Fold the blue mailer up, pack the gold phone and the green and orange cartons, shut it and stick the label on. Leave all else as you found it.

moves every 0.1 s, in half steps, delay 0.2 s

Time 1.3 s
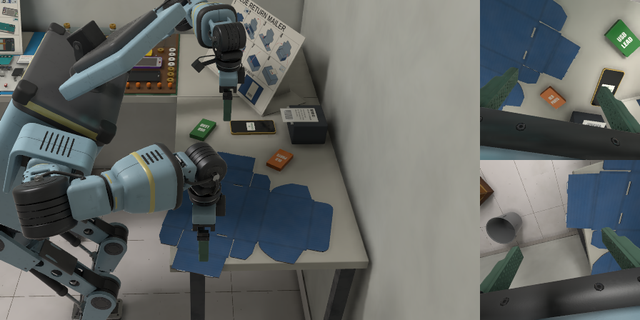C539 R490729460500600500497500600110e421671424 L501715570499600500498500600110e466673639

hold
R500494500 L500494500e506508500
R500480500e497478503 L500480500e515516499
R500464500e495460504 L500464500499500498500e516510498
R500452500499500498500e494450506 L498452501e512498493
R498446501e494448506 L498446501e509490490
R498446501e494450506 L500448500e506484487
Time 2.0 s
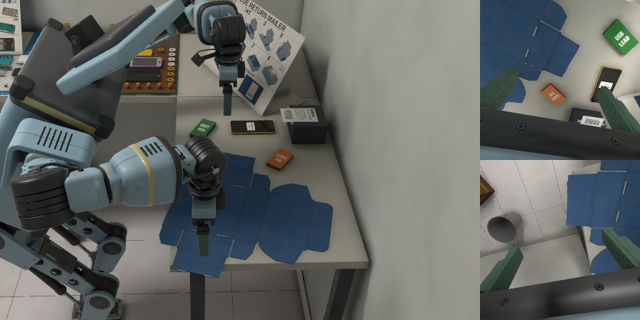C539 R490722460500600500497500600110e420664425 L501708570500600500498500600110e468675638

R500454500e498452505 L500454500e503478490
R500462500e498454505 L500460500e501476491
R502464499e498454505 L500464500e501478491
R500468500e499456504 L500470500e502482493
R500480500501500502500e503460503 L502482499e501488496
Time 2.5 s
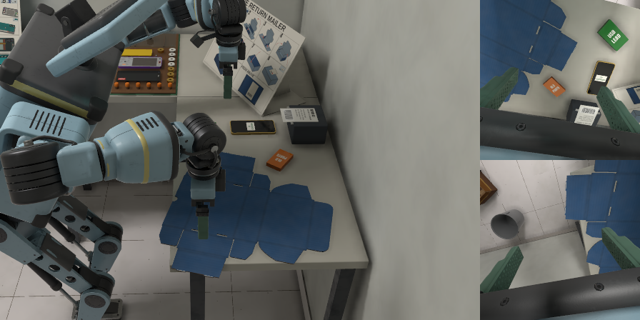C539 R490709460501600500497500600110e420651427 L500695570500600500498500600110e469669636

R502496499 L503498501501500502500e503504497
hold
R500504500 L502504499
hold
hold
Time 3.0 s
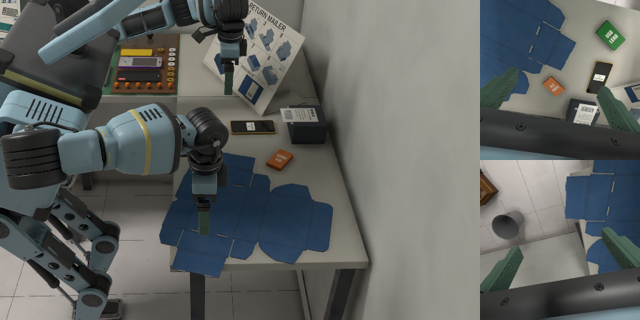C539 R490708460500600500497500600110e420646427 L501694571499600500498500600110e470669635

B499500498
B497498487
B492494469
B488491452
B485490442
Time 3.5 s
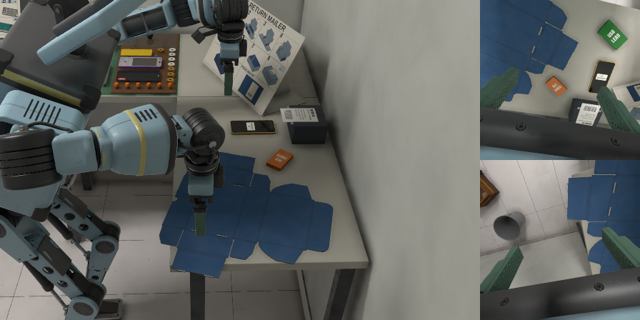C539 R485708455499600500501500600110e413646424 L501694565499600500502500600110e471669630

B485490441
B487492449
B491494463
B496497482
hold
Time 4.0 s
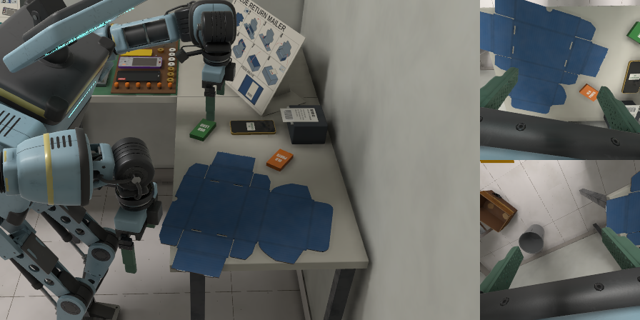C539 R456708431500600501520499598110e381646415 L492693536499600500521500598110e477669606

hold
hold
hold
hold
hold
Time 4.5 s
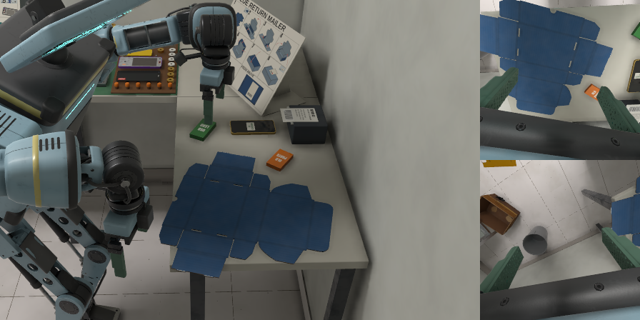C539 R455708430500600500521500598110e380646415 L492694535499600500522500598110e477669605

hold
hold
hold
L498500497498498501500
L496502493495498503500
L491502489490496507500
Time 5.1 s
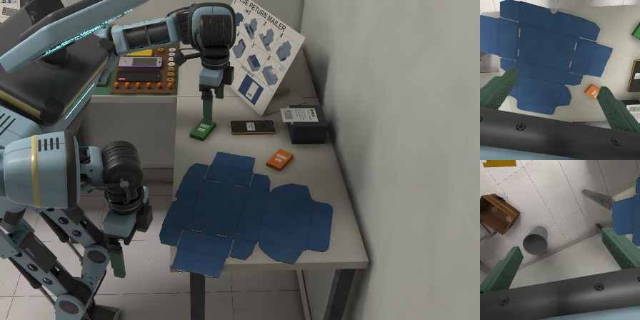C539 R455708430500600500521500598110e380646415 L492694535499600500522500598110e477669605

L488502486487494509500e501502512
L485502484485492510500e500498514
L482500481483490514500e502506513
L477500477479488519500e504512514
L474496472476486521500e503510519
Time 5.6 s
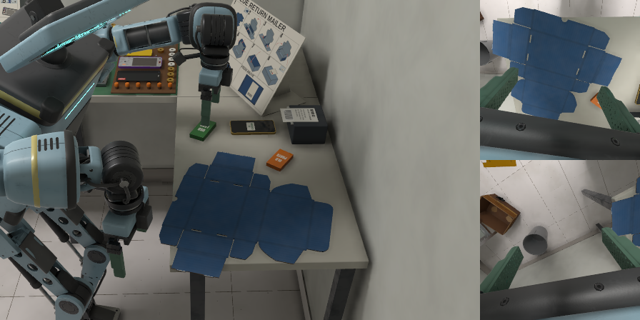C539 R455707430500600500521500598110e380646415 L489694532492599489516512598110e478670608

L471492471475484524500e503508522
L467486469473482528500e503514522
L465478468472478533500e502516525
L463470467472476538500e500512526
L465460468470474542500e500512529
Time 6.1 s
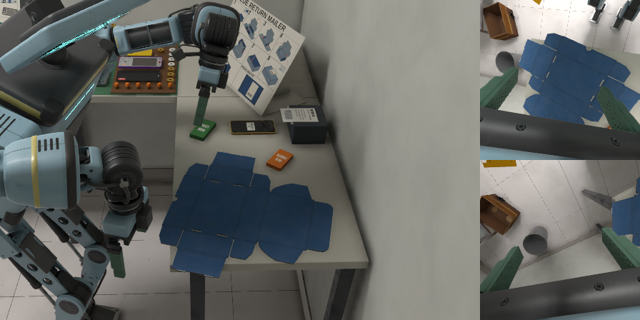C539 R455708430500600500521500598110e380646415 L481692524474590465496535593110e478674613

L466456470470472549500e501520531
L471444474470472553500e499518532
L476438478472470559500e499520532
L482426481473468564500e497518535
L491422487474468570500e497524535
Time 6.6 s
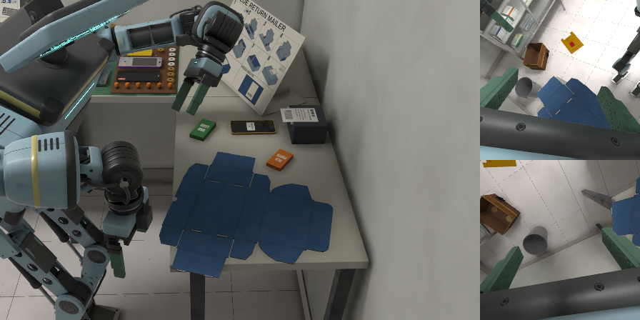C539 R455707430500600500521500598110e380646415 L473679516454560435454547576110e478677621

L503412493475468574500e495524537
L517412503478468579500e494524538
L531412511479470584500e492522539
L545418518480472590500e490522540
L560426525481472591500e489522541
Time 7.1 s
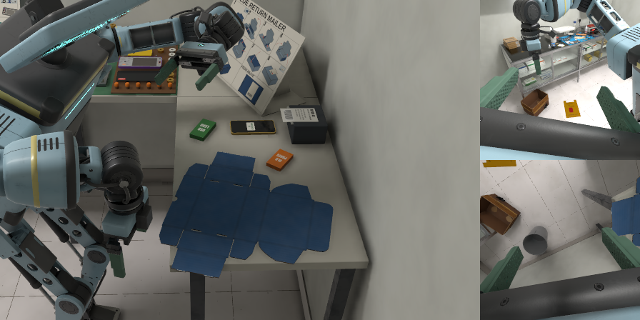C539 R455707430500600500521500598110e380646415 L473657514454510412413513547110e476683631

L573434533482474596500e488524539
L586450539481476599500e487522538
L595464545483476600500
L601486551484478602500
L602506557482478603500
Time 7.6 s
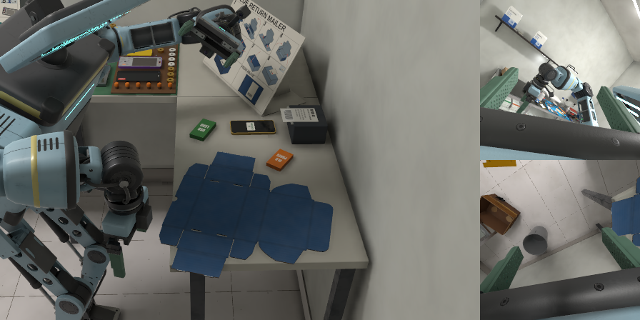C539 R455707430500600500521500598110e380646415 L492640522488468406425441530110e473688642

L602528560482478603500
L595546564484478602500
L587566567483478600500
L576584567483476600500
L561602567484476599500
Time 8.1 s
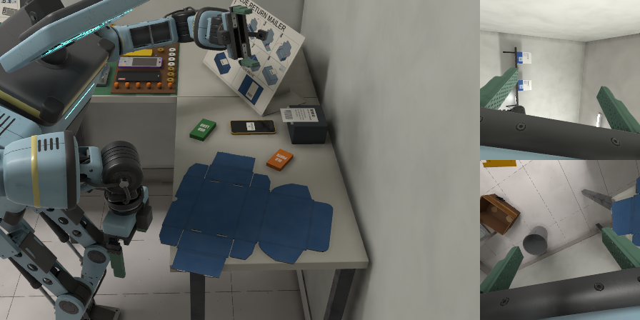C539 R455708430500600500521500598110e380646415 L519646538541469415498406534110e467692653

L543612568486474595500
L526620569489472591500
L509624568491472588500e476514528
L492624568493470587500
L475622567495470583500
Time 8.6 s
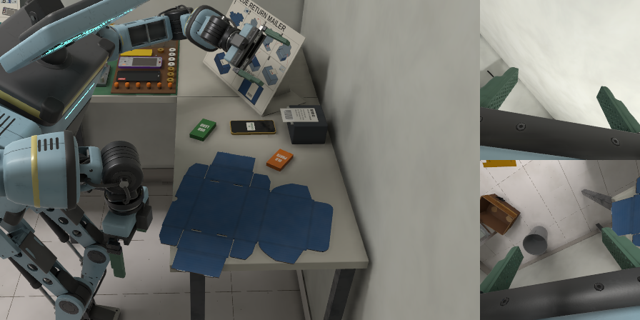C539 R455708430500600500521500598110e380646415 L531675557571511431561441553110e460695662

L460616567499470578500
L448610566503470573500
L437600564505470569500
L429590564507470565500
L426578561511472560500e481504518
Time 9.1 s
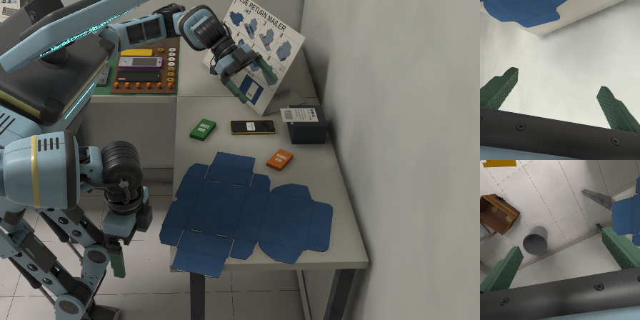C539 R455708430500600500521500598110e380646415 L521707575562560450568492573110e453696669

L423568558512474554500e483506514
L424558555512476550500
L424546553513478544500
L427538549515480541500
L433530544514482536500
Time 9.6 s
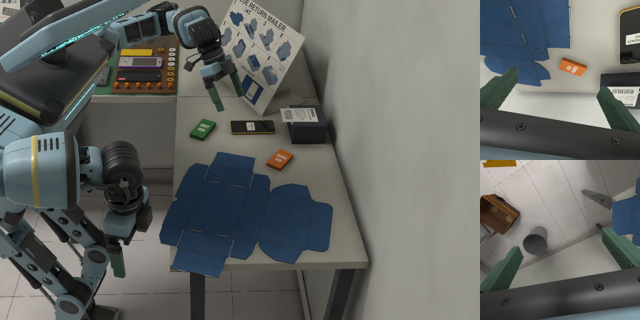C539 R455708430500600500521500598110e380646415 L500725591533589469545514588110e447697674

L440522540514486532500
L447516535513488527500
L453512531513490523500
L460510527510490519500
L468506521508492516500
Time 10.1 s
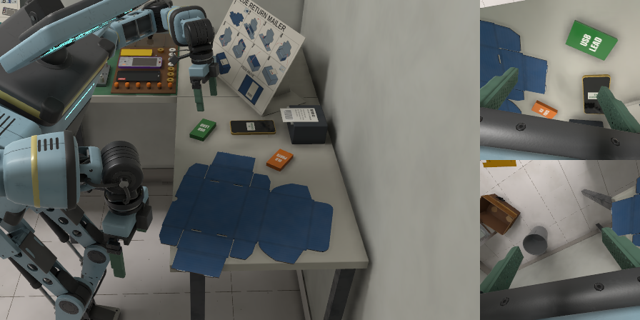C539 R455708430500600500521500598110e380646415 L484732602508598484527513595110e443696677

L477504515507496510500
L487502509504498507500
L493500504
L498500501
hold
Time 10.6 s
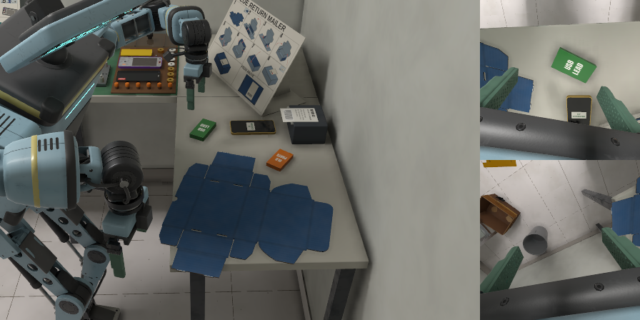C539 R455708430500600500521500598110e380646415 L477733606498600490521510597110e442696678

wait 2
R498500497
R493500493500502500500
R488500486500506500500
R483500482499508498500
R478502478499508498500e474506493
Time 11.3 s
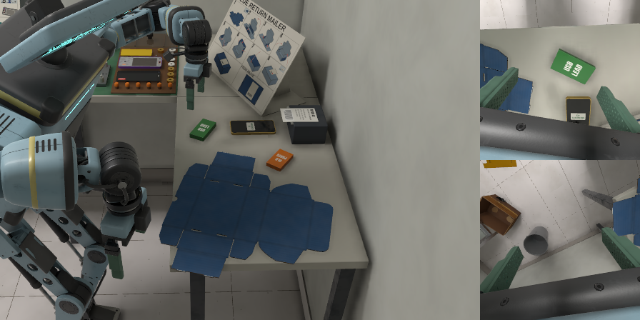C539 R454708429500600500523500597110e378647414 L477733606498600490521510597110e442696678

R473502474502510499500e470506494
R470504472502512499500e463512491
R465508473502514499500e461520488
R462510472503514501500e460526486
R462514472504514499500e460530486
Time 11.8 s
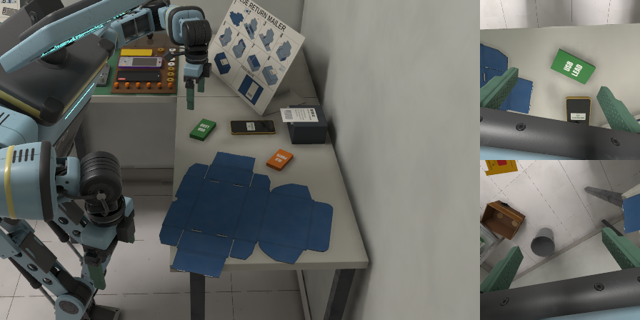C539 R445709421502600501534498594110e369650412 L477733606498600490521510597110e442696678

R463520477504514499500e460534486
R462524482504514499500e460538486
R463528488507512500500e462544487
R470530494509510499500e467550486
R474534500510510501500e476554485
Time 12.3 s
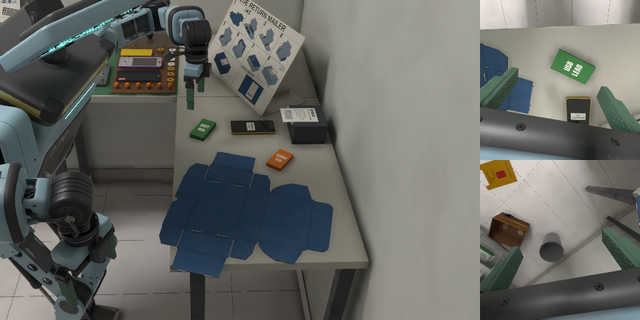C539 R436714417503600506544493589110e358660408 L477733606498600490521510597110e442696678

R479536509508508502500e483556485
R485540517508504502500e488558486
R491540523510500501500e494560487
R497536528509498499500e502560489 Le502508499
R504534536507498500500e512558489
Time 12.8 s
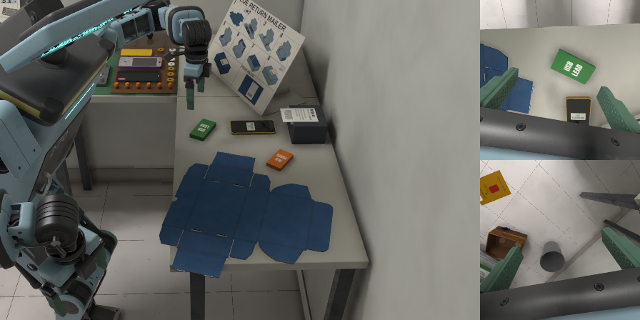C539 R432724420503599515549486586110e353676404 L477733606498600490521510597110e442695678

R510530541506494501500e519554490
R514526543504492499500e529550490
R517524547503490501500e531550492
R518518546502488499500e539542493
R521512546499488498500e540534495
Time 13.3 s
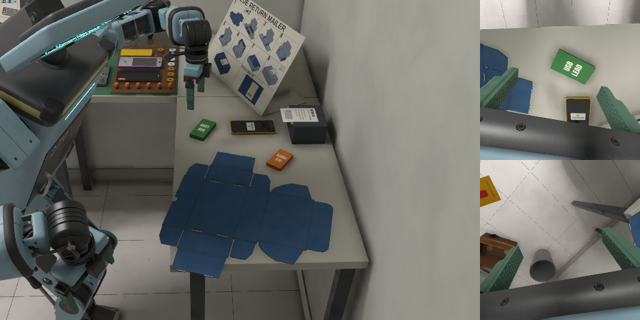C539 R435732432502598520543481589110e359690402 L477732606498600490521510597110e442696678

R519510547497488499500e547526498
R520506544497488499500e545518499
R518502541496488498500e538512499
R517502537496488498500e539510501
R515498533493488497500e540506502
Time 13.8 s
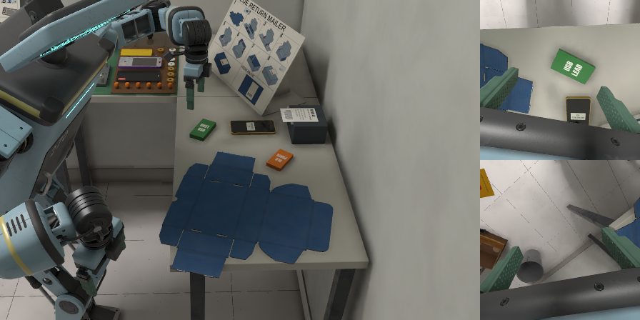C539 R440734443501598517533483593110e370697401 L477733606498600490521510597110e442696678

R513498530493490497500e535502503
R512498526494490499500e530500502
R509498521494492499500e526498502
R508496516494494499500e523498502
R506498513496496498500e519498504
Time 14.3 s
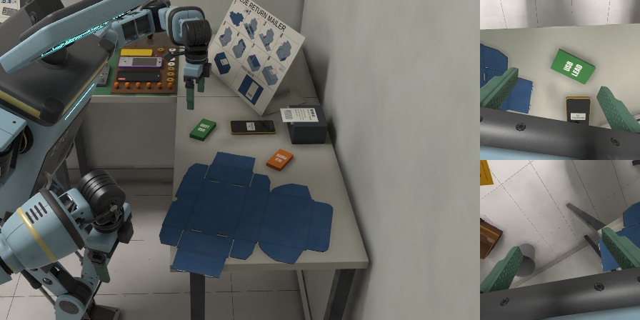C539 R443733451502599511523489597110e380697402 L477733606498600490521510597110e442696678

R504498509497496499500e510498501
hold
R501500502
hold
hold
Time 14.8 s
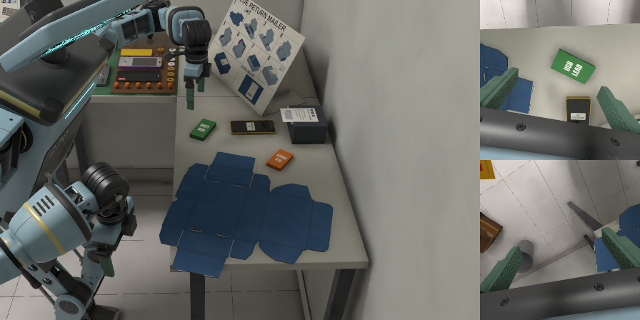C539 R444733452502600509521490597110e383697402 L477733606498600490521510597110e442696678

hold
E508499
E531495
E559490
E578486
E575486
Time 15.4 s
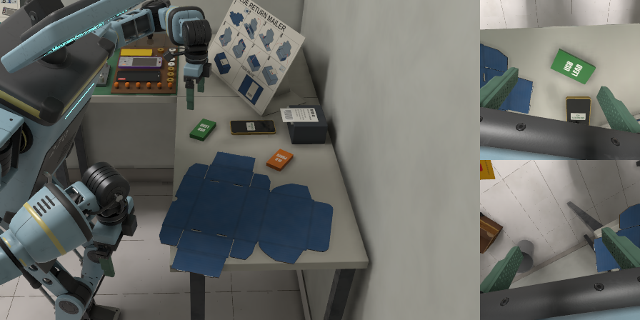C539 R444733452502600510521490597110e383697402 L477733606498600490521510597110e442696678

E552491
hold
hold
hold
hold
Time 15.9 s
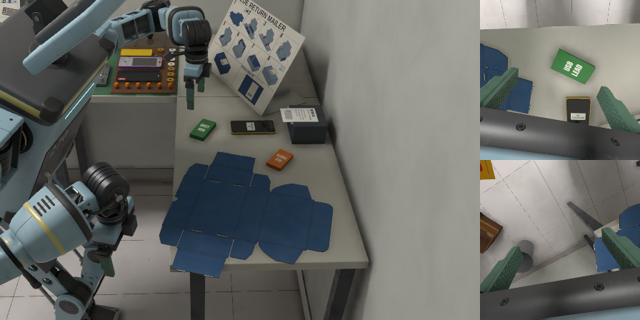C539 R444733452502600509521490597110e383697402 L477733606498600490521510597110e442696678

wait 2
R519514541500500500460 L504514471500500500460
R538528582500500500460 L510528441500500500460
R548534598500500500460 L515536427500500502460
R549532596500500500470 L515534427
R545532597 L509532427
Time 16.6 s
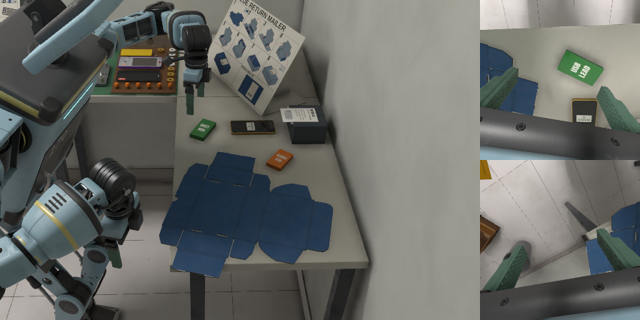C539 R449737463502600509521490597083e397702407 L478737598498600491521510597110e450700671

R545532597e594524555 L509532428500500498460
R546532599500500498500 L511534428500500498473
R545532597 L511534428
R545534597 L510538430e537520443
R543540593 L508542435
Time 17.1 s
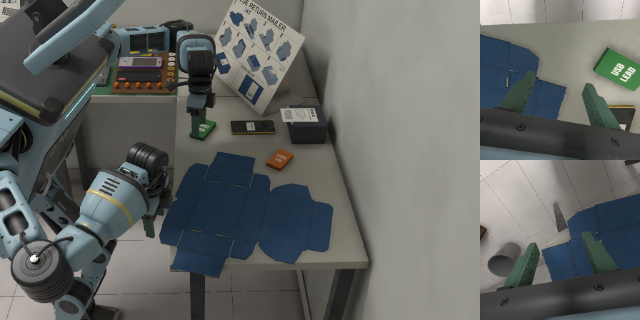C539 R461745489502600509521491597060e423709423 L481746579498600491521509597061e463708655

R533554587 L502552444
R524566575 L496558454
R512556545 L496550474
R505536515e500512510 L498532492
R502522500 L500522500
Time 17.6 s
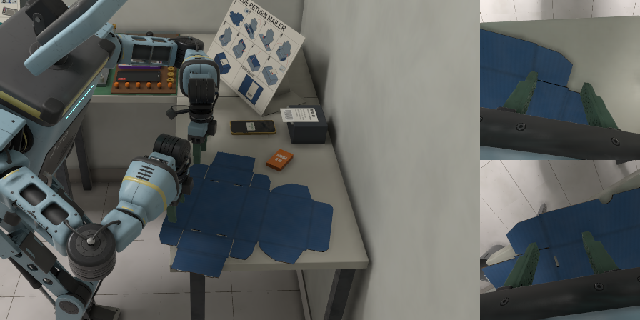C539 R470759512502600509521491597060e435718439 L481759564498600491521509597061e468715644

R500516498 L500518500
R498510498 L500512500
hold
R500500500
hold
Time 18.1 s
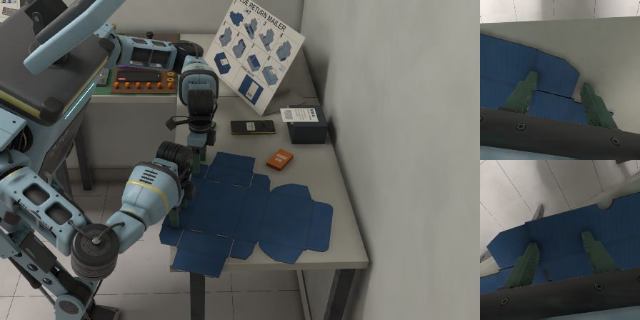C539 R470764513502600509521491597060e434719439 L481764563498600491521509597061e467717644

hold
R500504500 L500504500
R500508500 L500508500
R500508500 L500508500
hold
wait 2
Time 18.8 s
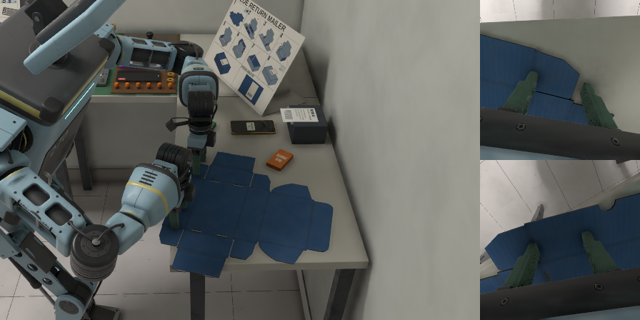C539 R470765513502600509521491597060e434719439 L481765563498600491521509597061e467717644

R500506500 L500504500
R500510500 L500508500
L500508500
R500510500
hold
hold
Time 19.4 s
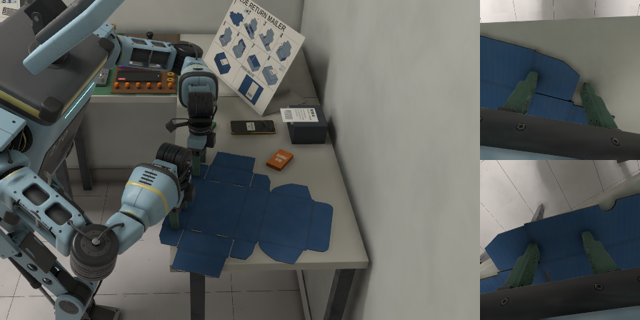C539 R470765513502600508521491597060e434719440 L481766563498600491521509597061e467718644

L504506501
R500512500 L506508501
L505508493
L503506485
L501506477498500500500
L500502473
L500494480
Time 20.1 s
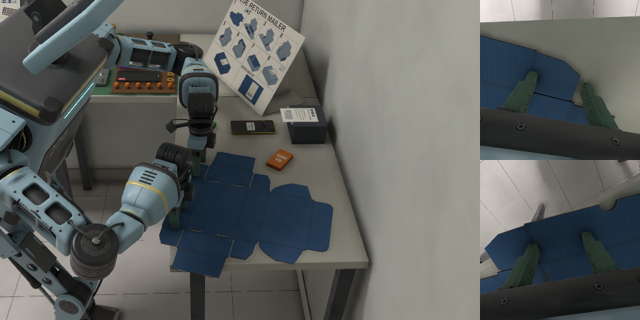C539 R470765513502600508521492597060e434719440 L481766562498600493520508598062e468718642

L499484486
L497470484
L495458478494502501500
L495450468482502504500
L493448459468500505500
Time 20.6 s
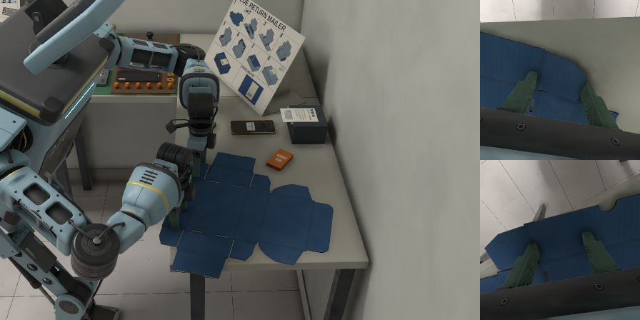C539 R470765512502600507521493597061e434719440 L481762560498600493521508598062e470716639

L489456447459500507500
L486468437455500510500
L485490432453502510500e486528511
R501508506 L485512432455502510500
R505496513 L490540445465500510500
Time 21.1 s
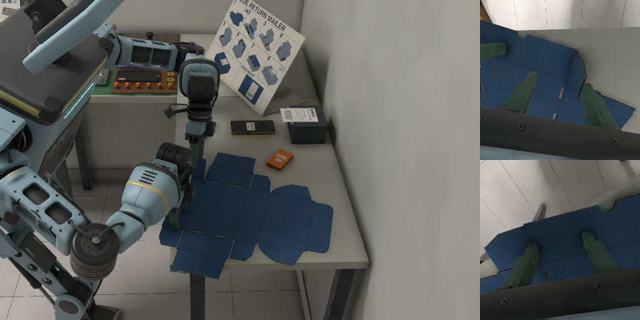C539 R470765512502600507521492597061e434719440 L479748549493593465519536591060e468717642

R505484515 L493556460475500507500
R493480477 L496538474484500501500
R476484427 L497532486
R471498402e436486420 L496530493
R476510407e435488428 L499526496
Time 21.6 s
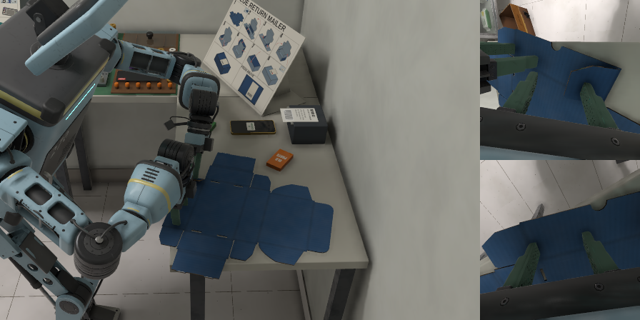C539 R470762510502600509521491597060e431718434 L477757538488582444517557580060e464727642

R488520443 L500518500
R498528482
R506520507
R506508517
R505500522
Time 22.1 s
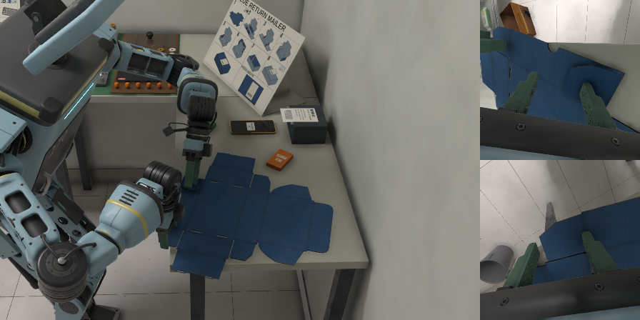C539 R465766494502600509521490597060e422718425 L477760537488582444517557580059e464728642

R507496521
R507488521 L500514498
R506480519
R507468521
R505460525508500498500
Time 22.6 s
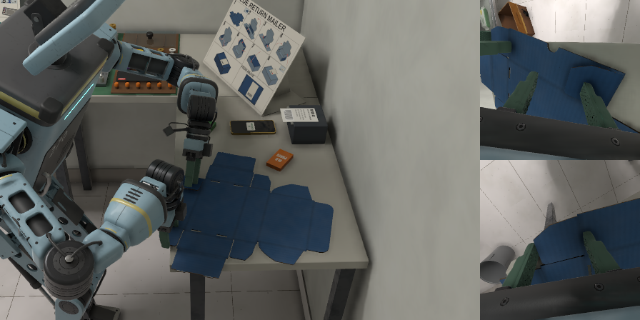C539 R466765497502600507522492597063e425718428 L477760538489583445518556581060e464727642

R508452535519500494500
R510450545533498491500
R511458553541498491500
R514466554543500491500
R517482558543500491500e483524496
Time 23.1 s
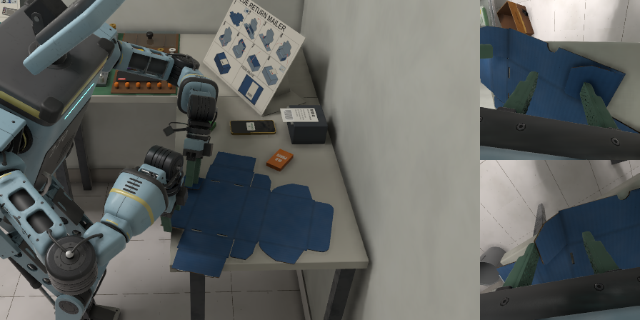C539 R468752505506597525520474594060e425716427 L477760538489583445518556581060e464727642

R515500558541500491500 L497510495
R512522548533500493500 L498490500502500502500
R510538537523500495500 L500468510508500500500
R505538523512500497500 L505456525516500497500
R503534514 L508462537523500495500
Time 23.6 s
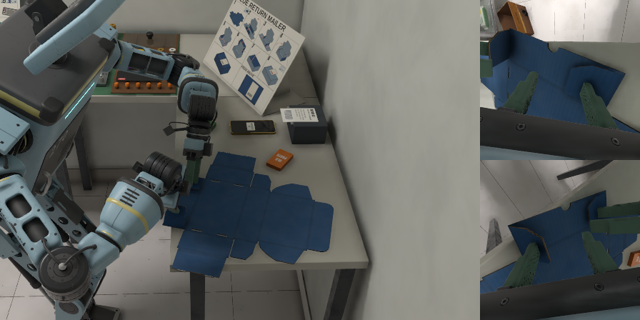C539 R471753518512584553518446582060e420725428 L477758538488584447517554582061e465726641

R501532506 L508478537523500495500
R500528502500500500500 L514492526520500496500
R500520500 L550502505518500496500
R500516498 L589506485520500498500
R498494492495500503500 L608510470520500498500
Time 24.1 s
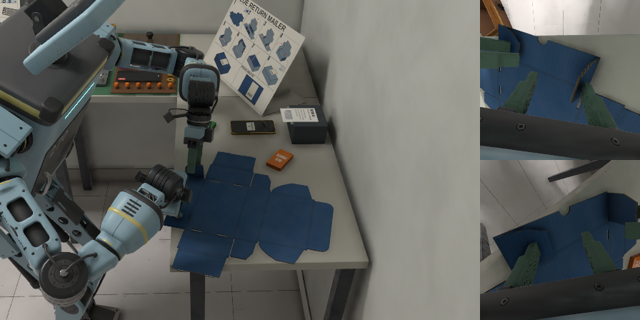C539 R471759521513582556517443580059e419729429 L480752546492593464520537591061e470718638

R497470484489500504500 L608516462520500496500e533474415
R492456473482500504500 L604520461519500494500e527472408
R490462463477500505500 L602522462519500494500e522472401
R492480465477500505500 L597534467517500494500
R497494468480500504500 L588548473517500494500
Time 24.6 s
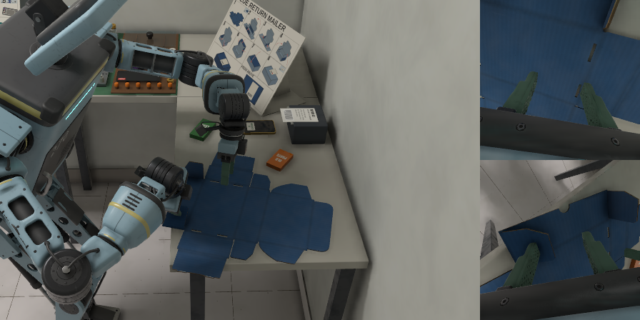C539 R470753516511588547518452586060e423722428 L507756538495598481521520596061e478711615

R531502456482500504500 L556542484511500496500
R572510435480500504500e520470508 L521528493
R593512427480500504500 L504522501
R595512426480500504500 L502518502
R595516428482500504500 L500514500
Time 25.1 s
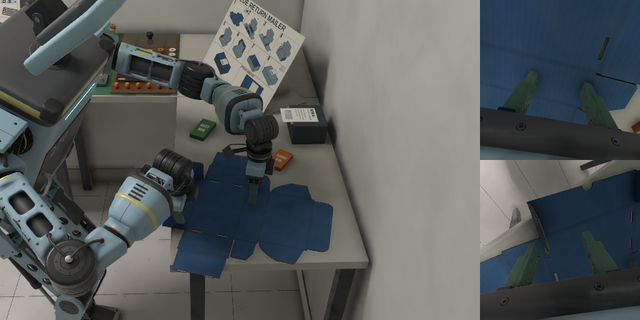C539 R480753503507595530520470593060e427715429 L522765533497600491521509597061e477711600

R597520430482500504500
R600536444480500504500
R598548460480500504500
R563538480486500501500
R525516493
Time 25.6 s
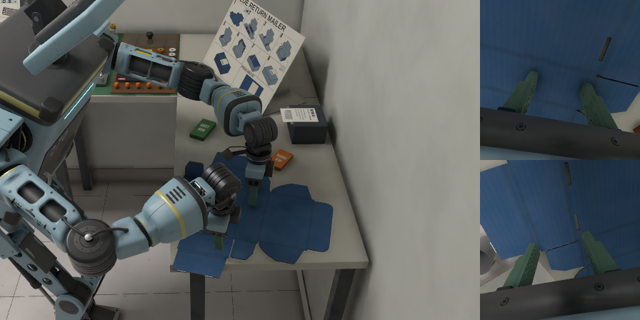C539 R505759486502599514521486597060e439711442 L522766533498600492521509597061e477711600

hold
hold
hold
hold
R502502502
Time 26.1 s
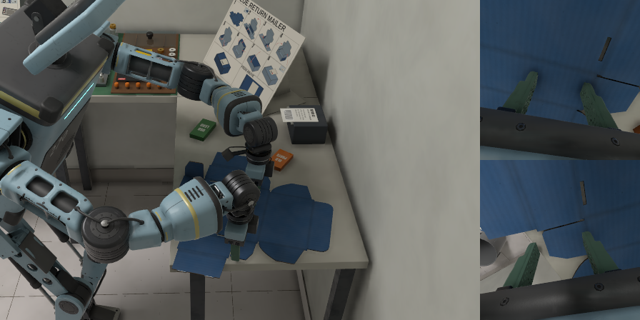C539 R511763484503600509521491597060e440711445 L522766533498600492521508597061e477711600

R504504501
hold
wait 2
R504514501
R507526505
R506522509
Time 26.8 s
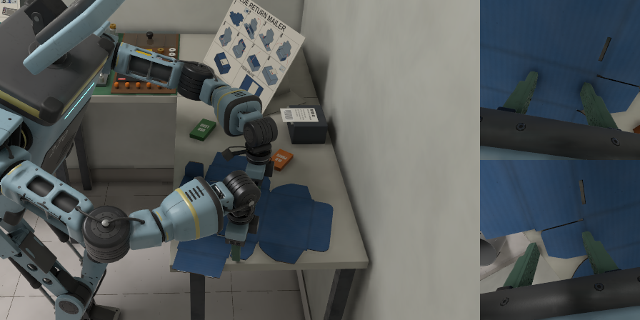C539 R511763484503600509521491597060e441712446 L522766533498600492521508597061e477711600

R504506511e508496509
R506506519e508496510
R507502523
R507494521
R504484518504498499500
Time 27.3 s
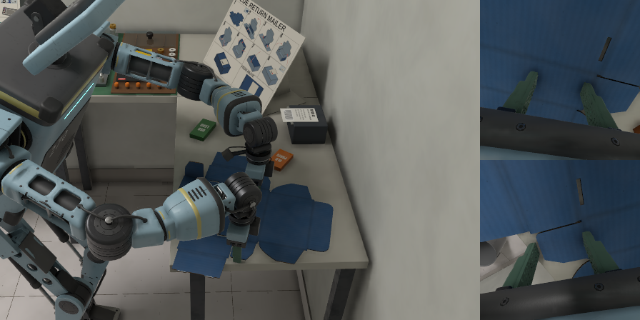C539 R512766486502600508521492597062e442711448 L522766533498600492521508597061e477711600

R504468518 L499510496
R505458522506500499500
R507450531518500496500
R509448541531498493500
R511456553541498491500
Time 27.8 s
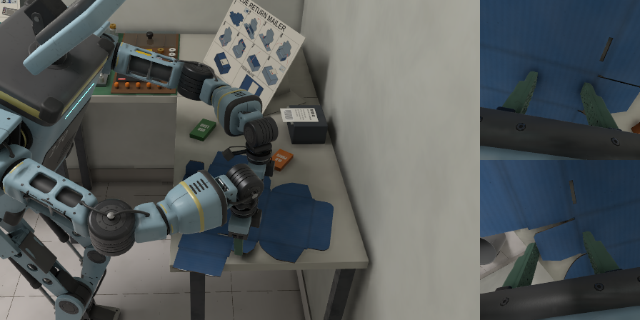C539 R513759489503600509521490597062e443708448 L522766534498600493521508597061e478711600

R514468563545500490500
R515490568545500490500
R514514566543498493500 L497506495
R512540555536498494500e490546508 L496494491
R510556539525500495500e489544506 L497482495
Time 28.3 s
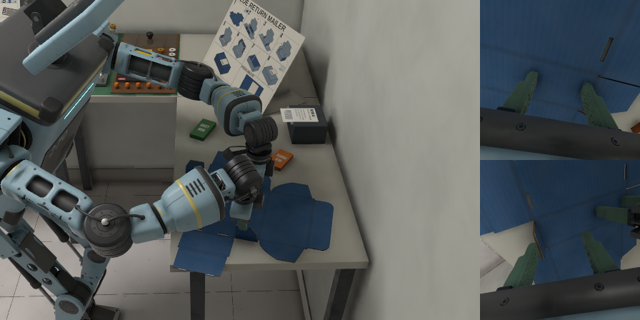C539 R516747503510590543518456588059e441713448 L522766534499600492521508597061e477711600

R507538525 L505478532
R501532512 L515484579
R500530508 L520498600
R501528504 L518512592e496502575
R500518500 L512522555
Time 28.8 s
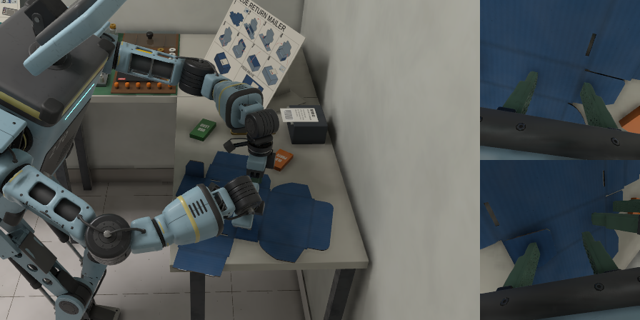C539 R517758510512582556516443581060e440720450 L524762543498600491521509597061e478711612

R500516500 L506528517500498500500
L500522492
L498510482
R500516500502500502500 L497504476
L494502473
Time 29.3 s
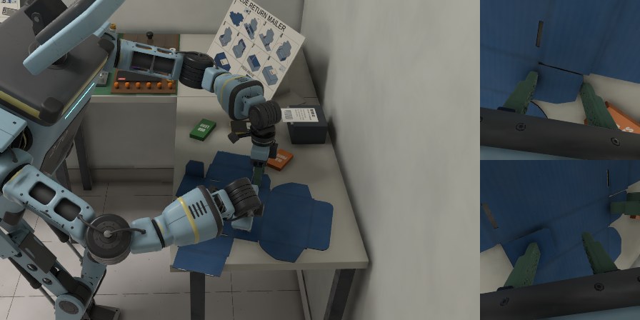C539 R517759511513582555516443581059e440721450 L526766553498600491520509598061e477712616

L494494473
L495482477
L497468476
R500514510 L496458472492502502500
L494450460480502504500
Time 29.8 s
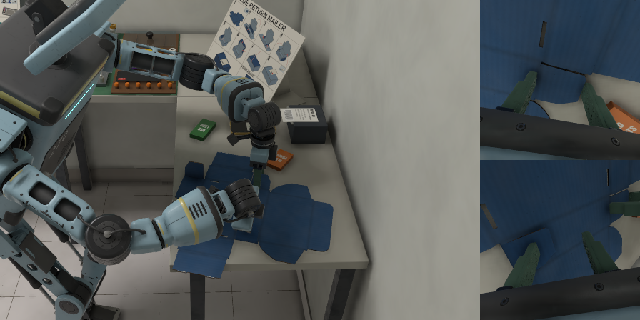C539 R517759509512583555517444581060e440720450 L525764551498600493520507598063e478710615

L491450451467502507500
L489458441459502509500
L488472433455500510500
L487494429453500510500
R500510508502500502500 L488514433455500510500e489540504
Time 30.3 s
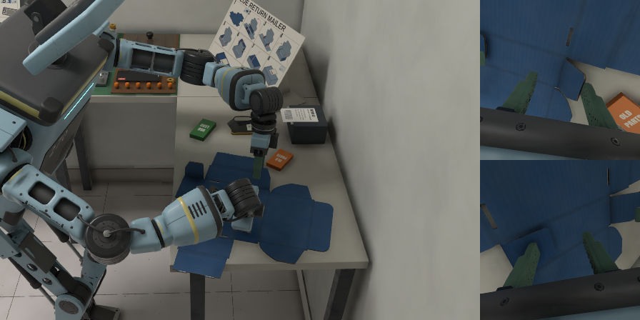C539 R517759509513583555516444581060e440720450 L523749540493595468519532593061e478709615

R498490502497500503500 L491538447465500508500
R496468493491500504500 L493546460475500506500
R494456475484500503500 L494538475486502501500
R492462461478500505500 L495532487
R492480463479500507500 L499530494
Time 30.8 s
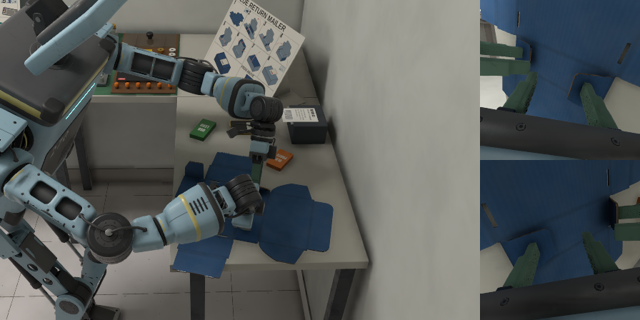C539 R517755509511586550517448584060e441716449 L521756528488583445516556581061e475719615

R492490471481500506514 L500528498
R477490487488500503500 L502520500
R461482498494496499500 L500514500
R453482502491480498500 L501492506506498499500
R454482504485464495500e494482483 L503468516512498499500
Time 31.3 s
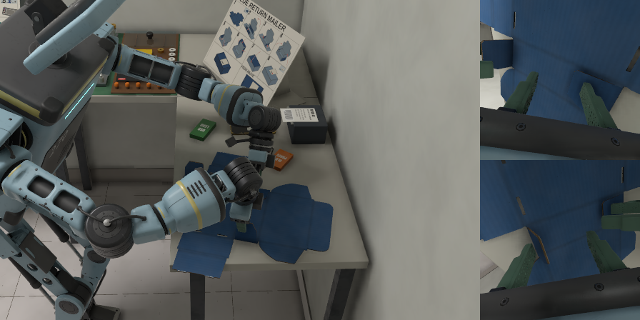C539 R512750502508593536519463591074e440712445 L520760527488582444517557580059e475721614

R450486507480454494500e497478486 L508456529518500496500
R446490508480452492500 L508462539523500495500
R446496506480452492500 L506480538523500495500
R448496505480452494500 L502488530522502495500
R448498505480452494500 L478478523519508494500
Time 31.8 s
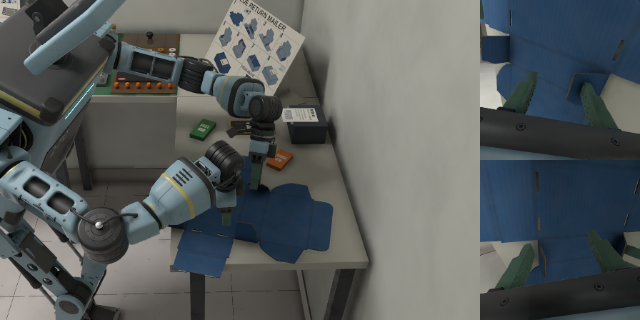C539 R499746503503597524483477596074e439708441 L522752533491590457518544588061e477713615

R450496505480456494500 L454460516516518490514
R468496503487472497500 L438464497510546481500
L436484479508568478500e503486497
L459496480503550485500e503490495
L486500491501520496500
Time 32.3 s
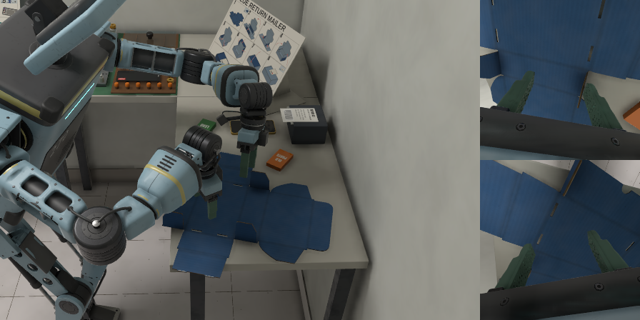C539 R488745504503599510450493586074e438706440 L512745536494596471544528585075e478708617

hold
hold
hold
R500502500
hold
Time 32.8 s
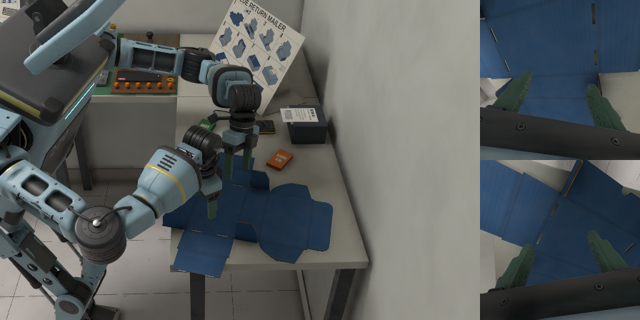C539 R488745504502599510450493586074e438706440 L509745534494596473558525578075e478708617

hold
hold
L500500500
hold
R498498498
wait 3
R477502499498478498500 L482510483498530490522
R455502500496454499500 L465522469496562482500
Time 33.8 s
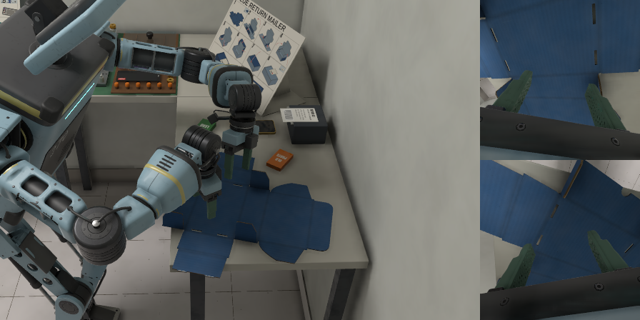C539 R487745504502599510450493586074e438706440 L509745534494596473558525578075e478708617

R444502498494446499500 L457528460496574480500
R446502497492446500500e490492484 L461530461496574480500
R447504499492446500500e490492484 L468540466497574478500
R451506500494446499500e491496486 L478550472497574478500
R461522500494446499500 L487556476496574480500
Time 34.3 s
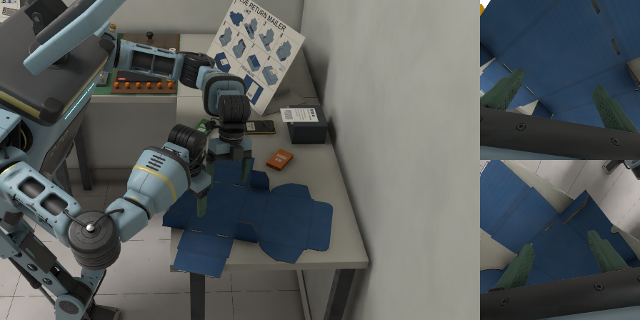C539 R476745503500600505419497559074e435705435 L500751526494596473593515533097e478712613

R473536498494450499500 L494556481496568482500
R485548499496464499500 L498550490497542488500
R496552501498482498500 L499540496499516494500e496512499
R498554500498494500500 L500534500e496508501
R502548500 L500534502
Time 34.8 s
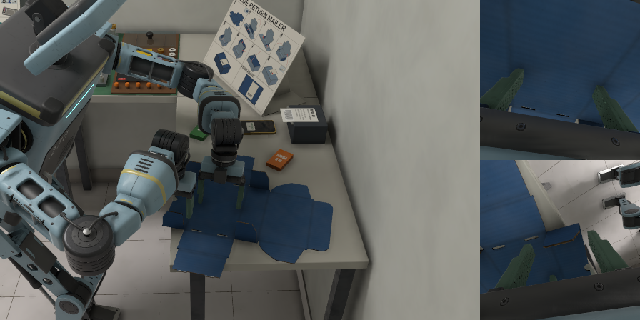C539 R468754503501600500402500521074e433709434 L497765521494596473598501480097e476717610

R520518496 L500536502
R535482492
R541462491 L500536502
R541460491
R548464487500500498500
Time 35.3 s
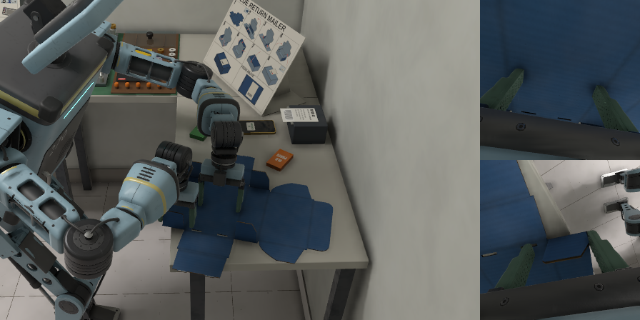C539 R471758503500600500402500520076e434710435 L497766521494596473598501480097e476716610

R552472487
R554484486
R553496489
R553504489
R550512487
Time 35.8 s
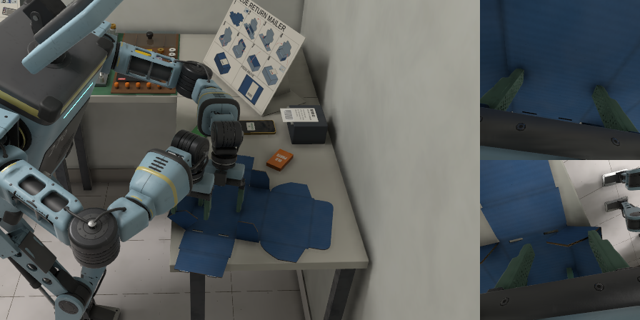C539 R481750500499600500402499520075e438705439 L497766521494596473598501480096e476717610

R546524488 L500528500
R537532490 L500514500
R521532493 L501480496
L498444492500500498460
L479412490498500498460
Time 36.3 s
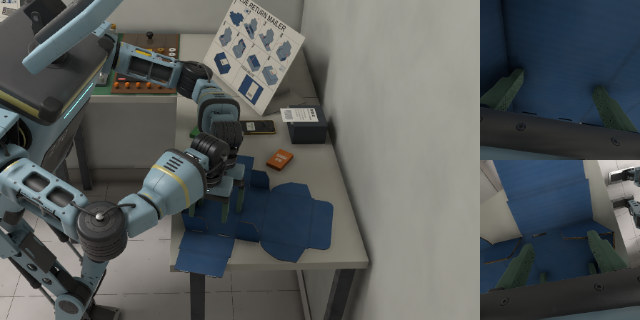C539 R492751498499600500402499520074e440705442 L497765521494596474598501480096e476716609

L454416494500500500460
L431444494500500500460e506476507
L420480497500500500472
L436522497
L462554496
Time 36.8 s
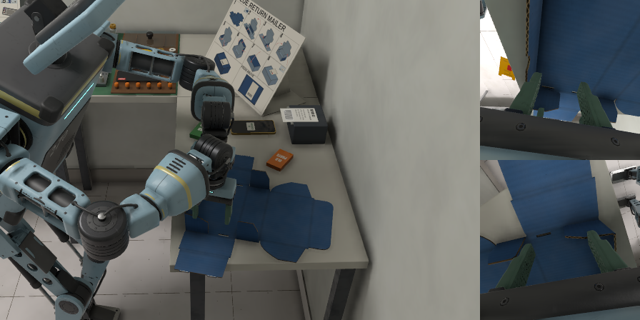C539 R493751498500600500402499520073e440705442 L486748519495596473598500480037e478710610

L485570495
L495570495500500502470
L499544496
L500516498
hold
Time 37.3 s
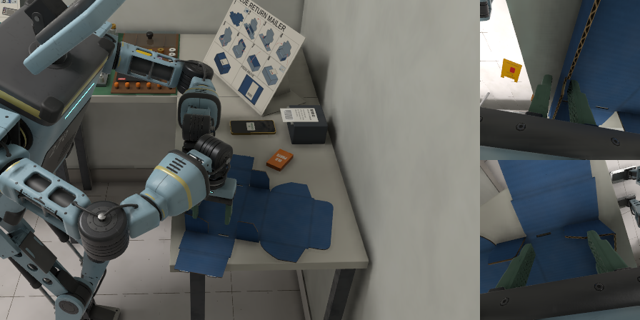C539 R493751498499600500402499520073e440705442 L478762519494596473598501481009e476718610

L502504500
L502514500
L502524500
L502534500
L502544500
L502546500
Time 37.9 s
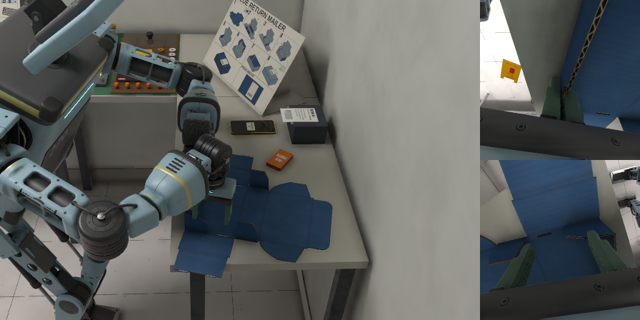C539 R492751498500600500402500520073e440705442 L478763519495596473598500480003e476718610

L502546500502500502500
hold
hold
R520492496
R543466491
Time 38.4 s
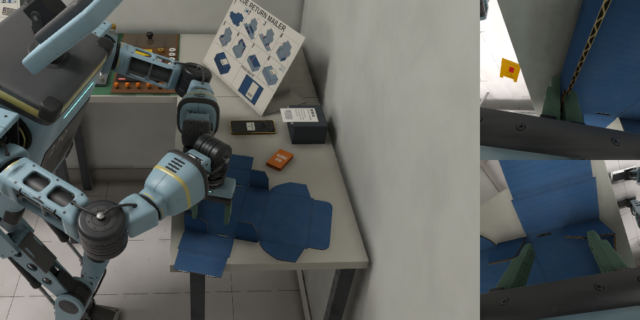C539 R492751498500600500402500520073e440705442 L478763518495596472598499480003e475719611

R574464484e523464530
R590488481
R590520481
R577542485
R547572490
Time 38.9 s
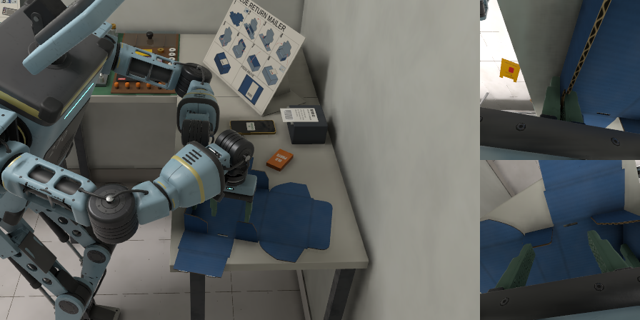C539 R510748495500600500402500520074e446700452 L478763518495596472598499480003e476719611

R518584496
R490548500
R474494504
R468466505
R464466506e489482470
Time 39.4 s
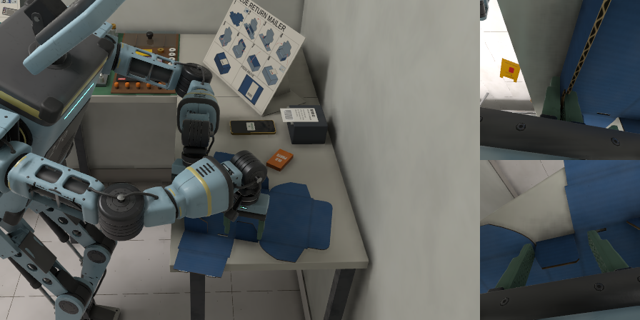C539 R512758494501600499402501520075e446705454 L478764518495596472598499480003e476719611

R459472507
R453480510
R451492511
R453500508
R455508508
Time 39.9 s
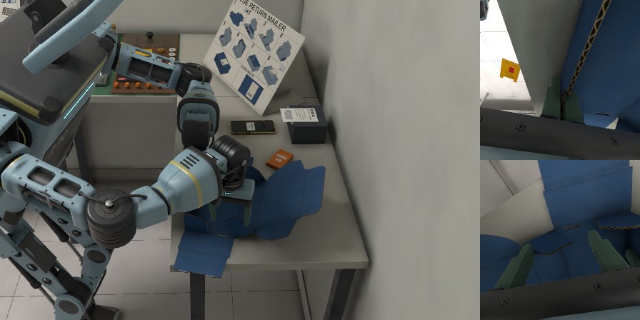C539 R502750496503600499402503520075e443702446 L478764518495596472598499480003e475719611

R457514507
R457520507
R460526506
R479530507
R499530506 L502536502505500503513
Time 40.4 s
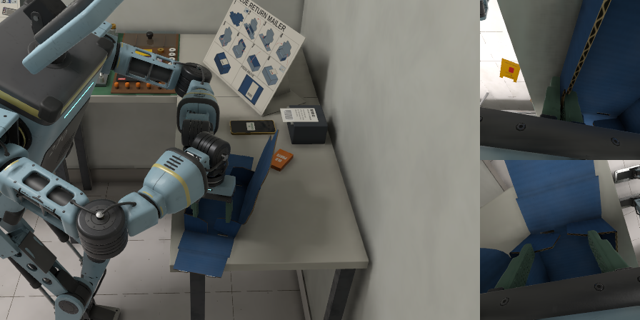C539 R491751499503600499402503520074e439705441 L478764518495596472598499480003e475719611

L502520502
L503488497500500502522
L507460503e509472504
R502528500 L507438513
L507430521
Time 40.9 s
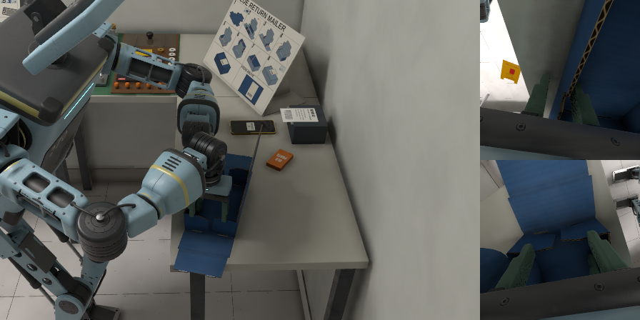C539 R491751499502600500402502519074e440705441 L478761519494596473598500480030e476717611

L508434529502496502540
L515454552505472505500
L522476575506448509500
L525488587508436510500
L525490587509434512500
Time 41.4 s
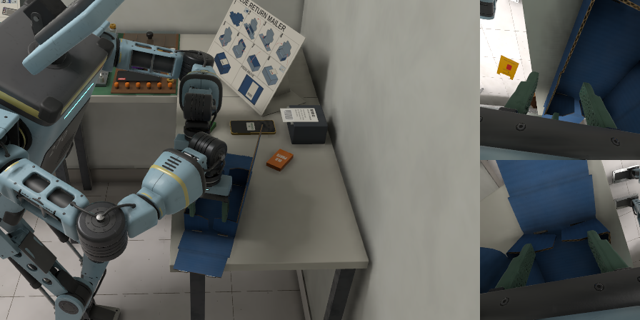C539 R491751500502600500402502519074e440705442 L481747531497597475600503500070e477710620

L528496584509434512500
L534504583508434510500e483490563
L540512581508434510500
L542514581508434510500
L544516581511434512500
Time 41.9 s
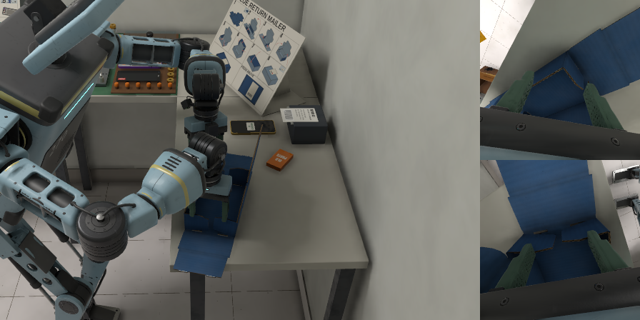C539 R491751500502600500402502519074e440705442 L489746554501598482581510558070e473708638

R502528498 L545520576511434512500
L548534563508434510500
L550550551508436509500
L550566532506452507500
L547570518505472505500e500518492
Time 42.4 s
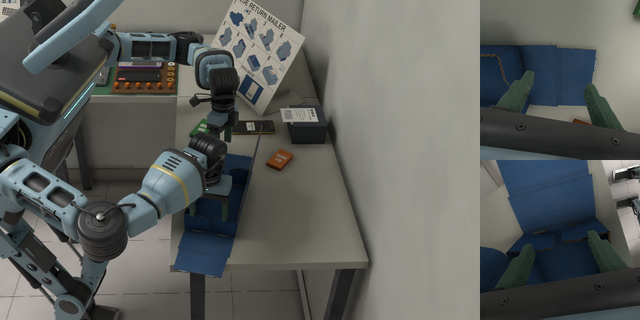C539 R491751500502600500402502519074e440705442 L500754572499600491531509595070e468710647

L530550506503488503500
hold
hold
hold
hold
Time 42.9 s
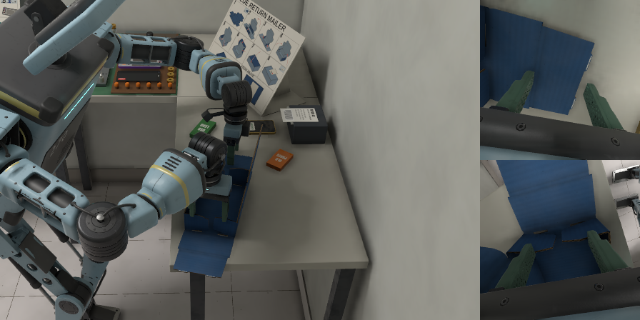C539 R491751500502600500402502519074e440705442 L506763575498600493518508598070e468713645

hold
L506504499
hold
L506504499500500500500
hold
hold
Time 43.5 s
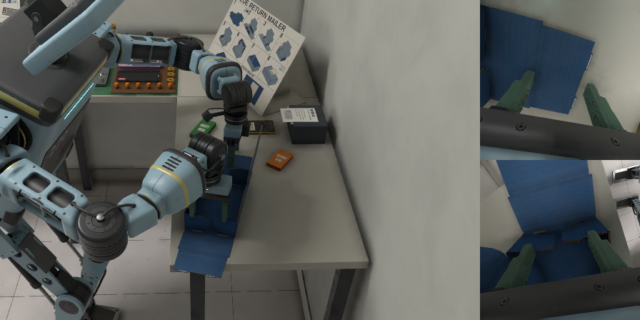C539 R491751500502600500402502519074e440705442 L507763575498600492519508598070e468713645

hold
L506516501
L508528500
L505524493
L503510485
L499506478
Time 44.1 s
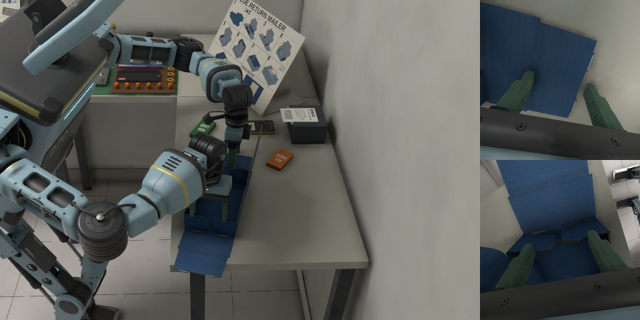C539 R491751500502600500402502519074e440705442 L507766575498600493518507598071e468714644

L498504474
L500494482
L501482485
L501468484494502501500
L498458480492502502500
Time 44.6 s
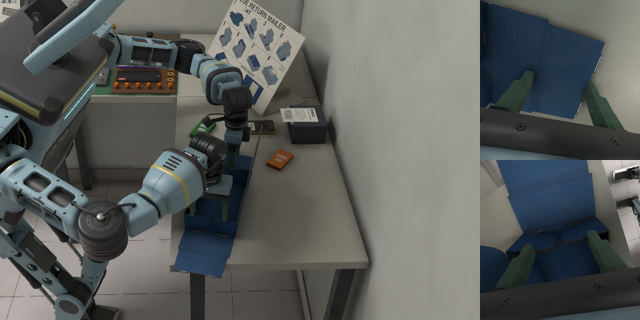C539 R491751500502600500402502519074e440705442 L507765572498600494518506598071e469714642

L496450470482500502500
L493446459470500504500
L493452446463502508500
L490466437457502509500
L490490433455500510500e489524506
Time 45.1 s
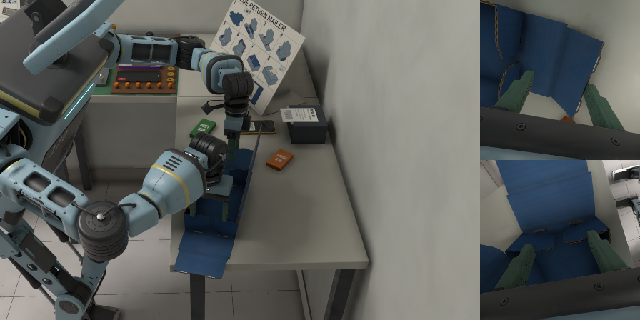C539 R491751500502600500402502519074e440705442 L506751565495597477518523595071e470712643

L493510448457500509460e481530516
L507516521467500507500
L522516602477500505460
L529518633480500502460
L524532622482500504465
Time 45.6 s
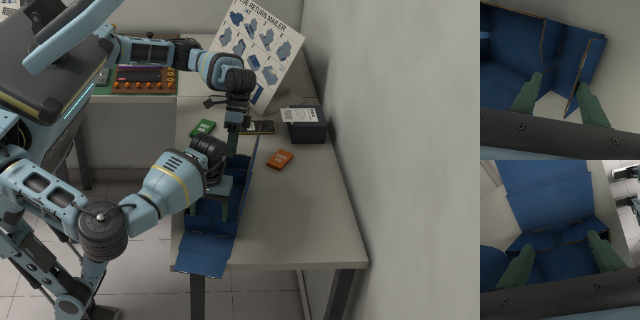C539 R491751500502600500402501520074e440705442 L506750566490585448516553584035e463716653

L516528572488500503500
hold
L504502499
hold
L503506495
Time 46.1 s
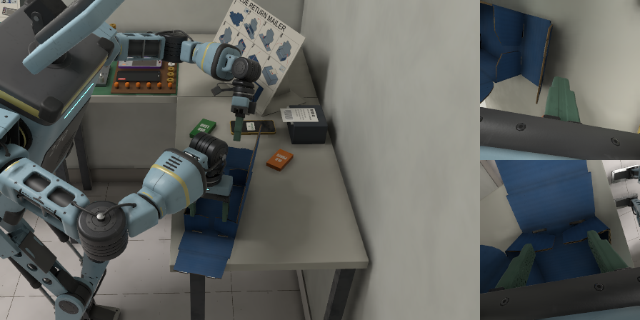C539 R491751500502600500402501519074e440705442 L509754583489580441515560578000e454717662

L501528475492500502500
L499548455486502503500
L495534450
L497508456500500500500
L496510462
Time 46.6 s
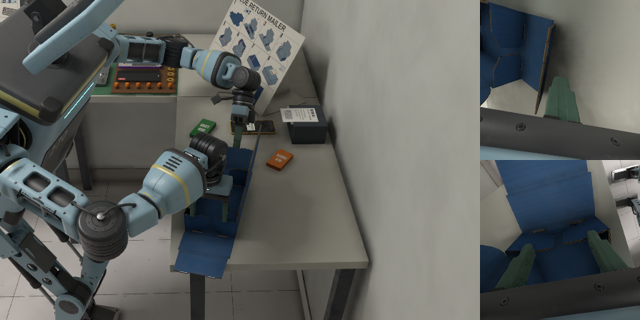C539 R491751500502600500402501519074e440705442 L508761576487576436515565575000e455721659

L494522464e509506486
L496514470
L499494476
L499476476499496496500
L498464472498492492524
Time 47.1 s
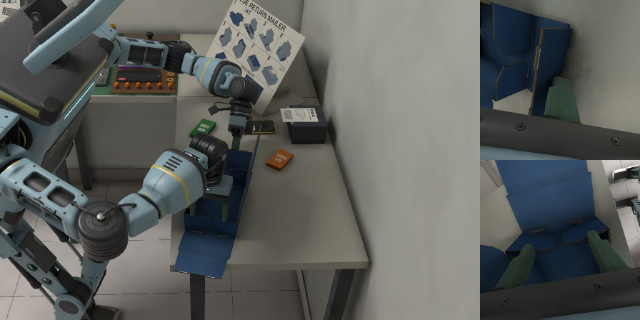C539 R491751500502600500402502519074e440705442 L507762568488577437515564575000e458722656

L498464472495488487500
L498472470493486485540
L496484462490482482535
L493494459488482482500
L496502470491488488500
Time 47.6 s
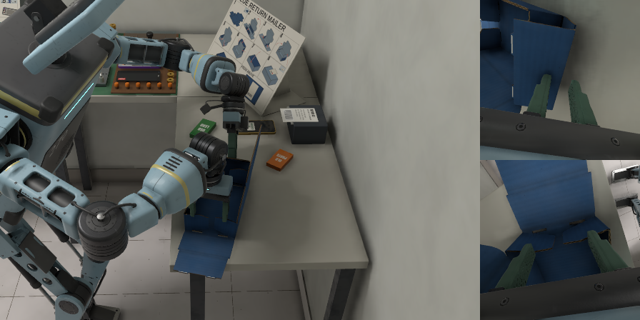C539 R491751500502600500402502520074e440705442 L506754560505574433514566574041e456721658

hold
L502506498
hold
hold
hold
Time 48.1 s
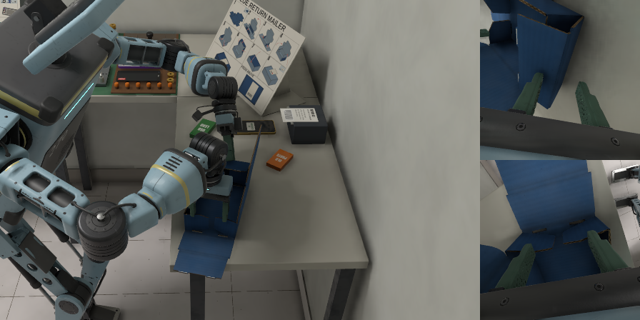C539 R491751500502600500402502520074e440705442 L505753557513571430514568572047e455723659

L504496462501490487497
L506486431505478474500e525508464
L508488433523476462500e543498446
L513496458544478456500
L519506475553478454500
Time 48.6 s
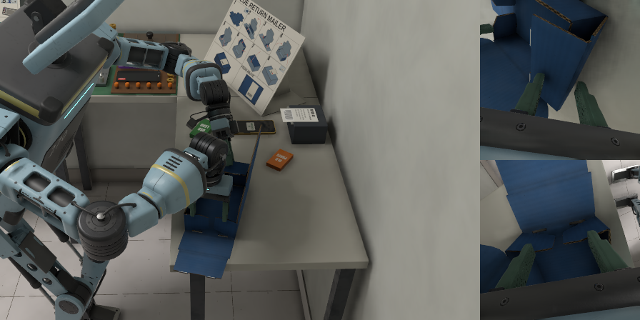C539 R491751500502600500402501520074e440705442 L505751546536573442517556581044e460723652

L524516487555482453500
L523528493551490462500
L518538498547496480494e524496440
L513544503537498492500e515496456
L510546508526498496488e507504474
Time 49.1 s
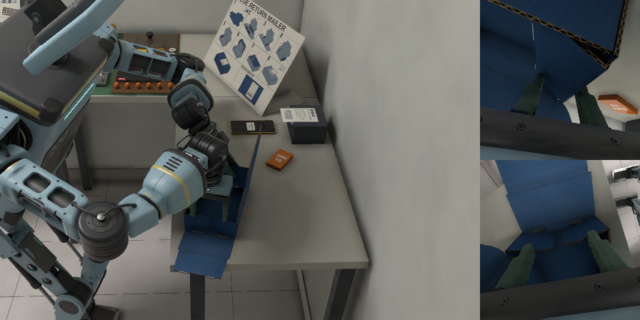C539 R491751500501600500402501520074e440705442 L509755543564574477520513597040e470723632

L507540513516500499500
L505524513506500501479
L507508515
L506500507500500502490
L504498501502500500494
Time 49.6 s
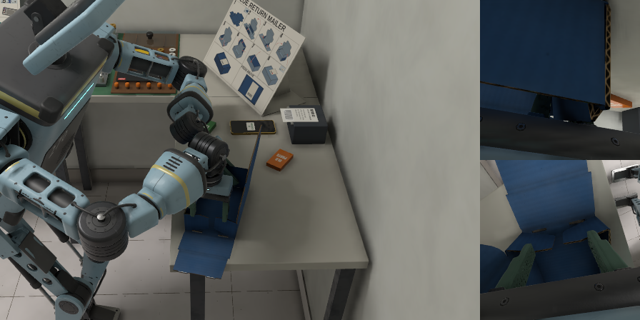C539 R491751500501600500402501520074e440705442 L510761546566574487520500598012e470724630

L504498501502498500494
L504498499500498500495
L504500499500498500495
hold
hold
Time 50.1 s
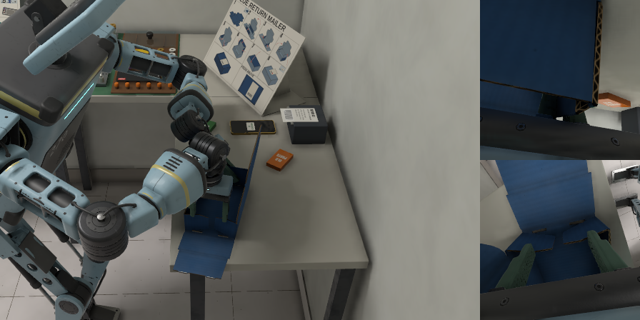C539 R491751500501600500402501520073e440705442 L510761546565575487520500598009e470724631

hold
hold
hold
hold
L503502497498498500509
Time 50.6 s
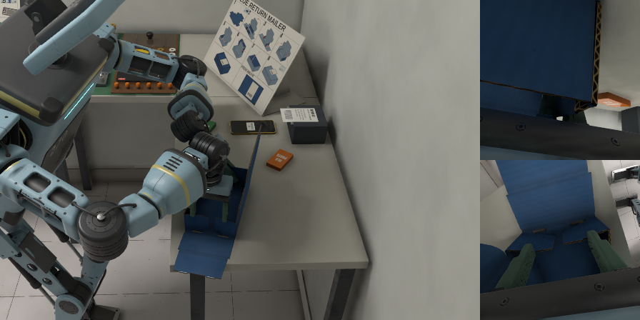C539 R491751500501600500402501520073e440705442 L510760546565575487520499598009e470724631

L507512496
L509524496
L510530498502500500500
R500524498 L510538498
R500506498 L510542498
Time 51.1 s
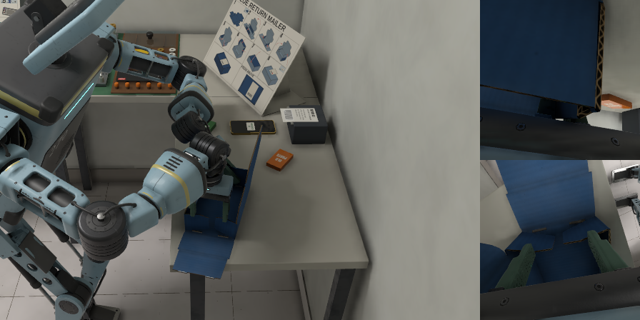C539 R491751500501600500402501520074e440705442 L511762546566574486520500598010e470724631

R497488495500502502496e499486494 L510544498
R493478477500514502500 L510540498
R488474455502528502500 L510540500501498496510
R486486444502550502500 L510540500501498496504
R487496441504568501500
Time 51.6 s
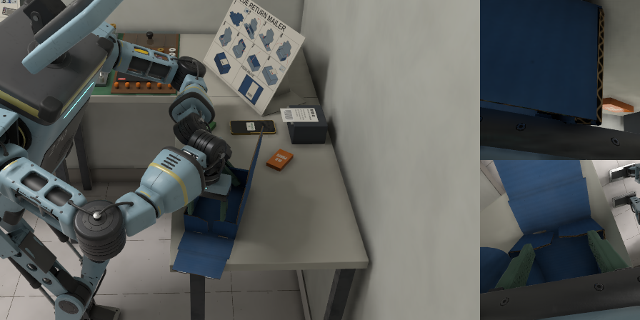C539 R488747495500600500405500530074e438703438 L511763545564575486520501598012e470725630

R489506441505576503500 L510540500501498496500
R491514441505578505500
R494524444503578503500e466510464
R497534449503578503500e467512468
R503544458505580503500e470518476
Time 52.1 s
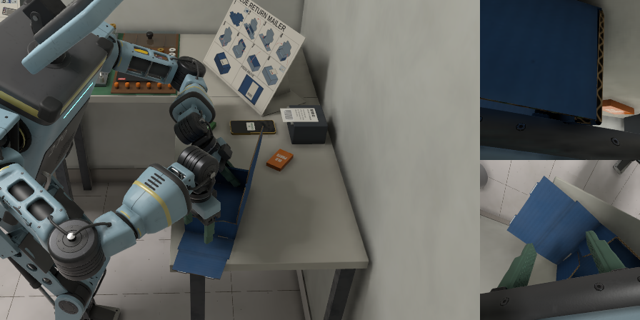C539 R485748480500600504445497583070e428706427 L511763545563577486521501598014e470725630

R511550467505580503500 L512536499
R515558474505578503500 L510526500
R517556482505572503500 L506514501502496491503
R512536489502546502500 L504502501e502498498
L502492500501498494495
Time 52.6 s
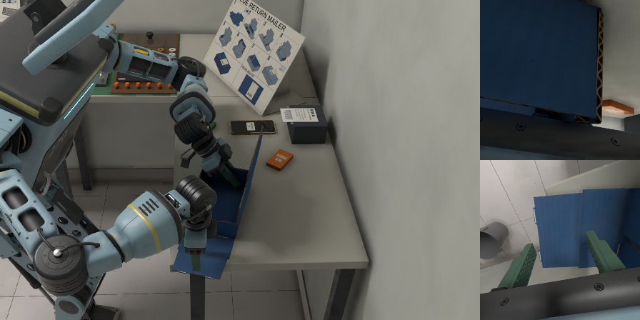C539 R486761472501600508514492599070e422712423 L511763545563577487520501598014e470725630

L500492502
R500500500500500500500
R500502500
hold
hold
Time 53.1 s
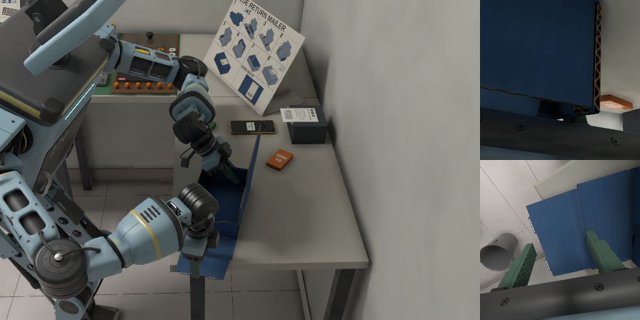C539 R487763471502600508521492597070e422713423 L511762545565575487520500598010e470724630

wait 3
L498502502
hold
L498500500
hold
hold
R508514498500498500500
R514524497500496500500
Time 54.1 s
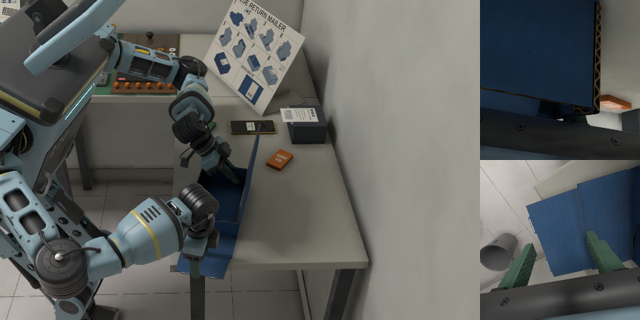C539 R487763471502600508521492597070e422713423 L511762546565575487519500598010e470724630

R511520504
R507506515
R504500520
R504498518
R503490514
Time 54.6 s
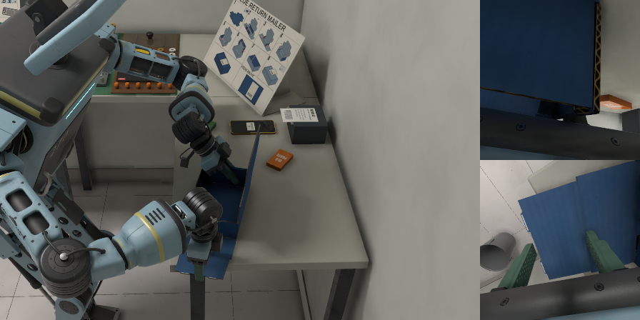C539 R489766473502600508519492598070e424715426 L511762546565575487519500598010e470724630

R502478510
R501466512504498499500
R502458518508498498500
R504450528518500496500
R506444538527500494500e496488493
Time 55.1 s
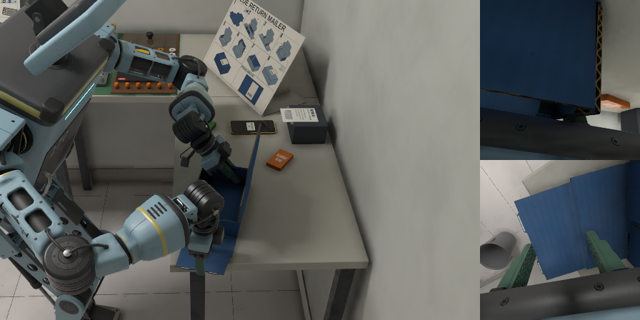C539 R490761475502600508519492598071e426712426 L511762547565575488519499598010e470724631

R509452551537500492500e494496493
R511464561541500491500
R511486561543500491500
R510498545543498491460
R495502475533498493500
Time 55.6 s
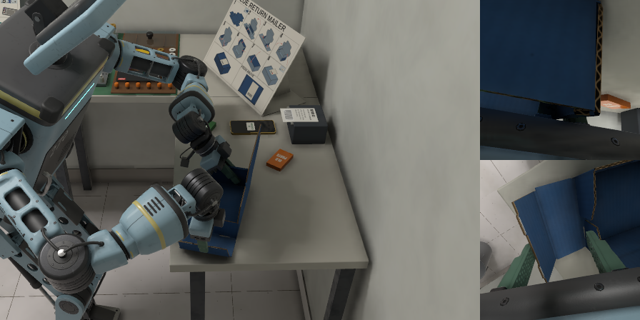C539 R492749486507594534518465592070e424713425 L511762546565575488519499598010e470724630

R480500398523500495460
R473514365520500496460
R475530376518500496460
R486526427510500498473
R495510477
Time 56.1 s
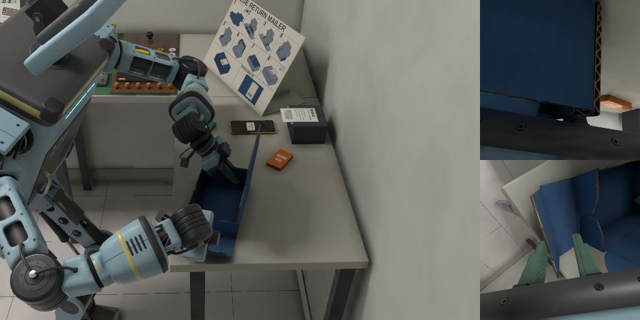C539 R488751469511582557515442580020e407718415 L511762546565575487520500598010e470724630

R500502500
hold
R500506502
R501530516508502500500
R503550534514502499500e496526509
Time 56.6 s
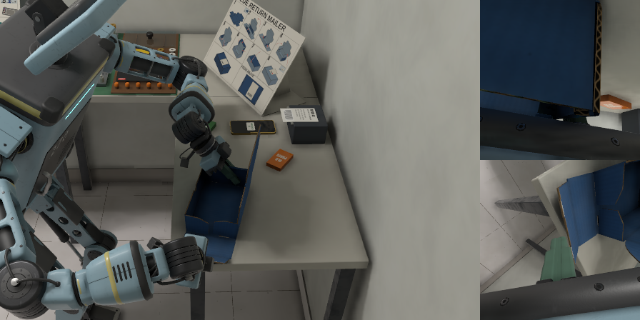C539 R487754463512580559515440579000e406718414 L511762546565575487520500598010e470724630

R505534544
R510504545500500498500
R509504541
R506516538
R504512530
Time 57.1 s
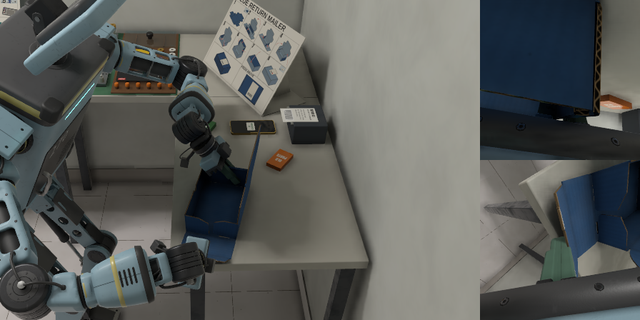C539 R489760472513576563514436575000e407723417 L511762546565575487520500598010e470724630

R504502530
R506486536500502498500
R507472543500506492524
R508466545503510485500
R505474532502514481540
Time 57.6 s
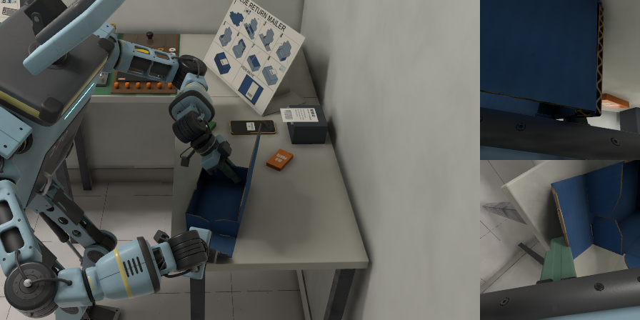C539 R490758478515577561515437576000e409722418 L511762547565575488519499598010e470724631

R507484533503518477529
R508490539503520477500
R504496530503512485500
L500500498
hold
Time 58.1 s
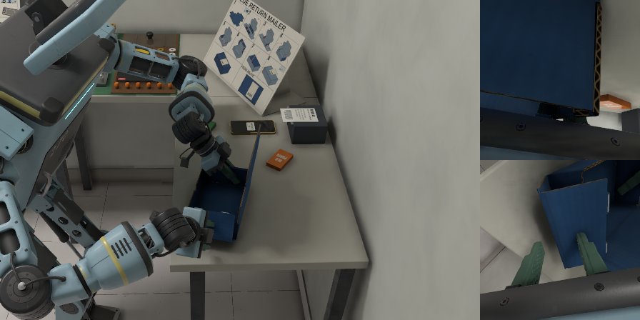C539 R492753488538571559514432572046e405724417 L511762546565575487520499598010e470724631

hold
R517492531496512489497
R531482559487524476500e533502519
R533484558463526473500e555490529
R526494535442524478500e572488542
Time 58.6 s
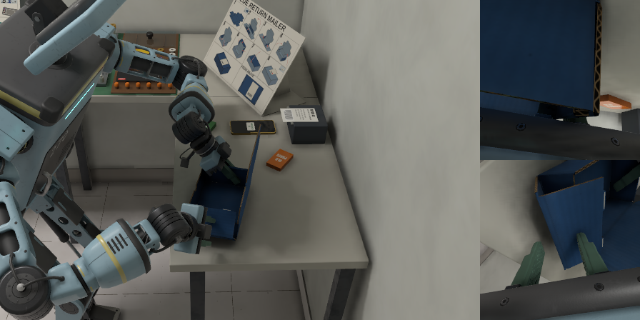C539 R494751492546570556514433573043e408725418 L511762546565575488519499598010e470724630

R524504515434520477500e575494553
R521516504432516478500e568502557
R518524498439510484500e557502553
R514532497450506496495e547498547
R509540492462502504500
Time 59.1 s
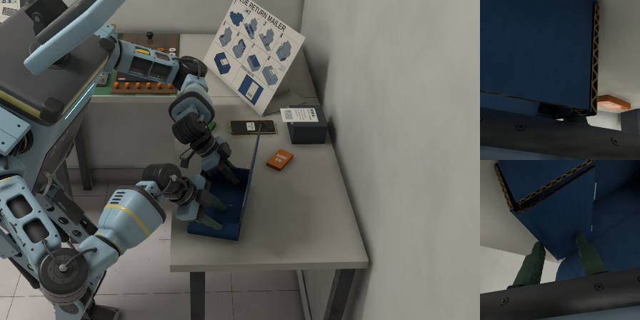C539 R500752499568573507518474595043e425724431 L511762546565575488519500598010e470724630

R504546489473500508489
R499536484485500505500
R497520484495500503490
R499504484498500500479
R499500486497502503490
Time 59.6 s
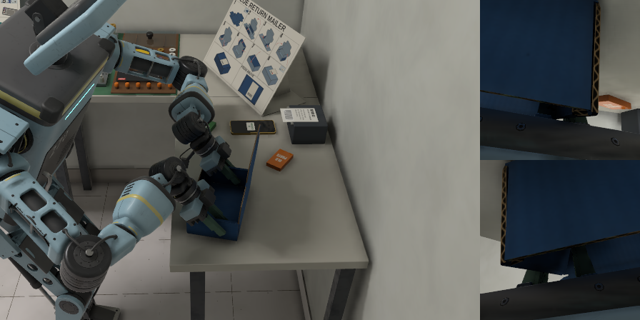C539 R501760498567574488519499598026e429724435 L511762546565575488519500598010e470724630

R500500492497502503491
R502500498498502502495
R502500498498502502495
R502500498498502502495
hold
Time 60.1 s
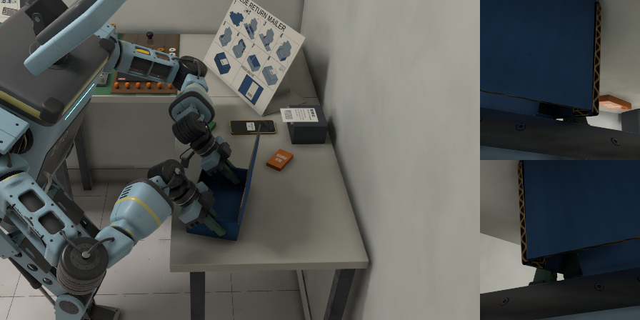C539 R501760496566574488518499598009e428724434 L511762546565575487519500598010e470724630

R502500500500502500500
hold
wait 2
R503512497500504500509
R507522496
R507532494
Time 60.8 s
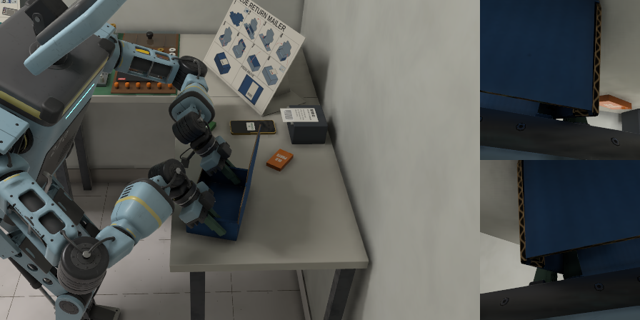C539 R501760496566574488518499598010e428724435 L511762546565575487519500598010e470724630

R507536494
R507536494
R507538494
R509538494
R509540494498502498510
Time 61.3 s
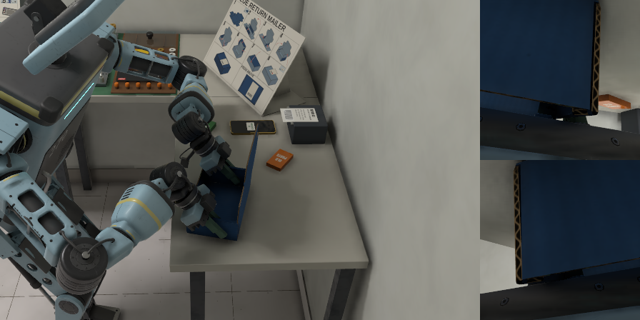C539 R502762496566575489519499598010e428725435 L511762546565575488519500598010e470724630

R509538492497502497504
R510538492
hold
hold
R510536492
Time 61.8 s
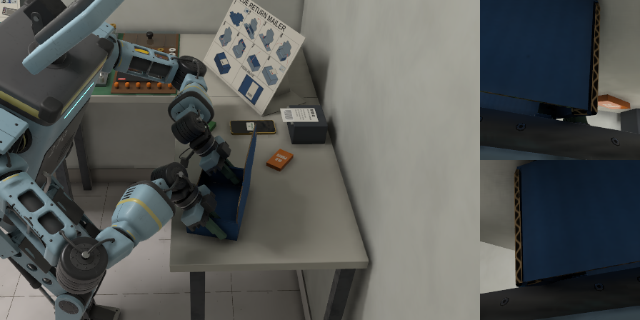C539 R502763496564576489518499598014e428725435 L511762546565575488519500598010e470724630

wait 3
R509524492
R507512492497504495503e500500500
R505500495496502493500
R503490497496502493494
R502490498
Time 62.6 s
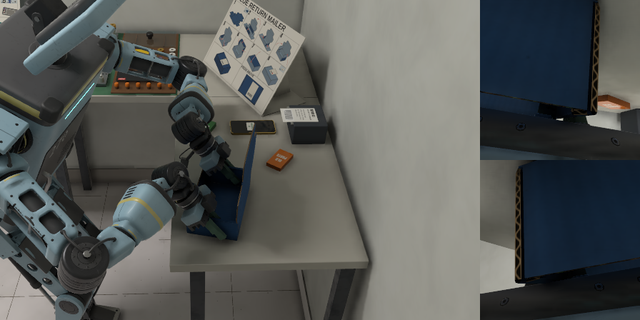C539 R502762496564576487519500598017e429724435 L511762546565575488519500598010e470724630

R500494500
hold
R500500500500500498500
hold
hold
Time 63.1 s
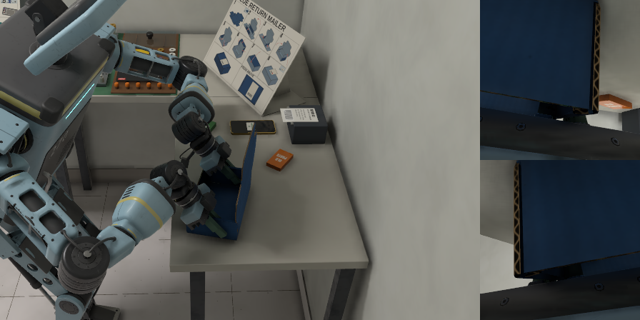C539 R502761496566574488519500598010e428724435 L511762546565574487519500598010e470724630

R502500498500502498506 L500500500500500500506
R503500497500502498514 L500500500500500500514
R504500499500502500500 L500500498
R496494501500500500510 L496494499500500500510
R471466506500500500500 L472466504
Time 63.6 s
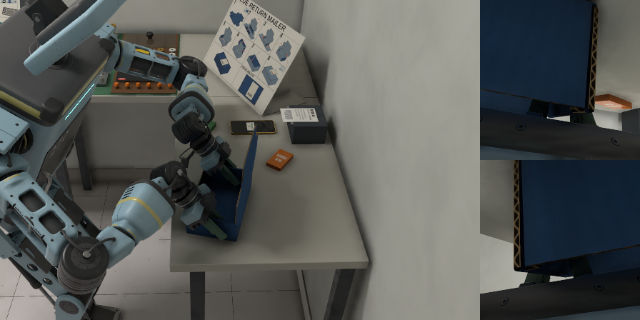C539 R502761495566574487520500598030e428724435 L511761546566574487519500598030e470724630

R445436510501500504500 L447436509501500504500
R438422507504498520500e508460488 L440424515504498520500e516464497
R444430496506492536500e509450484 L450430525507496533500e518456496
R463454463508474537500 L485454552505496525500
R477478433511454532520 L518482584503498514540
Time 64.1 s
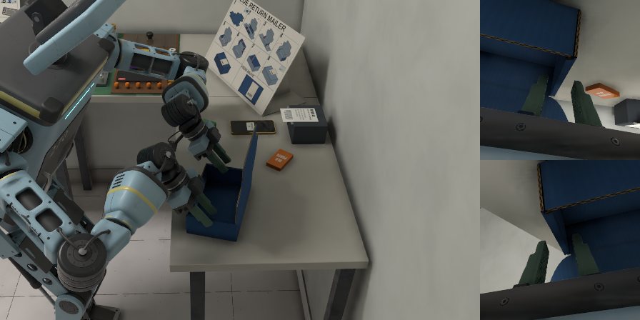C539 R490746496557582490517500599034e429716432 L500747549556582490518500598034e473717631

R484482417512444528500 L534494599501494514540
R489474419512442526500 L534496601501490522540
R496464423511444524500 L536496601502486526540e471472566
R500456426511444524500 L536496601502486528540
R501450430511442524500 L536494601502486528540
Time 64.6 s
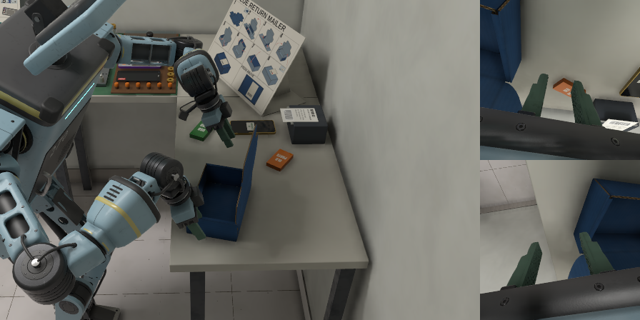C539 R486737474528594522467488593054e414708416 L508743576539592495510501600039e466712650

R501452438513446524500 L536496601502486528540
R501468465509466514500 L536496601500486529536
R500488490 L536496601500486529500
R500500498498498500500 L534498601502486528500
R500502500 L533504595502488528500
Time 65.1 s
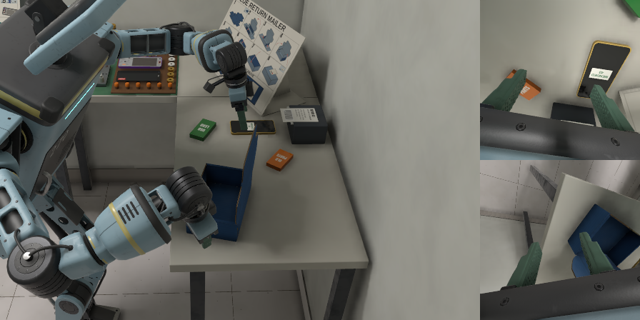C539 R487729464506594535442475578054e416703416 L517742601516599498498502600097e460707660

R500502500 L526536572502492520500
L518564545503494512500e495510503
L507552521
L502518508
hold
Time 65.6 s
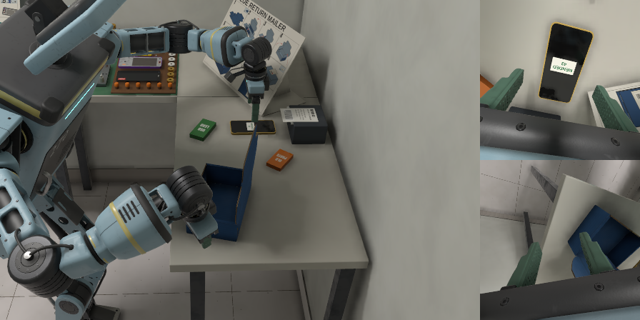C539 R487729464506594534442476578054e416703416 L522752617499600500491500600097e459707661

hold
hold
hold
L502500498
L502498498
hold
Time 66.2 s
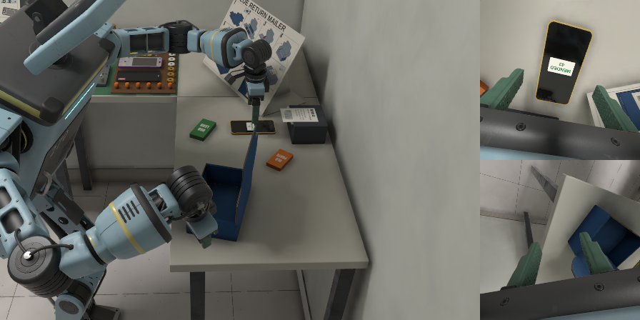C539 R487729464506594534442476578054e416703416 L522752617500600501491499600097e459707661

hold
hold
L492468483500500500460
L483440461500500498460
L475450434500506490460
L467480413498510482462
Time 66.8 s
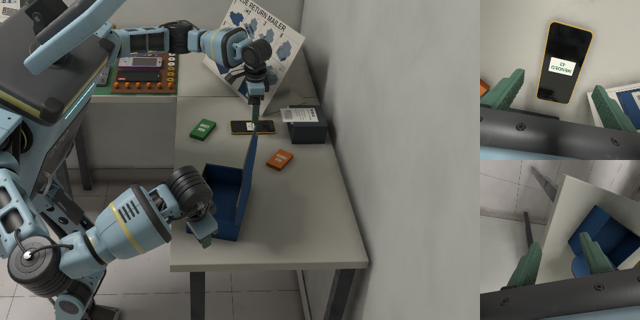C539 R487729464506594534442476578054e416703416 L522747615500600500491500600080e461706660

L460498402499512476500
L460500402498514474500
L462502402498514474500e514510479
L462502400498514474500
L462500402498514474500
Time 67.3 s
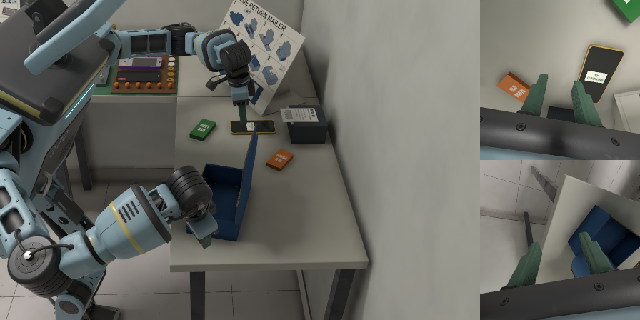C539 R487729464506594534442476578054e416703416 L512742591519598499501501600035e463708655

L462500402496514474500
L466504401496514474500
L470506400498512474500e529518434
L474510399499510478500e530514422
L483516403497510478500e524516421
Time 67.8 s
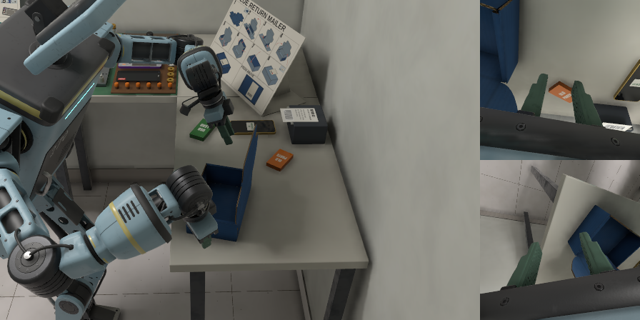C539 R487729464506594534442476578054e416703416 L502743562545589493515501599035e470713641

L510538430496506470500
L535558464494502464500
L546562486495500475500
L545552492498500490490
L538540496500500498500
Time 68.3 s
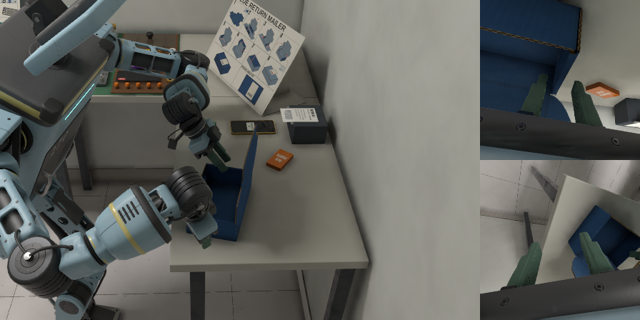C539 R487729464506594534442476578054e416703416 L504752546564576488519499598035e472721630

L528532496500500500466
L516518499
hold
hold
hold
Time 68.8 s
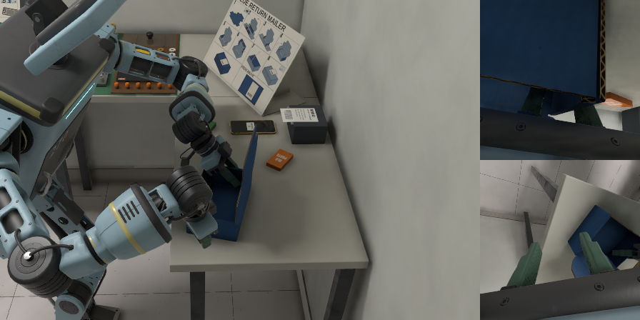C539 R487729464506594534442476578054e416703416 L512761545565575488519499598024e471723629

hold
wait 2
L500512500500500500509
L502522500e498502502
L502530500
L504532499
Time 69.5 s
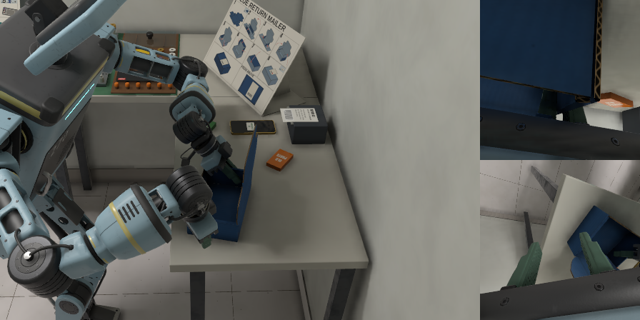C539 R487729464507594534442476578054e416703416 L512761545565575488519500598010e471723629

L506536501
L508538500
L508536500
L510536500499502496510
L510536500499502496504
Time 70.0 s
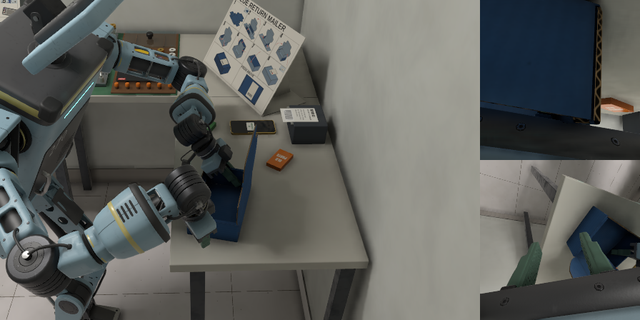C539 R486729464507594534442476578054e416703416 L511763545564576488519500598010e471724629

hold
L511536502
hold
hold
hold
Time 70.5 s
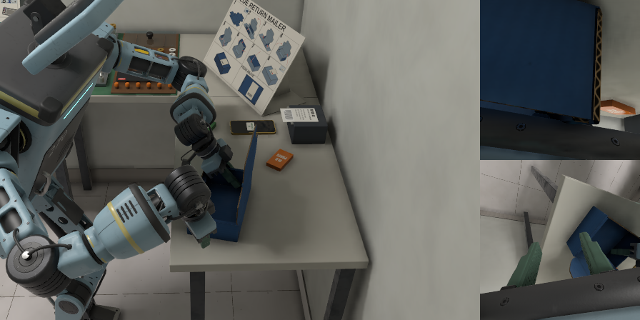C539 R486729464507594534442476578054e416703416 L511764544563577487520501598014e471724629

hold
hold
hold
L513536503
L513538503
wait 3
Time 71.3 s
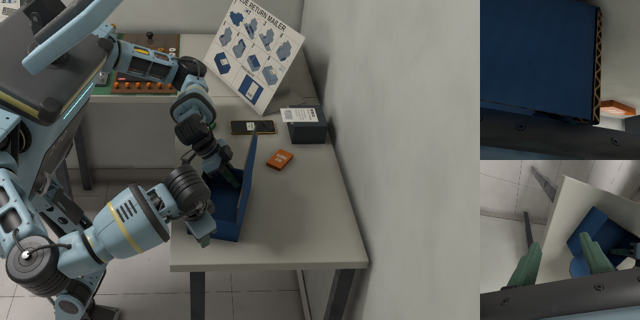C539 R486729464507594534442476578054e416703416 L511764544562577486520501598014e471724629

hold
L509524504
L507510505500498492503
L505498503
L505488503
L502488502
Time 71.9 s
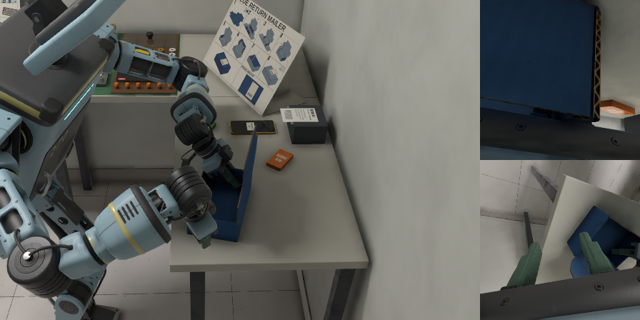C539 R487729464506594534442476578054e416703416 L511763545563577487520500598017e471724629

L500492500
hold
hold
hold
hold
hold
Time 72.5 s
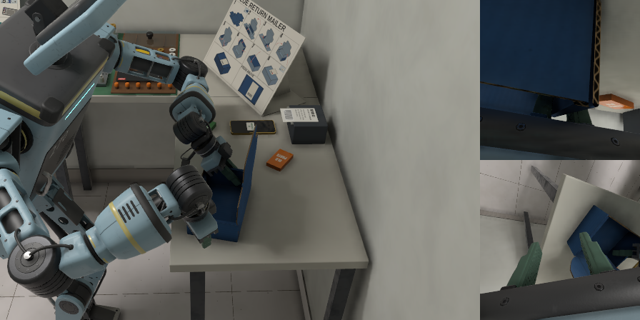C539 R487729464507594534442476578054e416703416 L512761545565575487519500598017e471724629

L500500498500500500507
hold
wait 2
L484484503500500500510
L457452509e506480507
L441428513502500510500e513466503
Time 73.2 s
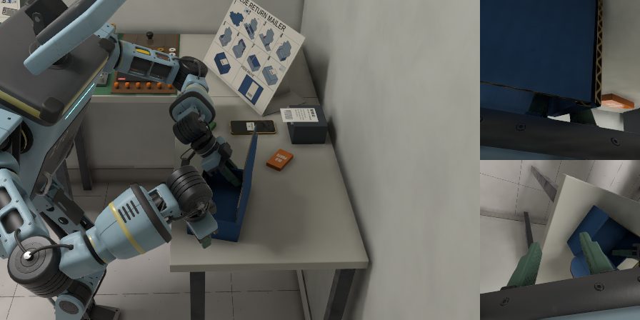C539 R487729464506594534442476578054e416703416 L511761545565575487519500598031e471723629

L443422519506498527500e517458494
L467440538507498531500e509462514
L503468569504498520500e488474558
L527492596503496512540e473482584
L533496603502492518540e469480584
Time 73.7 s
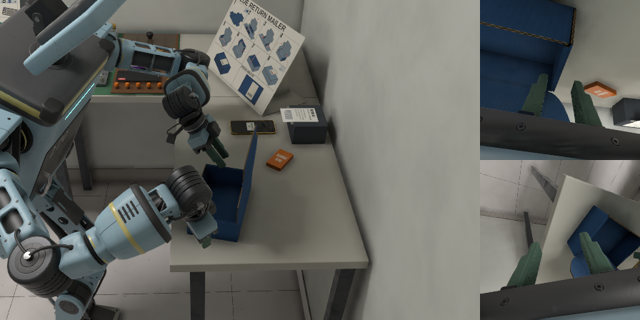C539 R487729464506594534442476578054e416703416 L500744551553584490519500598034e472715635

L535498603502488526540e469480572
L536494601500486529540e470478562
L534496601502486528500e473478553
L534496601502486528500e477480544
L534494601502486528500e479480535
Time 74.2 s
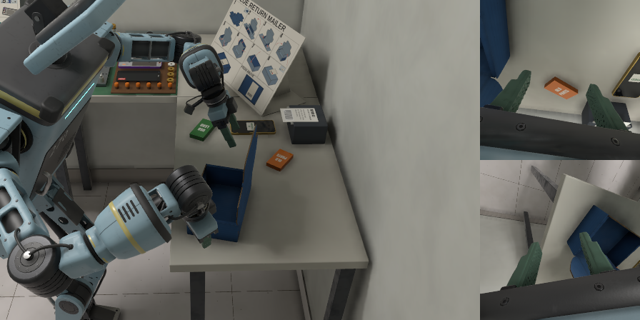C539 R487729464506594534442476578054e416703416 L509743579536593495509502600092e464709654

L534496601502486528500e483482526
L536494601502486528500
L534500601502486528500
L529520586501488524500
L521554561501492516500
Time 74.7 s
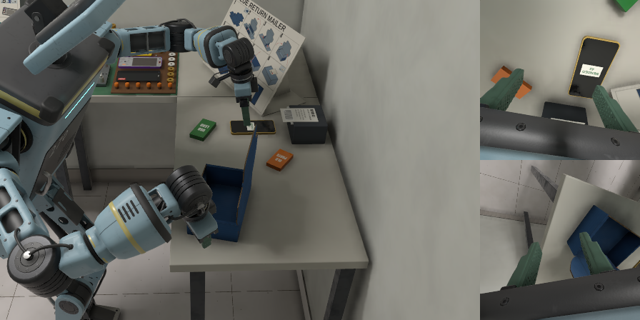C539 R487729464507594534442476578054e416703416 L519742606510599499496501600096e460705660

L511562532502496508500
L504534511
L500508502
L500500500
hold
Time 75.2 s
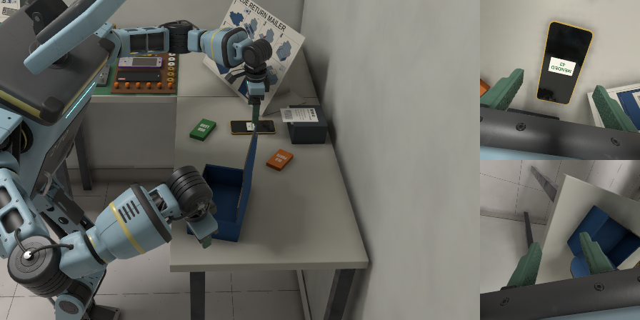C539 R487729464506594534442476578054e416703416 L522751617500600500491500600096e459707661

L502520500
L502554500500502500500
L500570500
L500556500
L500536500500500500490
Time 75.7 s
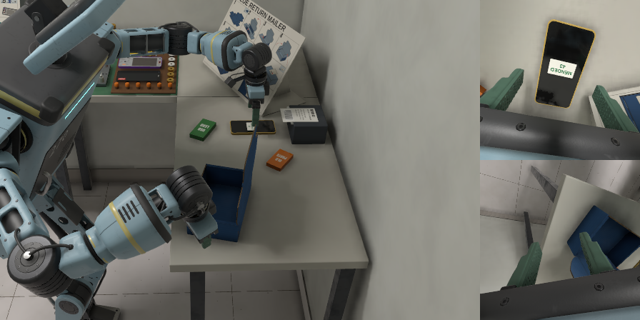C539 R487729464506594534442476578054e416703416 L523759617500600500492500600096e459711660

L500522500
L500514500
hold
hold
L500500500500500500480
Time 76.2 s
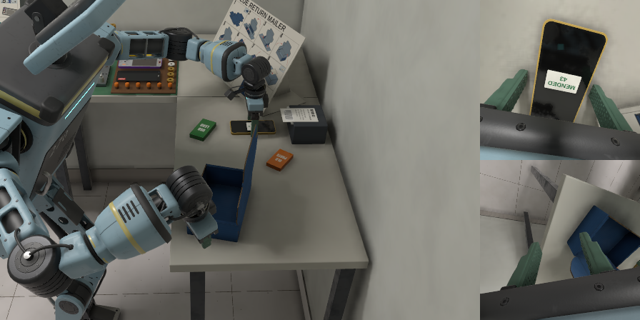C539 R487729464506594534442476578054e416703416 L523766617500600500492500600086e458713660

hold
hold
hold
L500496500
L500478500e503486503
L500454500e503476505
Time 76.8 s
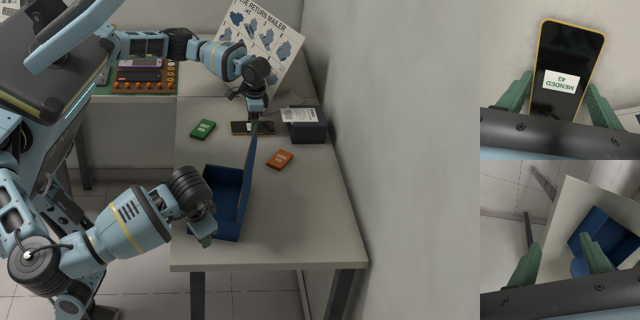C539 R487729464506594534442476578054e416703416 L523766617499600500492500600072e458713660

L500430500
L498420500
L498444500
L500480500
hold
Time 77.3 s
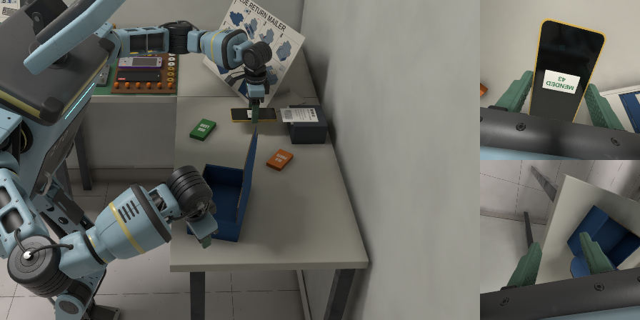C539 R487729464506594534442476578054e416703416 L523751617500600500492500600072e459707661

hold
L492464483500506500500
L482434463500518500500
L469446433502542498500
L457482413502564500500
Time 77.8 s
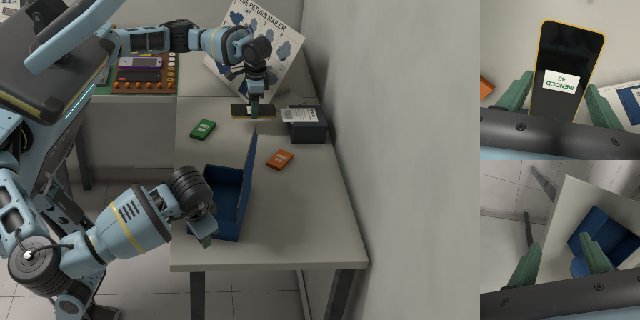C539 R487729464506594534442476578054e416703416 L521744614500600500498500600072e461705660

L452500402502574500500e522502471
L452502400502576500500e526488468
L452502400500576500500e527486463
L452500402500576500500e528492457
L452502402502576500500
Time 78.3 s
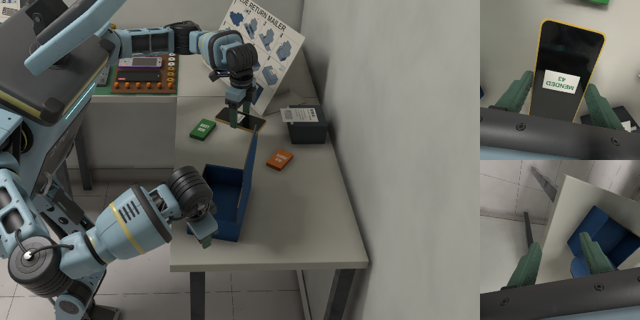C539 R487729464506594534442476578054e416703416 L509742589502600501559498580072e467703652

L454502400502576500500e532492440
L462500398500576500500e533482434
L469500396500576500500e531484426
L485500393502576500500
L497498390502572498500
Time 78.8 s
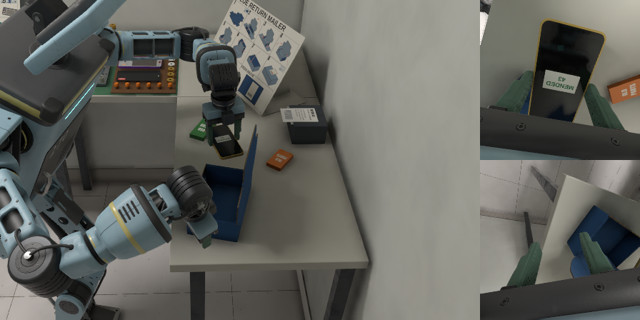C539 R487729464506594534442476578054e416703416 L498743562502600501598498522072e475701635

L503500389500550498500
L505500390500528498500
L505502390
L504514397e499496402
L503548428498500500500e494516436
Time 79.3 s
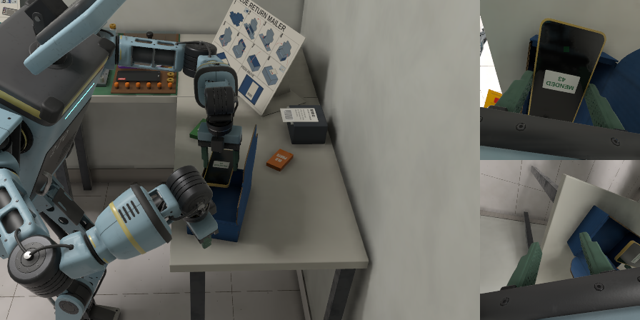C539 R487729464506594534442476578054e416703416 L498743532503600500598497482072e480700607

L504580462e493536467
L502584489
L502568500
L500548502
L500534500
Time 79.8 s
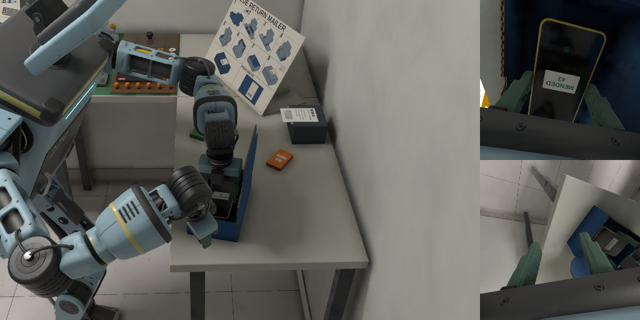C539 R487729464506594534442476578054e416703416 L498760521503600499598497481072e478707597

L500522500
L500516500500500500510
L500508502
hold
hold
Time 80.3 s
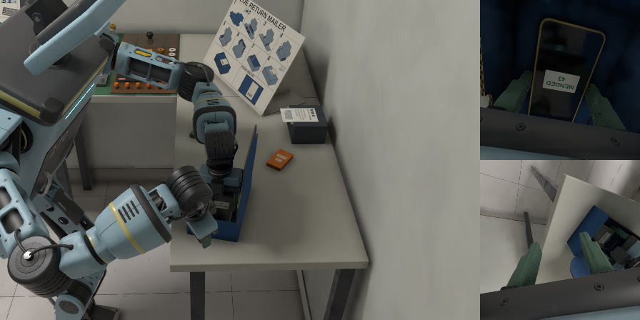C539 R487729464506594534442476578054e416703416 L498766521503600499598497482082e477710597

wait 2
L500468500
L500432500
L500412502500498498500
L498418509500490500500e508454507
L494430528500464500500
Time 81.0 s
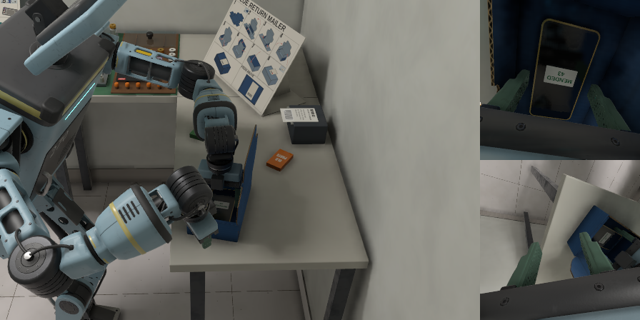C539 R487729464506594534442476578054e416703416 L498757521503600499598497482082e478705597

L490446549500438500492
L486472568498424500500
L486488579498422500500e500502576
L485498583498422502500e498486584
L485498583498422502500e493484583
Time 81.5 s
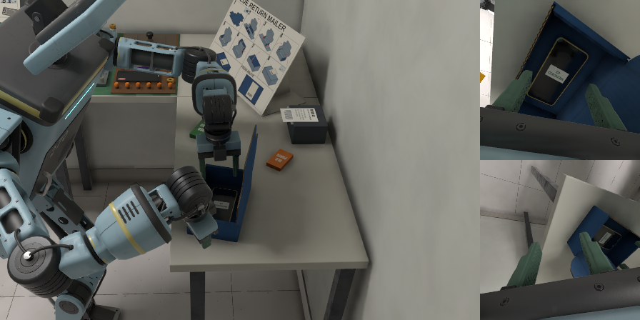C539 R487729464506594534442476578054e416703416 L495742535504600500594496535074e480701611

L483500581498422502500e489498580
L483500581498422500500
L483500583498420500500
L485500583498420500500
L485500583498422502500
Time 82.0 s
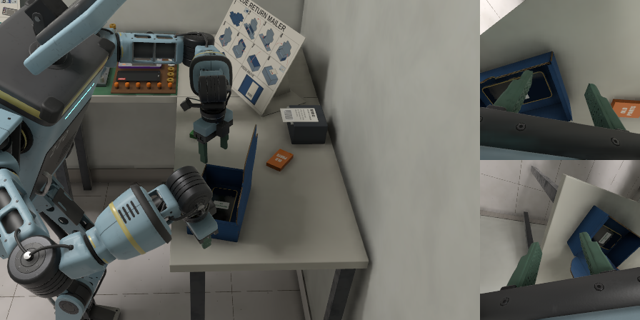C539 R487729464506594534442476578054e416703416 L492742555503600501553498585074e476700633

L485500583498422502500
L485498581500422500500e463494574
L483498581500422500500e457490577
L485498583498422502500
L485500583498422502500
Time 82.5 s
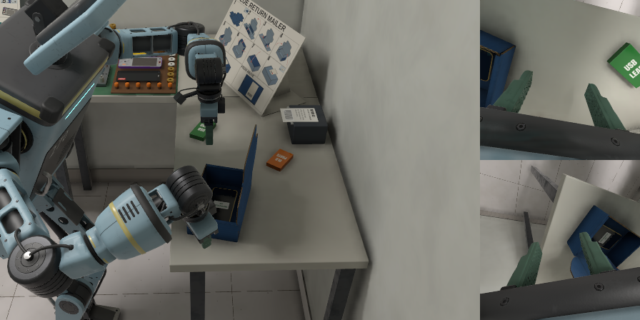C539 R487729464507594534442476578054e416703416 L488742578502600501483499599074e466700653

L485500581498422500500
L483500581498422500500
L485504581498430500500
L486514577500444500500
L491540553500468500500
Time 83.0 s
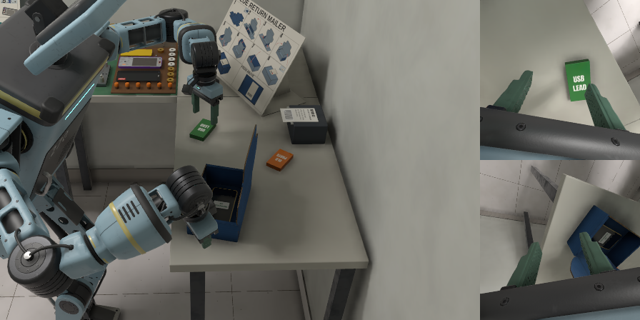C539 R487729464506594534442476578054e416703416 L484742600500600500422500563074e450698672

L496560528
L498546511
hold
hold
hold
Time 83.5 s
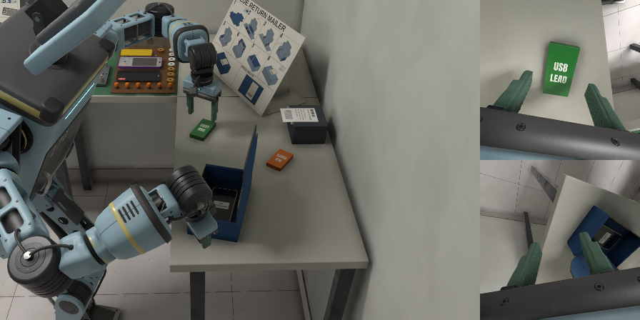C539 R487729464506594534442476578054e416703416 L482751610500600500411500546074e443700677

hold
L501536504500494500500
L502568508500490500500
L501566506e496510501
L500542502500498500490
L502526500
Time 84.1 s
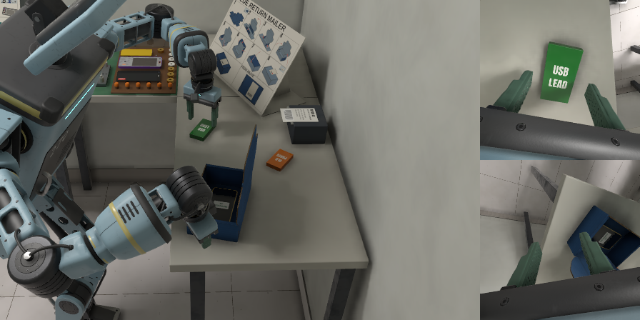C539 R487729464506594534442476578054e416703416 L482760611500600500409500542074e442702677

L500520500
L500510500
hold
hold
L500498500500500500483
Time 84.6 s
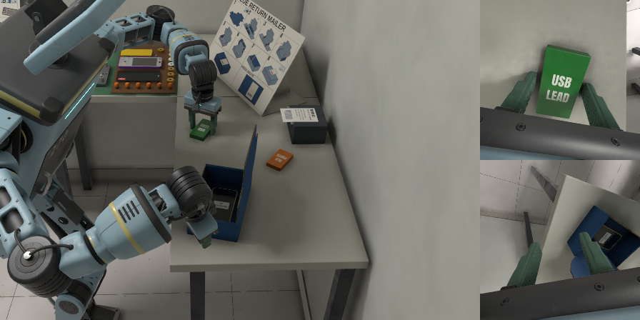C539 R487729464506594534442476578054e416703416 L482766611500600500409500542064e442703677

hold
hold
hold
L500496500
L500480500
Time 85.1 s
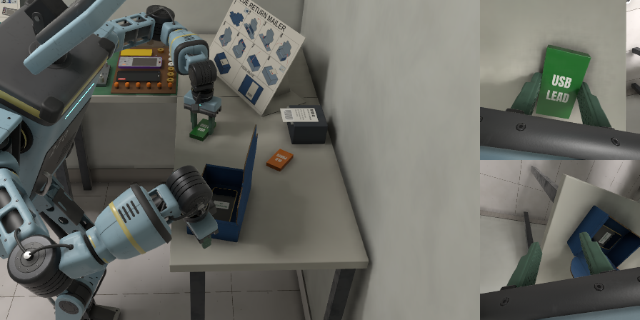C539 R487729464506594534442476578054e416703416 L482766611500600500409500542049e442703677

L500456500
L500432500
L500422500
L500446500
hold
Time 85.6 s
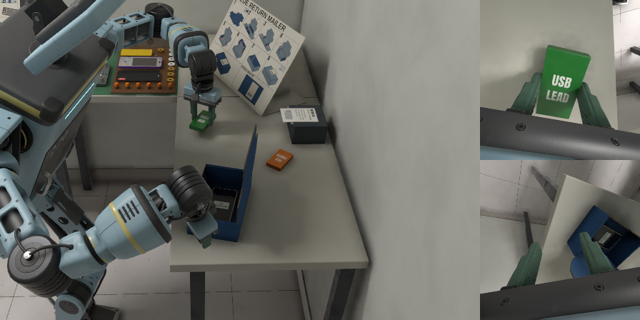C539 R487729464506594534442476578054e416703416 L482753611500600500409500542049e442699678

hold
hold
L504466479500510500500
L511436455500524500500
L518450424500542500500e570496446
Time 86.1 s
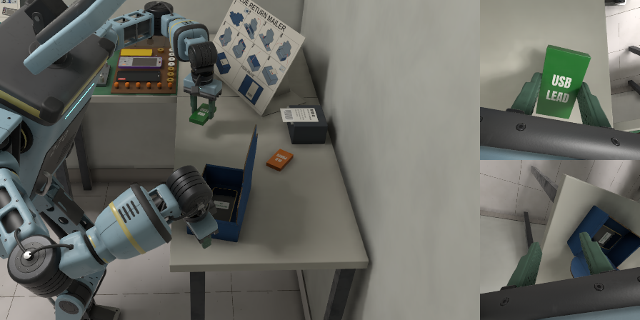C539 R487729464506594534442476578054e416703416 L482748610500600500411500545049e444699676

L522484401500560500500
L525500390502568500500
L527500390500568500500
L525502390500568500500
L523502391500568500500
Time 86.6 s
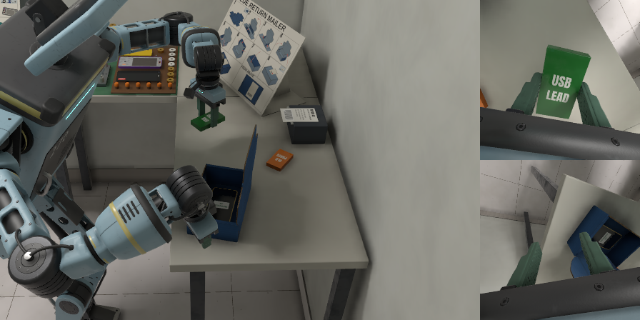C539 R487729464506594534442476578054e416703416 L488742584500600500445500584049e464700657

L523502389500570500500e551496397
L525502388500568500500
L525500390500562500500
L525502390500552500500
L525502390500530498500
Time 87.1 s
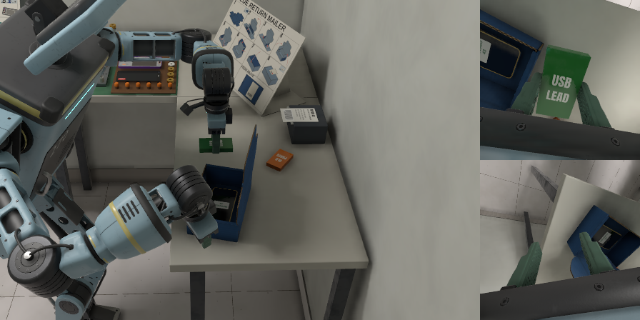C539 R487729464506594534442476578054e416703416 L494742554499600501504499600049e477700629

L524508394498510498500
L519538418e503508421
L513570446
L509578476
L505566493
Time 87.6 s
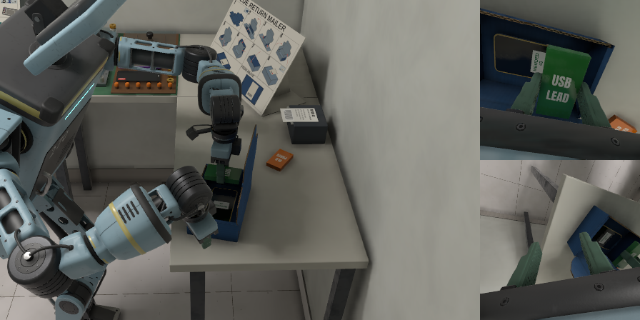C539 R487729464506594534442476578054e416703416 L499750531499600501518500598049e479702605

L500548502
L498536502500500500500
L500524502
L500516500500500500513
L500508500
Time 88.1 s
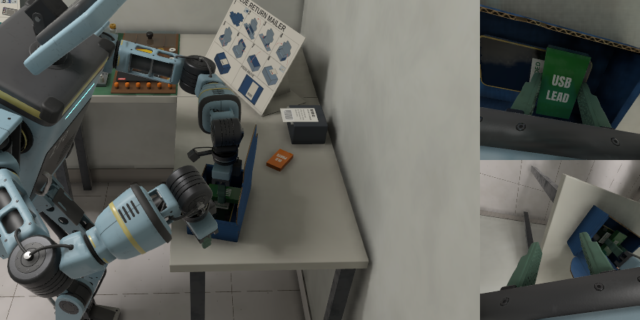C539 R487729464506594534442476578054e416703416 L500763530499600500518500598049e478709604

hold
hold
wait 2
L500460500
L500422502e509456502
L503406512
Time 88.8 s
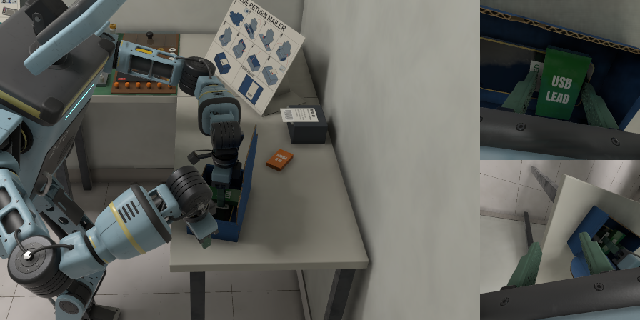C539 R487729464506594534442476578054e416703416 L500763530499600500518500598062e478708604

L502418526500500500512
L506444554
L509472580
L512492594
L510498594
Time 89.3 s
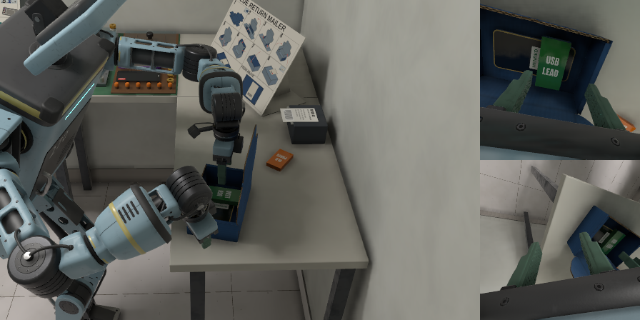C539 R487729464506594534442476578054e416703416 L501743538500600500518500598074e480700614

L510500594e483496583
L514500591502496500500e480492578
L530500583500470500500
L548500571500442500500
L572498548500428500500
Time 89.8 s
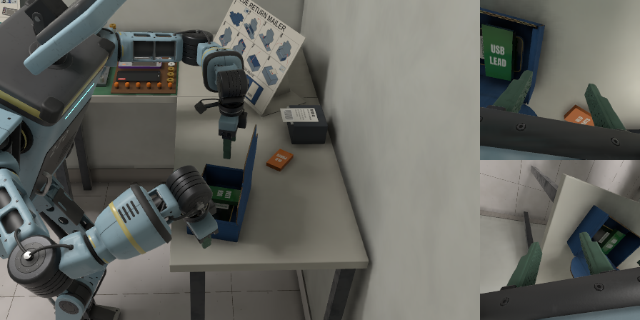C539 R487729464507594534442476578054e416703416 L505742563500600500514500599074e475699635

L587498526500426500500
L593496515500426500500
L595496512500426500500
L594500510500426498500e518482443
L590510509500430498500
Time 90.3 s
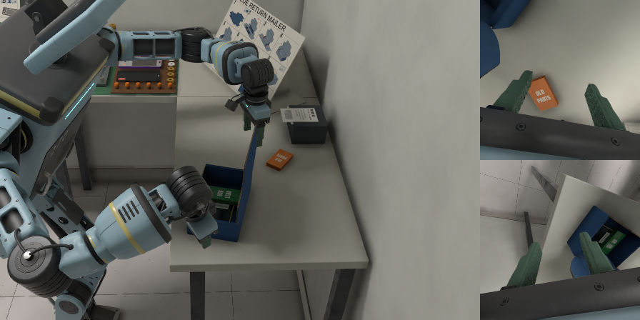C539 R487729464506594534442476578054e416703416 L525742573499600500450500587074e477698630

L567538508502450498500
L540562504502472498500
L516550501
hold
hold
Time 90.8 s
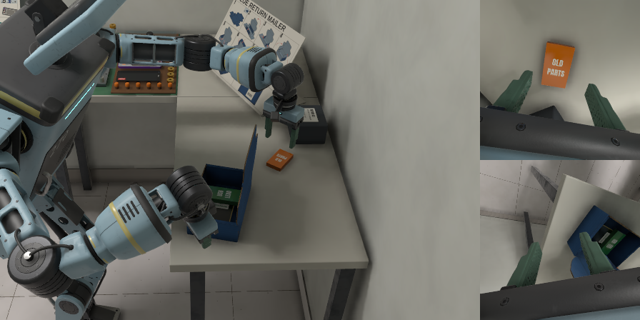C539 R487729464506594534442476578054e416703416 L542751575499600501417499556074e479700619

L500500500500500500500
hold
hold
L502534502500498500500
L503566505500496500500
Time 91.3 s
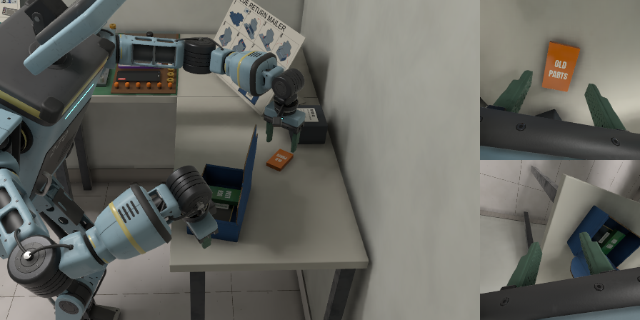C539 R487729464506594534442476578054e416703416 L543752575500600500417500556074e479700619

L503568505
L502544502500500500490
L500528500
L500518500
L500510500
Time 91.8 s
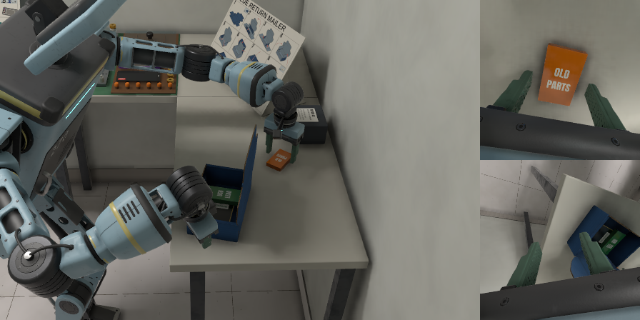C539 R487729464506594534442476578054e416703416 L543765576499600500416499555064e478707617

hold
hold
L500498500500500500483
hold
L500500500
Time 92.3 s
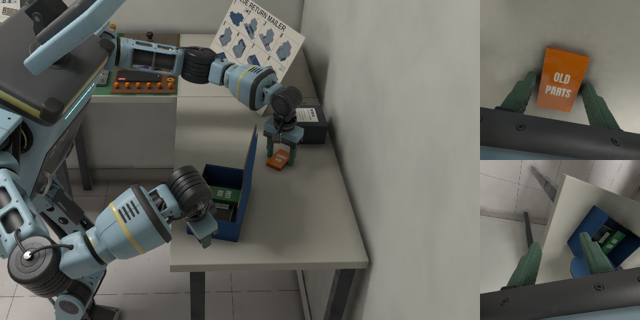C539 R487729464506594534442476578054e416703416 L543766576499600501416499555064e478707617

hold
L500498500
L500480500
L500456500e504474507
L500430500e504462509
L498420500e504460509
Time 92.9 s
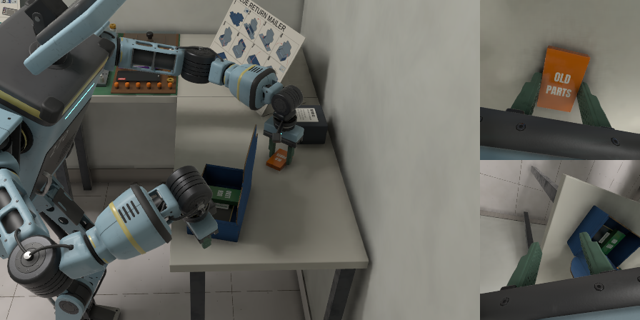C539 R487729464506594534442476578054e416703416 L543763576499600500416499555049e478705618

L500444500
hold
hold
hold
L480466502500504500500
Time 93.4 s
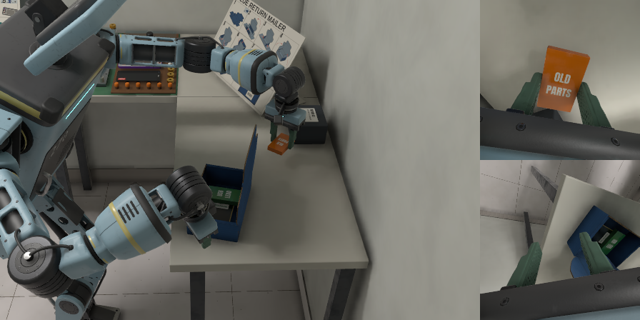C539 R487729464506594534442476578054e416703416 L543751576500600501416499555049e479699619

L458438505500510500500
L432452509500524498500
L409488507500538500500
L400504491500546502500
L398502473500550502500e485504542
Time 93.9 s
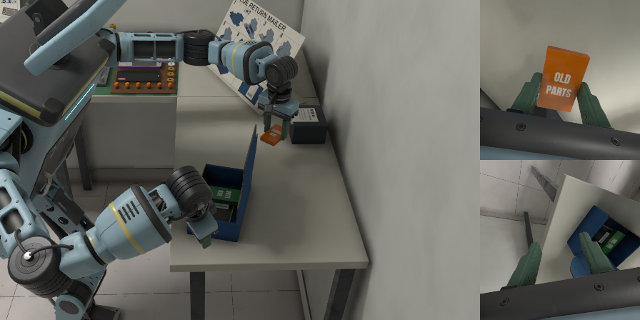C539 R487729464507594534442476578054e416703416 L533742577501600501424500565049e476699632

L399502458500550502500
L402502452500550502500
L408502444500550502500
L420500433500550502500
L447502415500550502500
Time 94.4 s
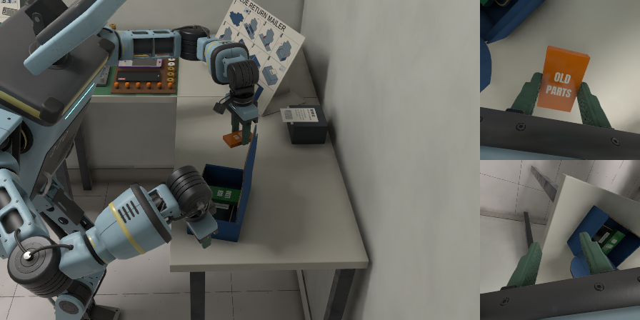C539 R487729464506594534442476578054e416703416 L506742568500600501460500592049e474700637

L477502401500550502500
L495500393500550502500e522492403
L501500391500548500500e515488401
L503500393498534500500e509490398
L503500393498518500500e502492395
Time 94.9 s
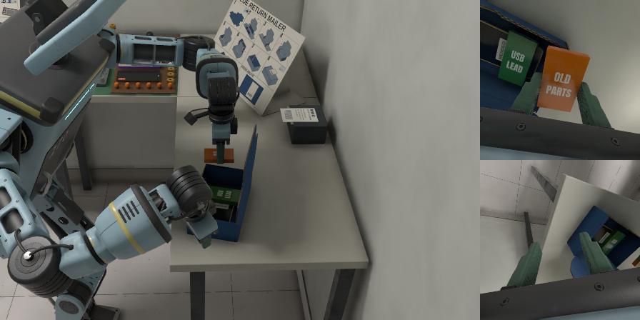C539 R487729464506594534442476578054e416703416 L497743544499600501506499600049e479700615

L501502393e496492395
L502506395e489492392
L503534418
L503564446
L503576477
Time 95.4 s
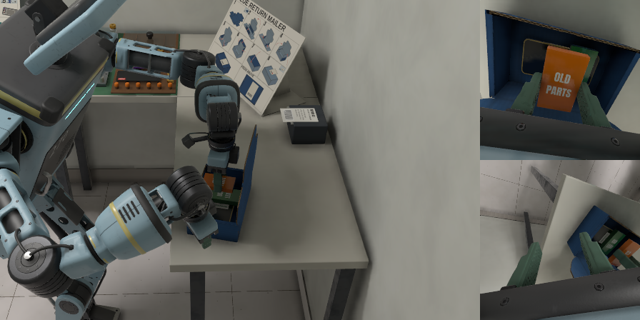C539 R487729464506594534442476578054e416703416 L497744516499600501518500598049e478699588

L503566493
L500550500
L498538500
L500526500
L500516502500500500513
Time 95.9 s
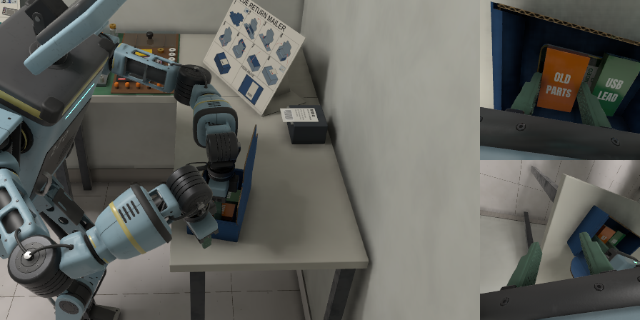C539 R487729464506594534442476578054e416703416 L497760511499600500518500598049e476707585

L500508500
hold
hold
hold
hold
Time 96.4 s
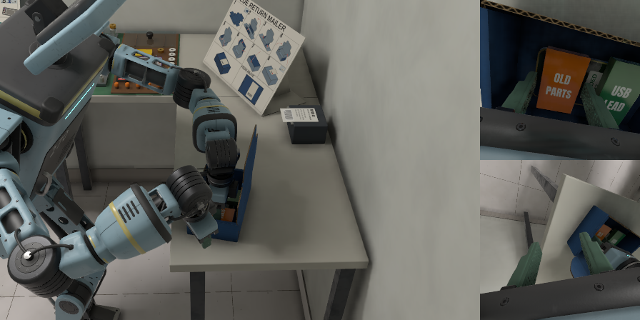C539 R487729464506594534442476578054e416703416 L497764511499600500518500598062e475708585

R518474508507480486500 L500456500e507472503
R539446520516462470500 L500412502500502500500e510450500
R548440535519454463500 L499392506502506498500e509440504
R551454544519454463500 L493398514502516498484
R551478556519454465500 L486404528503538497500
R549494565519456465500 L481408543505560495500
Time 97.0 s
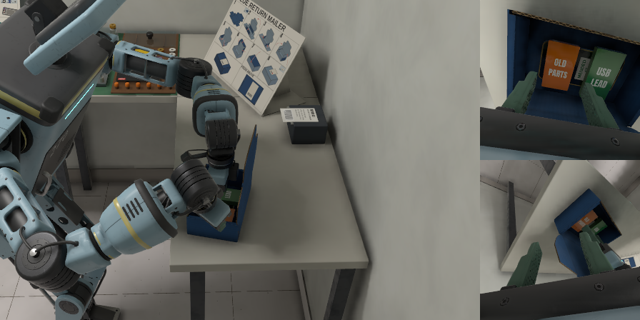C539 R496718470515586549417485553054e421702420 L497743512501600501523499597060e477697587

R548504569519456465500 L478412552505570493500e511432549
R544508570517458466500 L478414552505572493500e506416554
R533530567511474477500 L485410542507572494500e497412542
R521552561 L492406530507572494500e488408531
R514560554 L510402510507570494500e483420508
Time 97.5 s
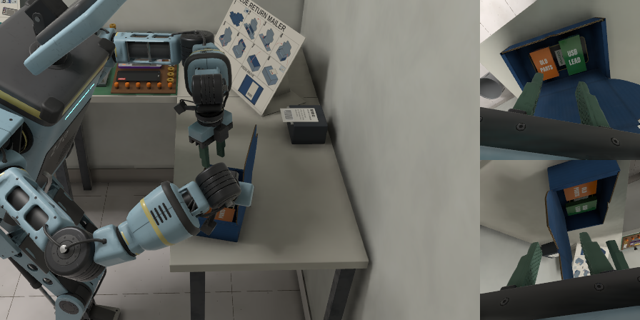C539 R508720488517572567402505519054e430709430 L492719524508600502575493566046e479679599

R511556551500500500473 L527404492507570492500e481434486
R508540535 L549418479507572492500e482454471
R504522520500500500460 L568436475507572492500e483468461
R502506508500500500460 L584464474505562495500e486484454
R500504502 L593490476503550495500
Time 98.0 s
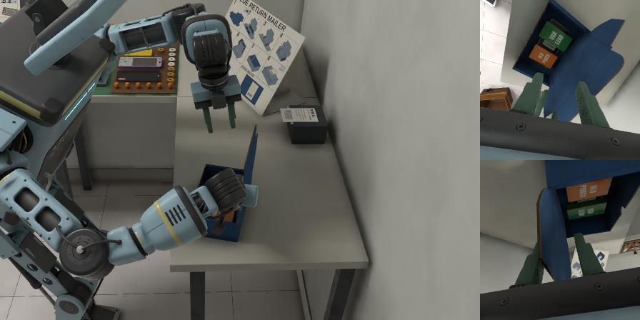C539 R510732500517572568402506518018e433715435 L504695522515599499599485500046e474663595

L588502481501528496500
L576504484
L566506484
L545540488
L522580495
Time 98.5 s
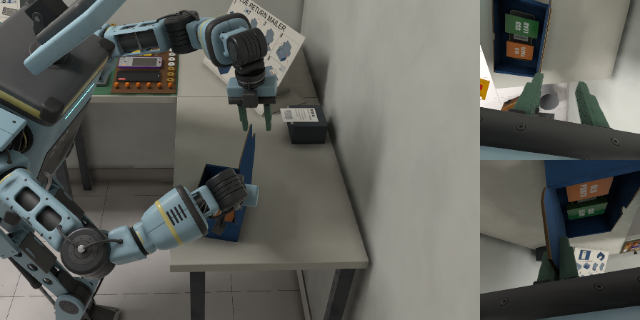C539 R510732500516572568402505518002e433715436 L524696517516599497597483483046e470664579

L481574506500500502500
L441538513501500506500e525516560
L433518512502500508500e517504550
L449524509502500510500e510508528
L466538503503500512500
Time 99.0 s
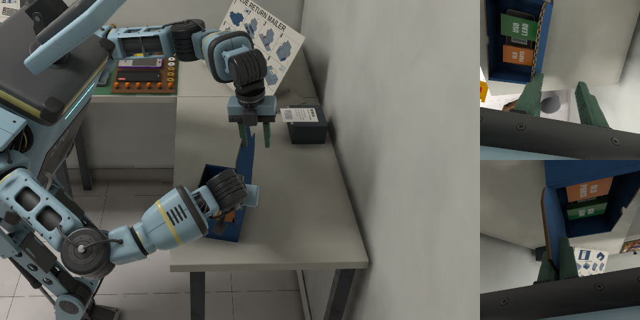C539 R510732500516572568402507516003e432715435 L516708519514599498597486483045e475670588

L480548502503500512500
L492554502502500510500
R503500497500504502511 L502556500502500508500
R502500500500502500500 L508554498
R500500498 L512550497500500500488
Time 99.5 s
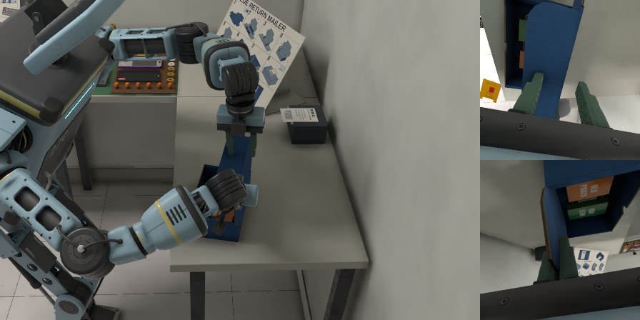C539 R510732500516572568402506518008e433715435 L511718519505600499598495482046e477676590

R497498484490500502500 L512544497
R494496462478502505500 L510536498500500500468
R491494439471502506500e498458480 L508526498
R485492423467502507486 L508516498500498500478
R489492441477502505500 L506510499
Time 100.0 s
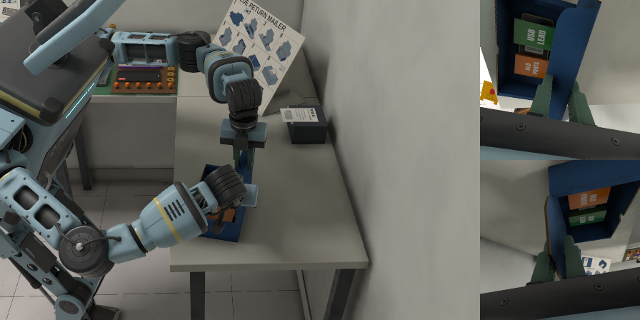C539 R509732493515580557402506518014e432710433 L513727519504600499598496482013e478681589

hold
hold
R501502496 L504508501500500498540
L504508501500500498540
L504508501500500498540
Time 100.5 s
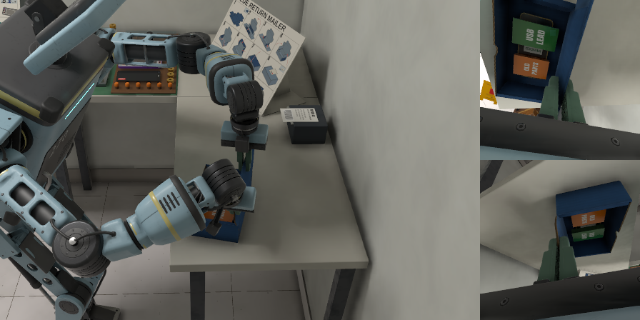C539 R508731485514586549402506518002e432707431 L513728519504600499598496482017e477682589

L502502500500500500532
hold
hold
hold
L494482501
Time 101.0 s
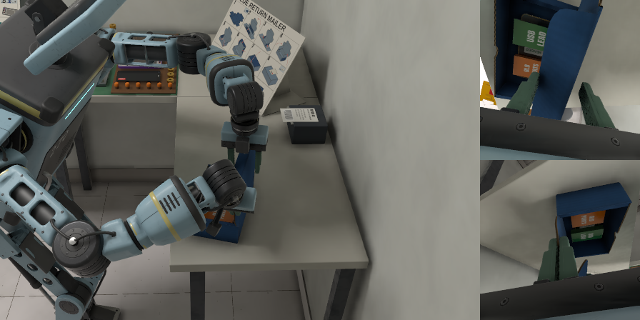C539 R508731485514586549402505518002e432707431 L513728519504600499598496482056e478682589

L484456501e496470511
L488434503499498496500
L497426503498498492488
L509440531489500496500
L519464570476502503500
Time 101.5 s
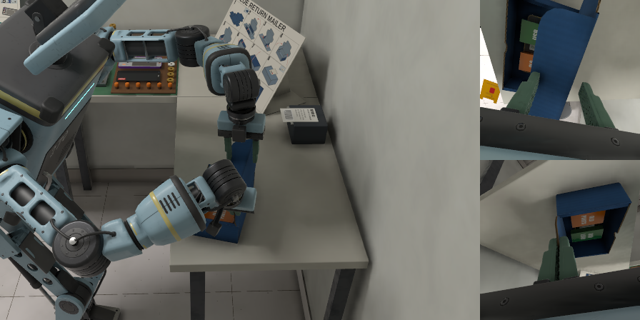C539 R508731485514586549402506518002e432707431 L511716519507600498598493483052e477675591

R500502502498500500500 L527486596467504509500
L524496601465504510500e502532641
L523508597465502510500
L522520591465502510500
L522544583467504509500
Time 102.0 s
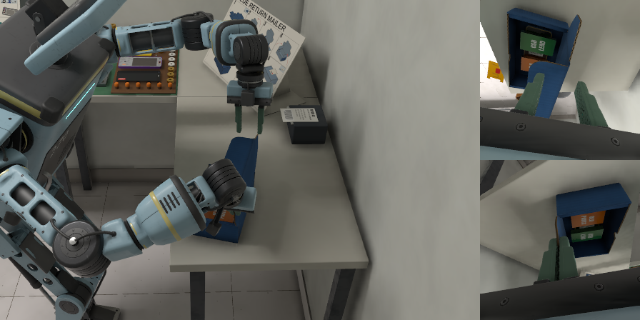C539 R508731485514586549402506518002e432707431 L517712542501596471598493483044e478681622

L522562571467504509500
L513572530477502507500
L503572487490500502478e494538510
L496554470
L493530479502500500460
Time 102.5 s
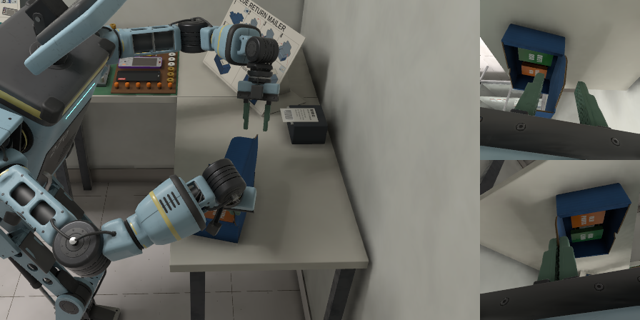C539 R508731485514586548402506518002e432707431 L521727554495586450598495482040e474696639

L496514493
hold
hold
hold
hold
R495502497500520500500 L493504495500482502500
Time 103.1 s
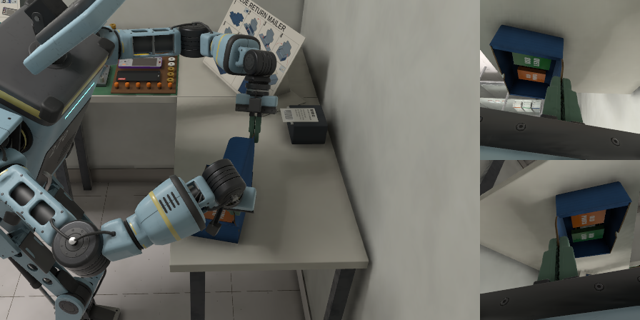C539 R508731485514586548402506518002e432707431 L520731552496586450598495482002e474697638

R489504496502540500500 L486504493498462500500
R484504499502552500500 L480506492498448500500
R481504506502558500500 L478506494497442503500
R482504510502562502500 L478506492497440503500e491490523
R485504514502562502500 L480504492497438503500
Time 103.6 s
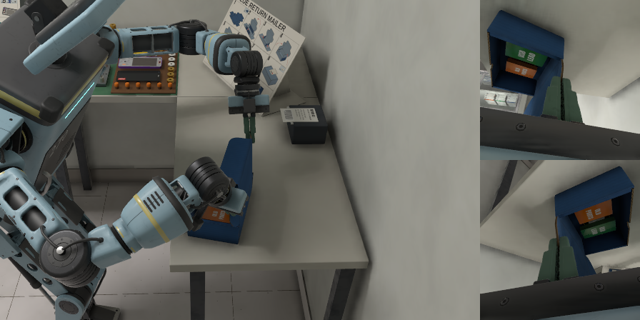C539 R504731485531585542414506551002e425709425 L517731551513585450598495517002e471698645

R485504516502562502500 L481504490497438503500
R487504517502560502500e502496502 L483504487497438503500
R490504519502560502500 L483504485497438503500
R490504521502562502500 L484504485498438502500
R493504524502562502500 L488504482498438502500
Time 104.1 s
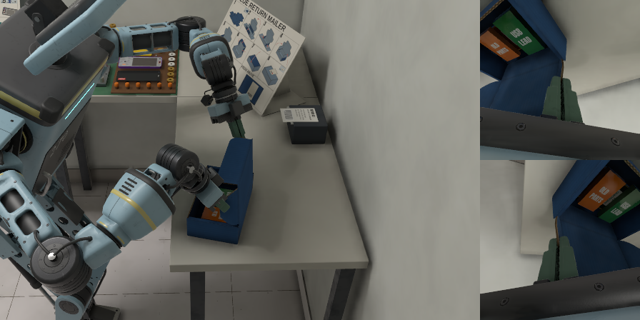C539 R500731489550584522455504589002e423710424 L511731548538584462574497568002e472696644

R495504526504564501500 L490504482498436502500
R499504525504564501500 L493504479497434503500e525492427
R499506525503560497500 L494506481496438499500
R488516519500538480500 L486516491493460479500
R476526511493514459500 L476526503491484459500
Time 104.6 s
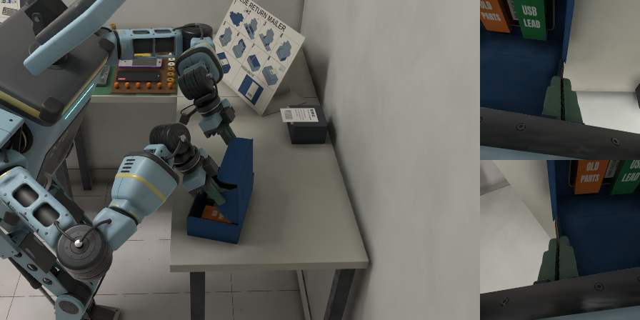C539 R499731496557581490516500599002e434711435 L508732542556582488521500598002e478695628

R469534507489500449500e464538477 L471532506491498449500
R472538504489500447500e463542479 L473534506493500448500
R478542503489500447500e466546487 L477536505493498446500
R480542502489500449512e472540492 L478538505493498448500
R486530501493500467500e483524496 L486524501495500466500
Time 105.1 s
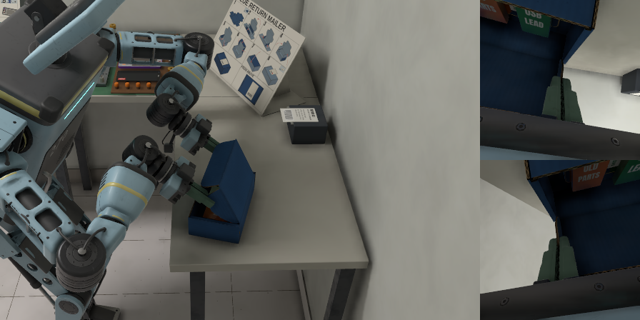C539 R492739498587547484518500598002e427722432 L501740544586548484518500598002e477705626

hold
hold
R498500500501500504500
R480502504505500522500
R460502506509500541500
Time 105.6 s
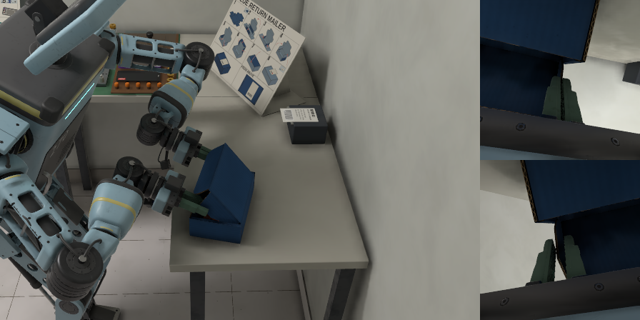C539 R490742498592536483518500598014e424725431 L499743544592535483518500598002e477709625

R453498508512500545500
R456494503512498538506
R468488476501486543500
R480482445489470554500
R491468441483458553540
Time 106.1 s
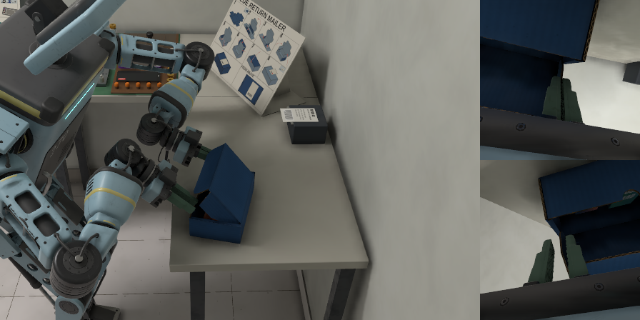C539 R480740496571570491511502599020e424721429 L499743544592535483519500598002e477709625

R503448467482446541500
R513432493482440532500
R517428504482438530500
R520438518482438529500
R525454540482436529500
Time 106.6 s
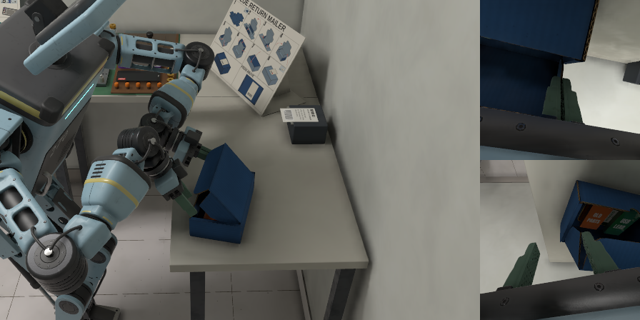C539 R482727490546589504464515592060e423703422 L499743544592535483519500598002e477709625

R528468555482436529500
R528480565481438527500e565454572
R525488568483438526500e557442576
R523492569483438526500e553432585
R522498571483442524500e548448592
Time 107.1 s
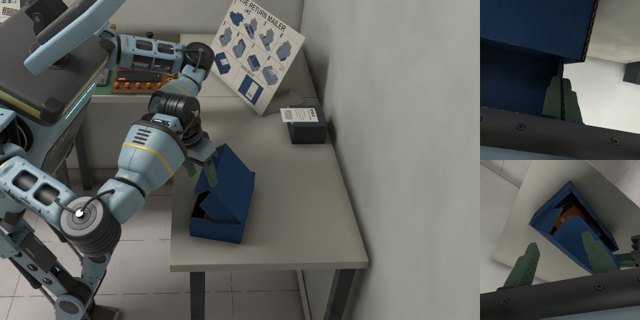C539 R489719504518598507416511553060e439690438 L499743544592536483518500598002e477709625

R518508572486452519500e540462590
R514520563491466514500e528476574
R510538545e519498549
R506544527
R504524511 L500500500500500498500
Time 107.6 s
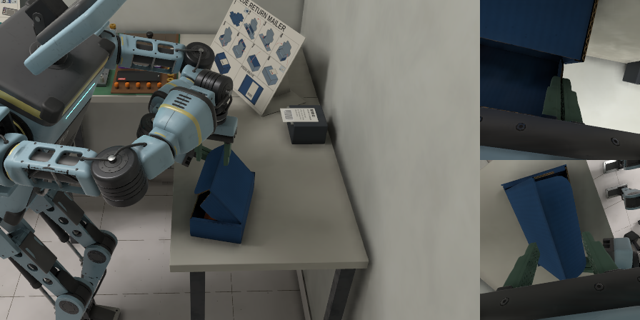C539 R493724521500600500402500518060e448682459 L499743544592535483518500598002e477709624

R500508502
hold
hold
R506516499500498500497
R509532496500498500490
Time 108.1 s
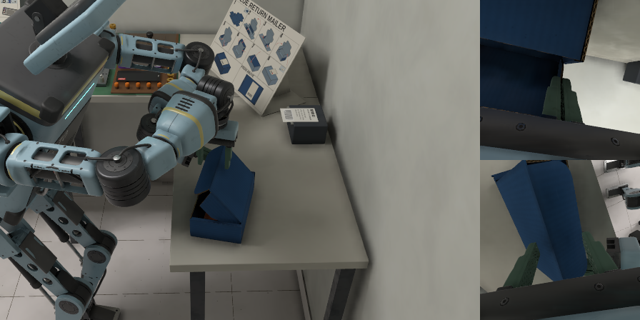C539 R493726522500600500402500519060e449683460 L499743544592535483518500598002e477709625

R509532496
R507520496 L500498500500500498512
R504510499 L500498500
R502504500
hold
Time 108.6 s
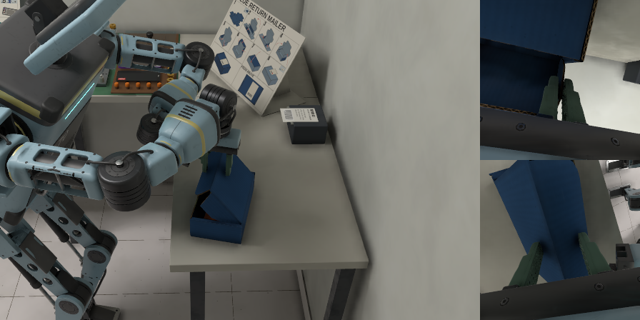C539 R495732521500600500402500518050e449687460 L499743544592534483519500598014e477709625

R500502500500500500497 L498502500501498504500
R500504500499500496500 L486502501503498524500
R498508500498500492496 L470500502507498541500e503486505
R496512501497500484500 L460496506503500544500e502480510
R494518501495500477491 L460490513502502538510
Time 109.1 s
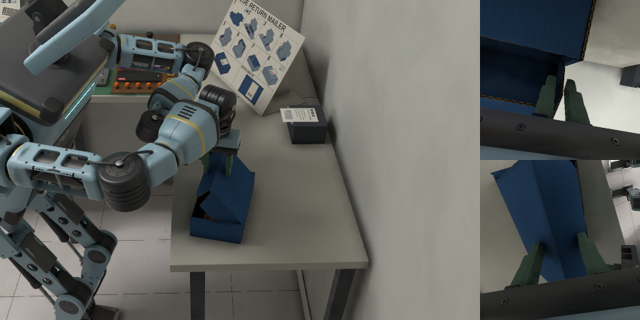C539 R495732521505600499402505518045e449687459 L495743545584553485517500599014e477708625

R494522501494500473500 L467484544518510535500
R492526502494500473495 L477478574533520532500
R492528502496500474500 L506484583541522510500
R492528502497500478497 L535494576542522487500e482460557
R492530502497500486500e499506494 L550502571544522474500
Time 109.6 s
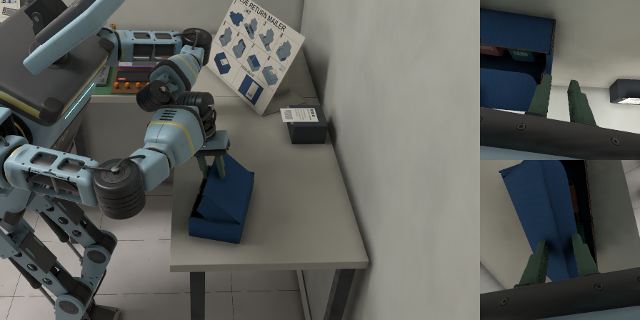C539 R493737522527596495405528517033e447688454 L490739557568572490529486595024e474699638

R492530502499500494500 L554500570543522470500
R492528502501500506500 L552500571541520471500
R490528502503500516505 L550500571541520473500
R490528502504500530500 L550500569541522473500e462486559
R490528502506500538504 L552500569541522471516e458488560
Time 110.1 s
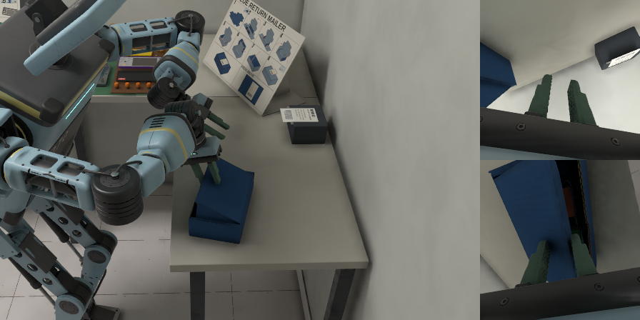C539 R491743522529595495406530517036e447690453 L503739576584555499537443573024e467694652

R490528502508500539500 L552500571541522471500e453494559
R490528502508500535500 L550500571541522473500e449502556
R494524499503500522500 L550498569541522473500e446500555
R496520499 L550498569539522471500
R498518500 L550502569539522471500e439518550
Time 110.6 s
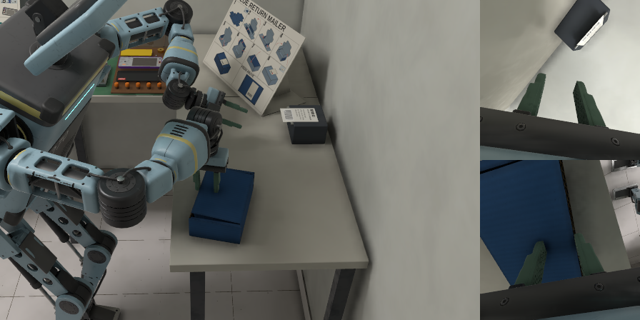C539 R489749523502600500402502517040e448695456 L517739595595531497530412538040e454692668

R500510498500500502488 L549510565541520473500
R503474487 L548528551537518474500
R508438472 L543546530530516477500e496530501
R519436445 L525536513518510488500
R527458418 L507514503507504496500
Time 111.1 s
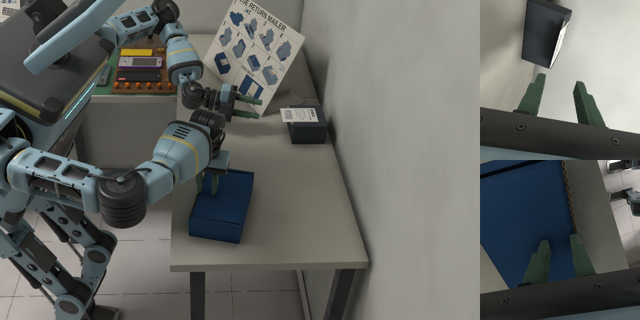C539 R489745520501600500401501517028e448693455 L530745610599510486511401502040e445698676

R531474405
R532480401 L500500498
R532482403e477486458
R532482411e481484467
R519488445
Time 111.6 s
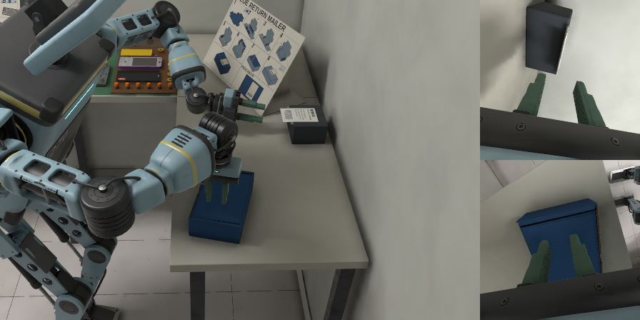C539 R498737496500600500402500517028e442689443 L531747610598509485509400498040e445699675

R506496480 L500500500
hold
R500500502
hold
hold
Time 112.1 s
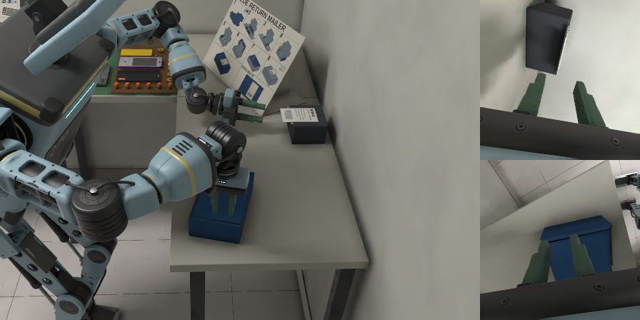C539 R500735489500600500402500517028e440688440 L531747610598509485509400498040e445699675

L539504508500500500490
L575510515500500500484
L574510511
L554506505
L535502503
L525500503e514496489
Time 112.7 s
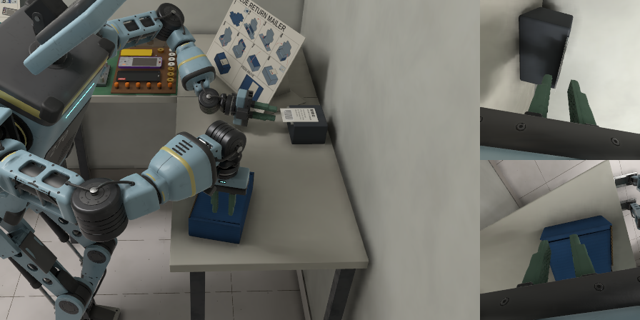C539 R500735489500600500402500517028e440688440 L544748612598509485509400498024e450700671

L515500503
hold
hold
L500500498500500500476
L500500500
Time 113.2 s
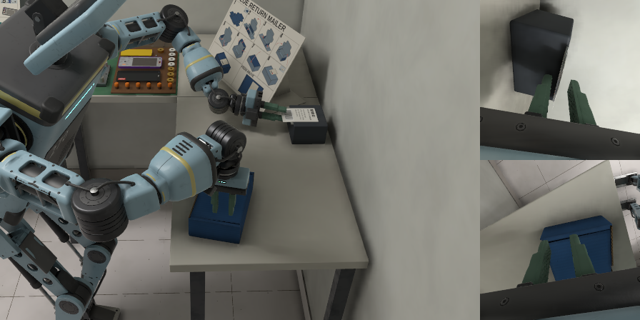C539 R500735489500600500402500517028e440688440 L549748613598509485509400498024e452699670

hold
hold
L498500500
L498490500
L498476498
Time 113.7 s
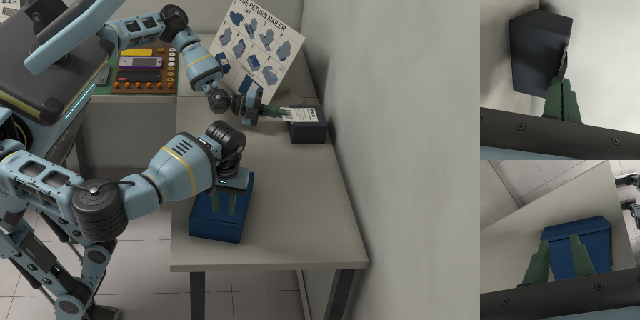C539 R500735489500600500402500517028e440688440 L549748613598509485509400499000e452699670

L498462498
L498452500
L498442500
L498442498e483474516
L498462500e491482508
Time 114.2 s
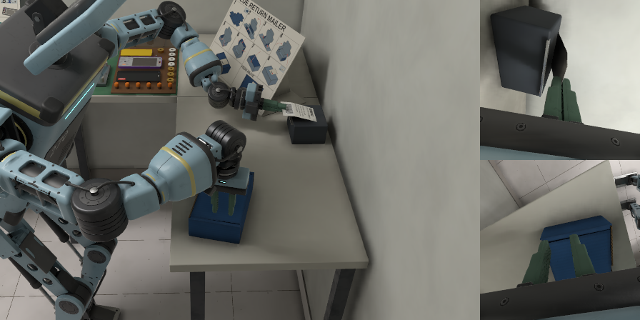C539 R500735489500600500402500517028e440688440 L549739613598509485509400498000e449696673

Le497494503
hold
hold
hold
hold
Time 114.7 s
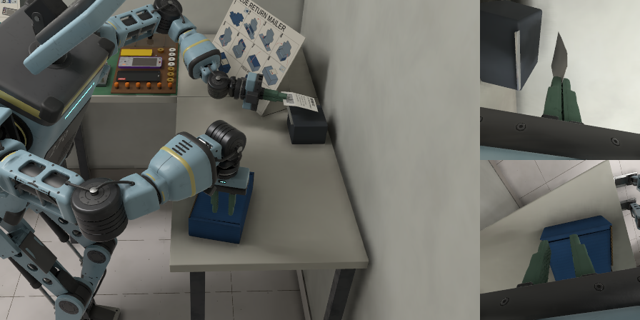C539 R500735489500600500402500517028e440688440 L548732612598509485509400498000e448694674

L477500460500504500500
L454500422500506500500e521502483
L444502404500506500500e533500472
L444500404500506500500e536504468
L444500404500508500500e539504463
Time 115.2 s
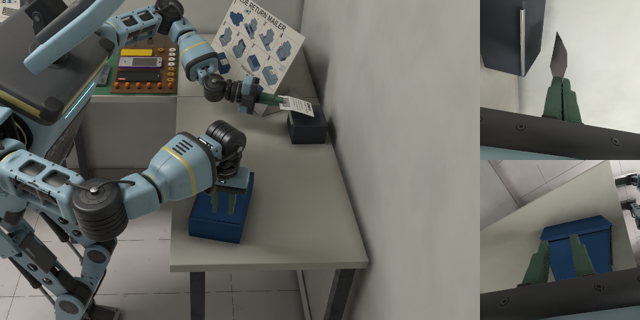C539 R500735489500600500402500517028e440688440 L542733602598509482509400498000e452694670

L445502406500508500500e543508454
L445502406500506498500e546510449
L445502406500506500500e548512438
L445502406500508500500e545516435
L445502406500508500500e544516431
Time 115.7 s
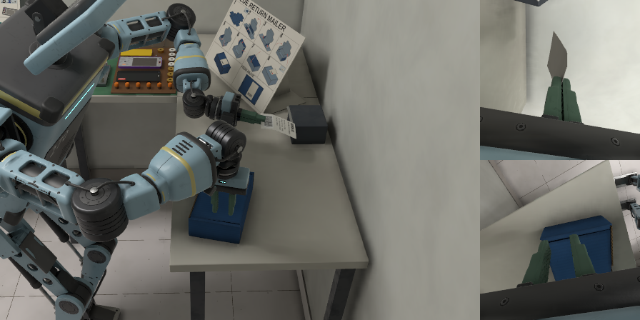C539 R500735489500600500402500517028e440688440 L527733576597509476509400498000e464696658

L445502406500506500500e544518421
L445500406500506500500e541520413
L444502404500508500500e536522410
L445504406500508500500e531522405
L445502406500506500500e524524403
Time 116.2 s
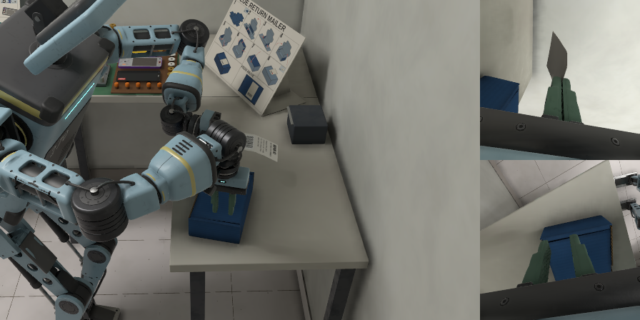C539 R500735489500600500402500517028e440688440 L512733551595509470509400497000e475701636

R501500506 L445502406500506500500e517524400
R506506536502500502500 L445502406500508500500e509524400
R509512570504502501500 L448508409500508500500e504524403
R513512587504502501500 L455528424500508500500e496530417
R512518585504500501500 L465550444500506502500e489538441
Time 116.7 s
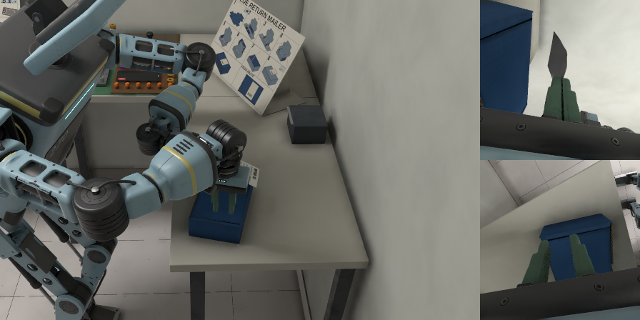C539 R501736494500600501402500517028e443689445 L496734525593509464508400496000e479707610

R510538565504500501500 L477550470501504516500e490528473
R507556541 L484538491504502530500
R504544520502500502500 L488528503508500537500
R501514506 L492518502508500539500
R500500500 L496516501506500540500
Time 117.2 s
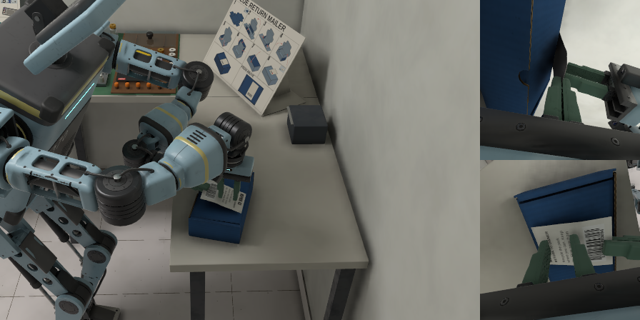C539 R503746511498600504402498518028e448694456 L489745515589523461523403494000e477714603

R500502498 L500512500506500536500
R502512500 L500506500503500522500e504488509
R500524500 L500502500502500508500
R500526500 L500500500500500502500
R500520500
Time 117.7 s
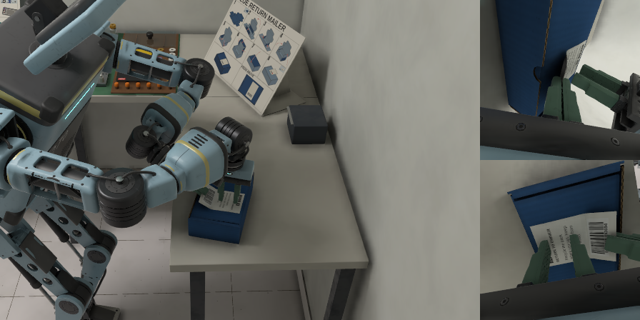C539 R503748511498600505402498518028e448695456 L488748516579549463549413489000e478712606

R500512500
hold
hold
R500510500490500502500 L500500500500500500510
R500510500482500504500 L498498500500500500513
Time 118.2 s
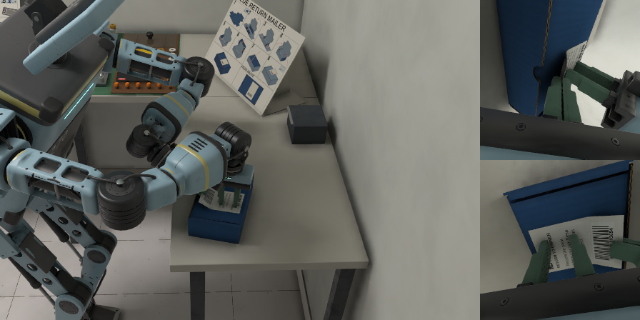C539 R503750511499600504402498518028e448696456 L488747516579549463549414489000e478712606

R500510500487500505500
R500510500496500501500 L497496503500500502500
R500510500497500488500 L487488507502500510500
R500510500497500478500 L478480513504500520500
R500510500506500482500 L473474526504500530500
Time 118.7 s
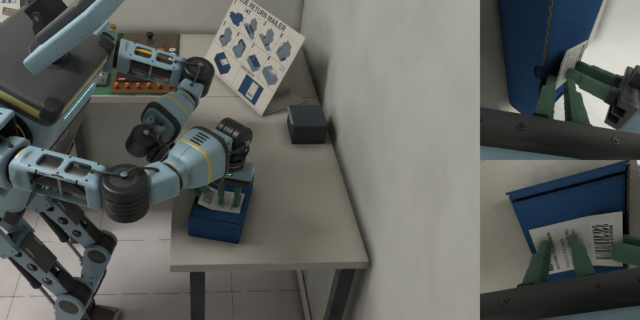C539 R503750511500600496402500518028e449695458 L487747516578550463550414489013e478711606

R500508500514500491500e487506466 L478470540506498538500
R500496502512500497500 L499466562506490536500
R502484508502500502500 L519464580507482531540
R506486529493500514500 L532466589507478531540
R508500545487500525500 L536472592505476532540e490470578
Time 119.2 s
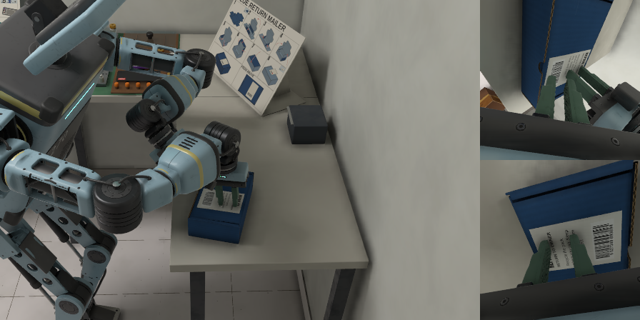C539 R503749511510599502402509519028e447695453 L484739527562572469573432488013e478706618

R504516536490500521500 L541480594504476530540
R503522512 L542484591506476529528
R499518496497498488500 L541486587507476531500
R499508496495498477500 L541486587507476531500
R497494497496500482500 L544488591506476529500
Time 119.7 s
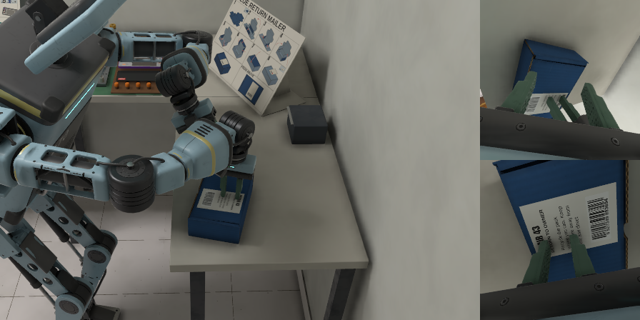C539 R505750519498600496402499518028e451695465 L494732552544589485590456503070e474700637

R489482498 L543488585506478527500
R462486504500500498500 L526490552504486518500
R441500511e492494473 L508496519
R455516508
R484520503502500500500
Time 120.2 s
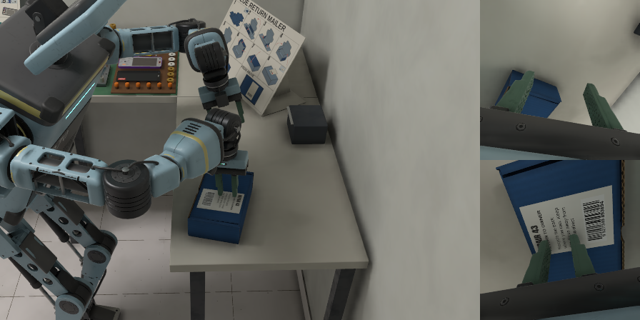C539 R499748519509599494402510518028e449693458 L503729570525597495596477518070e471698645

R500516500510500500500
R502506500516500499500
R499494496512500497500
R500482490
R496484472492500502500
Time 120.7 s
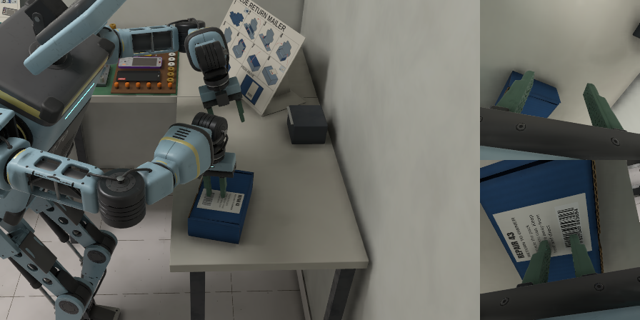C539 R495750520510599501402510518028e447695454 L503729570525597495596476517070e471698645

R493500457484500503500
R493516469486500503500
R497522488496500501500
R500516500508500498500 L500500500
R500506500516500497500
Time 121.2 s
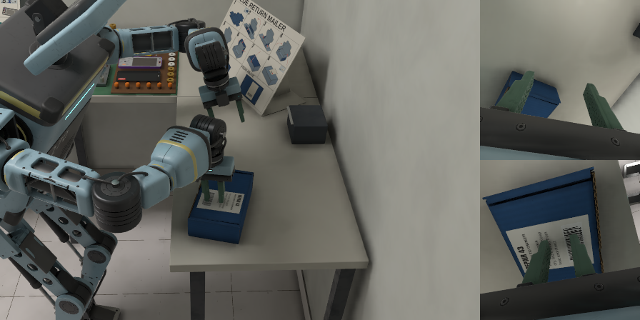C539 R494750513509599494402510518028e446694451 L503729570525597495595476517070e471698645

R500496500514500497500
R499478496506502499540
R495448478502514498540e489468478
R488426455501528496535e479456461
R480436427501534496500e465464442
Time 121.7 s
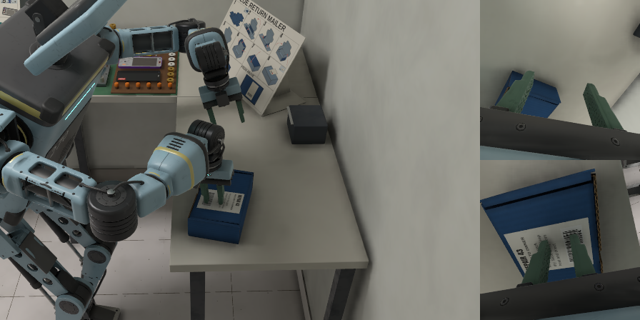C539 R493745511511599502403510522049e444693446 L503729570525597495596476517070e471698645

R473458404501536496500
R473468393501536496500
R472470391501534496500
R473470393501534496500
R475472401501532496500e436488442
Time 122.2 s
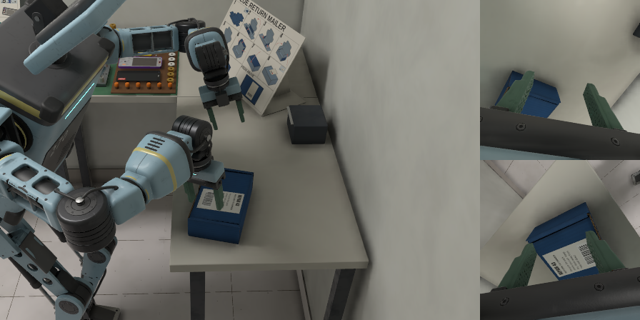C539 R487733486516599499416514552070e430688427 L503730570525597495596476517070e471698645

R482484436500520498500e457490464
hold
hold
hold
hold
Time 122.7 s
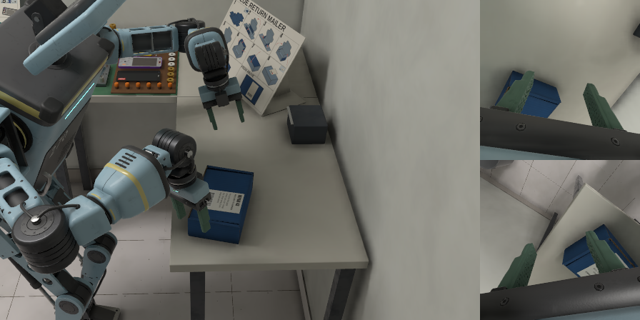C539 R483729473518598497425516564070e421686419 L503729570525597495595476517070e471698645

hold
hold
hold
hold
hold
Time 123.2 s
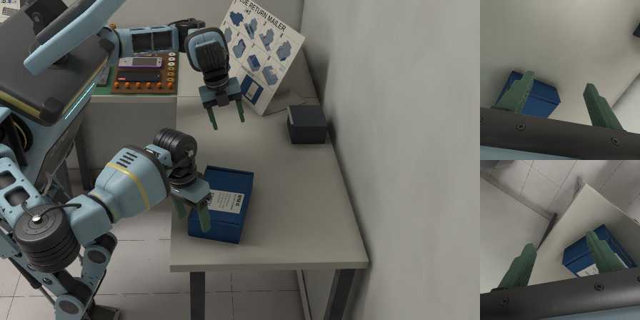C539 R484729473518598497425516564070e421686419 L503729570525597495595476517070e471698645

hold
hold
hold
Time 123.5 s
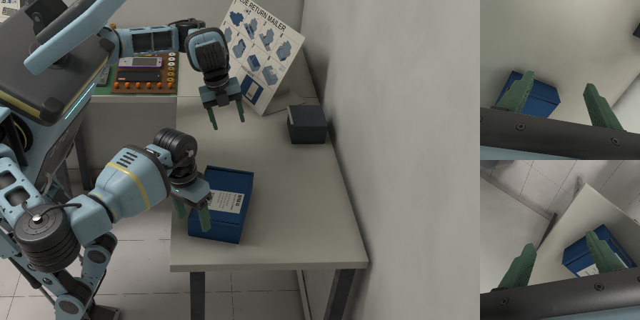C539 R484729473518598497425516564070e421686419 L503729570525597495595476517070e471698645

hold
hold
hold
hold
hold
R500500500500502500500
done
